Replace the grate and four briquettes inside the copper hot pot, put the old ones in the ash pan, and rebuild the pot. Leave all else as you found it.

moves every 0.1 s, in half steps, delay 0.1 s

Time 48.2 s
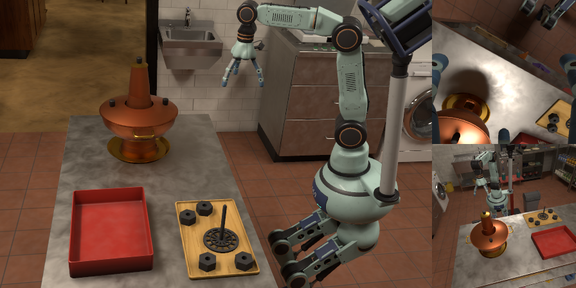C529 R535660657500600500518500402142t500418647i571541647m429541647e620604637

hold
R500496500
R500486500e502486501
R500472500e502472501
R500462500e502462501
R500454500e499462502
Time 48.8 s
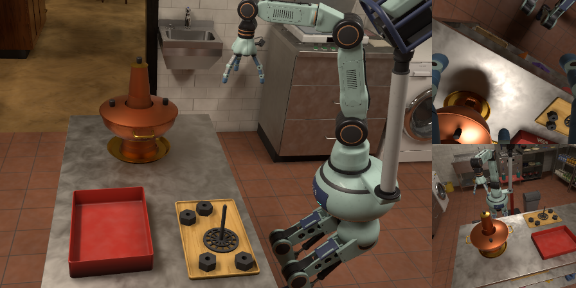C529 R535654657500600500518500402142t500418647i571541647m429541647e621599637

R500448500e499460502
R497452501e499458502
R497456501e499456502
R500454500e502456501
R500458500e503456499
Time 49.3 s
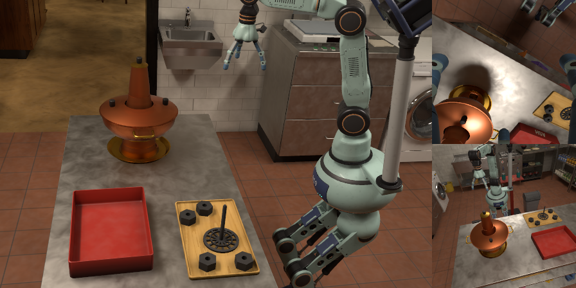C529 R535640657500600500518500402142t500418647i571541647m429541647e620588638

R500456500e502454501
R498454499499500502500e502452501
R498458499e503452499
R500460500e502452501
R500460500e502450501
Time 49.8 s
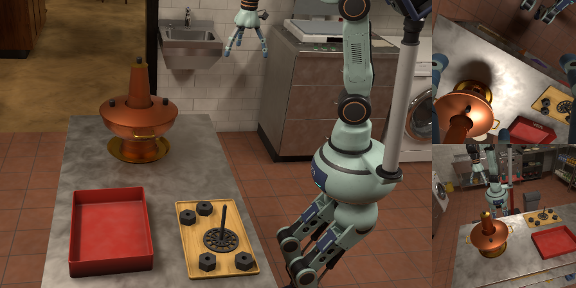C529 R535628657499600499518500402142t500418647i571541647m429541647e621575638

R498464499e502450501
R500474500501500498500e502452501
R502486501e500466500
R500500500
R503504499
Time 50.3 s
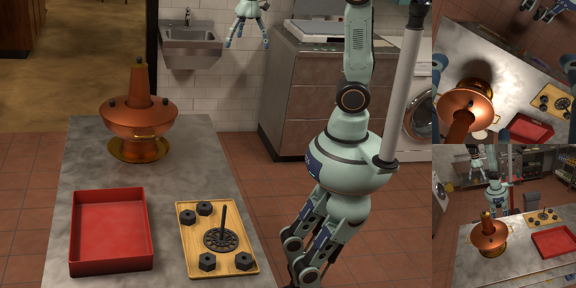C529 R534625657500600500518500402142t500418647i571541647m429541647e621565638

hold
hold
hold
B502500500
B509502500
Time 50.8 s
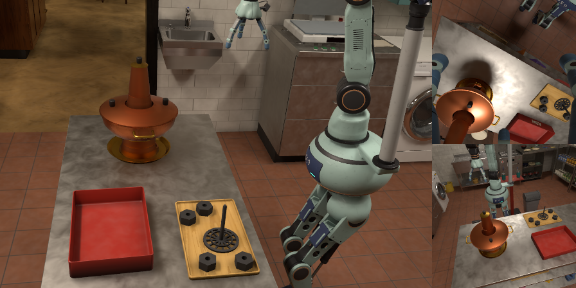C529 R535624657500600500518500402142t500418647i571541647m429541647e621565638

B520504500
B533506500
B544508501
B552510501
B558511500
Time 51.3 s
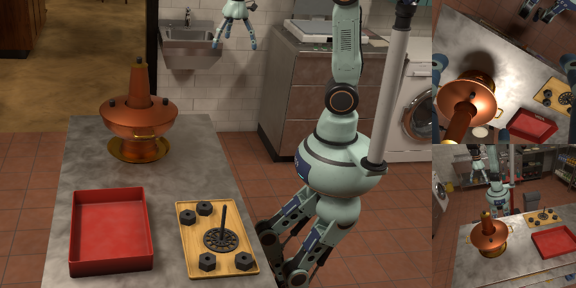C529 R517624650500600500519500402142t500418647i571541647m429541647e603565631

B561511500
B563511501
B564512501
B560511500
B555510500
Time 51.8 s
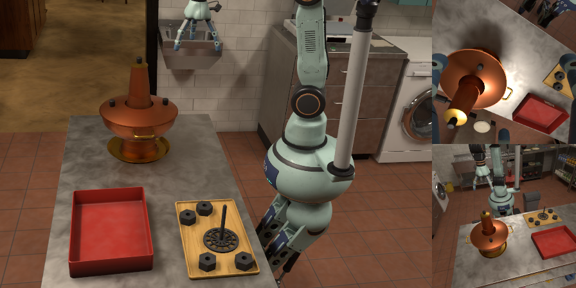C529 R485624637500600500519500402142t500418647i571541647m429541647e571565619

B546509501
B537507501
B526505500
B514502500
hold
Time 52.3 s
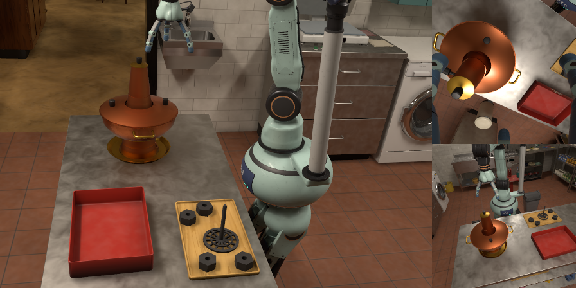C529 R467624630500600500519500402142t500418647i571541647m429541647e554565612

hold
hold
hold
hold
hold
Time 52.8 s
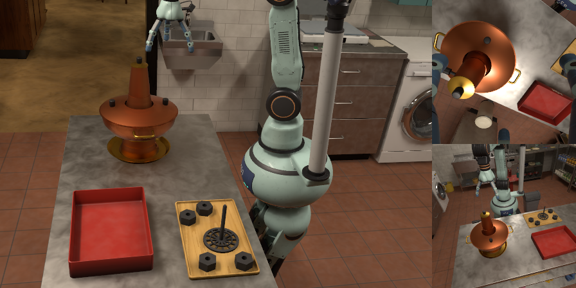C529 R468624630500600500519500402142t500418647i571541647m429541647e554565612

hold
R508514486500506500500t500504500i496498500m504498500
R514532471500512500500t500512500i490494500m510494500
R521550455500520500500i490494500m510494500
R527562444500526500500t500510499i491495499m509495499
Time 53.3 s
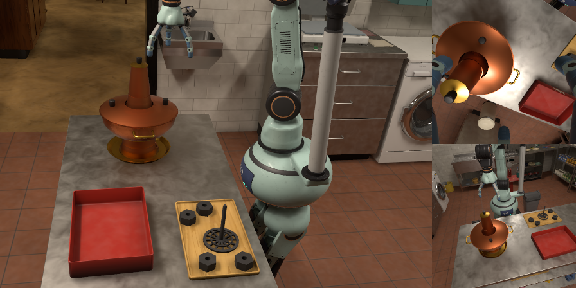C529 R472632623500600500508500400124t500429647i561535647m439535647e558565611

R531570437500528500500t500506500i491495500m509495500
R530572434500528500500t500505500i490495500m510495500
R531576433498530499500t500505500i490494500m510494500
R531574433497530501500t500507500i490494500m510494500
R532574435499530502500t500508500i490494500m510494500
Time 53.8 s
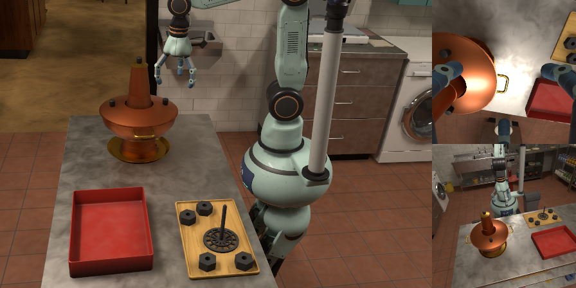C529 R480652605500600500480500402096t500439647i547527647m453527647e564564610

R533576434500530500500t500508500i496498500m504498500
R531574433498530499500t500508500i496498500m504498500
R531574433498530499500t500508500i497498500m503498500
R530574434497530501500t500498500i498499500m502499500
R531574433497530501500t500506499i488493498m512493498
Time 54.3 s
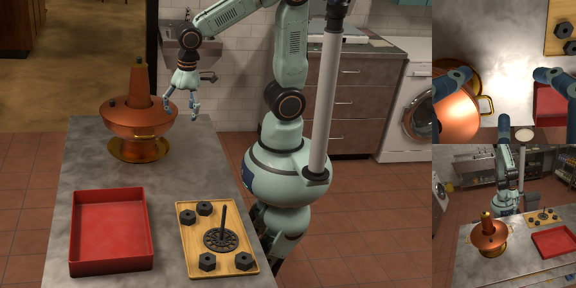C529 R489673587500600500454500411082t500447647i541524647m459524647e562564610

R531574433498530499500t500505500i499499500m501500500
R531574433500530500500t500510499i490494498m510494498
R531574433500532500500t500502501i505503501m495503501
R531574433497530501500t500499500
R531576433497530501500
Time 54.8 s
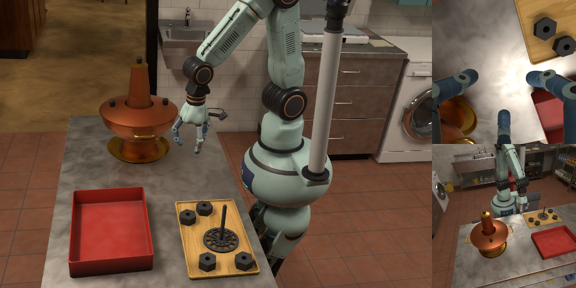C529 R498691571500600501433501426073t500454647i538522647m462522647e550567603

R530574434498530499500t500499500
R530572434498530499500
R529572433497530501500
R527568437497528501500
R523558447498524499500
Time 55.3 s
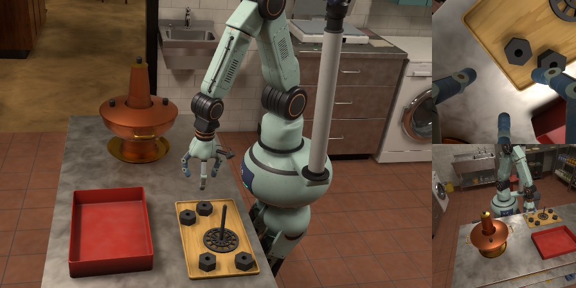C529 R507712552500600501414500449077t500453647i540523647m460523647e538574586

R517542462498518499500
R509526475497510501500
R504512489
hold
R500500500500500500500
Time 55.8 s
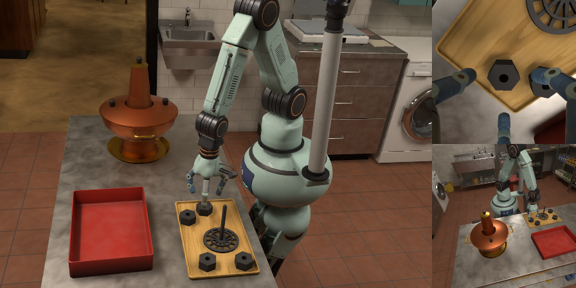C529 R509717547500600500411500455077t500453647i540523647m460524647e535577579

hold
hold
R500516500500502500500t500505500i496497500m504497500
R500532500
R500538500500502500500t500505500i495497500m505497500
R501536498500504500500t500505500i495497500m505497500
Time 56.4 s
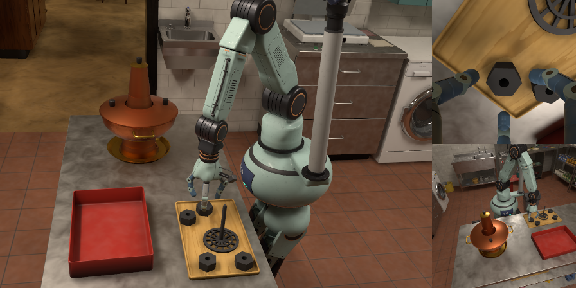C529 R509723547500600500410500456069t500458647i537521647m463521647e531581576

R502528501t500505500i495497500m505497500
R502520501t500505500i495497500m505497500
R500510500t500505500i495497500m505497500
Rt500505500i495497500m505497500
Rt500505500i495497500m505497500
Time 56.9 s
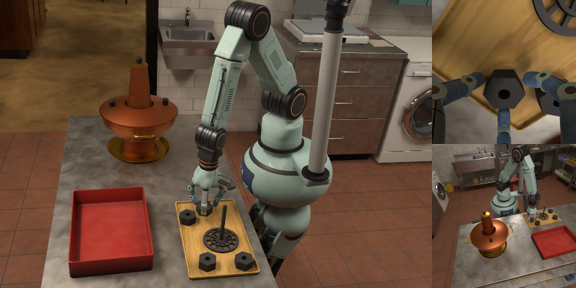C529 R509728547500600500410500457053t500465647i530517647m470517647e528584573

Rt500505500i495497500m505497500
Rt500505500i495497500m505497500
Rt500505500i494497500m506497500
Rt500502499i496498498m504498498
Rt500506497i491495496m509495496
Rt500510496i486492494m514492494
R500498500t500512496i485492494m515492494
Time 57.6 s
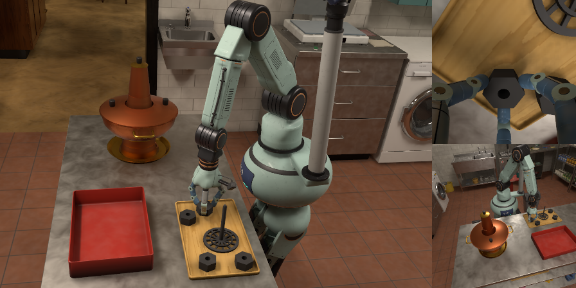C529 R509728547500600500410500457042t500471646i525514647m475514647e529583573

R500488500
R500476500
R502456497
R505438491
R511426472
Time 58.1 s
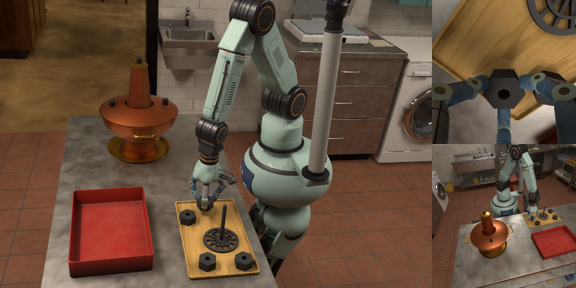C529 R510716546500600500409500458042t500471646i525514647m475514647e534578578

R518420453
R525420436
R527426428
R529430425
R529434425
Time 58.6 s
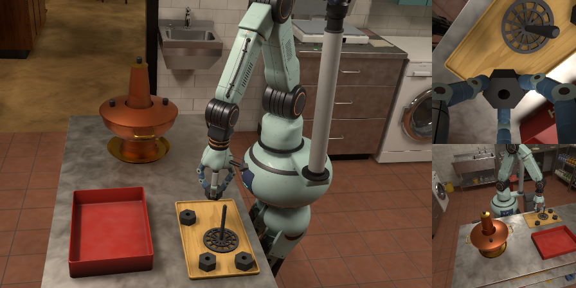C529 R516698529500600500410500457041t500471646i525514647m475514647e546572583

R529442425
R527456428
R521486447
R511512469
R503516486
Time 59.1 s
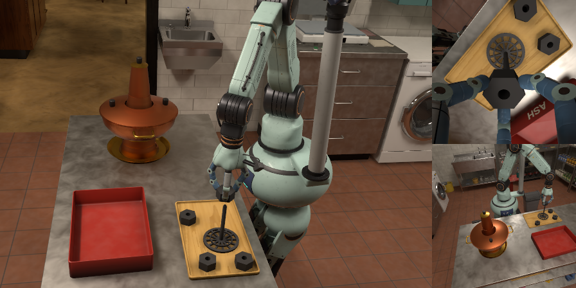C529 R522690514500600501409500457041t500471646i525514647m475514647e548573577

hold
hold
hold
R503510499
R503520499
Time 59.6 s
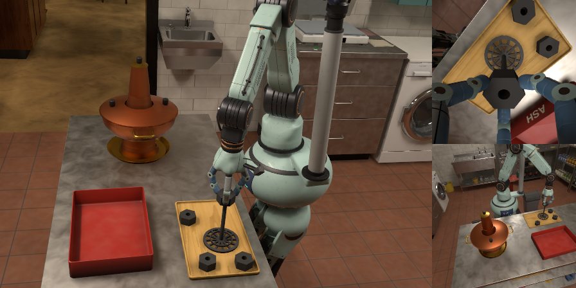C529 R523692513500600500410500457041t500471646i525514647m475514647e548574576

R503520499
R500518500
R500524500
R500532500
R500542500
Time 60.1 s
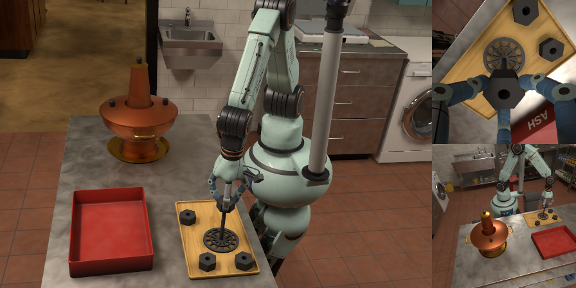C529 R523698513500600500410500457041t500471646i525514647m475514647e546576573

R500552500
R500558500
R500556500
R500556500
R500556500
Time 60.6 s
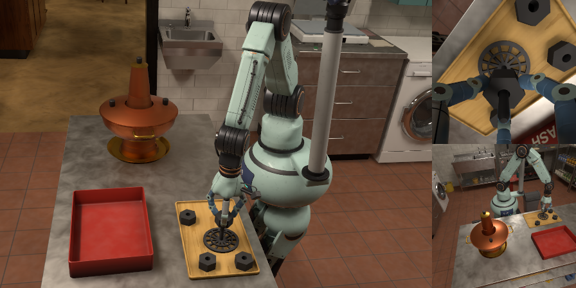C529 R523715513500600500409500457041t500471646i525514647m475514647e542582564

R500548500
R500538500
R500528500
R500520500
hold
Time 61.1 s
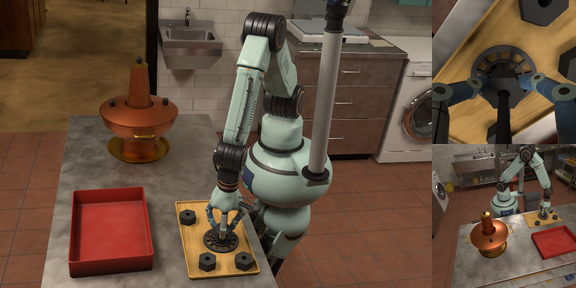C529 R523723513500600500410500457041t500471646i525514647m475514647e539587558

R500502500
R500500500
hold
Rt500508498i489494496m511493496
Rt500503499i496498499m504498499
R500498500t500499500i501501500m499501500
R500496500t500497500i503502500m497502500
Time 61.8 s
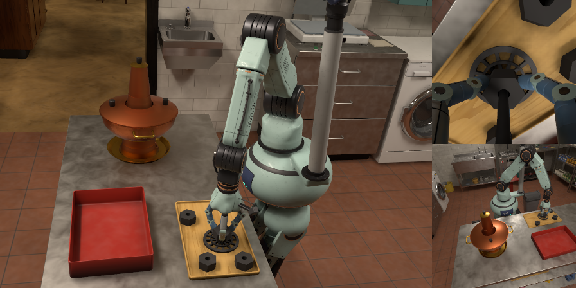C529 R523723513500600500410500457043t500470647i525514647m474515647e539587558

R500494500t500495500i504502500m496502500
R500478500t500486500i512507500m488507500
R500458500t500489500i510506500m490506500
R502440501t500493500
R500428500
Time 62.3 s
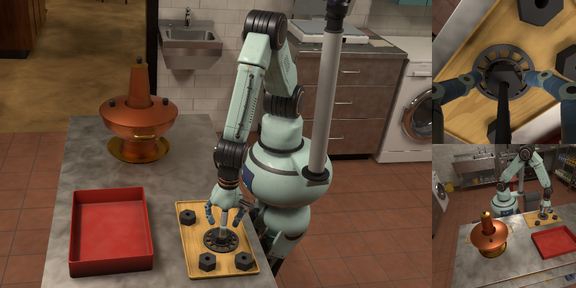C529 R523715513500600500409500458069t500457647i537521647m463521647e542583563

R500424500
R500426500
R499422497m501500500
R495422488500504500500
R487440467500516500500
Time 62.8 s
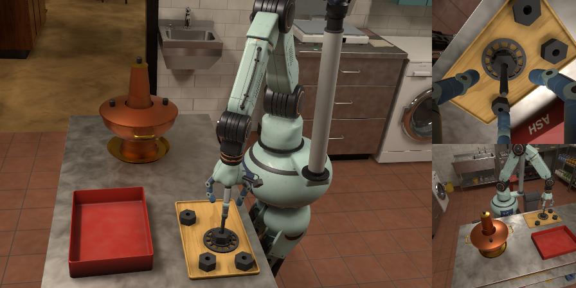C529 R523694512500600500409500458070t500457647i538522647m463522647e547575575

R477466443501528498500
R470504428501534498500
R470534423500536500500
R473560430499534502500
R476574438499530502500
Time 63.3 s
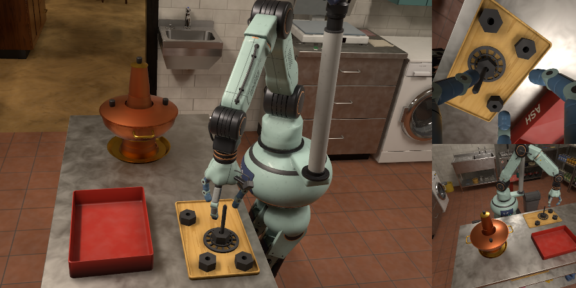C529 R516694496500600500401500484070t500457647i538522647m463522647e542584561

R479588451499522502500
R485594466497516501500
R492590482498510499500
R497576494
R499556497
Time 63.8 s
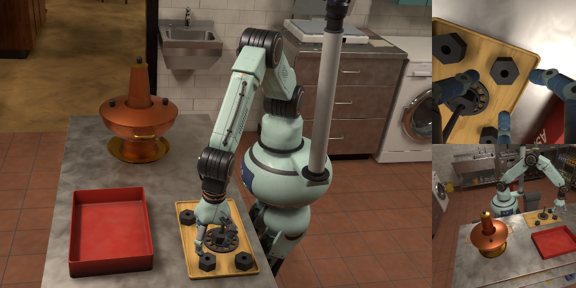C529 R513717486501600501400501500070t500457647i538522647m463522647e536599547

R500534500
R500516500499500502500
hold
hold
hold
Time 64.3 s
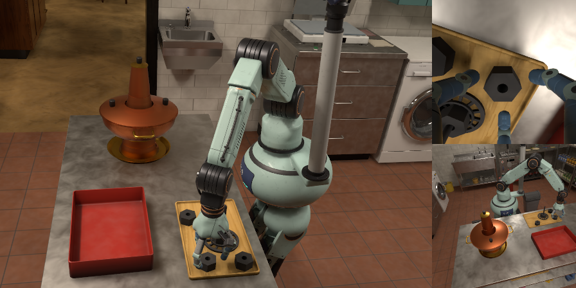C529 R512724486500600500400500500070t500457647i538522647m463522647e536601546

R501510503t500505500i495497500m505497500
R502522505
R501522503t500505500m505497500
R500516500t500505500i495497500m505497500
R500508500t500505500i495497500m505497500
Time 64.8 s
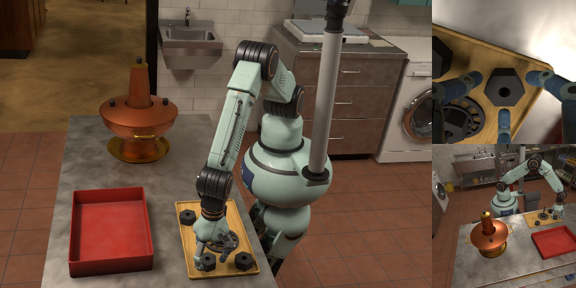C529 R513728487500600500400500500060t500462647i533519647m468519647e535603544

Rt500505500i495497500m505497500
Rt500505500i495497500m505497500
Rt500505500i495497500m505497500
Rt500505500i495497500m505497500
Rt500502500i499499499m501499499
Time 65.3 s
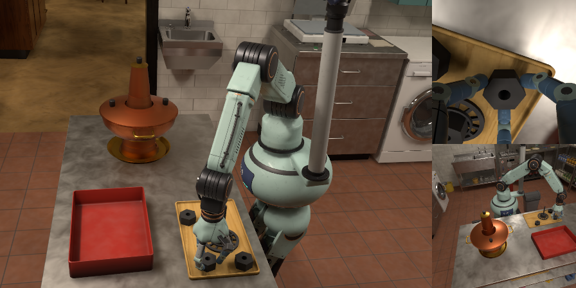C529 R513728487500600500400500500044t500470647i526515647m474515648e535603544

Rt500504498i494496497m506496497
R500502500t500508497i488493495m512493495
Rt500512496i484491494m516491494
R500498500
R500488500m514492494
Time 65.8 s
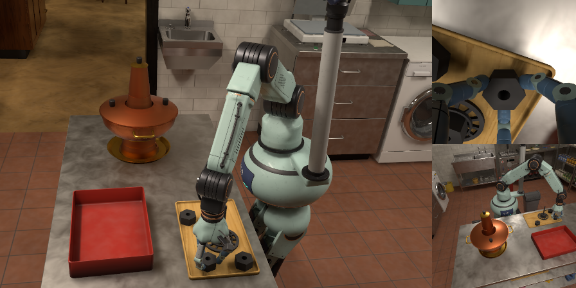C529 R513728487500600500400500500041t500471646i525514646m475514647e535603544

R500474500
R500460500i486492494
R502450501
R502442501
R501432503
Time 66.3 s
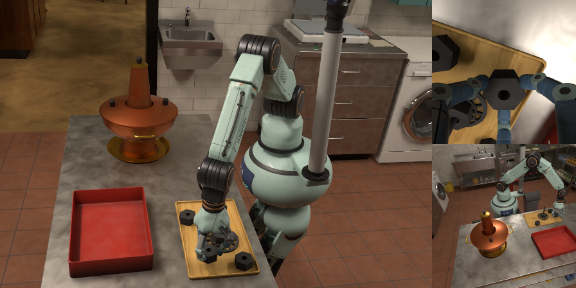C529 R513717487500600500400500500041t500471646i525514646m476514646e537597549

R505418515
R511408529
R521414551
R528428571
R533452583
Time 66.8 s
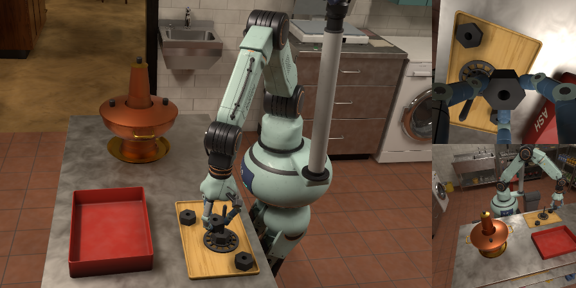C529 R517695497500600499400500500041t500471646i525514646m476514646e543582564

R534474586
R528490571
R520498550
R508500526
hold
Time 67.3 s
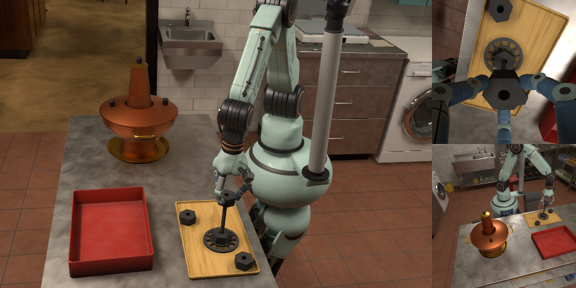C529 R523692514500600500400500500041t500471646i525514646m476514646e548574577

hold
hold
R499512497
R498520496
R498522496
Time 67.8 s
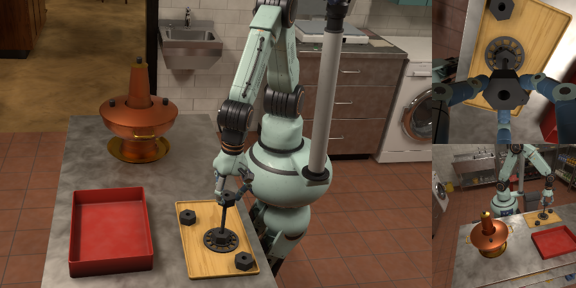C529 R523694513500600500400500500041t500471646i525514646m476514646e548574575

R499520497
R500528500
R500536500
R500548500
R500556500
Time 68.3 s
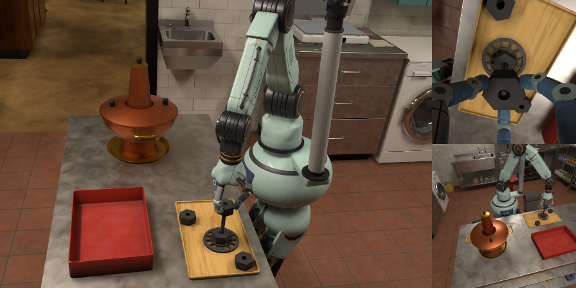C529 R523703513500600500400500500041t500471646i525514646m476514646e545578570

R500560500
R500560500
R501552498
R500542500
R500532500
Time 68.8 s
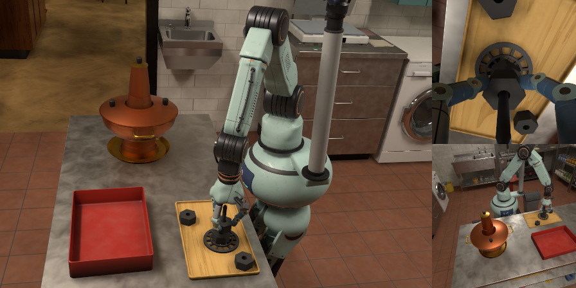C529 R523717513500600500400500500041t500471646i525514646m475514646e541584561

R500522500
R500510500
hold
hold
Rt500506498i493496498m507496498
R500498500t500501500i499500500m501500500
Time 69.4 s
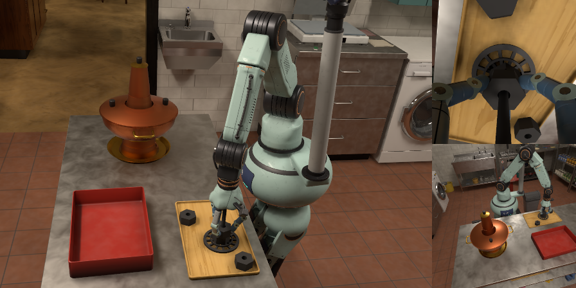C529 R523720513500600500400500500041t500471646i525514646m475514646e540586560

Rt500498500i502501500m498501500
R500494500t500496500i503502500m497502500
R500476500t500489500i509505500m491505500
R500454500t500487500i511506500m488506500
R500436500t500491500i508505500m491505500
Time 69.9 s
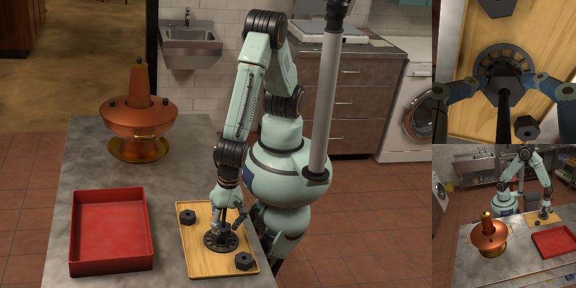C529 R523715513500600500400500500061t500461647i533519647m467519647e542583563

R500426500
R502422501
R504420498
R511426485500496500500
R522434466500492500500
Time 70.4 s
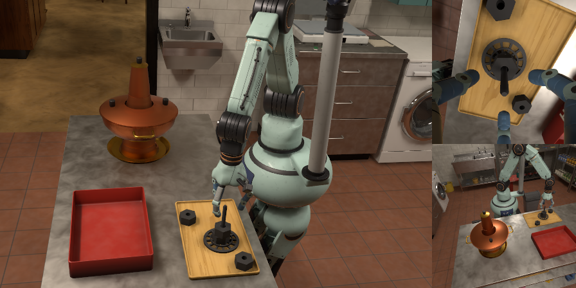C529 R524694512500600499400500499070t500457647i537522647m463522647e548575574

R537472443501490498500
R548514424501486498500
R549548422500486500500
R542570434500488500500
R532588452500490500500
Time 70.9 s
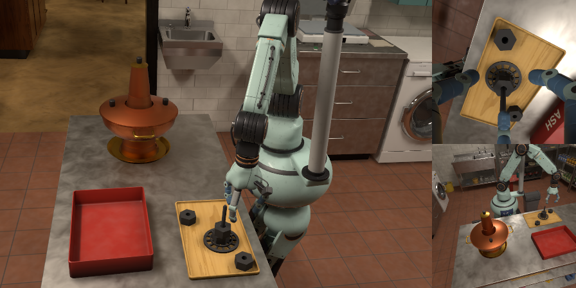C529 R534697496500600500401500489070t500457647i537522647m463522647e550582561

R521598468498494499500
R512594484
R506582494497498501500
R501560498
R500538500
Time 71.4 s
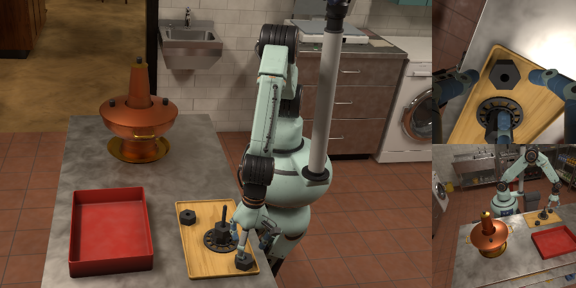C529 R539722490500600500401500484070t500457647i537522647m463522647e549593547

R500518500
hold
hold
hold
R499510502t500505500i496497500m505497500
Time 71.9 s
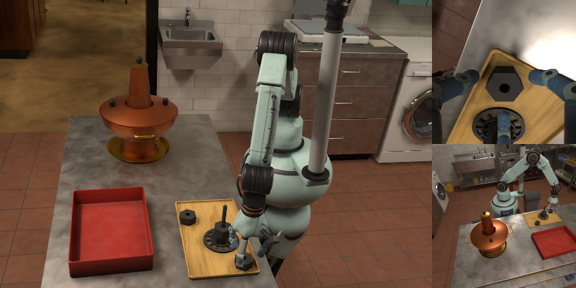C529 R539724490500600500401500484070t500457647i537522647m463522647e548595546

R497520501500502500500
R497522501t500505500i496497500
R500516500t500505500i495497500m505497500
R500508500t500505500i495498500m505497500
Rt500505500i495498500m505497500
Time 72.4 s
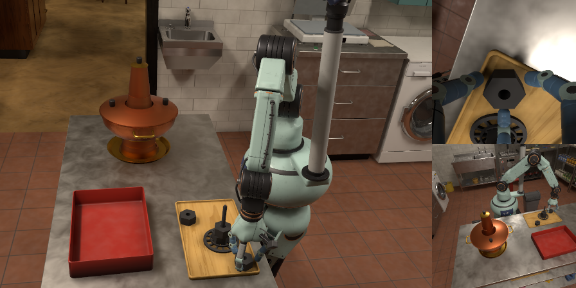C529 R538728490500600500401500485055t500465647i531518647m469518647e548597544

Rt500505500i495497500m505497500
Rt500505500i495497500m505497500
Rt500505500i495497500m505497500
Rt500503500i498499500m502499500
Rt500504499i494497498m506497498
Rt500508497i489494495m511493495
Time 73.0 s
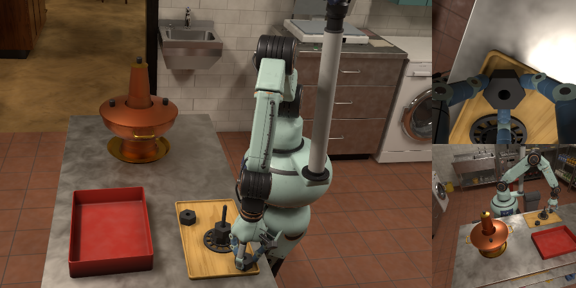C529 R538728490500600500401500485044t500470647i526515647m474515647e548597544

Rt500512495i485491493m515491493
R500498500
R500488500t500511496i487492495
R500476500
R500460500
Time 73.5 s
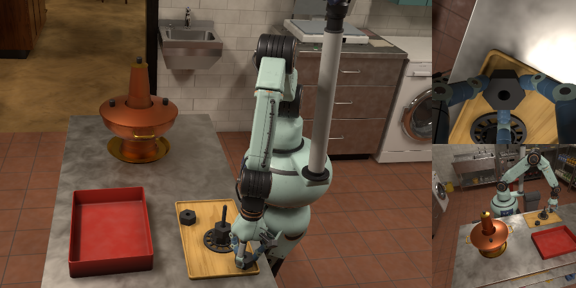C529 R538725490500600500401500485041t500471646i525514646m475514646e548596545

R502450501
R501440503
R498434503
R491420511
R483408525
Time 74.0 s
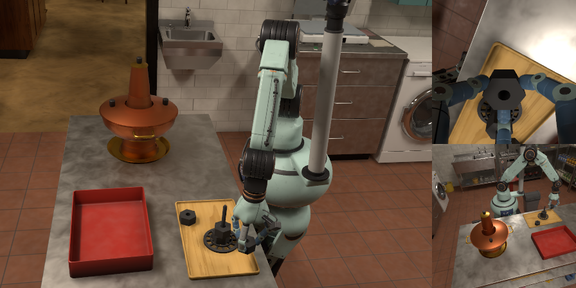C529 R537706491500600499401500485041t500471646i525514646m475514646e550586555

R471414548
R461428565
R453454575
R450474575
R460490562
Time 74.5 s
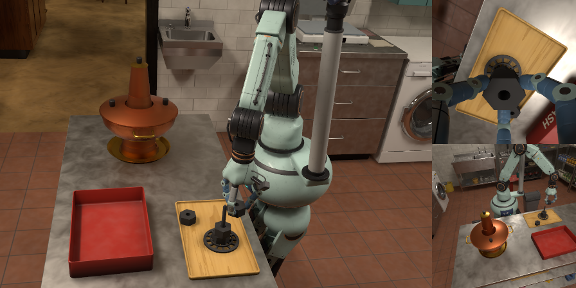C529 R527692508500600499401500485041t500471646i525514646m475514646e549575573

R474498542
R487500523
hold
hold
hold
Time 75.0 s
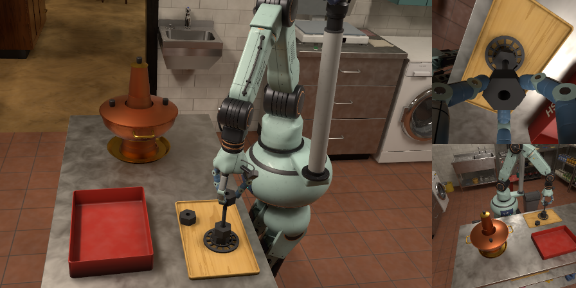C529 R523692514500600500401500485041t500471646i525514646m475514646e548573577

hold
R499512497
R498522495
R498522495
R499518497
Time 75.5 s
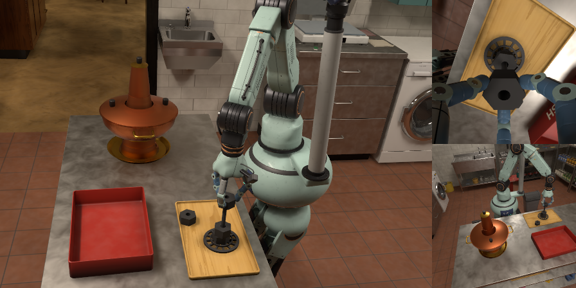C529 R523695513500600500401500485041t500471646i525514646m475514646e547575574

R500526500
R500538500
R500548500
R500554500
R500552500
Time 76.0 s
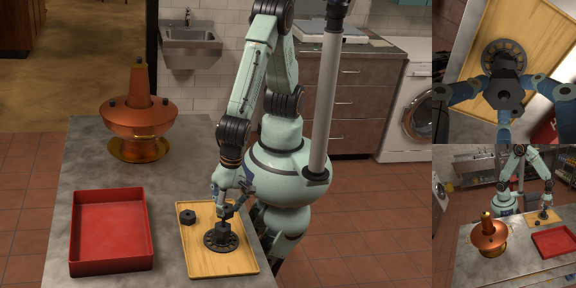C529 R523706513500600500401500485041t500471646i525514646m475514646e544579568

R500544500
R500532500
R500522500
R500510500
hold
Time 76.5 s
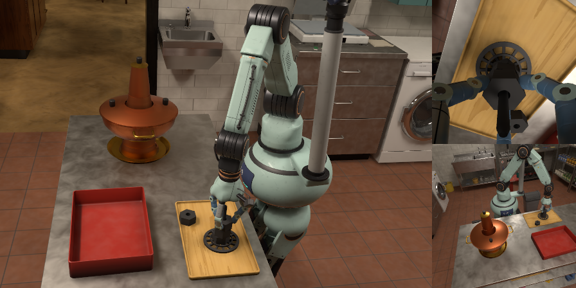C529 R523714513500600500401500485041t500471646i525514646m475514646e542582564

hold
Rt500508497i490494496m511494496
R500498500t500503499i496498499m504498499
Rt500499500i501501500m499500500
R500494500t500497500i503502500m497502500
R500476500t500495500i504502500m496502500
R500454500t500486500i511506500m488507500
R500434500t500489500m490506500
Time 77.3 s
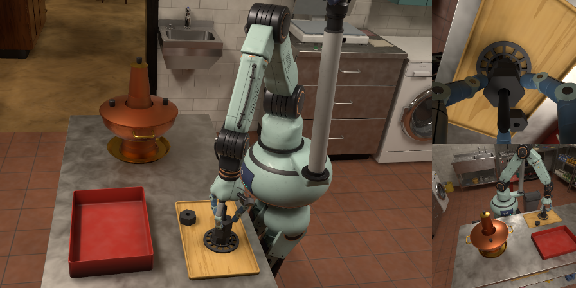C529 R523709513500600500401500485054t500464647i530517647m470517647e544580567

R499424502i507504500
R492420507
R478426518
R455464539501498498500
R431506557501496498500
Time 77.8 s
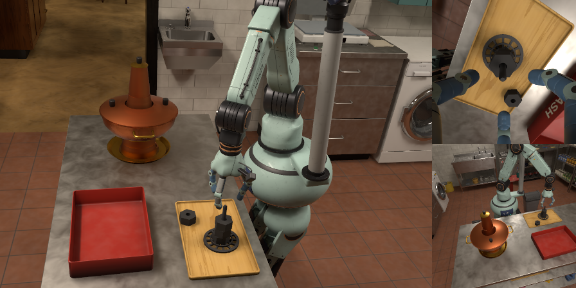C529 R519691515500600499401500485070t500457646i537521647m463522647e547573579

R423538562500494500500
R428556558
R441574551502496501500
R451586541
R465592529501498503500
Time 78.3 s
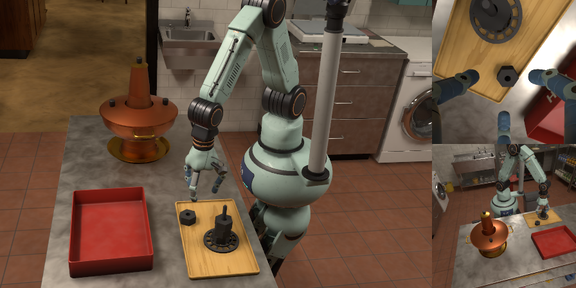C529 R501705531501600500402501481070t500457646i537521647m463522647e535578577

R477592519
R490574510
R496552502
R498526499
R500508500500498500500
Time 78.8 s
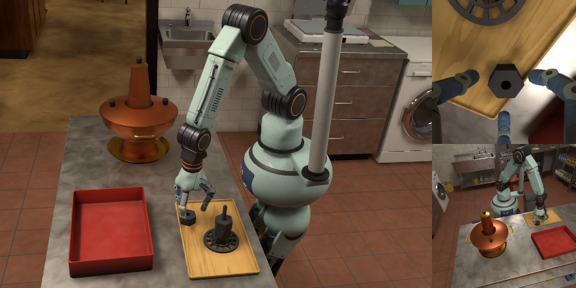C529 R497724534500600500402500480070t500457646i537521647m463522647e526587570

hold
R500500500500500500500
Rt500505500i496498500m504497500
R498510499
R498518499t500505500i496498500m505497500
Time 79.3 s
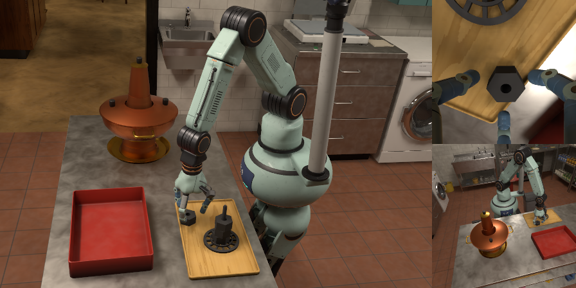C529 R497725534500600500402500480064t500460647i535520647m465520647e525587570

R498520499t500505500i496498500m505498500
R498514499t500505500i496497500m505498500
R500508500t500505500i496497500m505497500
Rt500505500i496497500m505497500
R500500500t500505500i495498500m505497500
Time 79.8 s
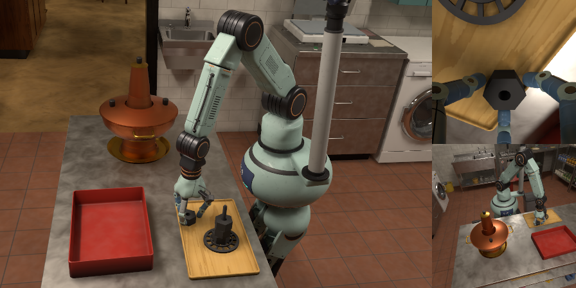C529 R497728534500600500402500480050t500467647i529516647m472516647e524589568

Rt500505500i495498500m505497500
Rt500505500i495498500m505497500
Rt500502499i498499499m503498499
Rt500505498i492496497m508495497
Rt500509496i487492495m513492494
Rt500511496i486492494m515492493
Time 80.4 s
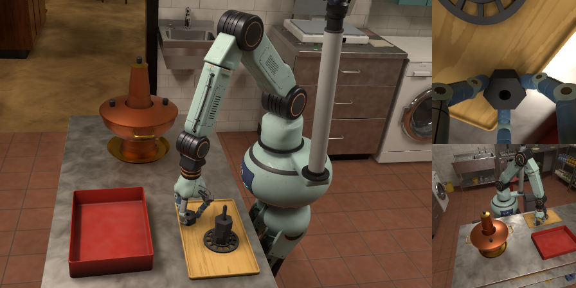C529 R496728534500600500402500480043t500471646i526515646m475514647e524589568

R500498500
R500490500m514492494
R500476500
R503458499
R504440498
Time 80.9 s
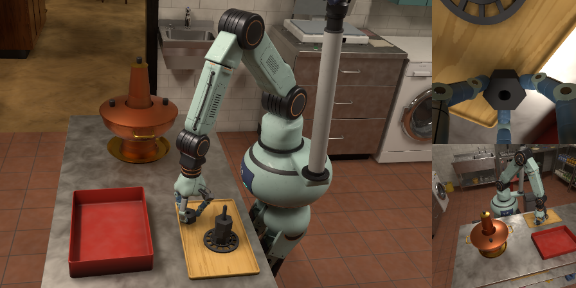C529 R497723534500600500402500480041t500471646i526514646m476514646e526586570

R511422493
R521410484
R534410473
R544418463
R557432452
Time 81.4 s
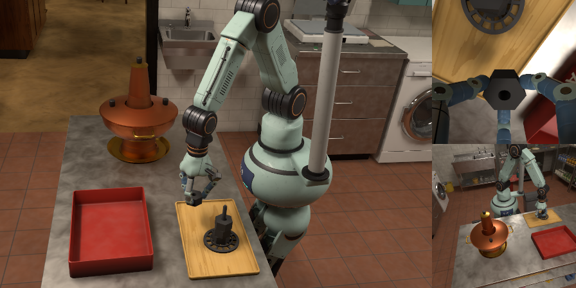C529 R504701528500600500402500480041t500471646i526514646m476514646e539576579

R565448447
R568464445
R565480447
R551490458
R536496470
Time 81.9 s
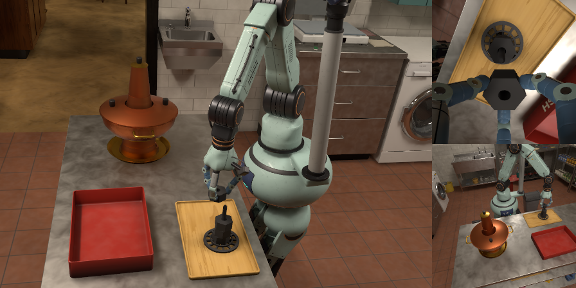C529 R521692515500600500402500480041t500471646i526514646m476514646e548574577

R518500485
R506500494
hold
hold
R499510502
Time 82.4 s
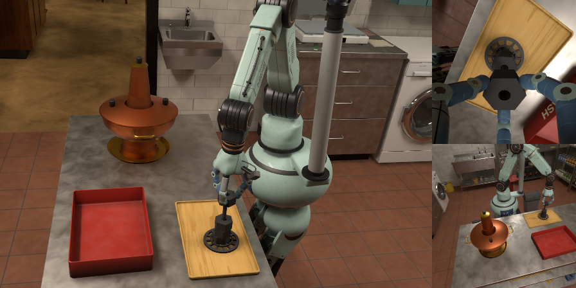C529 R523692513500600500402500480041t500471646i526514646m476514646e548574576

R498520503
R498522503
R500522500
R500530500
R500538500
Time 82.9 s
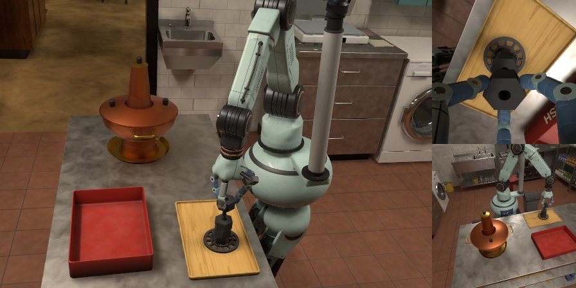C529 R523699513500600500402500480041t500471646i526514646m476514646e546576573

R500540500
R500538500
R500532500
R500522500
R500510500
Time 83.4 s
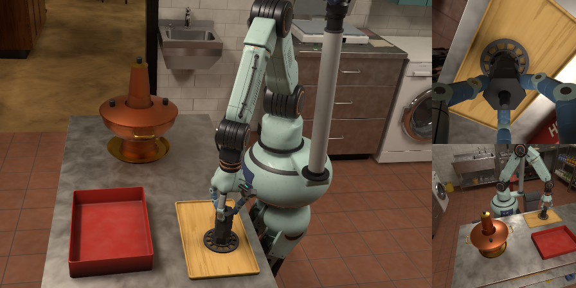C529 R523707513500600500402500480041t500471646i526514646m476514646e544579568

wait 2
Rt500508497i490494496m510494496
R500498500t500503499i497498499m504498499
Rt500499500i501501500m499500500
R500494500t500497500i503502500m497502500
R500478500t500495500i504502500m496502500
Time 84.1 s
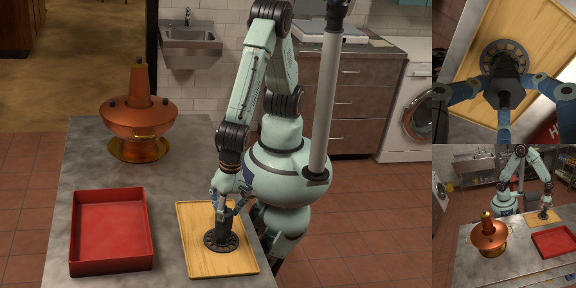C529 R523707513500600500402500480045t500470646i527515646m474515647e544579568

R500460500t500482500i514508500m484509500
R499448502t500478500i518511500m480512500
R497442505500498500500m484510500
R485432522
R473424544
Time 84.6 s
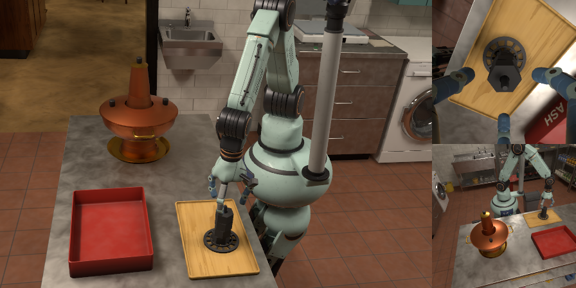C529 R521692515500600500402500479089t500447646i545526646m455527647e548573577

R462430563500498500500
R455438576m499500500
R449448581502496501500
R447454585
R447458585503496499500
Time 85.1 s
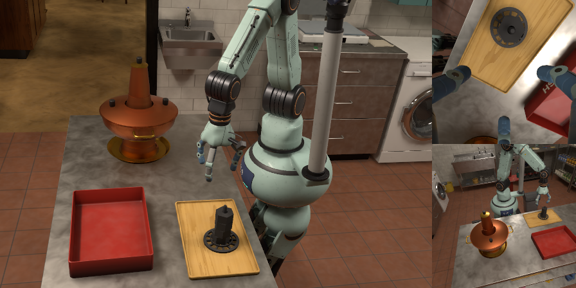C529 R509676535500600499403500476091t500446646i546527646m453527647e553567596

R446458587
R446458587502498501500
R446458587502496501500
R445458588
R446458587502496501500
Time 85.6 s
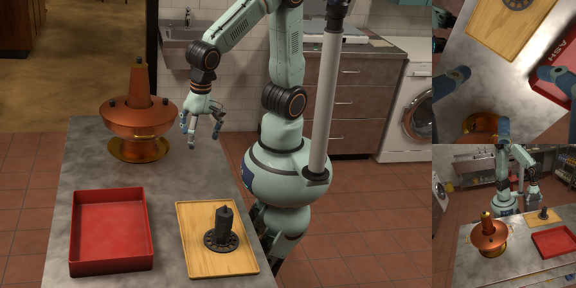C529 R496665556500600499404500473091t500446646i546527646m453527647e558565606

R446458587
R446458587502496501500
R444458586
R443458587503496499500
R444458586
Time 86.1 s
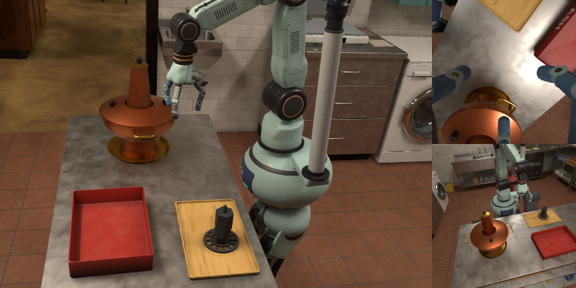C529 R481654580500600499404500470091t500446646i546527646m453527647e559565609

R444458586502498501500
R443458587503496502500
R444458586
R444458586502496501500
R446458587
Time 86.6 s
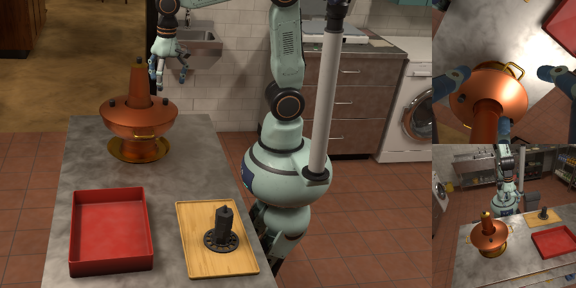C529 R466642603500600499405500467091t500446646i546527646m453527647e552566610

R445460588502498501500
R443460587502496501500
R443466587
R445474588502498501500
R447494585502496501500
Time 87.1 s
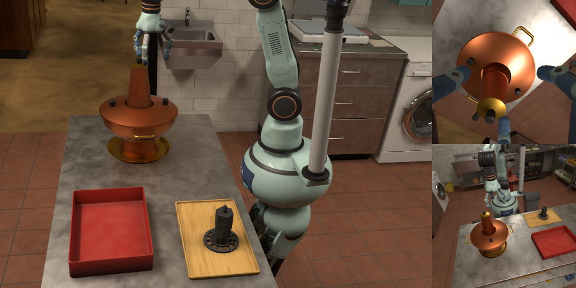C529 R450631630500600499407500464091t500446646i546527646m453527647e536571615

R453514575
R468530548
R485536522
R497524505
hold
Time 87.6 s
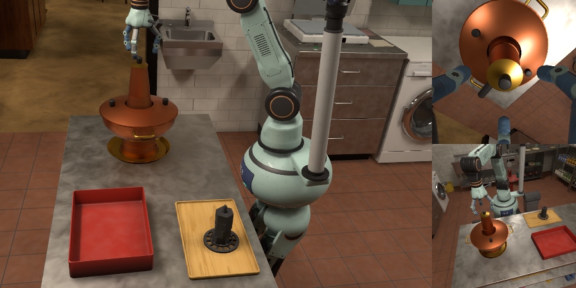C529 R443637641500600500407500463091t500446646i546527646m453527647e528575620

R501500498
hold
R500504500t500505500i495497500m505497499
R499520497m509495499
R499536497501498498500t500505500m504498500
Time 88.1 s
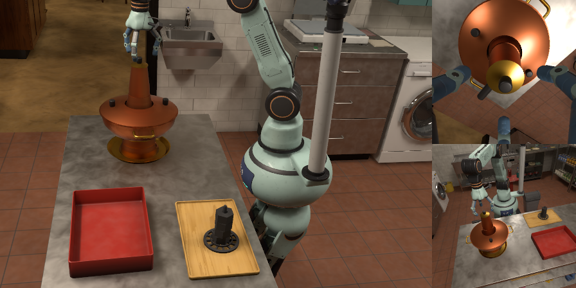C529 R443638641500600500407500463087t500449646i545526646m456526646e528575619

R499548497t500505500i496497500m504497500
R500554500500500500500t500505500i496497500m503498500
R500548500t500501500i499499500m501499500
R500536500t500504500i494497500m506497500
R500528500t500500501i499500500m501500500
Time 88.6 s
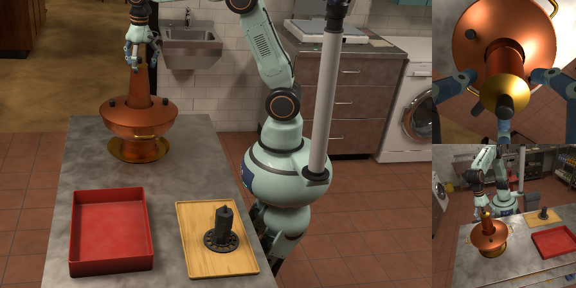C529 R443651640500600500407500462073t500455646i539522646m462522646e527575620

R500520500t500505500i494497500m506497500
R500510500t500501500i501500500m499501500
hold
Rt500499500i502501500
hold
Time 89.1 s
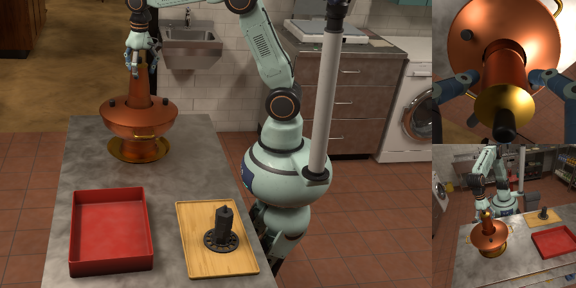C529 R443654640500600500407500462070t500457647i538521646m463522646e526576620

Rt500505500i496498500m504498500
hold
Rt500505500i496498500
Rt500505500i496498500m504497500
Rt500505500i496498500m504497500
Rt500505500i496498500m499500500
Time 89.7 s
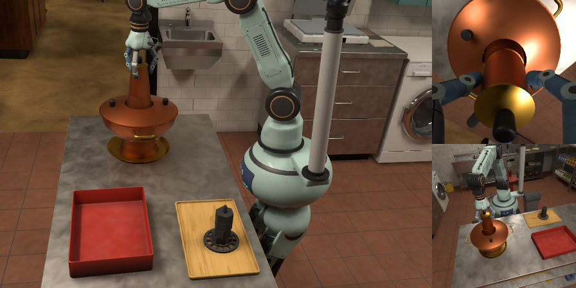C529 R443654640500600500407500462058t500464647i532519647m467519647e526576620

Rt500504499i496498499m504497499
Rt500512496i485492495m515491495
Rt500520493i476486490m526485490
Rt500522492i473484488m528483488
R500498500
R500488500m527484488
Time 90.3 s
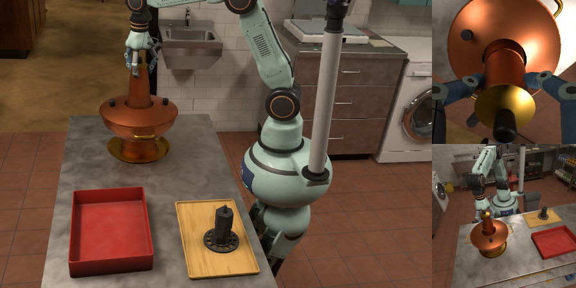C529 R443654640500600500407500462054t500466646i531518646m469518646e526576620

R500476500
R500460500
R499448497
R495442485
R488448468
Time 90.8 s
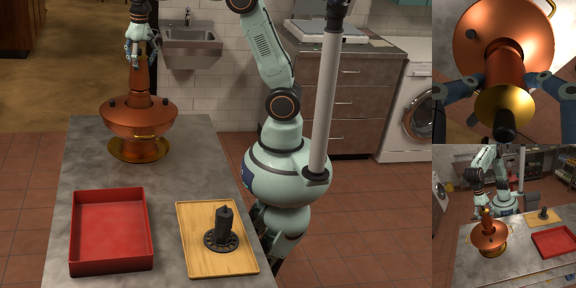C529 R442643639500600500407500463054t500466646i531518646m469518646e527575619

R479474440
R468504415
R464526406
R465538409
R465540411
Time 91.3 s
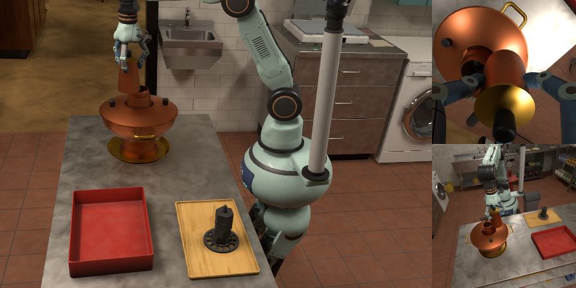C529 R434645618500600500407501462054t500466646i530518646m469518646e522578613

R465544411
R467546412
R466546414
R469552418
R471560421
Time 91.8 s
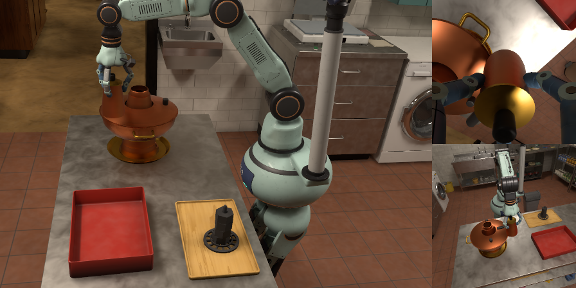C529 R425658594501600501407501463054t500466646i530518646m469518646e512586604

R472568429
R475574435
R479582444
R483588453
R485594462
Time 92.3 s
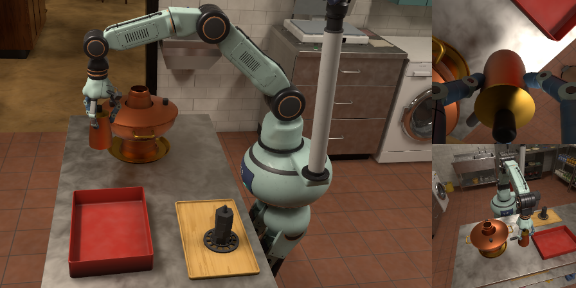C529 R419680578501600500407501462054t500466646i530518646m469518646e502596596

R488598468
R491596479
R495592488
R499580493
R499560497
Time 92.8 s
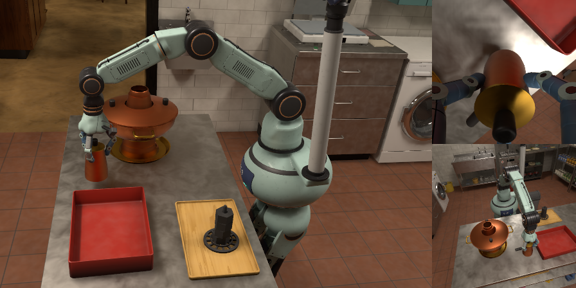C529 R417707572501600500407501462054t500466646i530518646m469518646e494607592

R500540500
R500526500
R500518500
R500514500
R502508501
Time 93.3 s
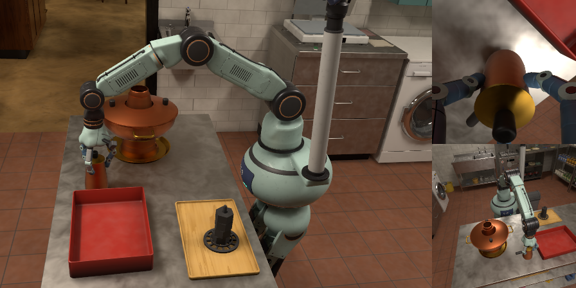C529 R417714572500600500407500462054t500466646i531518646m469518646e492611592

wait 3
Rt500511497i486492496m514492496
Rt500500501i499500500m501500500
R500498500t500498500i502501500m498501500
R500498500t500496500i503502500m497502500
R500496500t500490499i508504500m493504500
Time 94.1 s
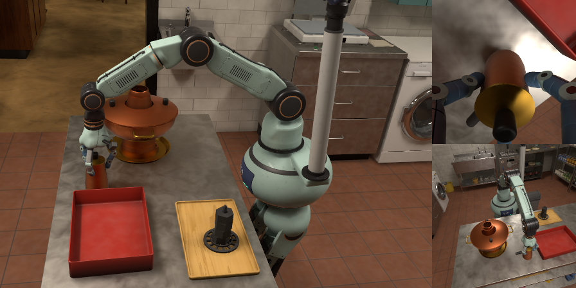C529 R417714572500600500407500462059t500464647i533519646m467519646e492611592

R500492500t500490500i508504500m493504500
R500478500t500494500i505503500m496502500
R500458500
R500438500
R500426500
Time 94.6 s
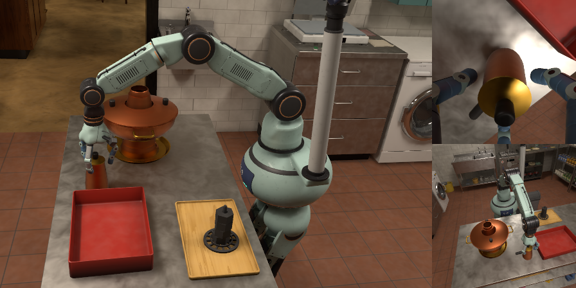C529 R417705572500600500407500462075t500454647i539523646m461523646e494607592

R502420501
R505420507
R516418525499502502500
R527420545497502505500
R540426564498504508500
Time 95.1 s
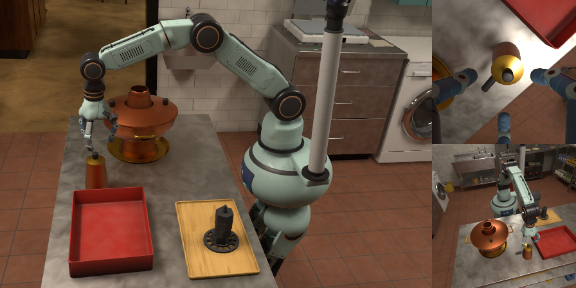C529 R419686576499600500407498463075t500454647i539523646m461523646e503595597

R546438572498504508500
R549448576498504508500
R548452578498504508500
R550452581498504508500
R551454580498504508500
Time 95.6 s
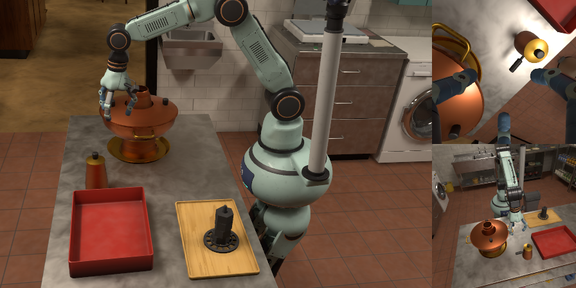C529 R433668598489599496406488467075t500454647i539523646m461523646e522578607

R551454580498506508500
R549454581498506508500
R550456581498504508500
R550458581498504508500
R552462582498504508500
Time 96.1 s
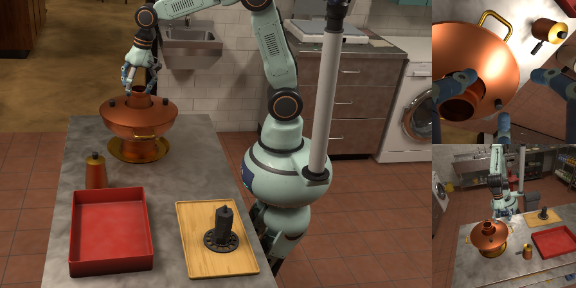C529 R446656620480598494406479472075t500454647i539523646m461523646e542569613

R552472582498504508500
R553492585498506508500
R551514584498506508500
R540548564499504506500
R528576544500502504500
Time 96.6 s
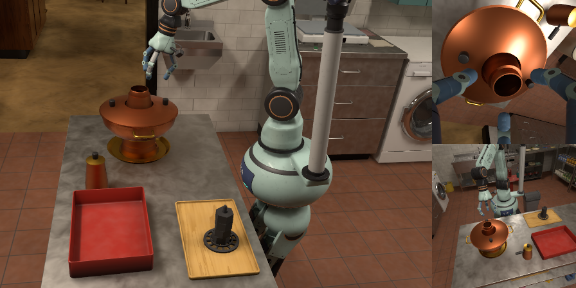C529 R459657642472596492407471477075t500454647i539523646m461523646e552566615

R512584523501502503500
R503572506
R500554500
R500536500
R500518500
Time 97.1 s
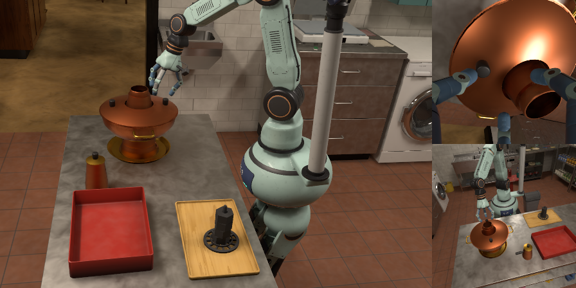C529 R461674645471595493407470477075t500454647i539523646m461523646e546567618

hold
hold
Rt500488500i492495500m508495500
Rt500484500i495497503m505497503
Rt500485499i488493498m512493498
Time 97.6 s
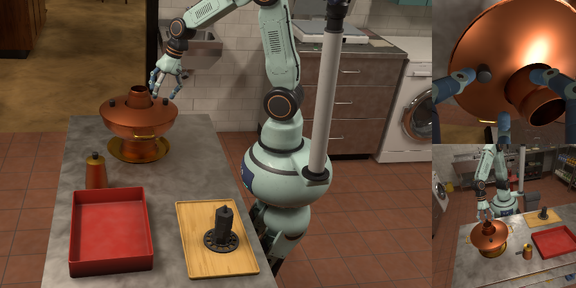C529 R461675645471595493407470477074t500445647i535520647m465520647e546567618

Rt500490500i488493497m512493497
Rt500493500i487493496m513493496
Rt500494501i490494498m510494498
Rt500494500i491495498m509495498
Rt500494500i491495498m509495498
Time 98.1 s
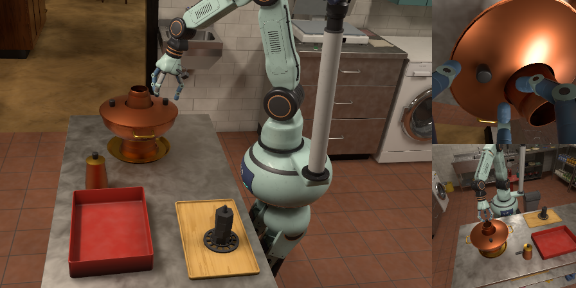C529 R461675645471595493407470477059t500431647i519511644m481511644e546567618

Rt500495500i491495498m509495498
Ri491495498m509495498
Ri491495497m509495497
Ri491495496m509495496
R500504500t500501500i489493495m511494495
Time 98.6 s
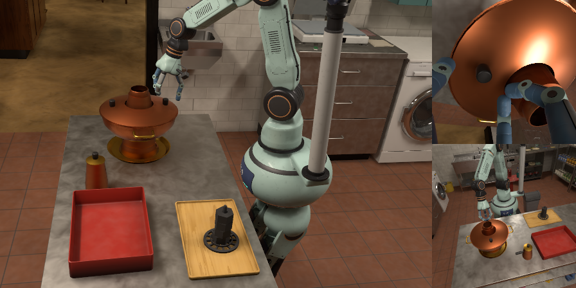C529 R461675645471595493407470477043t500426647i507504640m493504640e546567618

R500520500i489494494m511494494
R500538500i488494494m512495494
R502540501
R503532502m511497494
R508522502
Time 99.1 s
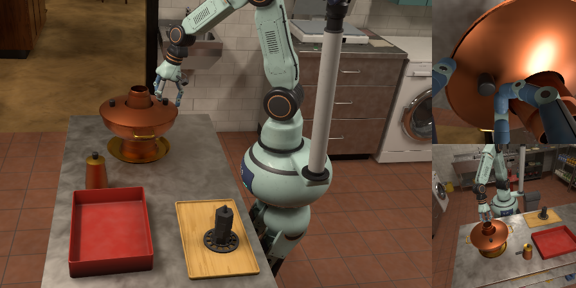C529 R462683645471595493407470477040t500427647i505498640m494498640e542569620

R511512501
R506506501t500497499
Rt500494498
Rt500491498
Rt500498500
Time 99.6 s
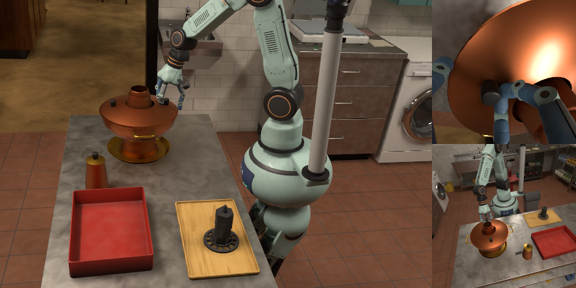C529 R463685645471595493407470477044t500421645i505498640m494498640e542569620

Rt500515501
Rt500530505
Rt500530503
Rt500530501i489498493
Rt500533497
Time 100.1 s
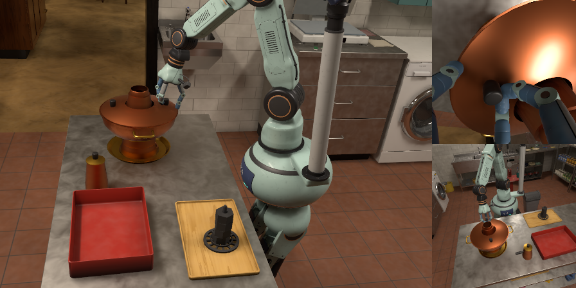C529 R463684645472596493407472477031t500441648i505502642m494502642e542569620

R496502500t500533496
Rt500532495
Rt500532495
Rt500532494m512492491
Rt500532494m513490489
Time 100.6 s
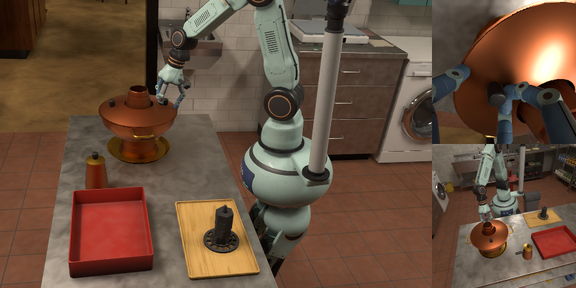C529 R464685645472596493407471477031t500445648i505505642m494505642e542569620

hold
hold
R497492501
R500482500
R502470501
R504462500t500528495i488488490m513486488
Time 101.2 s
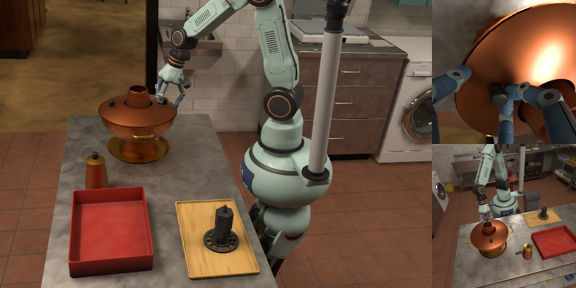C529 R464682645472596493407471477032t500447647i506508643m494509643e544568619

R506462501i488487489
R503466502
R502480501
R500492500
hold
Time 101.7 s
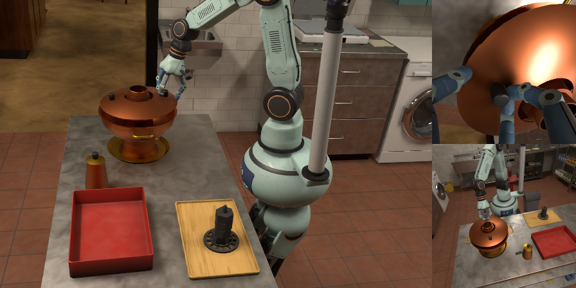C529 R465676646472596493407471477032t500447647i506508643m494508643e547567618

hold
R500476500500500504500
R500452500
R501432498
R502420501
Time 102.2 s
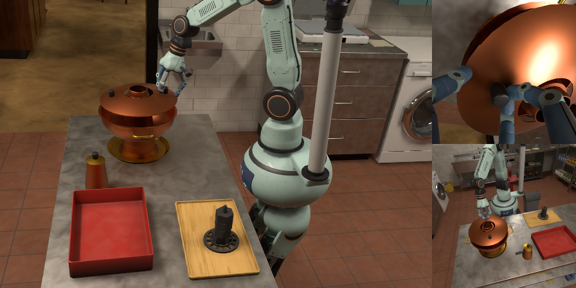C529 R464667646472596493407471477032t500447647i506508643m494508643e552566616

R503410506498500503500
R506406517
R514412540
R522420563
R529434583497500505500
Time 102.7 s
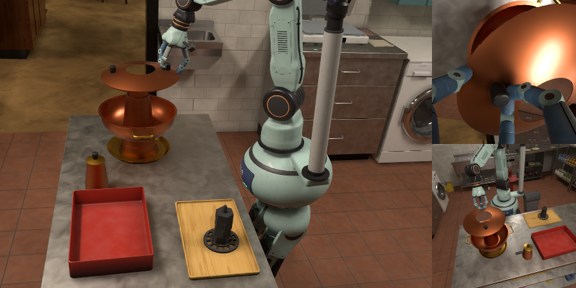C529 R467646652471596493407470477032t500447647i506508643m494508643e558565613

R533452595
R538462600
R543466598
R553468592500502504500
R563470584
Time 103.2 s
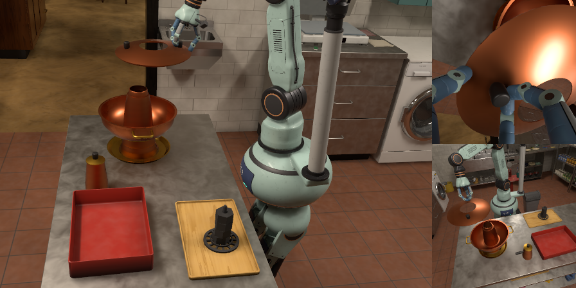C529 R478634680470595491408469478032t500447647i506508643m494508643e555566620

R572468575
R581474569
R581504560498500503500
R574540551
R558574540
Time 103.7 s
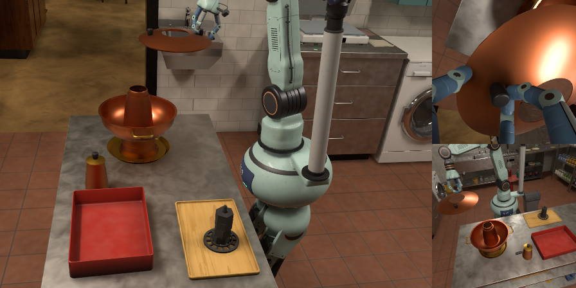C529 R499633698468594490408467479032t500447647i506508643m494508643e556566625

R543594529
R530604520
R521606512
R517608510
R514608508
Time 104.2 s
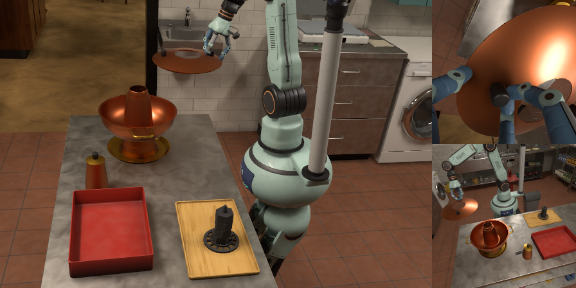C529 R507662704469594490408467479032t500447647i506508643m494508643e554568634

R510608506
R509608505
R507606504500500504500
R505606503
R505608503
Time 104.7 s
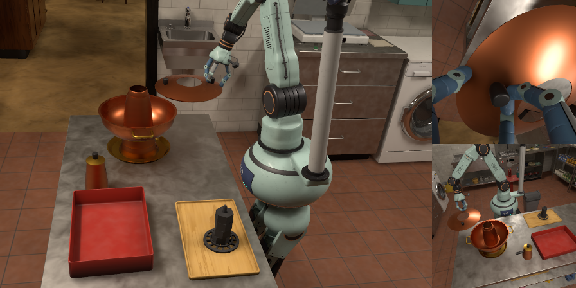C529 R509689705468594490408467478032t500447647i506508643m494508643e549574649

R503606502
R502602501
R502592501
R503574499
R501554498
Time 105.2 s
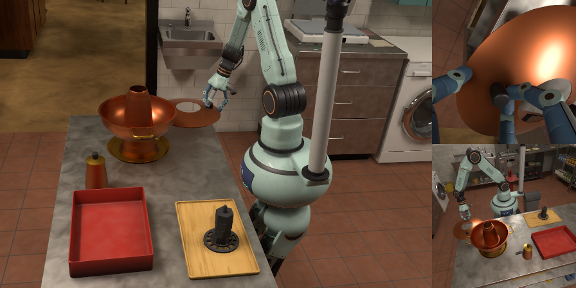C529 R510717706468594490408467478032t500447647i506508643m494508643e542586665

R500536500
R500524500
R500518500
R500514500
R500508500
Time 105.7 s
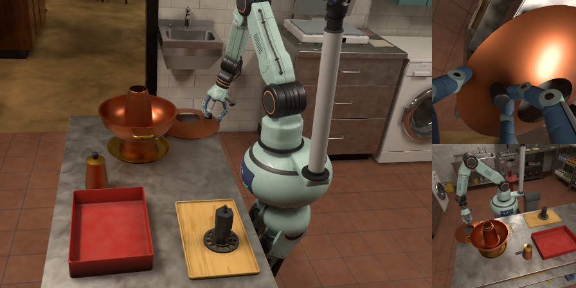C529 R510726705468594490408467479032t500447647i506508643m494508643e540591670

hold
hold
R500498500500500500500t500514499i494493495m507492495
R500488500t500499500i501500500m499500500
R500468500499500502500t500498500i503501500m497501500
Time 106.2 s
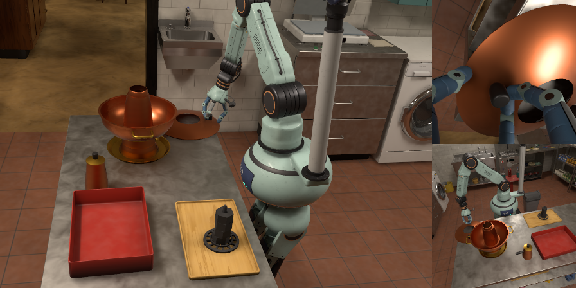C529 R510726705469595491408468479033t500447647i507508643m494509643e540590669

R500446500t500496500i504502500m496502500
R501432498t500491500i516508501m484507501
R499424497t500480499i538520503m461519503
R492412493t500480500i541521503m459520503
R484404484499500497500t500488500i531516502m469515502
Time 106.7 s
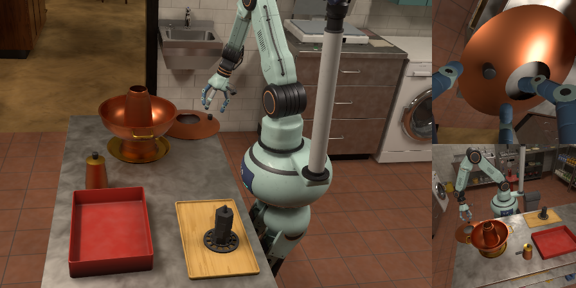C529 R509705704469594491408467479102t500425647i544527647m456527647e545580658

R471408470500500496500t500498500i516508500m484508500
R458414460501498494500t500505499m493503499
R448422450501498494500t500508499i503501499
R441428446502500492500t500509500
R439436442502500492500t500508500
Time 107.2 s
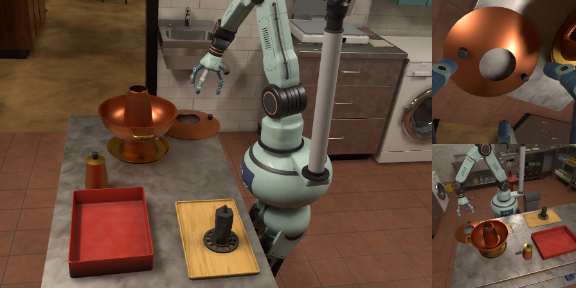C529 R496683692475597493406474478112t500433646i554532646m446532646e547571637

R436440438500500491500
R433444436500500491500
R431448435502500492500
R431450435502498492500
R431448435500498491500
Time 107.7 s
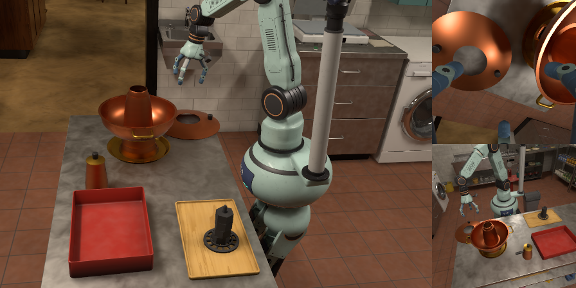C529 R480669676483598495404482477110t500437646i554532646m446532646e547568625

R431448435500500491500
R429450434502500492500
R431452435502500492500
R428454432500500491500
R427460431500500491500
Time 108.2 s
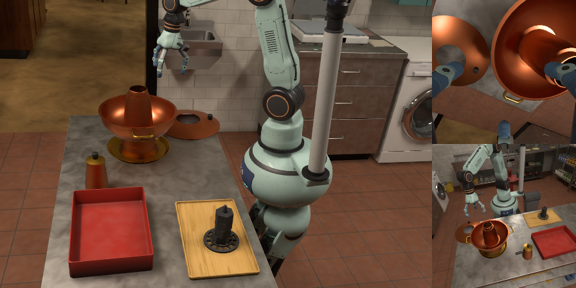C529 R459655656493600498403492477110t500437646i554532646m446532646e541569621

R427470431502498492500
R427494431503498490500
R431522435502500492500
R453550457500500496500
R479564481499500497500
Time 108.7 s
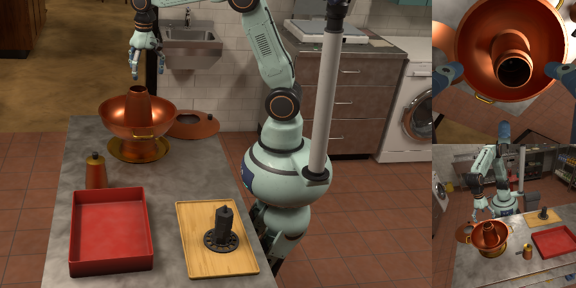C529 R443657641500600500403500476110t500437646i554532646m446532646e527575620

R496556495
R500538500
R500518500
R500506500
hold
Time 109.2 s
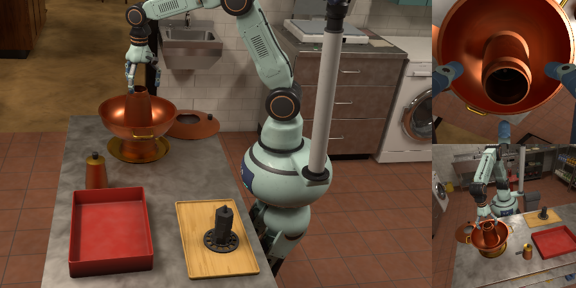C529 R443666640500600500403500476110t500437646i554532646m446532646e524577620

hold
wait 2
R497516501t500511500i489493500m511494500
R494530499
R494532499t500509500i489493500m511494500
R497520501t500505500i495497500m504497500
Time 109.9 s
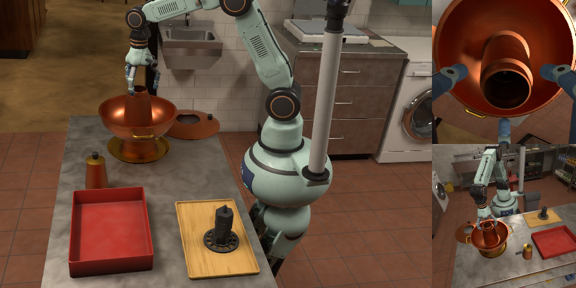C529 R442671640500600500403500476088t500447646i544526646m456526646e522578621

R502510501t500504500i495497500m504497500
Rt500505500m504497500
Rt500499500i494497500m506496500
Rt500509499i484491497m517490497
Rt500504500i496498500m504498500
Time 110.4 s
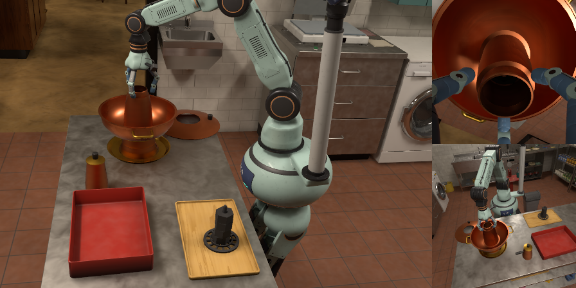C529 R442672640500600500403500476071t500452646i536521646m464520646e521579621

Ri501501500
R500500500t500504501
Ri501501500m500501500
Rt500505500
Rt500505500
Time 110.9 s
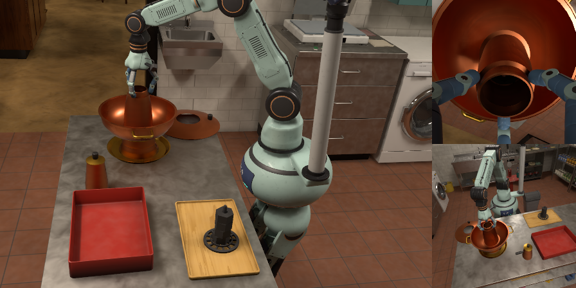C529 R442672640500600500403500476067t500460647i537521646m464521646e521579621

Rt500506499
Rt500506499i493496499m507496499
Rt500516495i479488494m521488494
Rt500526490i468481487m533481486
Rt500529488i466481484m535480483
R500496500t500528489m534481484
R500490500
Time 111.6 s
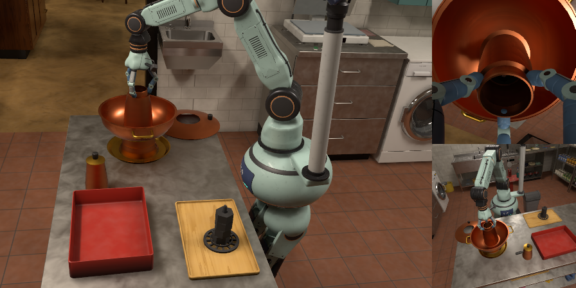C529 R442672640500600500403500476060t500464646i535519646m467519646e521579621

R498484499m533481484
R499474497
R501460498
R503446499
R502420501
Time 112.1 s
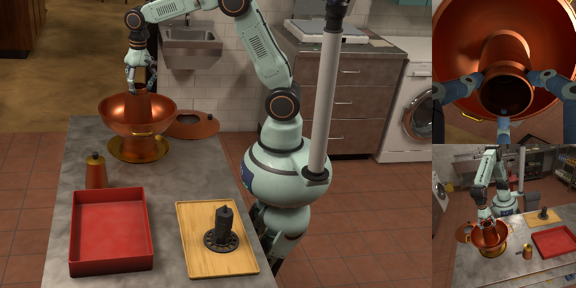C529 R442667640500600500403500476060t500464646i534520646m466519646e523578620

R502410501
R503408499
R503412499
R503410499
R503412499
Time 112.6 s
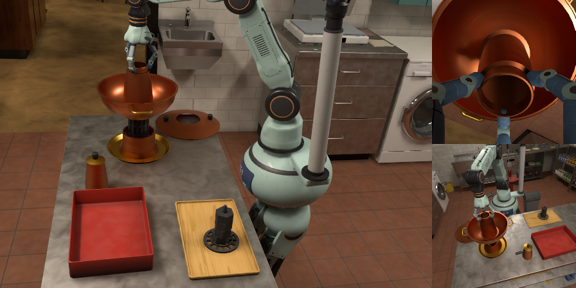C529 R442645640500600500403500476060t500464646i534520646m466519646e527575620

R503412499
R506414497
R526428478
R551446455
R570476438
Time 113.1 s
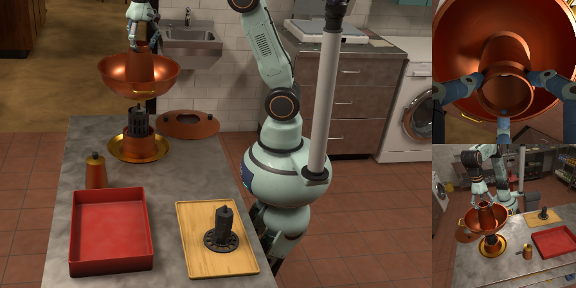C529 R447627636500600500403500476060t500464646i534520646m466519646e532572617

R579502430
R578524432
R576530435
R573536436
R571542437
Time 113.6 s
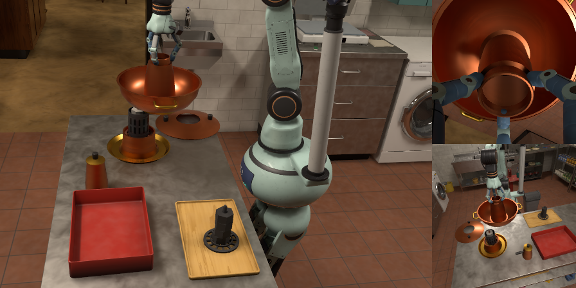C529 R467635618500600500403500476060t500464646i534520646m466518646e554565611

R566552441
R560558447
R553568454
R545576461
R537582468
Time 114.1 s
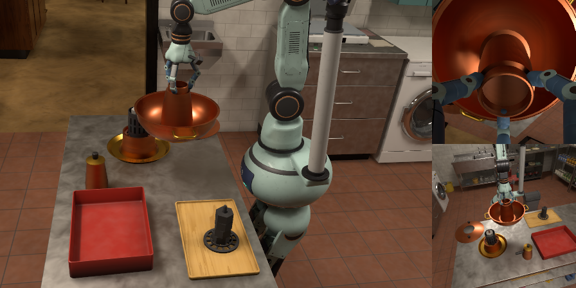C529 R483655604500600500403500476060t500464646i534520646m466518646e565564610

R528586475
R520586481
R514580487
R509568492
R506554497
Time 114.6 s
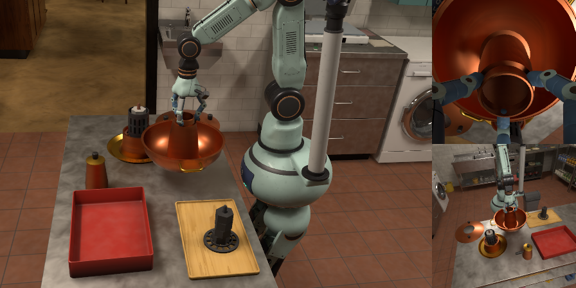C529 R488682599501600500403501476060t500464646i534520646m466518646e557565609

R503540499
R502528501
R502518501
R502510501
R500504500
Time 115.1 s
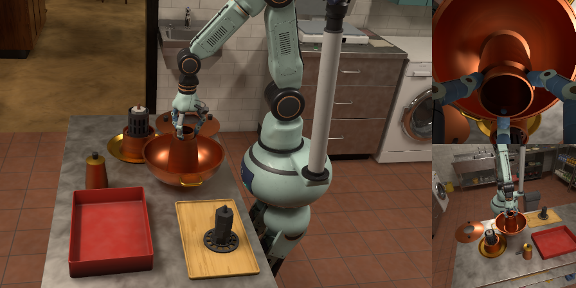C529 R488690599501600500403500476060t500464646i534520646m466518646e550566608

R500502500
hold
hold
R500506500t500521493i474485490m527486490
Rt500507498i491495498m510495498
R500504500t500499500i501501500m499501500
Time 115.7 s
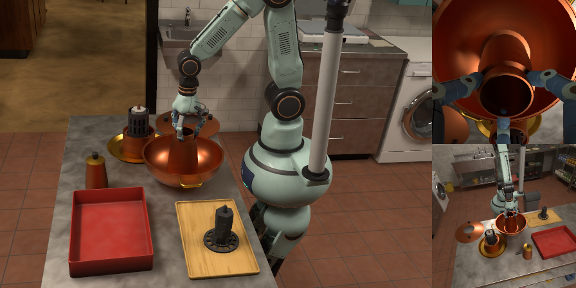C529 R488691599500600500403500476062t500463646i535520646m466519646e549566608

R500500500t500497500i502502500m497502500
R501480498t500496500i504502500m496503500
R499458502t500482500i514508500m486509500
R485440514t500478500i516509500m484510500
R467436530t500484500i511506500m488507500
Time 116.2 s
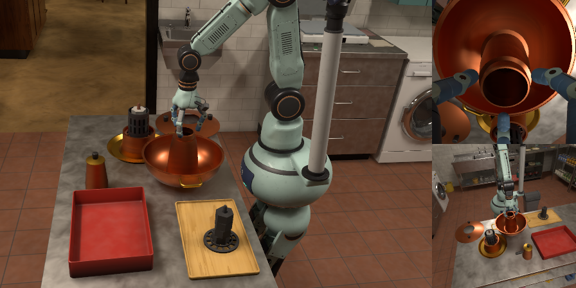C529 R487683600500600500403500476091t500446647i547527646m454526646e554565609

R447450548t500494500
R430472562m499501500
R425490568t500501500
R425502568502500501500
R425508568
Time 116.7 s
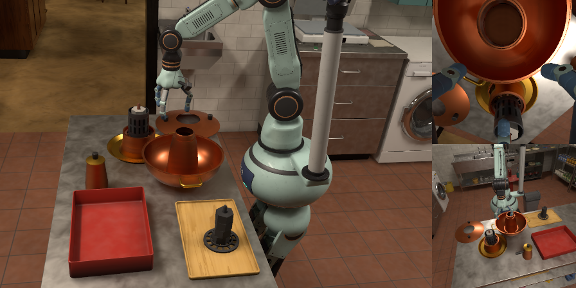C529 R469676616501600499403500476101t500441646i551529646m449529646e544568611

R423514567
R423516567
R425516568
R432514563
R440514553
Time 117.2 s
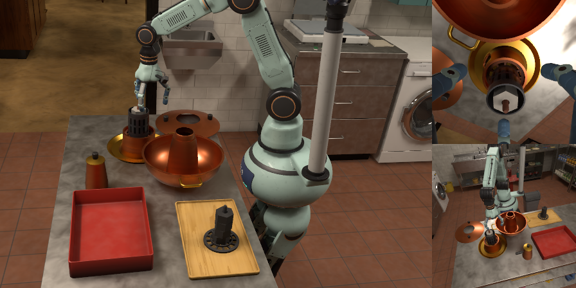C529 R449679634501600500403501476101t500441646i551529646m449529646e525576618

R455510539
R471506527
R486502513
hold
R500500500
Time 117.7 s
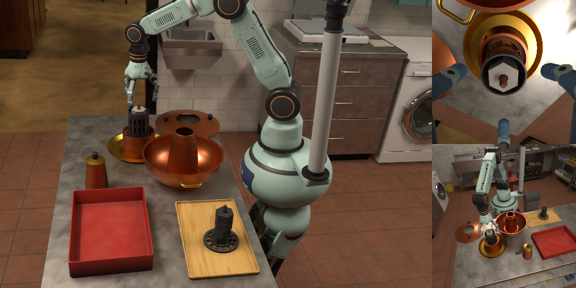C529 R442681640500600500403500476101t500441646i551529646m449529646e519580621

hold
R500504500t500505500i495497500m505497500
R500522500
R502540501i495497500m505497500
R502548501t500502500m503498500
R500548500
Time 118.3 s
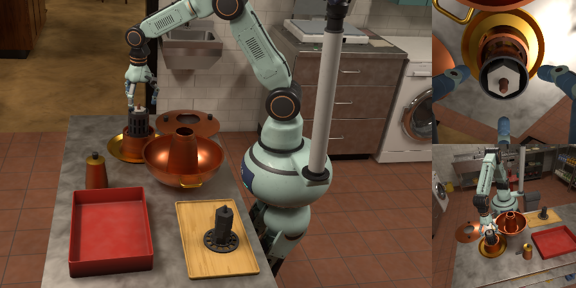C529 R442688640500600500403500476090t500446646i546526646m454526646e516582622

R500538500t500502500
R500524500t500500501i496498500m504498500
R500512500t500506500i489494500m510494500
Rt500501500i500500501m500501500
Rm497502500
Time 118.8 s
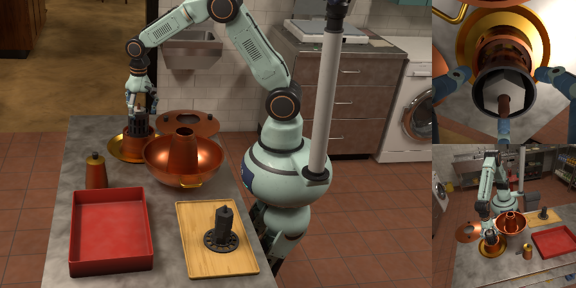C529 R442694640500600500403500476079t500450647i540523647m460523646e514584622

Ri505503500
Rt500505500i496498500m504498500
Rt500505500i496498499m504497500
Rt500505500i496498500m504497500
Rt500505500i496497500m504498500
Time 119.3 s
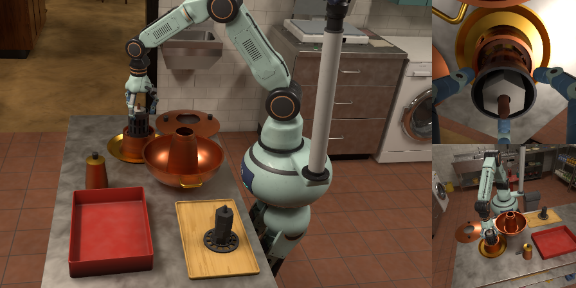C529 R442694640500600500403500476077t500453647i540523647m460523646e514584622

Rt500505500i496497500m504498500
Rt500501500i499500500m501500500
Rt500508498i490494498m510494498
Rt500516497i480489495m520489495
R500498500t500522495i473484492m526485492
R500486500
R500472500
R503452499
R503432499
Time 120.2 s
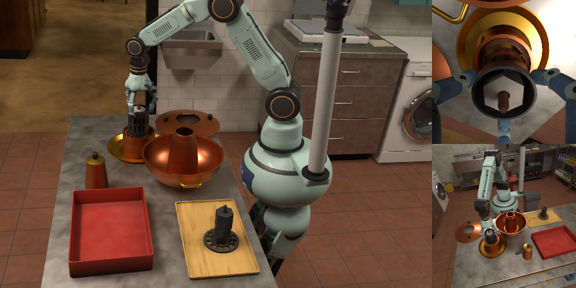C529 R442690640500600500403500476072t500456646i538523646m463521646e516582622

R500420500
R500418500
R500418500
R500416500
R500416500
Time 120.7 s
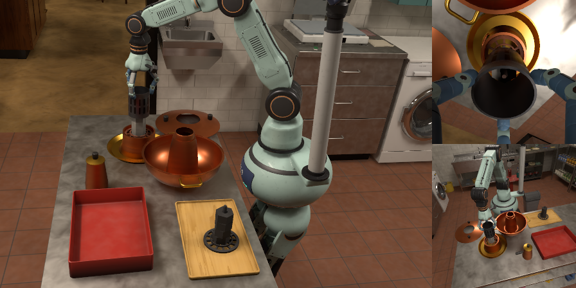C529 R442667640500600500403500476071t500456646i538523646m463521646e523577620

R502418497
R513420482
R527428460
R542454434
R554486413
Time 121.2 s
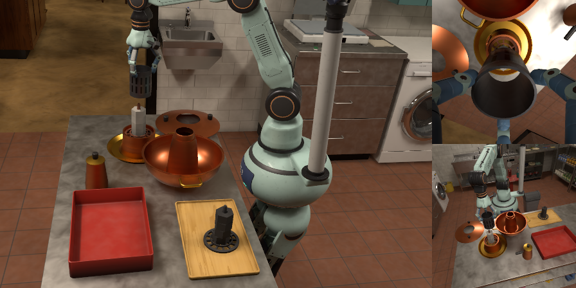C529 R446648634500600500403500476071t500457646i538523646m463521646e533572616

R558506406i475483492m525488492
R560516407
R559520409
R560522407
R560520407
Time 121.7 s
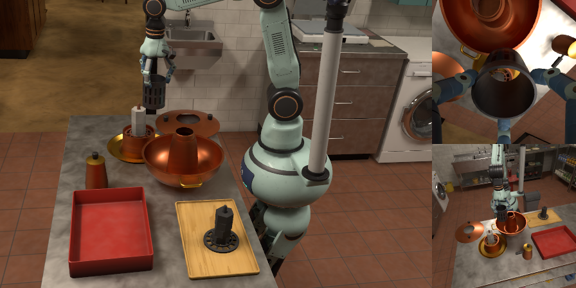C529 R464652607500600501403500476071t500456646i539522646m463521646e548567610

R559520409
R557520408
R557522408
R558522406
R560520407
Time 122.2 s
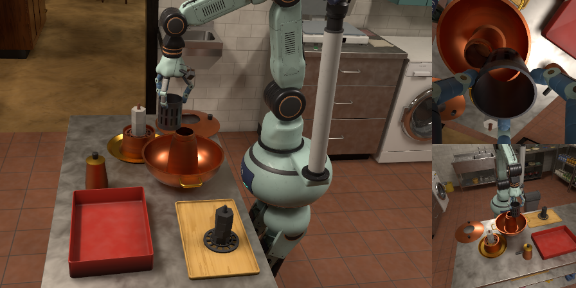C529 R480658582500600501403500476071t500456646i539522646m463521646e557565608

R558520406
R558520406
R558522406
R557522408
R557522408
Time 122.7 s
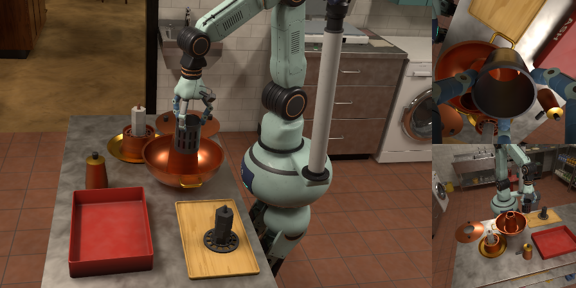C529 R496664557499600501403500476071t500456646i539522646m464521646e558565606

R556520405
R557520404
R557520404
R558522406
R557522408
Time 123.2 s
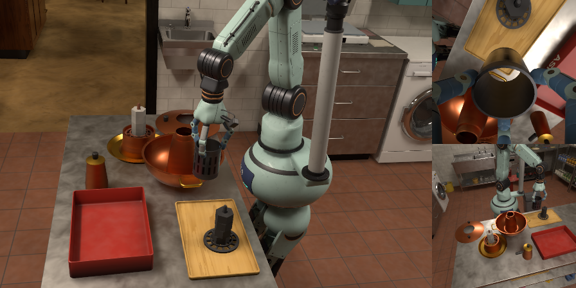C529 R510669534500600501403500476071t500456646i539522646m464521646e554567597

R552518412
R547516421
R534512441i473485492
R522508462
R510504483
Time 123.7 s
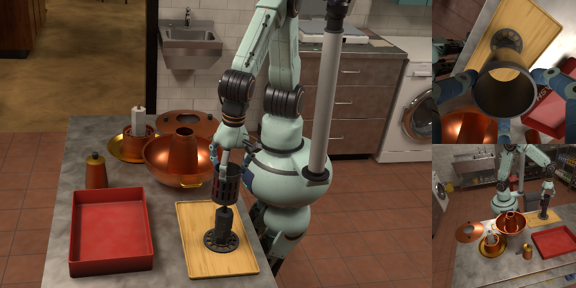C529 R523674514500600501403500476071t500457646i539522646m463521646e552570585

R501500494
hold
hold
R497516501
R495532502
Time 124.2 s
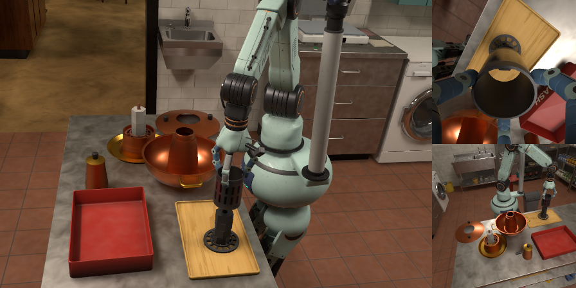C529 R523676513500600500403500476071t500457646i539522646m463521646e552570584

R496542500
R498542499
R502546501
R500550500
R500558500
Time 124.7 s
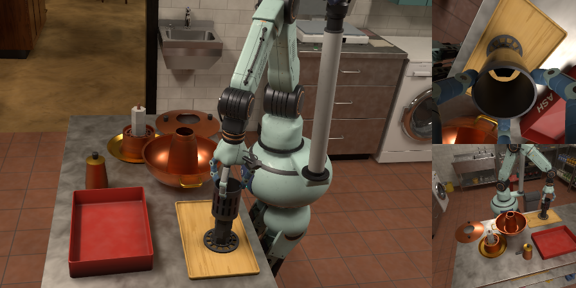C529 R523687513500600500403500476071t500457646i539522646m463521646e549573578

R500562500
R500564500
R500562500
R500552500
R500538500
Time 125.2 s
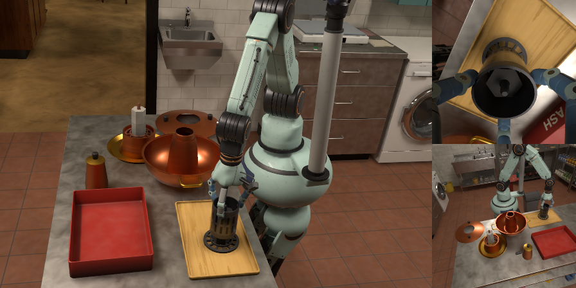C529 R523705513500600500403500476071t500457646i539522646m463521646e544578569

R500526500
R500518500i474484491
R500510500
hold
hold
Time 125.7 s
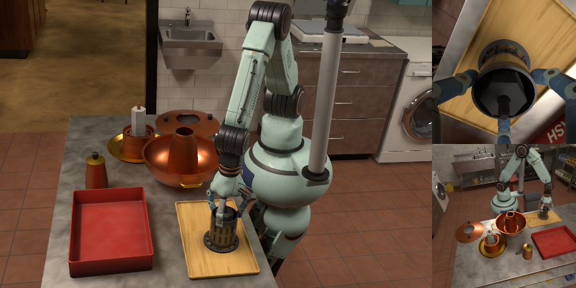C529 R523710513500600500403500476071t500457646i539522646m463521646e543580566

Rt500515497i480487495m519490496
R502500501t500505499i493496499m506497499
R502498501t500499500i501500500m499500500
R500494500t500497500i502501500m498501500
R500478500t500495500i504502500m496502500
R500460500t500491500i507504500m491505500
R500450500
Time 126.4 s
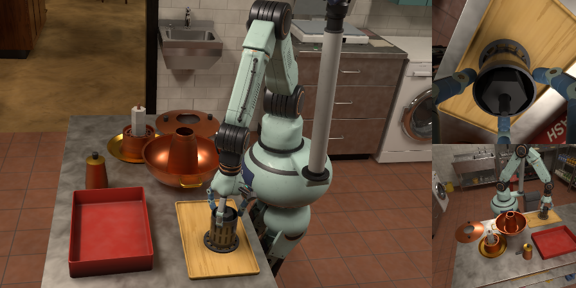C529 R523705513500600500403500476083t500450646i544525647m459524646e545578569

R498446503t500496500i503502500m495503500
R492438514500498500500
R481434529500496500500
R467444555500494500500
R452456576500490500500
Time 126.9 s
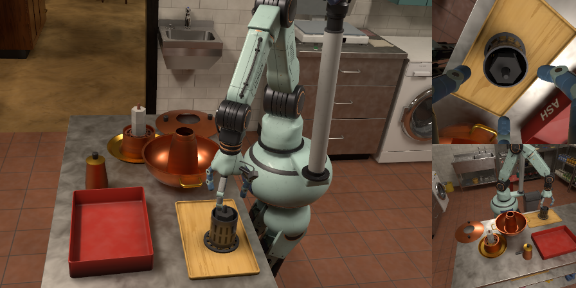C529 R519689520500600499404500473092t500446647i547527647m454527646e548572582

R445470588502490501500
R443480592502490501500
R443486592502488501500
R442488594502488501500
R443490592502490501500
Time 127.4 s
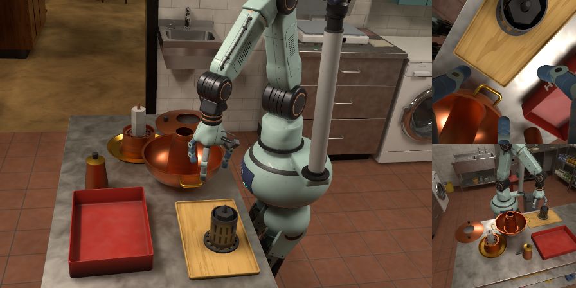C529 R503683544500600499407499463092t500446646i547527647m454527646e550567597

R442490594503490499500
R442490594503490499500
R442490594502488501500
R440490593502488501500
R440490593502490501500
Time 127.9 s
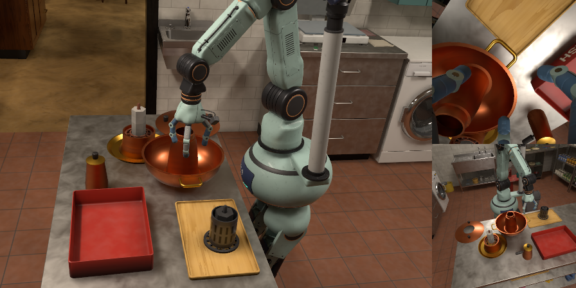C529 R488680569500600499411500454092t500446646i547527647m454527646e550566603

R440490593502490501500
R442488594503488502500
R442488594503488502500
R439490594502490501500
R438490593502490501500
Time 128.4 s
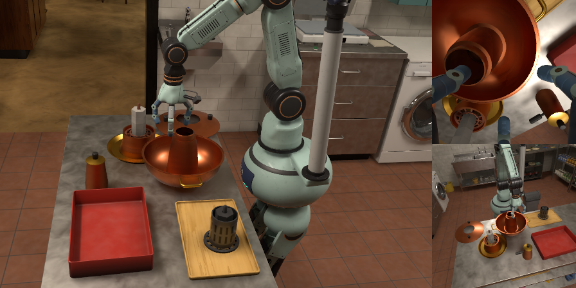C529 R472677595500600499416500445092t500446646i547527647m454527646e545568607

R440490593502490501500
R440490593502488501500
R440490593502488501500
R439492594502490501500
R442494594502490501500
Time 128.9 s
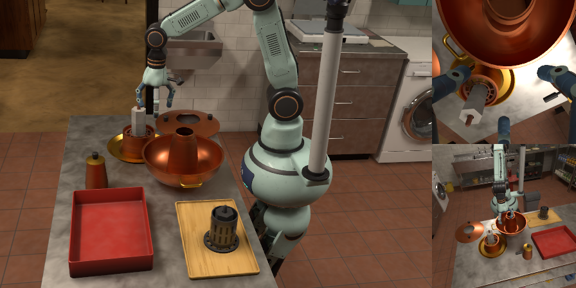C529 R458674617500600499422499438092t500446646i547527647m454527646e534572613

R442504594502490501500
R445516588502490501500
R457536568502492501500
R470552545502494501500
R484550521
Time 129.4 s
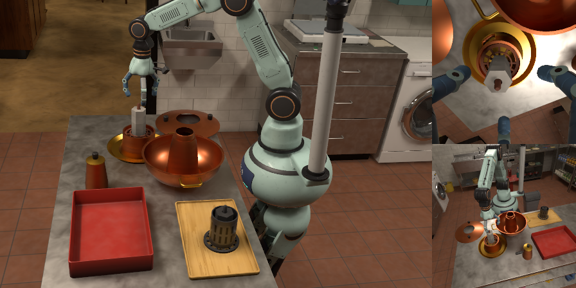C529 R444679639500600499427500431092t500446646i547527647m454527646e520580621

R495536504
R503520499
hold
R500500500
hold
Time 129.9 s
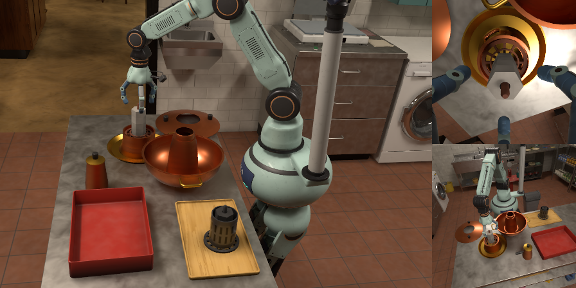C529 R443686640500600500428500431092t500446646i547527647m454527646e518581622

R498504499t500506500i495497500m505497500
R498522499t500512500i490494500m511494500
R497544501t500512500i490494500
R497554501t500512500i490494500m510494500
R498554499t500503500i496498500m504498500
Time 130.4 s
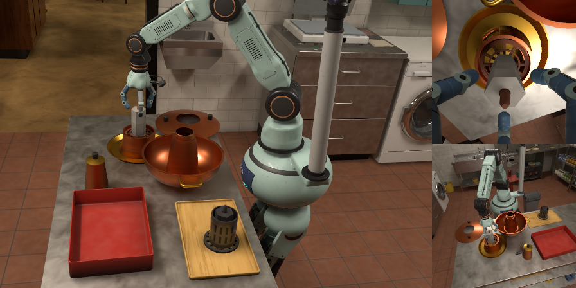C529 R442694640500600500428500431067t500459647i537521647m464521647e514584622

R500540500t500509498i488493497m512493497
R500526500t500502499i497498499m503498499
R500512500t500510498i489493497m511494497
Rt500499501i502501501m497502501
hold
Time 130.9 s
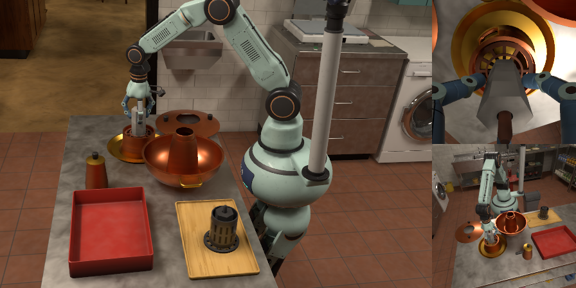C529 R442700640500600500428500431049t500467646i528516645m472516645e512586623

Ri505503502m494503502
Rt500504501i497499501m502499501
Rt500504500i496498500
Rt500505500
Rt500505500i496497500m504498500
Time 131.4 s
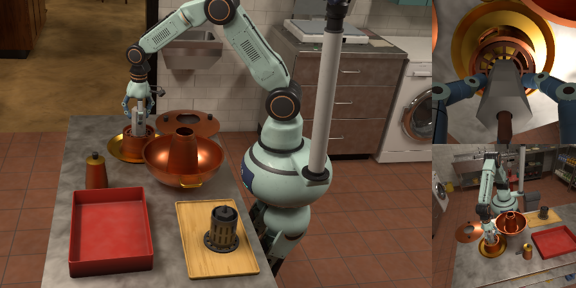C529 R442700640500600500428500431047t500469647i527516646m472516646e512586623

Rt500505500i496498500m504498500
Rt500501500i496498500m504497500
Rt500503499i497498499m503498499
R500502500t500508497i491494496m509495496
Rt500513495i485491493m515492493
Rt500514495i483490493m516491493
R500498500i484491493
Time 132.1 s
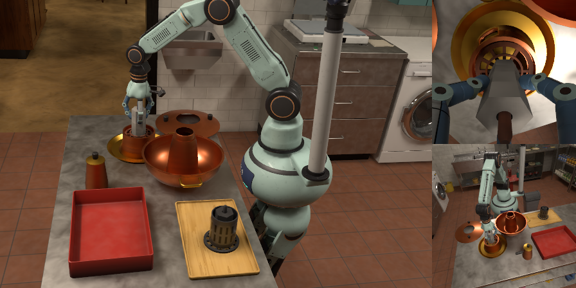C529 R442700640500600500428500431041t500472646i525514646m475515646e511586623

R500484500
R500466500
R500448500
R500434500
R500426500
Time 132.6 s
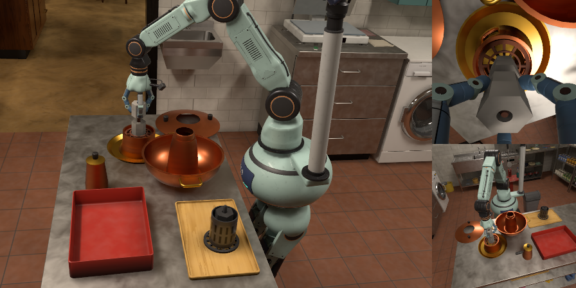C529 R442689640500600500428500431041t500472646i525515646m475515646e516582622

R500422500
R500418496
R502422485
R502444453
R503472419
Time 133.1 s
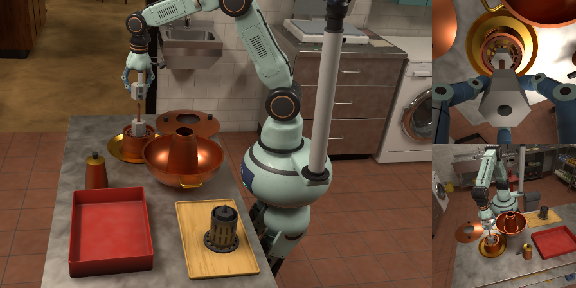C529 R443670636500600500428500431041t500472646i525515646m475515646e523577619

R504502399
R504520396
R504532396
R503536398
R503536398
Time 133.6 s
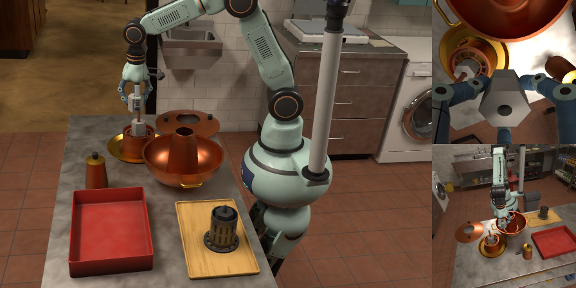C529 R444676605500600500428500431041t500472646i525515646m475515646e524577609

R504534399
R504534399
R503536398
R503536398
R503536398
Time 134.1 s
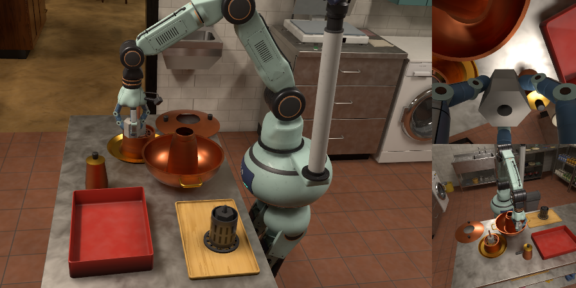C529 R445686577500600500428500431041t500472646i525515646m475515646e520580599

R503534401
R504536399
R503536398
R503536398
R504534399
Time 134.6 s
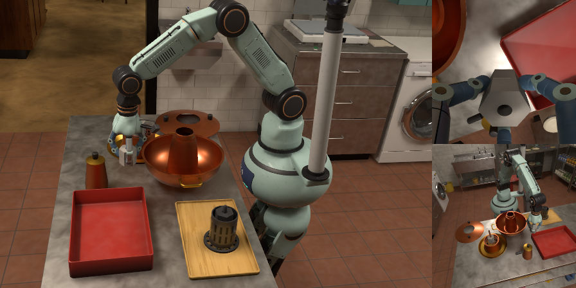C529 R446695550500600500428500431041t500472646i525515646m475515646e514588586

R505534397
R503534398
R503536398
R503536401
R504534403i485490494
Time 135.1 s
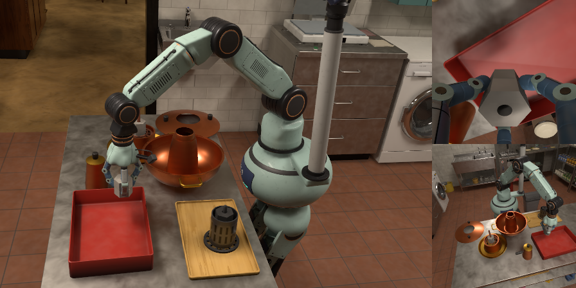C529 R448704525500600500428500431041t500472646i525515646m475515646e509600571

R503530414
R502524428
R500518447
R501512466
R500506484
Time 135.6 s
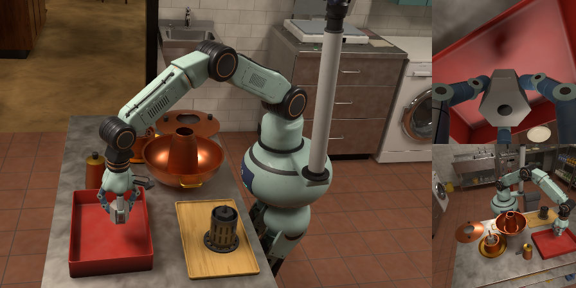C529 R448710507500600500428500431041t500472646i525514646m475515646e508611560

hold
R500498500
hold
hold
hold
R499514506
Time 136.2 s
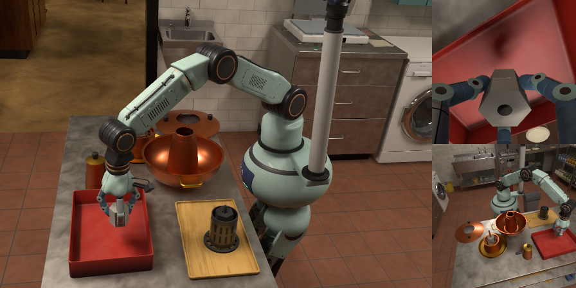C529 R448710507500600500428500431041t500472646i525514646m475515646e508612560

R499530511
R500546509
R500554504
R500558500
R500552500
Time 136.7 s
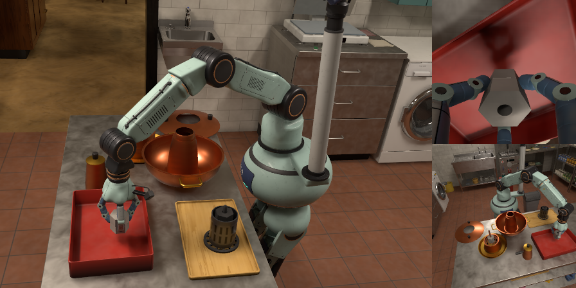C529 R448721508500600500428500431041t500472646i525514646m475515646e505617559

R500540500
R500528500
R500520500
R500518500
hold
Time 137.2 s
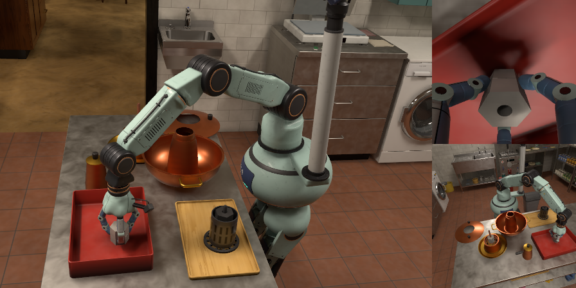C529 R448729508500600500428499431041t500473646i525514646m475515646e504620558

hold
Rt500509497i488493496m511493496
Rt500503499i496498499m504498499
R502514501t500499500i501500500m499500500
R502508501t500497500i503501500m498501500
R500488500t500495500i504502500m496502500
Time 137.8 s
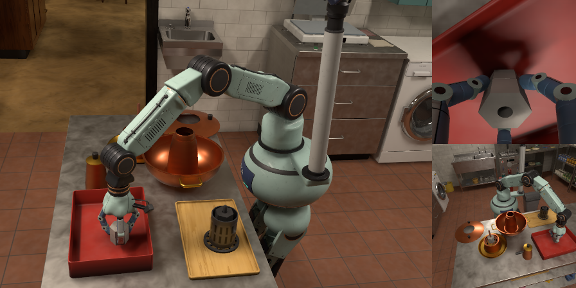C529 R448730508500600500428500431044t500471646i526515646m474516646e504621558

R500464500t500490500i507504500m492504500
R502452501m494503501
R502448501t500495501
R501444503
R499438511i500501500
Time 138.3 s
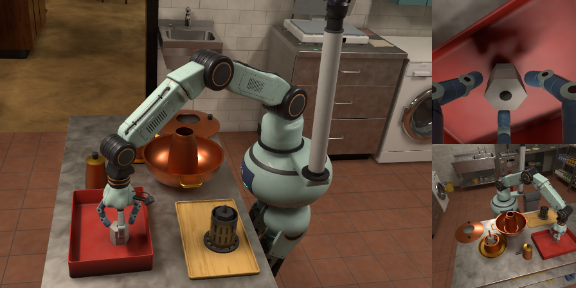C529 R448718509500600500428500431061t500461647i534519646m467519647e506614560

R499434538
R498434564
R498442584
R497456595
R496466601
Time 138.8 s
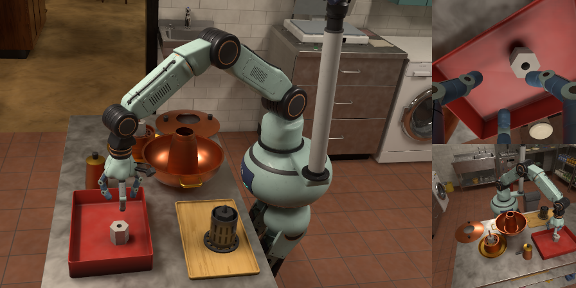C529 R448703524499600499428499431061t500461647i533519646m467519647e510598572

R497472602
R497474602
R496472604
R497472602
R497474602
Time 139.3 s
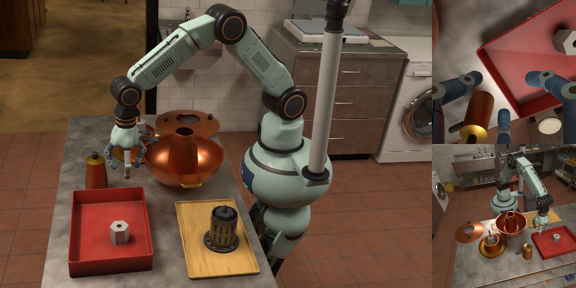C529 R446695551500600499428499431061t500461647i533519646m467519647e515587587

R497474602
R496474604
R497474602
R497474602
R496472601
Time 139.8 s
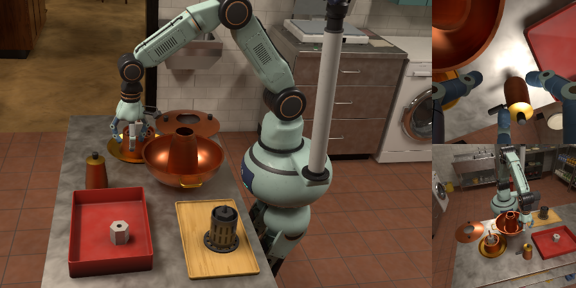C529 R445687582500600499428499431061t500461647i533520646m467519647e519580600

R496472604
R496472604
R496474604
R497474599
R497474602
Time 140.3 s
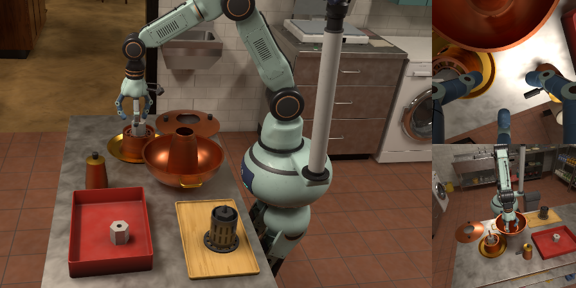C529 R444679610500600499428499431061t500461647i533520646m467519647e523577610

R497478602
R496482601
R496496597
R497512586
R498526556
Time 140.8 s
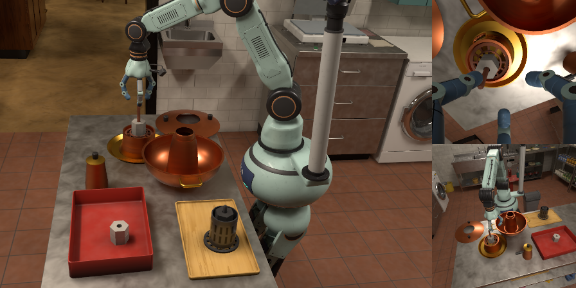C529 R443676635500600499428499431061t500461647i533520646m467519647e521579620

R498532529
R498522508
R500508500
hold
hold
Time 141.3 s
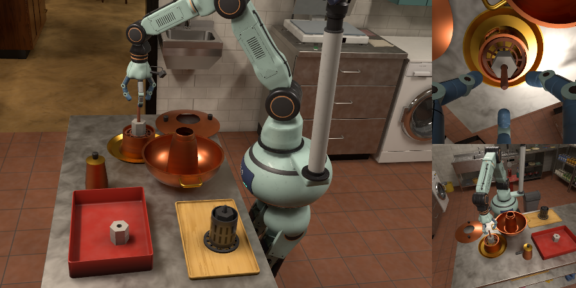C529 R443682640500600500428500431061t500461647i533520646m467519647e519580621

R497514501t500507500i496497501m505497500
R497528501t500513500i490494501m510494500
R497530501t500513500i490494500m510494500
R498522499t500513500i489494500m511494500
R500512500t500506500i490494500m509495500
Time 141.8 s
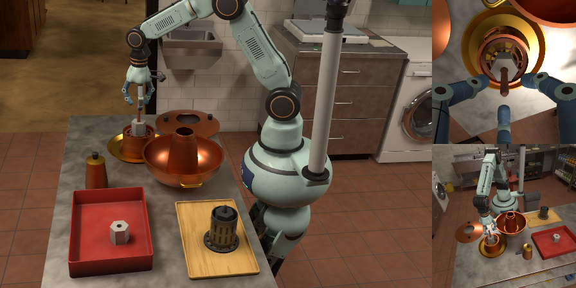C529 R442687640500600500428500431036t500476647i524514647m477513647e517582622

Rt500505500i495497500m505497500
R500500500t500502499i498499499m501499499
Rt500506498i495497498m505497498
Rt500506500i495497500m504498500
Rt500504500i496498500
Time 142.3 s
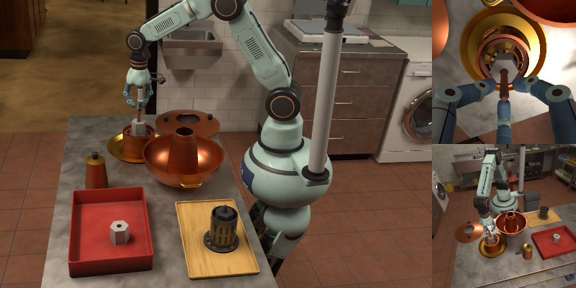C529 R442688640500600500428500431019t500484646i515509646m484509646e517582622

Rt500503501i497498501m503499501
Rt500505500i496498500m504498500
Ri496498500m504497500
Rt500505500i495497500m504497500
Rt500500499i495497500m504497500
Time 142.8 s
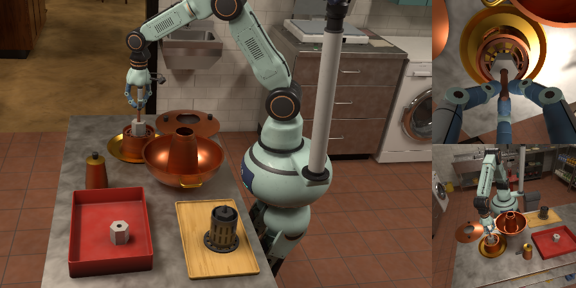C529 R442688640500600500428500431009t500488647i511507647m488507647e517582622

Rt500510495i488493493m512493493
Rt500520488i477486482m524486482
Rt500528481i469482471m532482471
R500498500t500527482i469483473m531483473
R500488500
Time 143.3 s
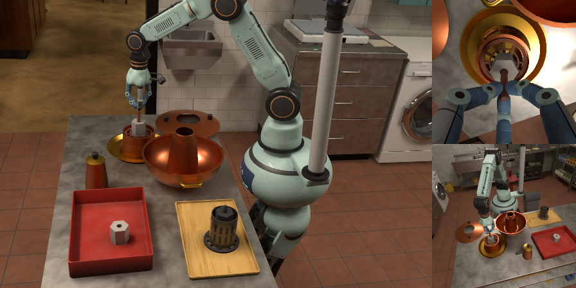C529 R442688640500600500428500431005t500490646i509505646m490505646e517582622

R500474500t500525483m530483474
R500458500i470483473
R501444498
R500436484
R499434465
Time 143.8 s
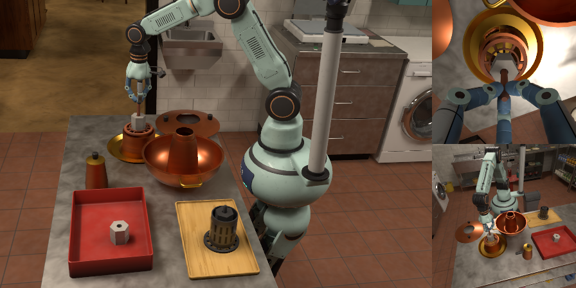C529 R442676639500600500428500431005t500490646i509505646m490506646e521579620

R496446434
R493464406
R492482392
R494492389
R493496390
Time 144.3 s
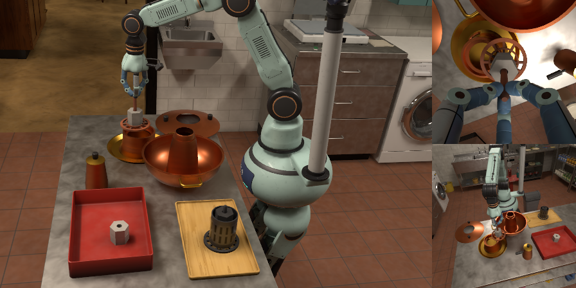C529 R441668615500600500428500431005t500490646i509505646m490506646e524577612

R493498390
R494500389
R494500389
R493500390
R493500390
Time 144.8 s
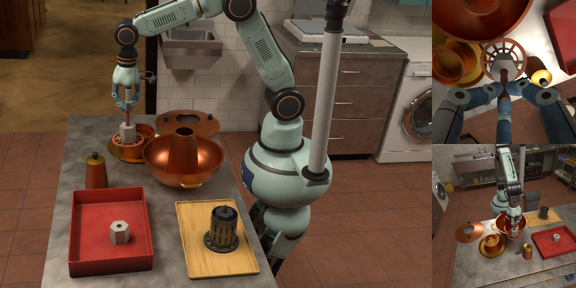C529 R439669587500600501428500431005t500490646i509505646m490506646e521579601

R493500390
R493502388
R492504392
R494506393
R494514393
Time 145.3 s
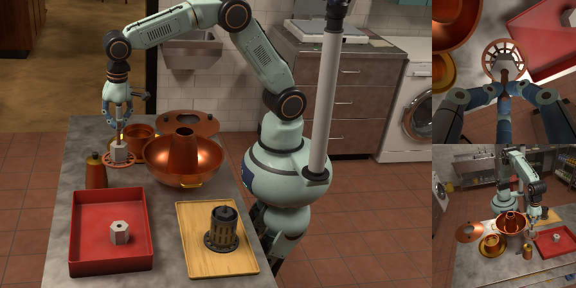C529 R437670555500600500428500431005t500490646i509505646m490506646e515586589

R493524395
R493538411
R496546431
R498546460
R500536484
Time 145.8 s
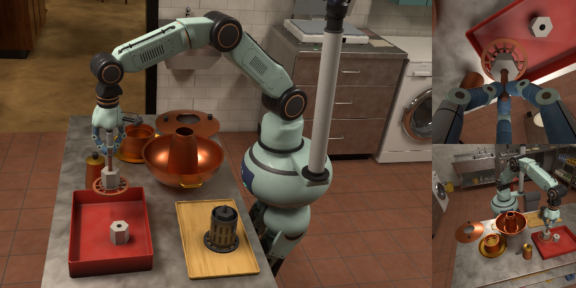C529 R436679534500600500428500431005t500490646i509505646m490506646e509596577

R500520496
R500504500500500500500
hold
Rt500524484i469484473m530482473
R502500501
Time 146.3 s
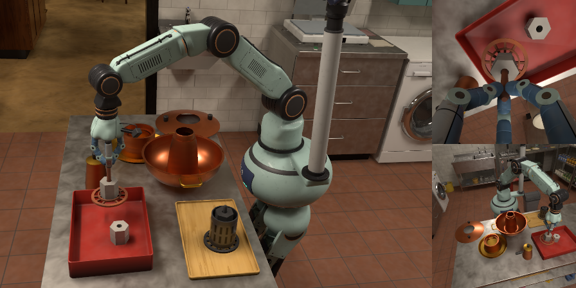C529 R436684533500600500428500431005t500490646i509505646m490506646e508598576

R501514498
R500530496
R501546498
R500552500
R500552500
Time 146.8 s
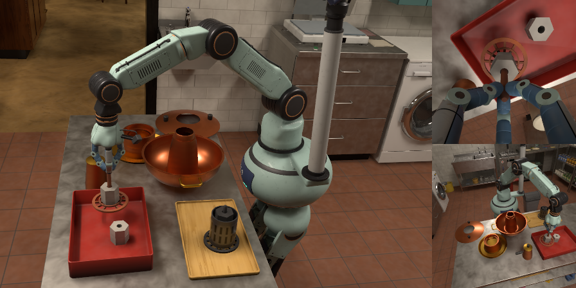C529 R436692532500600500428500431005t500490646i509505646m490505646e506600575

R500544500
R500532500
R502520501
R502516501
R502514501
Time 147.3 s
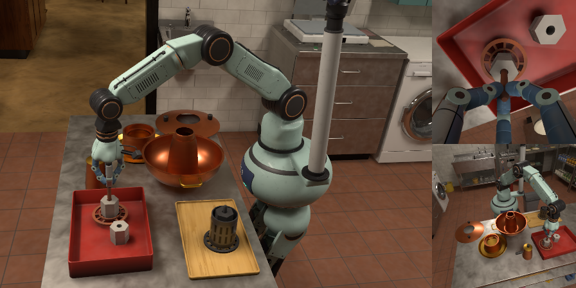C529 R436702532500600500428500431005t500490646i509505646m490505646e504604574

R500508500
hold
hold
hold
hold
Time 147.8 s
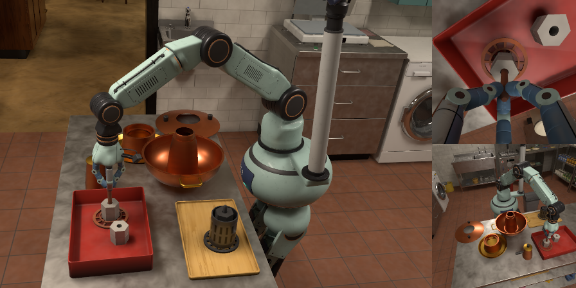C529 R436704532500600500428500431005t500490646i509505646m490505646e504604574

R500498500t500518489i476486481m525486481
R500496500t500507497i491495495m509495495
Rt500499500i501501500m499500500
R500490500t500497500i502502500m497501500
R502472501t500495499i504502499m496502499
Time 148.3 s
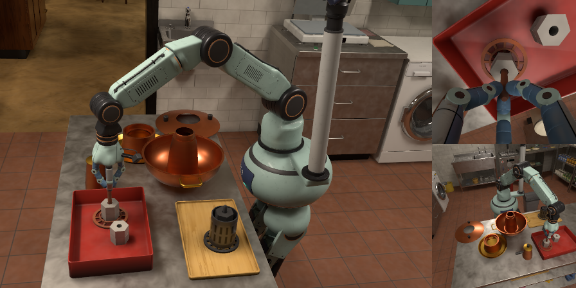C529 R436703532500600500428500431009t500488647i511506647m488506647e504604574

R507454499t500486499i511507499m489507499
R528442495500504500500t500488500i511506500m490506500
R553438488500510500500t500492501i508504501m493505501
R579454483500514500500m498502501
R595476478501516498500
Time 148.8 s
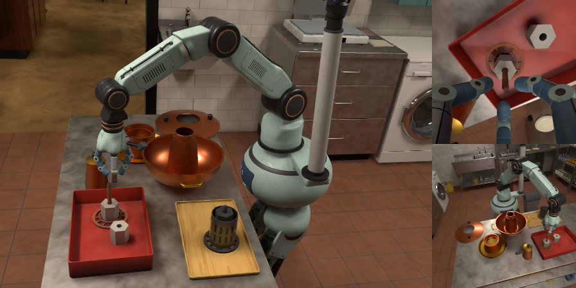C529 R447689530499600500424499435034t500475647i522512647m478513647e514593576

R602494478501518498500
R603504476500518500500
R603510476500518500500
R602514478499518497500
R602516478499518497500
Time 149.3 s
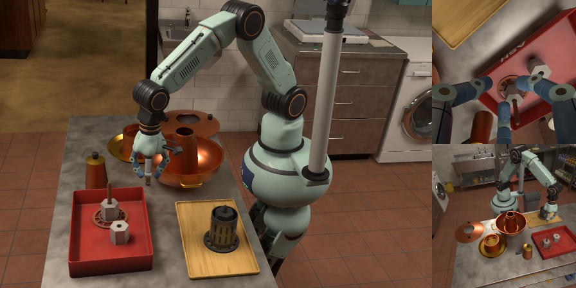C529 R475690524499600500414500449034t500475647i522512647m478513647e528582576

R602516478500518500500
R602514478500518500500
R603514476499518497500
R601516477499518497500
R601516477501518498500
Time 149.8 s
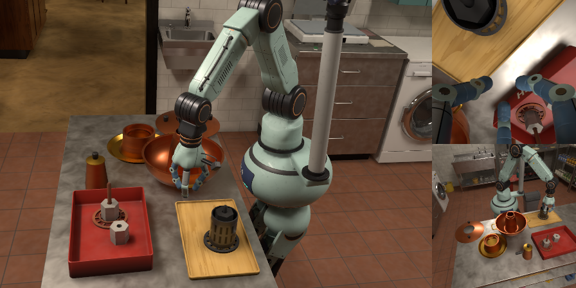C529 R503694518500600500407500464034t500475647i522512647m478513647e540577575

R592514479500516500500
R582512482498514499500
R561508486498510499500
R539506492499506497500
R519504495
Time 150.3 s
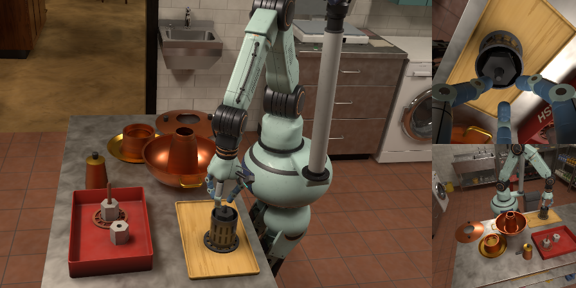C529 R522697513499600500403499475034t500475647i522512647m478513647e547575574

hold
R500500500500500500500
hold
hold
R500514500t500505500i495498500m505497500
R500526500
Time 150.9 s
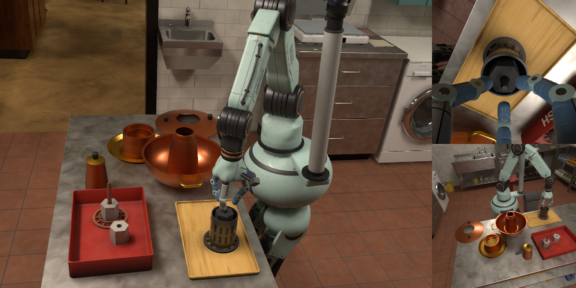C529 R523698513500600500403500476034t500475647i522512647m478513647e546576573

R500528500t500505500i495497500
R498520499t500506498i492495497m508495497
R500510500t500501500i499499500m501499500
R500504500
hold
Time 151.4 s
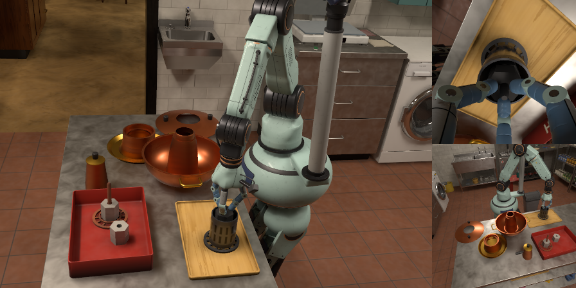C529 R523703513500600500403500475018t500482646i515508646m485508646e545578570

hold
Rt500505500i496498500m504498500
hold
Rt500505500i495497500m505497500
Rt500505500i495497500m505497500
Rt500505500i495497500m505497500
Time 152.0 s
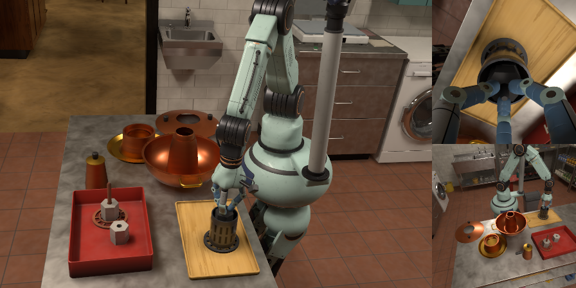C529 R523703513500600500403500475011t500487647i512507647m489507647e545578570

Rt500505500i499499500m501500500
Rt500505497i492495495m508495495
Rt500515490i479488485m521488485
Rt500524483i469482474m531482474
Rt500525483i468482472m532482472
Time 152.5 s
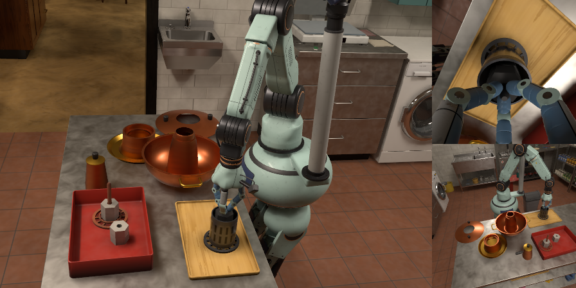C529 R523703513500600500403500475005t500490646i510505646m491505646e545578570

R500496500
R500488500
R500476500
R500458500
R499444502
R498424503
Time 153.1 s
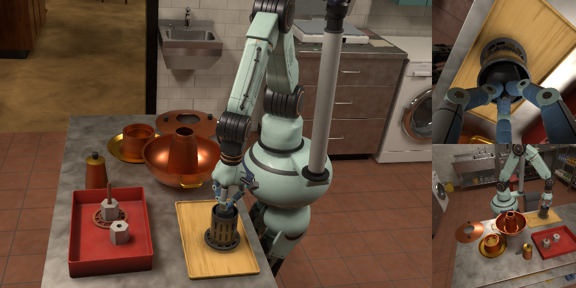C529 R523698513500600500403500475005t500490646i510505646m491505646e547575574

R498412508
R493404517
R485398526
R477398537
R471404548
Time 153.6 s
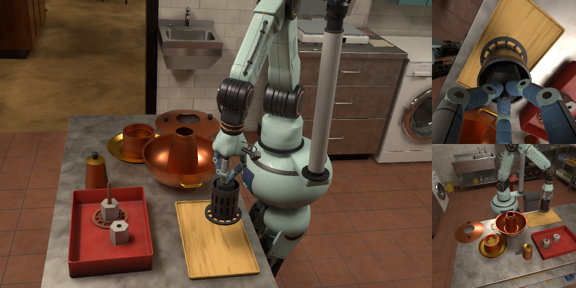C529 R520674517500600500403500475005t500490646i510505646m491505646e553568590

R463416562
R457430572
R449446581
R446462587
R443476592
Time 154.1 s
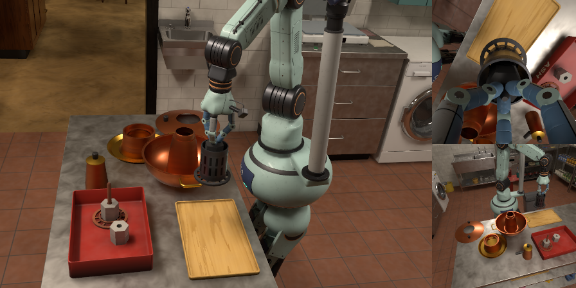C529 R509655536500600499403500475005t500490646i510505646m491505646e559565604

R443484592
R442490594
R442490594
R442490594
R443490592
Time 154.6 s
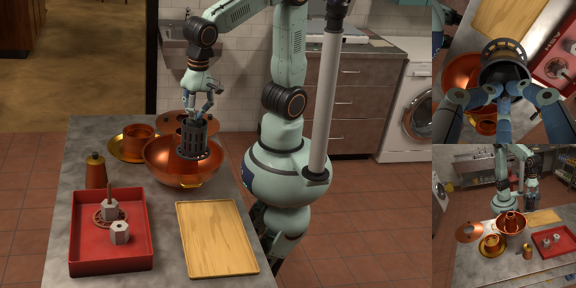C529 R491652564500600499403500475005t500490646i510505646m491505646e562564609

R440490593
R440490593
R441492595
R441490595
R440490593i468484473
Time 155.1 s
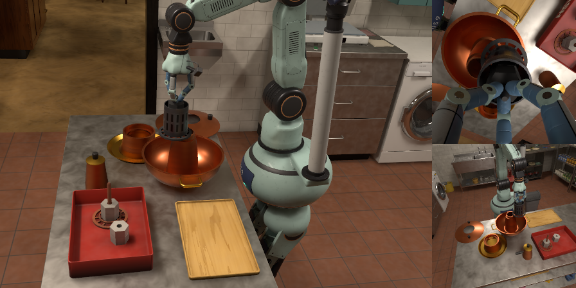C529 R477650586500600499403500475005t500490646i510505646m491505646e558565609

R440490593
R439490594
R439492594
R440498593
R440504593
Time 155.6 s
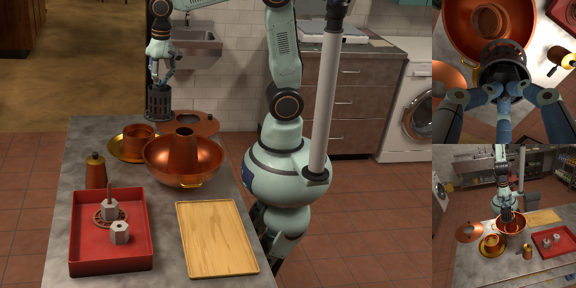C529 R461648611500600499403500475005t500490645i510506646m491505646e545567611

R441516591
R445530588
R450552580
R458568566
R469578547
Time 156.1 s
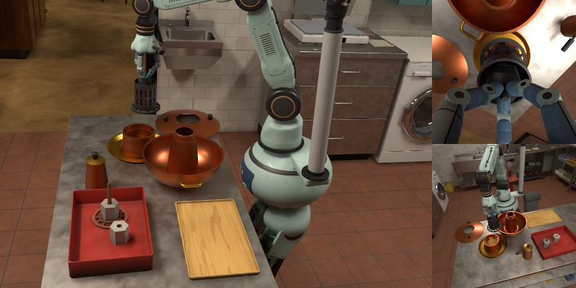C529 R447658634500600499403500475005t500490646i509506646m491505646e528574618

R481576529
R489566515
R496554507m532484472
R499538502
R500524500
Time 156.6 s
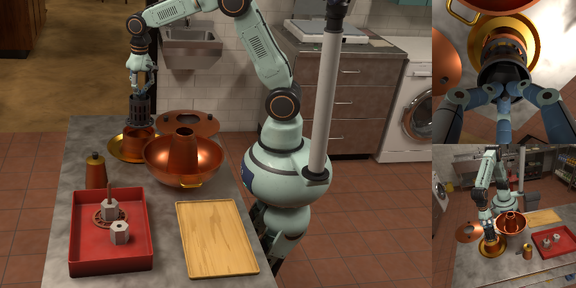C529 R443677640500600500403500475005t500490645i510506646m491505646e521579621

R500510500
hold
hold
hold
hold
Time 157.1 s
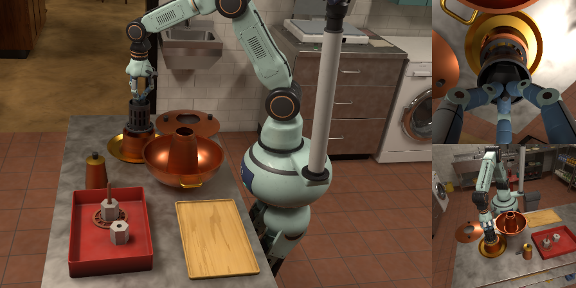C529 R443679640500600500403500475005t500490645i510506646m491505646e520579621

R503494499
hold
hold
hold
R500504500
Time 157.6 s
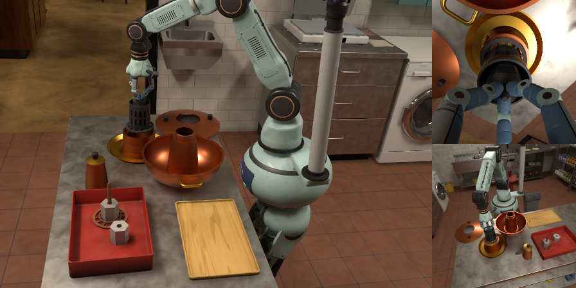C529 R443679640500600500403500475005t500490645i510506646m491505646e520579621

R499516497
R499520497
R500516500
R502512501
R502514501
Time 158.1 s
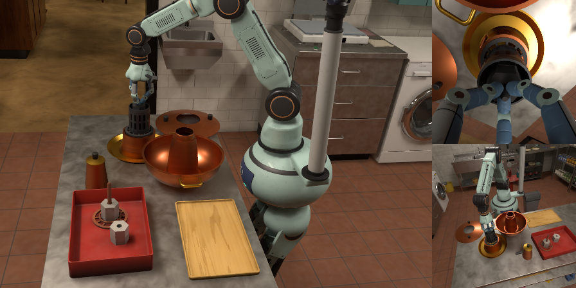C529 R443684640500600500403500475005t500490645i510506646m491505646e518581621

R500514500i468482472
R501512498
hold
hold
hold
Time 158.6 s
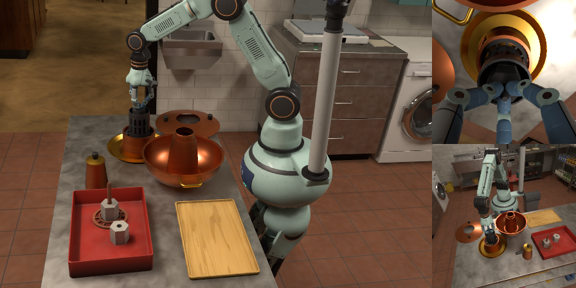C529 R443688640500600500403500476005t500490645i510506646m491505646e517582622

R500498500t500512493i482490488m518491488
Rt500500501i499500500m501500500
R500496500t500498500i502501500m498501500
R500492500t500496500i503502500m497502500
R502476501t500490499i508505499m491505499
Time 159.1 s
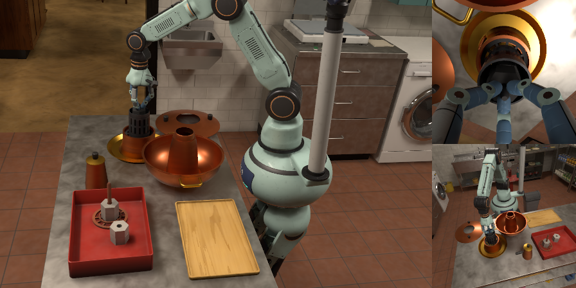C529 R443687640500600500403500475011t500487646i512507647m488507647e517581622

R504458498t500476499i520512499m480512499
R519444483t500468500i527516500m473516500
R535442467t500471500i526515500m474515500
R555458448
R569484436t500492500i509505500m491505500
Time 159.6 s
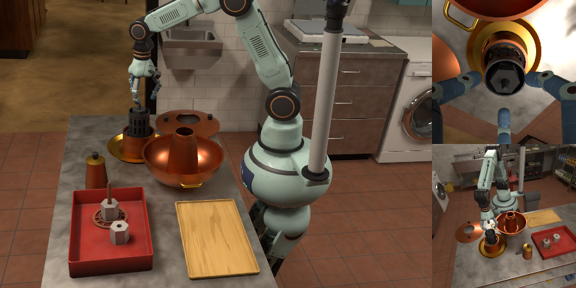C529 R450674634499600500403500476081t500451646i541524646m459524646e528574617

R573504433
R573514433
R573520433
R573526433
R572526435
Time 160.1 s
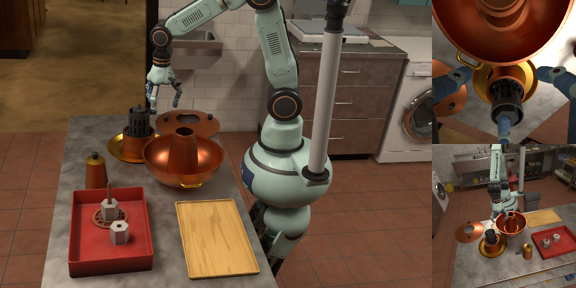C529 R470678615499600501403500476087t500448646i545526647m455526647e544568611

R569526436
R564524440
R555522448
R542516462
R528510475
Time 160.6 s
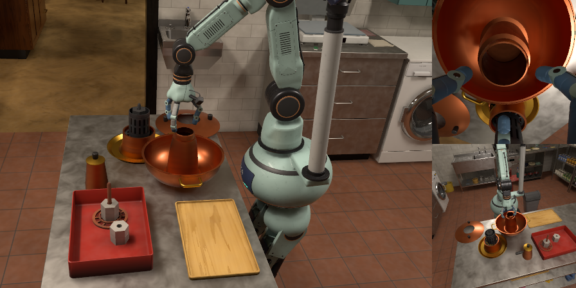C529 R485684601499600501403500475087t500448646i545526647m455526647e553566609

R514504487
hold
R500500500
hold
hold
hold
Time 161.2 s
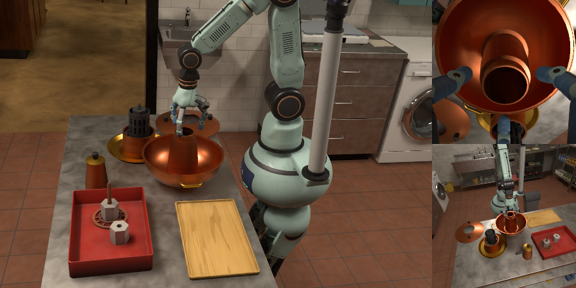C529 R488685599500600500403500475087t500448646i545526647m455526647e554565609

R501514498t500505500i496497500m504497500
R501528498
R498530499t500505500i496497500m504498500
R498520499t500503500i496498500m504498500
R500510500t500511499i486492498m514493498
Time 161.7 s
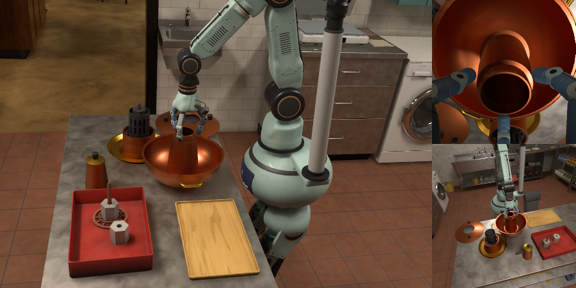C529 R488690599500600500403500476075t500454646i540523647m460523647e550566608

Rt500504500i495497499m505497499
Rt500498500i502501500m498501500
Rt500495501i505503501m495503501
Ri504503501
Rt500505500i496498500m504498500
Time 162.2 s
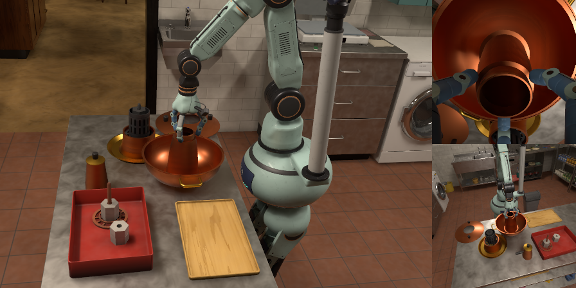C529 R488690599500600500403500475075t500455647i539522647m461523647e550566608

Rt500505500i496498500m504497500
Rt500505500i496497500m504497500
Rt500505500i496497500m504497500
Rt500505500i495497500m501500500
Rt500501500i498499500m502499500
Rt500511497i485492496m515491496
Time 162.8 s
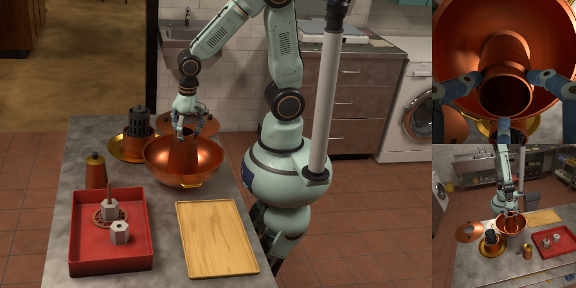C529 R488690599500600500403500475060t500463646i534519647m466520647e550566608

Rt500522493i472484489m529483489
Rt500529489i463479482m537479482
R500496500i465480482
R500492500
R500484500
R500476500
R500460500
R500448500
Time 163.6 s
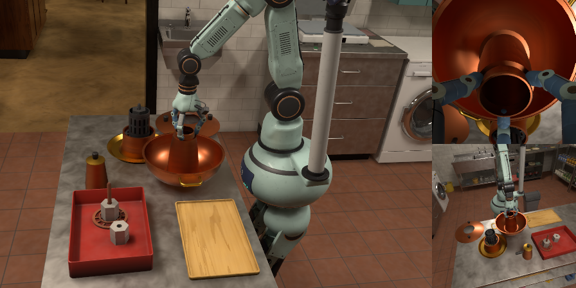C529 R488686599500600500403500475060t500463646i534519647m466519647e552566608

R500426500
R499416502
R494408506
R489402512
R478394522
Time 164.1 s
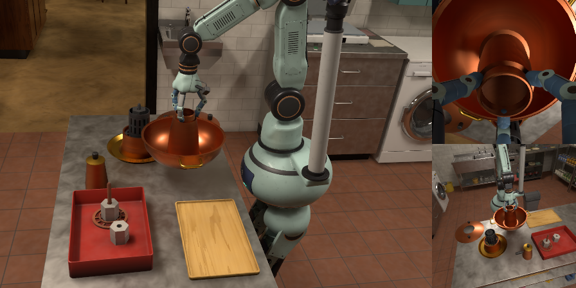C529 R486664600500600500403500475060t500463646i534519647m466519647e564564610

R469396531
R458400538
R450408547
R442420554
R437430558
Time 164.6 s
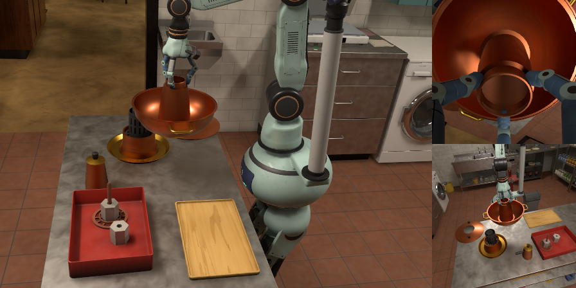C529 R474643611500600500403500475060t500463646i534519647m466519647e561564610

R432440563
R430448566
R429454568
R428458570
R431468564
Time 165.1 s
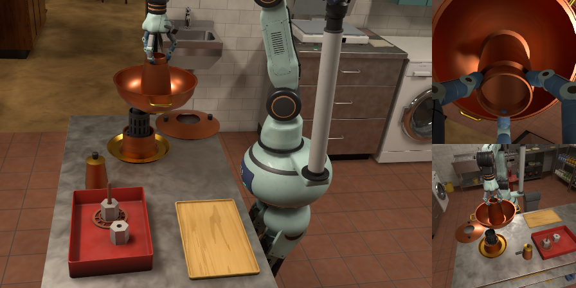C529 R455632629501600499403501475060t500463646i534519647m466519647e541569614

R440480558
R452494544
R466508531
R481516517
R493516508i464481482m536481482
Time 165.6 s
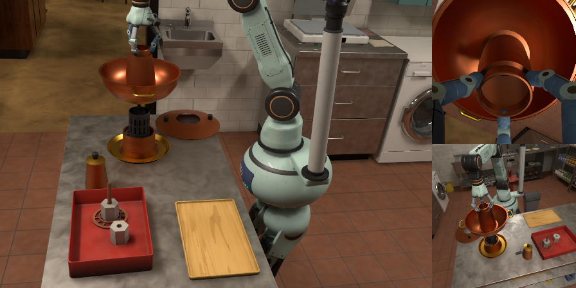C529 R443634640500600500403500475060t500463646i533519647m466519647e528575619

R502506501
hold
Ri465480482m535480482
hold
hold
R501500498
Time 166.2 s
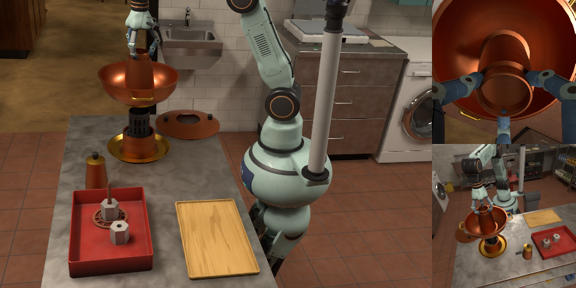C529 R443637640500600500403500475060t500463646i533519647m466519647e528575619

R501510498
R503524499
R503534499
R503544499
R503546499
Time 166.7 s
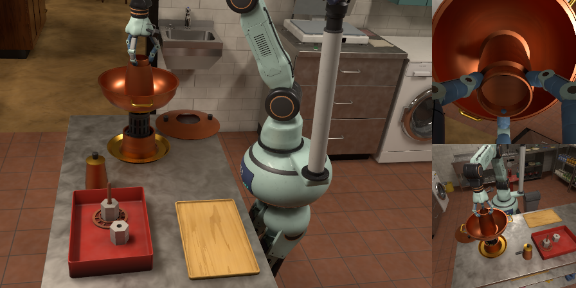C529 R443645640500600500403500475060t500463646i533519647m466519647e528575619

R503548499
R502548501
R502546501
R503538499
R503528499
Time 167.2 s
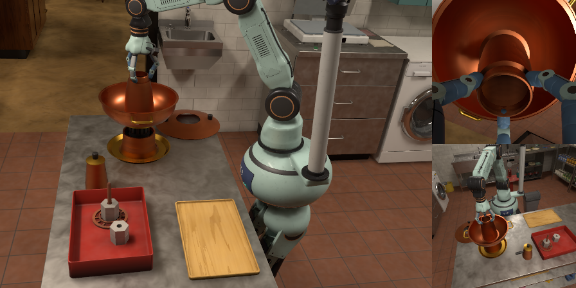C529 R443661640500600500403500475060t500463646i533519647m466519647e525576620

R503516499
R501508498
R501506498
R503506499
R502506501
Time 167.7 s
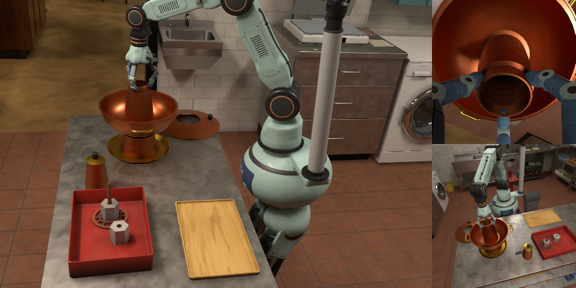C529 R443668640500600500403500475060t500463646i533519647m466519647e524577620

R502506501
R503506499
R503504499
R503502499
R502498501
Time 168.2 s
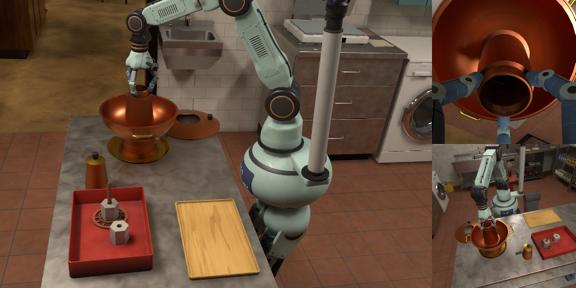C529 R443672640500600500403500475060t500463646i533519647m466519647e522578620

hold
hold
R500504500t500514496i481489494m519489494
R501502498t500501500i499500500m501500500
Rt500498500i502501500m498501500
R500496500t500496500i504502500m497502500
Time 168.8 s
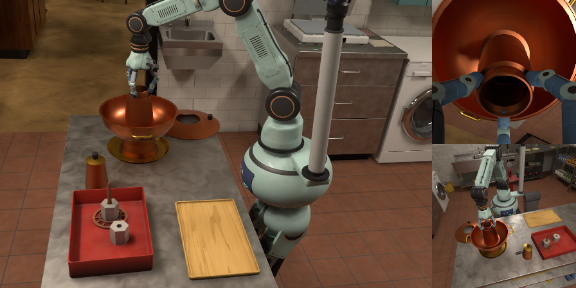C529 R443672640500600500403500475063t500462646i534520647m464520647e522578620

R500480500t500491500i507504500m494504500
R500462500t500491500i507504500m494504500
R502450501t500494500i504502500m497502500
R506448506t500498500
R526452524499502502500
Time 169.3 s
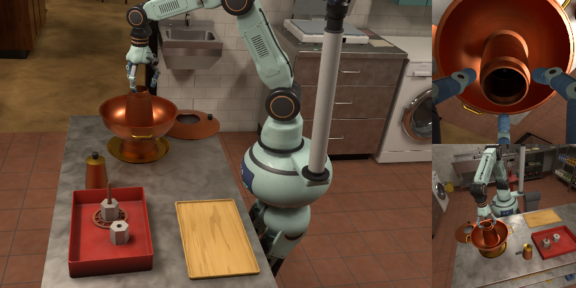C529 R443662641500600500403500475079t500452646i541524647m458524647e525576620

R548464546499502506500
R564490562498500508500
R569518569498500508500
R569536569498502508500
R567544568500502509500
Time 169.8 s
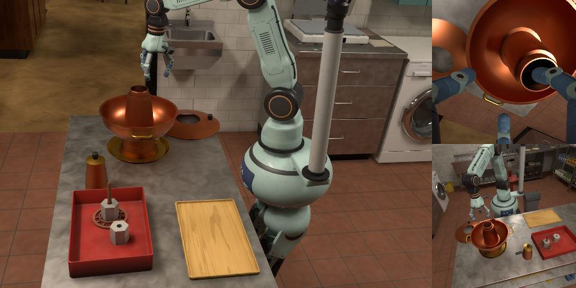C529 R459662657492600498403492477079t500452646i541524647m458524647e538570622

R566546565500500509500
R566546565498500508500
R566548565498500508500
R565550564500502509500
R565550564500502509500
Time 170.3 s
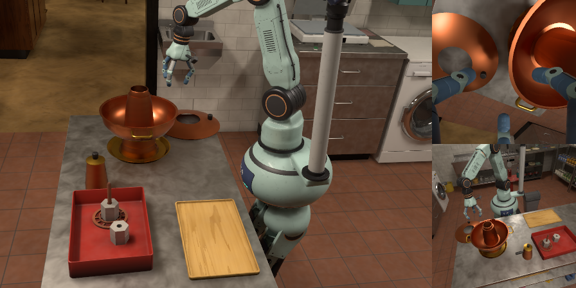C529 R475674673484599496404484477079t500452646i541524647m458524647e544569627

R565548564499500506500
R565550564499500506500
R563554563500502509500
R559560561500502509500
R559566559501500507500
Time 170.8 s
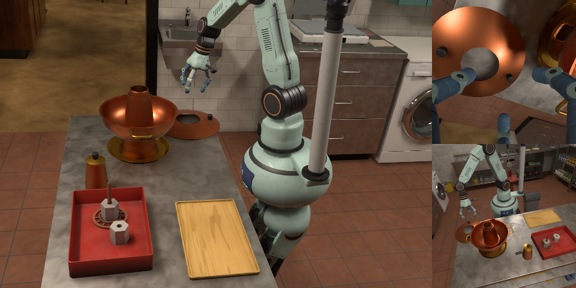C529 R494690692475597494406475479079t500452646i541524647m458524647e544572639

R554572554499500506500
R547576547500502504500
R535580536500500504500
R525580525501500503500
R514566515
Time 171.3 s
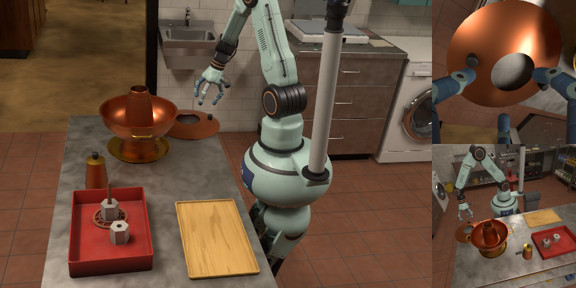C529 R505709703471595493407470479079t500452646i541524647m458524647e542581658

R506544506
R502522501
R500506500
hold
hold
hold
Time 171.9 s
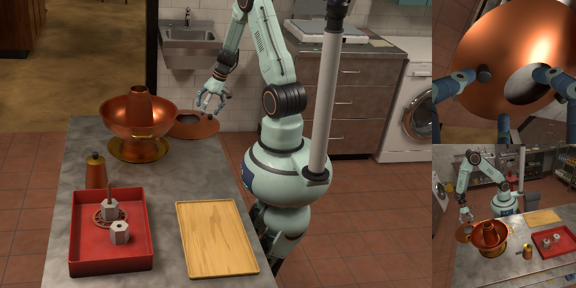C529 R506717705471595494407470479079t500452646i541524647m458524647e540584662

hold
R498500499
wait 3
Rt500486500i491495501m510495501
Ri495497503m505497503
Rt500487500i487493498m513493498
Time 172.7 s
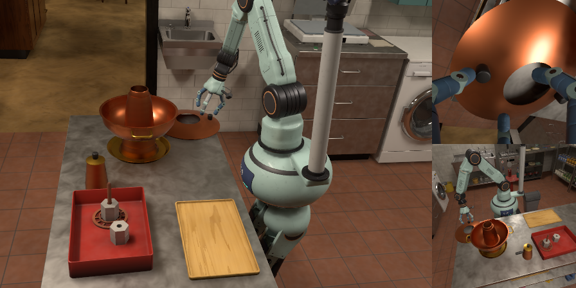C529 R506717705471595494407470479079t500442647i537521648m464521648e540584662

Rt500491500i487493497m513493497
Rt500493500i487493497m513493497
Rt500493500i489494497m511494497
Rt500494500i490494497m510494497
Rt500494500i490494497m510494497
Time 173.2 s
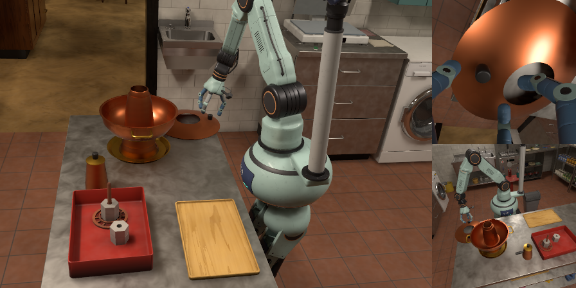C529 R506717705471595494407470479063t500431647i521512645m479512645e540584662

Ri491495498m509495498
Ri491495498m509495498
Ri491495497m509495497
Ri491495496m509495496
R500504500t500501500i489494495m511493495
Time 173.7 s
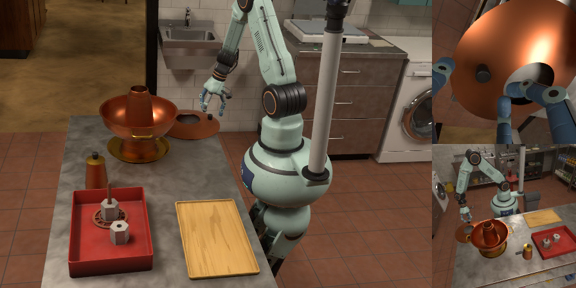C529 R506717705471595494407470479045t500426647i508505641m492505641e540584662

R501518503499500502500i489494494m511494494
R500534504499498502500i489494494m512494494
R500540504i488496494
R502538501
R503526499
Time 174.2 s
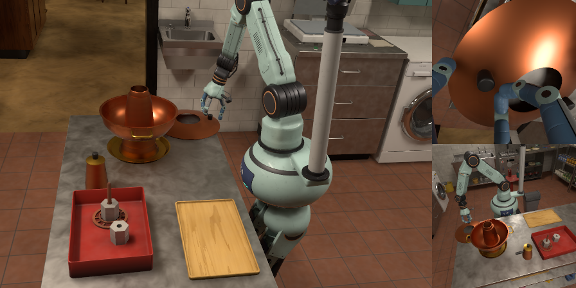C529 R506725705470595493407470479040t500427647i505498640m495498640e538589667

R504516500
Rt500497499
R502506501t500493499
Rt500493499
Rt500495499
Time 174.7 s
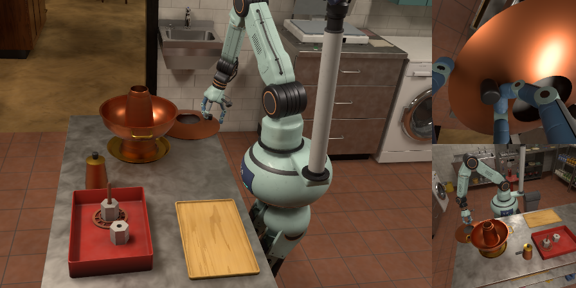C529 R507727705471595493407470479044t500422646i505498640m495498640e538591669

Rt500512501
Rt500530505
Rt500530504
Rt500531501i489498493
Rt500533499
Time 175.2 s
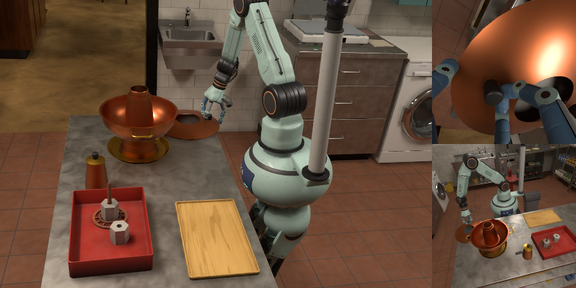C529 R507727705471596493407470479035t500436648i505503642m494503642e538591668

Rt500533498
Rt500532495
Rt500532494
Rt500532494i488489490m512489490
Rt500532493
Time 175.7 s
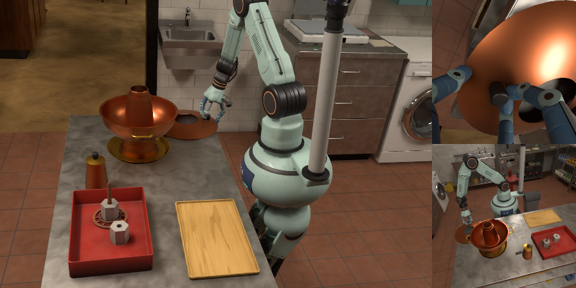C529 R507727705471596493407471479032t500447648i506508643m495507643e538591668

R498500499i488487489
Ri488486489m512486489
hold
R500498500
R500492500
R500482500
R500470500
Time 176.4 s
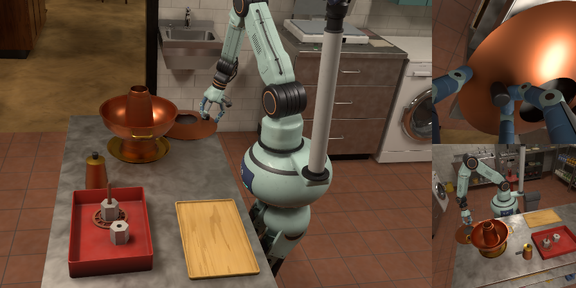C529 R507726705471595493407470479032t500448647i506508643m495508643e538590668

R500464500
R502462501
R502468501
R500480500
hold
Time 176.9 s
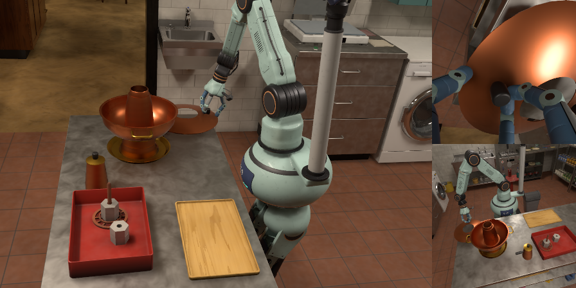C529 R507718705472596493407471479032t500448647i506508643m495508643e540585663

hold
hold
R500478500
R502456501500500504500
R503436499
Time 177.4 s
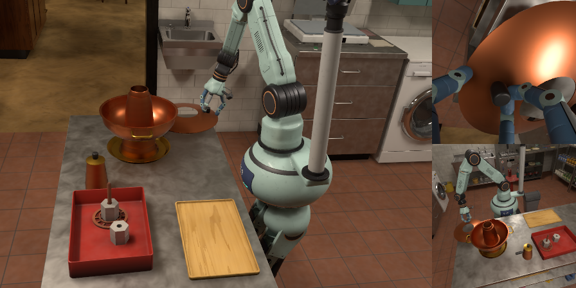C529 R507714705471596494407470479032t500448647i506508643m495508643e542583661

R501424498
R500420500
R500420500
R500420500
R502420501
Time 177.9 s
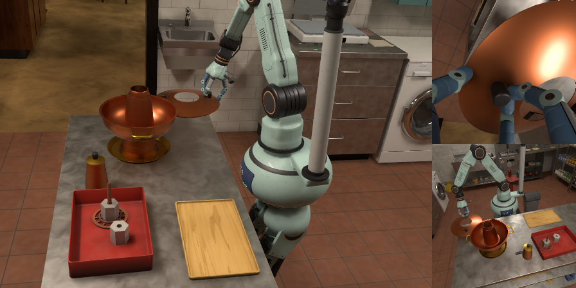C529 R507696705471595494407470479032t500448647i506508643m495508643e547574648

R502420501
R500418500
R497416494
R493412489
R480414470
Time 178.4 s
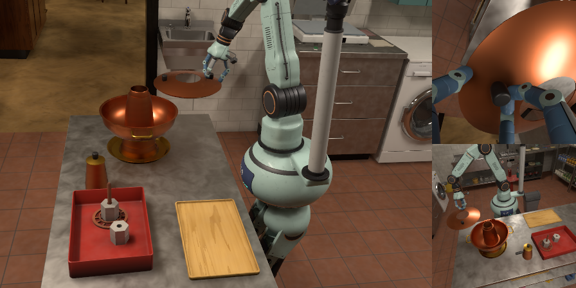C529 R507674705471595494407470479032t500448647i506508643m495508643e552569636

R465420452498498503500
R454434435
R446448425
R443462422
R443470419
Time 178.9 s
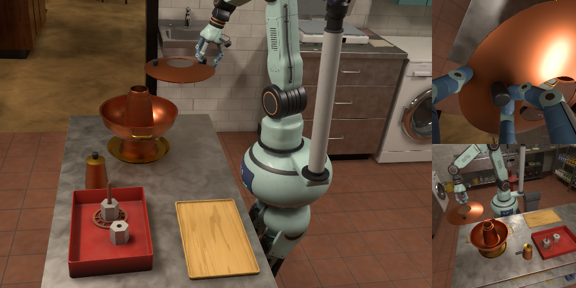C529 R495656689471596494407470478032t500448647i506509643m495508643e556565621

R440478415497500505500
R438482414
R438484414
R439488417
R440494415
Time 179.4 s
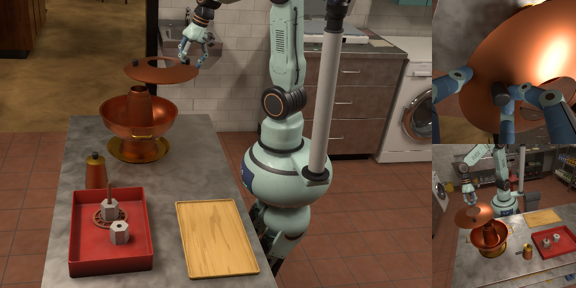C529 R479651666471595493407470479032t500448647i506509643m495508643e559565614

R439504417
R446524425
R457546441497498505500
R477560468
R492566491
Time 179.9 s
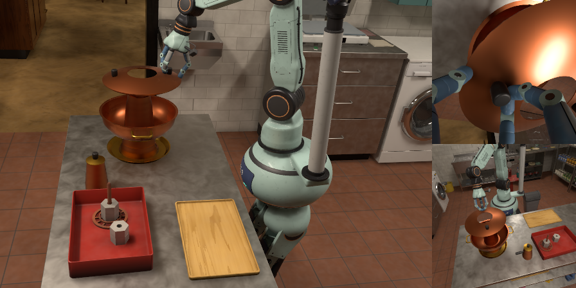C529 R465660646470595492407469478032t500448647i506509643m495509643e555565614

R499566502
R501562503
R500546500
R501532498
R503514499
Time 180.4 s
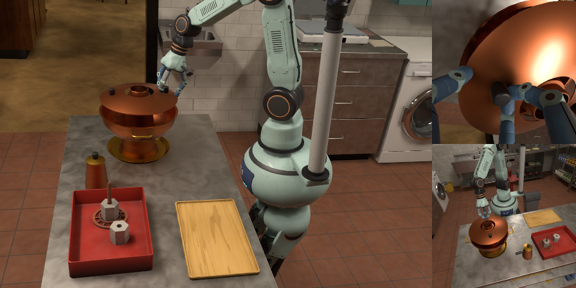C529 R465674646470595492408469478032t500448647i506509643m495509643e549567617

R502502501
hold
hold
hold
R498510499
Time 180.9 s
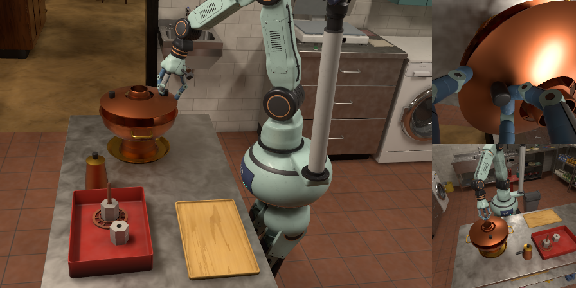C529 R465675646470595492408469478032t500448647i506509643m495509643e548567618

R498524499
R498528499
R500522500
R503516499
R500514500
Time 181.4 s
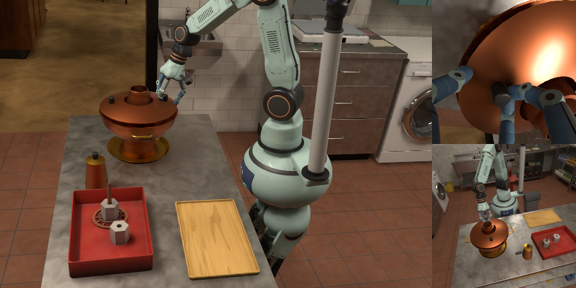C529 R464682646470595492408469478032t500448647i506509643m495509643e544568619

R500514500
R500512500
R500506500
hold
hold
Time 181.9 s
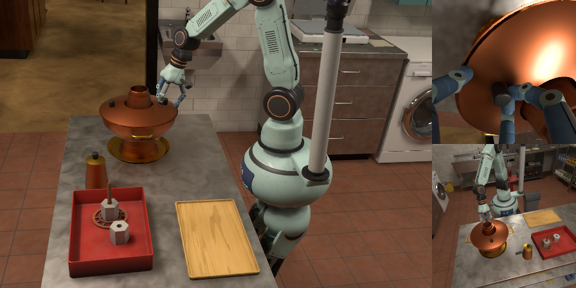C529 R465684646470595492407469478032t500449647i506509643m495509643e543569620

R499500497500500500500t500515498i493492495m507492495
R499492497t500499500i501500500m499500500
R501470498t500498500i503501500m497501500
R502448501t500496500i505502500m495502500
R502432501t500491500i516508501m484508501
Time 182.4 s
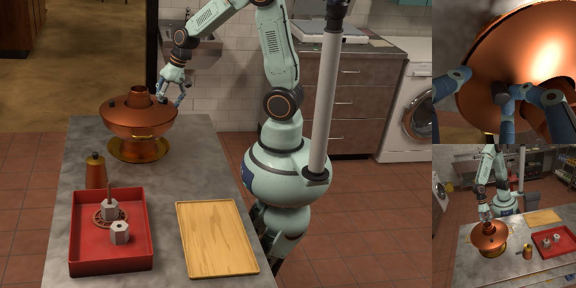C529 R464680646470595493407469478036t500447647i508510643m493510643e546567618

R500426500t500479499i537519503m462519503
R500422500t500480500i541520503m458520503
R499420497t500489499
R489418482499500497500t500498500i516507500
R477422464500498496500t500504500m493503500
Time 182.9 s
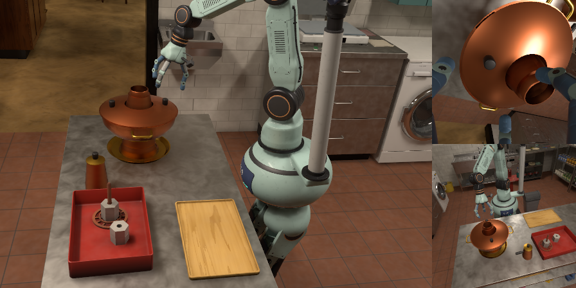C529 R464659646470595492407469478111t500425647i550530647m450530647e555565614

R460446441502496492500t500507500i503501500m497501500
R448476422503496490500t500509500
R439500413503494490500t500508500
R440514411503494490500
R442524412503494490500
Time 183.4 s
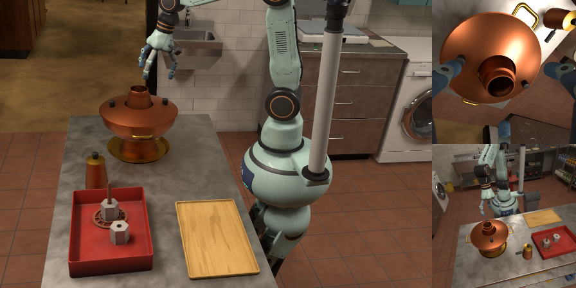C529 R451651624479598495406478473110t500436647i554532647m446532647e547567613

R443530415500496491500
R442534416500496491500
R443534415502494492500
R444536416502494492500
R444536416502496492500
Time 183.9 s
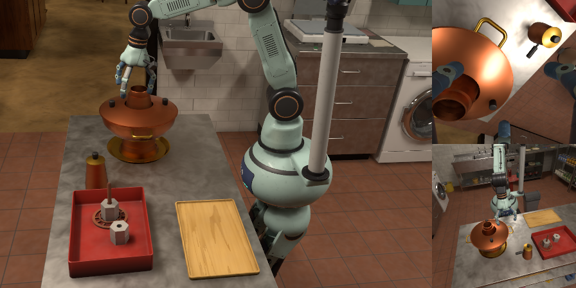C529 R437659603487599497406487469110t500437647i554532647m446532647e527575608

R445540418502496492500
R447546419502494492500
R449554423502494492500
R453562429502496492500
R458574440501496494500
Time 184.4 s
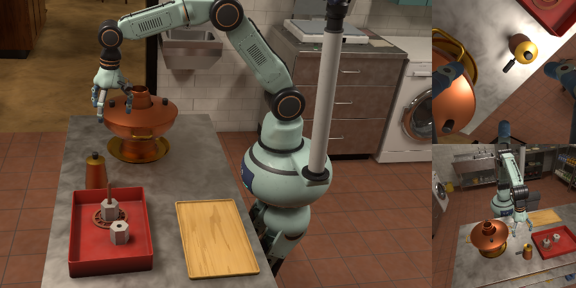C529 R423672581496600499407496464110t500437647i554532647m446532647e507591598

R466582451500498496500
R479584468
R490576485
R498556496
R498538499500498500500
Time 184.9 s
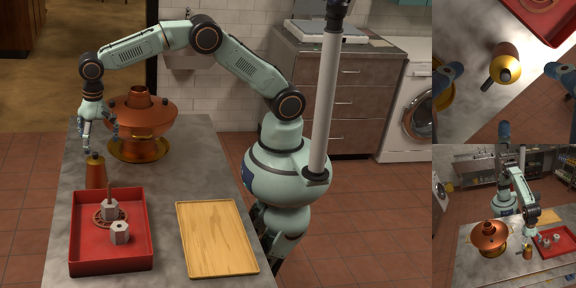C529 R417694572500600500407500463110t500437647i554532647m446532647e497603593

R500518500
R500506500
hold
hold
R500518500t500504500i496497500m504497500
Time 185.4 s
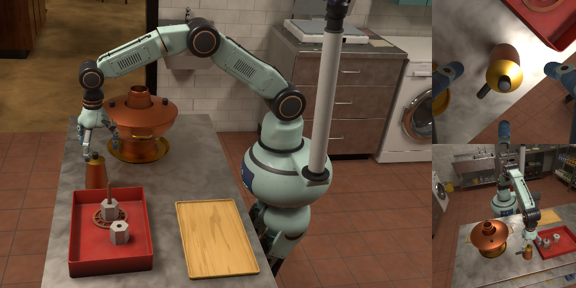C529 R417696572500600500407500463110t500437647i554532647m446532647e497604593

R500538500t500510500i491494500m509494500
R500552500t500510500i491494500m509494500
R499556502t500508500i490494500m510494500
R500552500t500505500i491495500m510495500
R498540499t500504500i496498500m504498500
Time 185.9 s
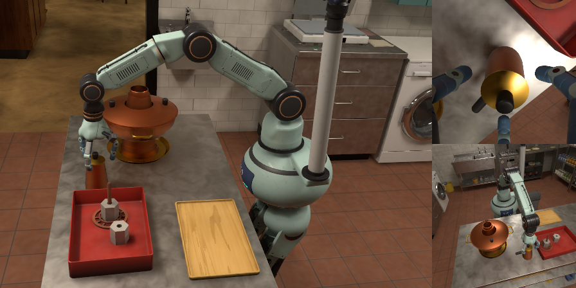C529 R417709572500600500407500463083t500449647i542524647m458524647e493609592

R500530500t500505500i496498500m504498500
R500520500
R500510500t500505500
Rt500503499i496498499m504498499
Rt500509498i488493497m512493497
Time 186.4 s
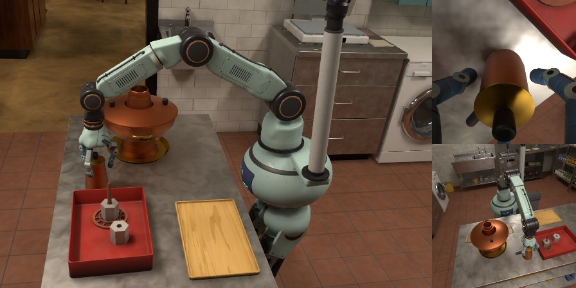C529 R417714572500600500407500463070t500456647i537521646m463521646e492611592

Rt500501500i499500500m500500499
Rt500504501i497498501m503498501
Rt500504501i502501501m498501501
Rm499500501
Rt500506500
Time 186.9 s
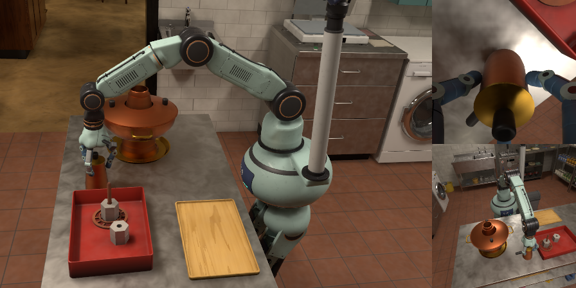C529 R417714572500600500407500463061t500462647i534520647m466520647e492611592

Rt500506500
R500500500t500505498i493496498m507496498
Rt500512496i483490495m517490495
Rt500518493i474485490m526485490
R500498500t500520493i473485489m527485489
R502488501
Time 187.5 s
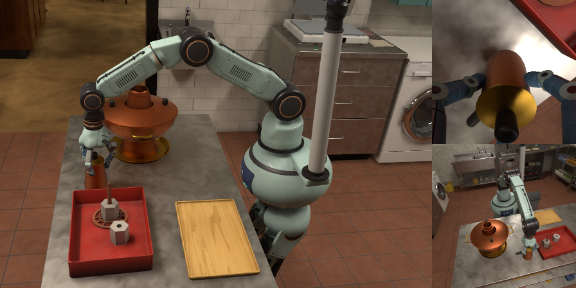C529 R417714572500600500407500463054t500467646i531518646m468518646e492611592

R502474501
R502452501
R501430503
R504412509
R506398517
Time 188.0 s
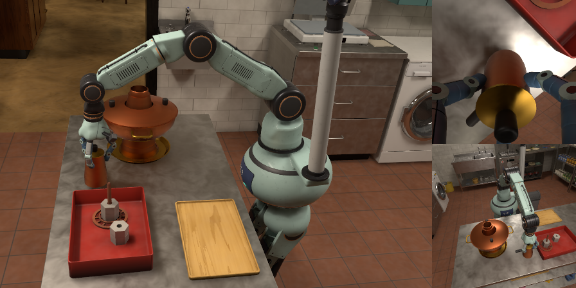C529 R417700573500600500407500463054t500467646i531518646m468518646e496604593

R512394528
R514398536
R517404547
R521408556
R525414565
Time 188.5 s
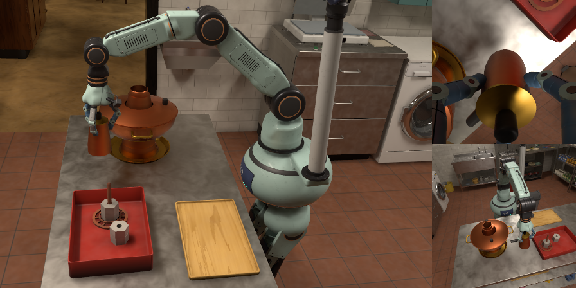C529 R421673584500600500407500463054t500467646i531518646m468518646e506592600

R529420570
R531428575
R532432581
R531438582
R532438585
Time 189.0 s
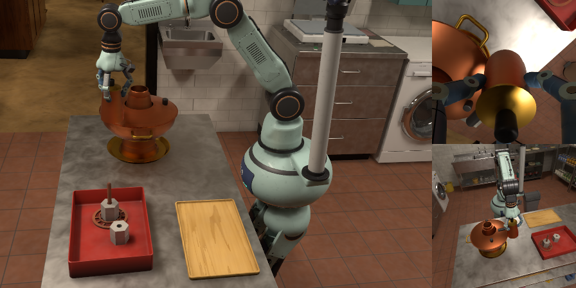C529 R428656602500600500407499463054t500467646i531518646m468518646e516581608

R534440586
R534442586i475484489m526485489
R534448586
R536452590
R535472589
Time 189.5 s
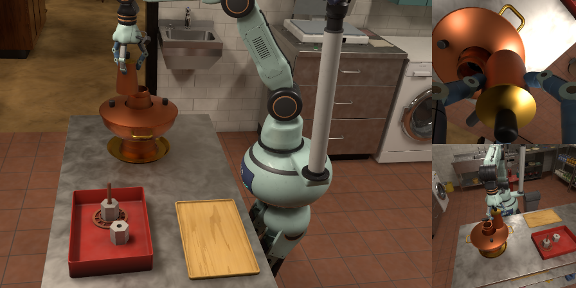C529 R438640628500600500407500463054t500467646i531517646m468518646e525576616

R531494580
R519518552
R508530523
R502522504
hold
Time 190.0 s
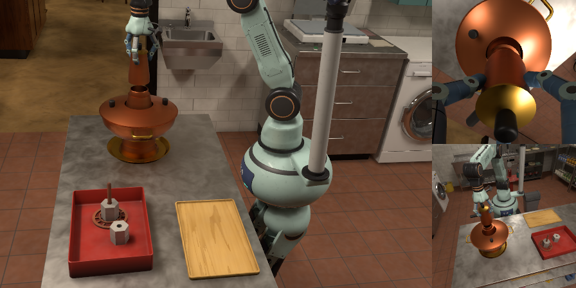C529 R443643640500600500407500463054t500467646i531517646m468518646e528575619

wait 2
R500498500
hold
R500500500
R500512500
R502524501
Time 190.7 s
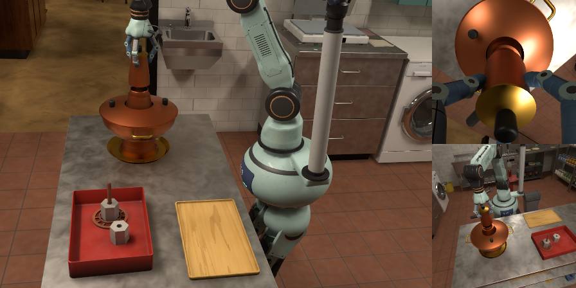C529 R443644640500600500407500463054t500467646i531517646m468518646e528575619

R500526500
R500520500
R500516500
R500514500
R500516500
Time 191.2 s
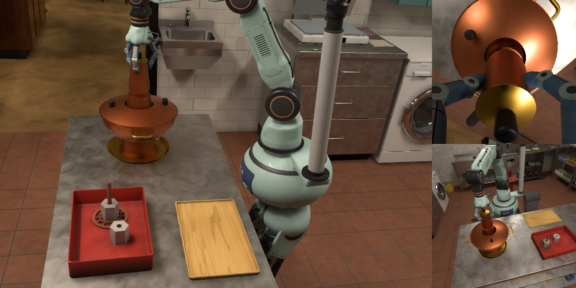C529 R443651640500600500407500463054t500467646i531517646m468518646e527575619

R500514500
R500512500m526484489
R500510500
R502506501
R503502499
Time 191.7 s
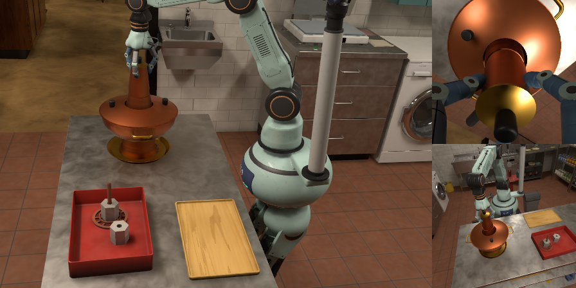C529 R443654640500600500407500463054t500467646i531517646m468517646e527575620

hold
R500502500
R500504500t500515495i481488493m520488493
R500502500t500505498i493496498m507496498
Rt500499500i501500500m499500500
R500500500t500497500i503502500m497502500
Rt500496500i504502500m496502500
R500498500t500481500i515509500m486509500
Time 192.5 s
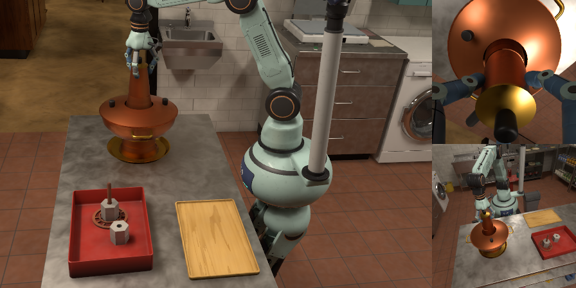C529 R443654640500600500407500463060t500464646i534519646m465519646e527575620

R500494500t500471500i523514500m477514500
R500478500t500474500i521513500m479513500
R500458500t500484500
R500440500
R500428500
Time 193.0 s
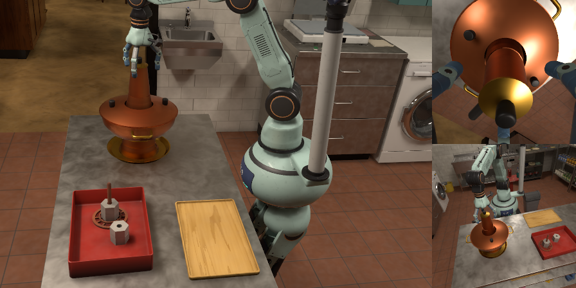C529 R443648640500600500407500463117t500433647i557533646m442533647e528575619

R504422500i501501500
R515428497
R545446489
R577468482
R596490476
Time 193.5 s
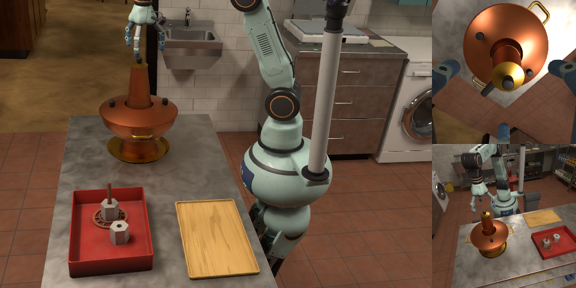C529 R450630639500600500407500463119t500432647i559534646m441534646e538570617

R599506476
R588512479
R577512482
R559510485
R540506490
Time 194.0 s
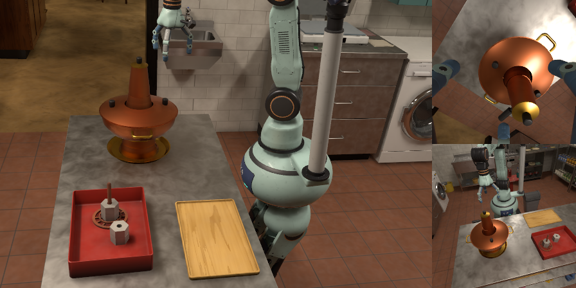C529 R475632633499600500407499463119t500432647i559534646m441534646e560564611

R518504496
hold
hold
hold
hold
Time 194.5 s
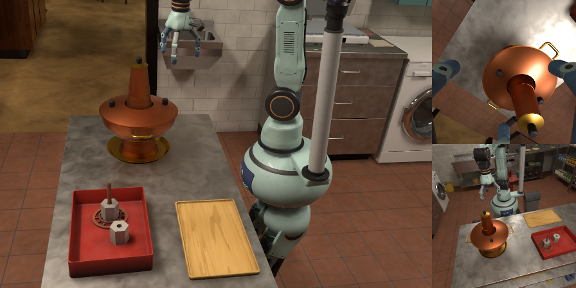C529 R477632633500600500407500463119t500432647i559534646m441534646e562564610

hold
hold
hold
hold
hold
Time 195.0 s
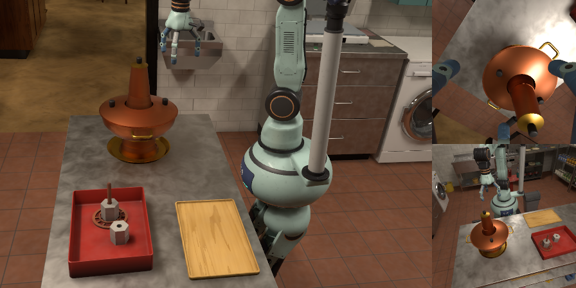C529 R477632633500600500407500463119t500432647i559534646m441534646e562564611

hold
hold
hold
hold
hold
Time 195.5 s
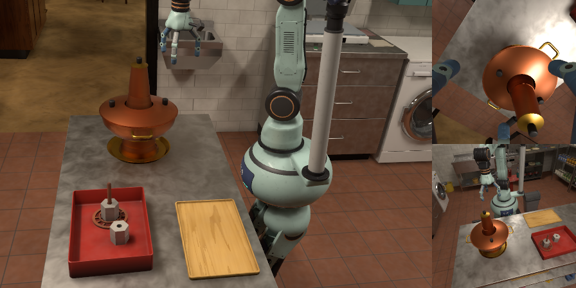C529 R477632633500600500407500463119t500432647i559534646m441534646e562564611

done
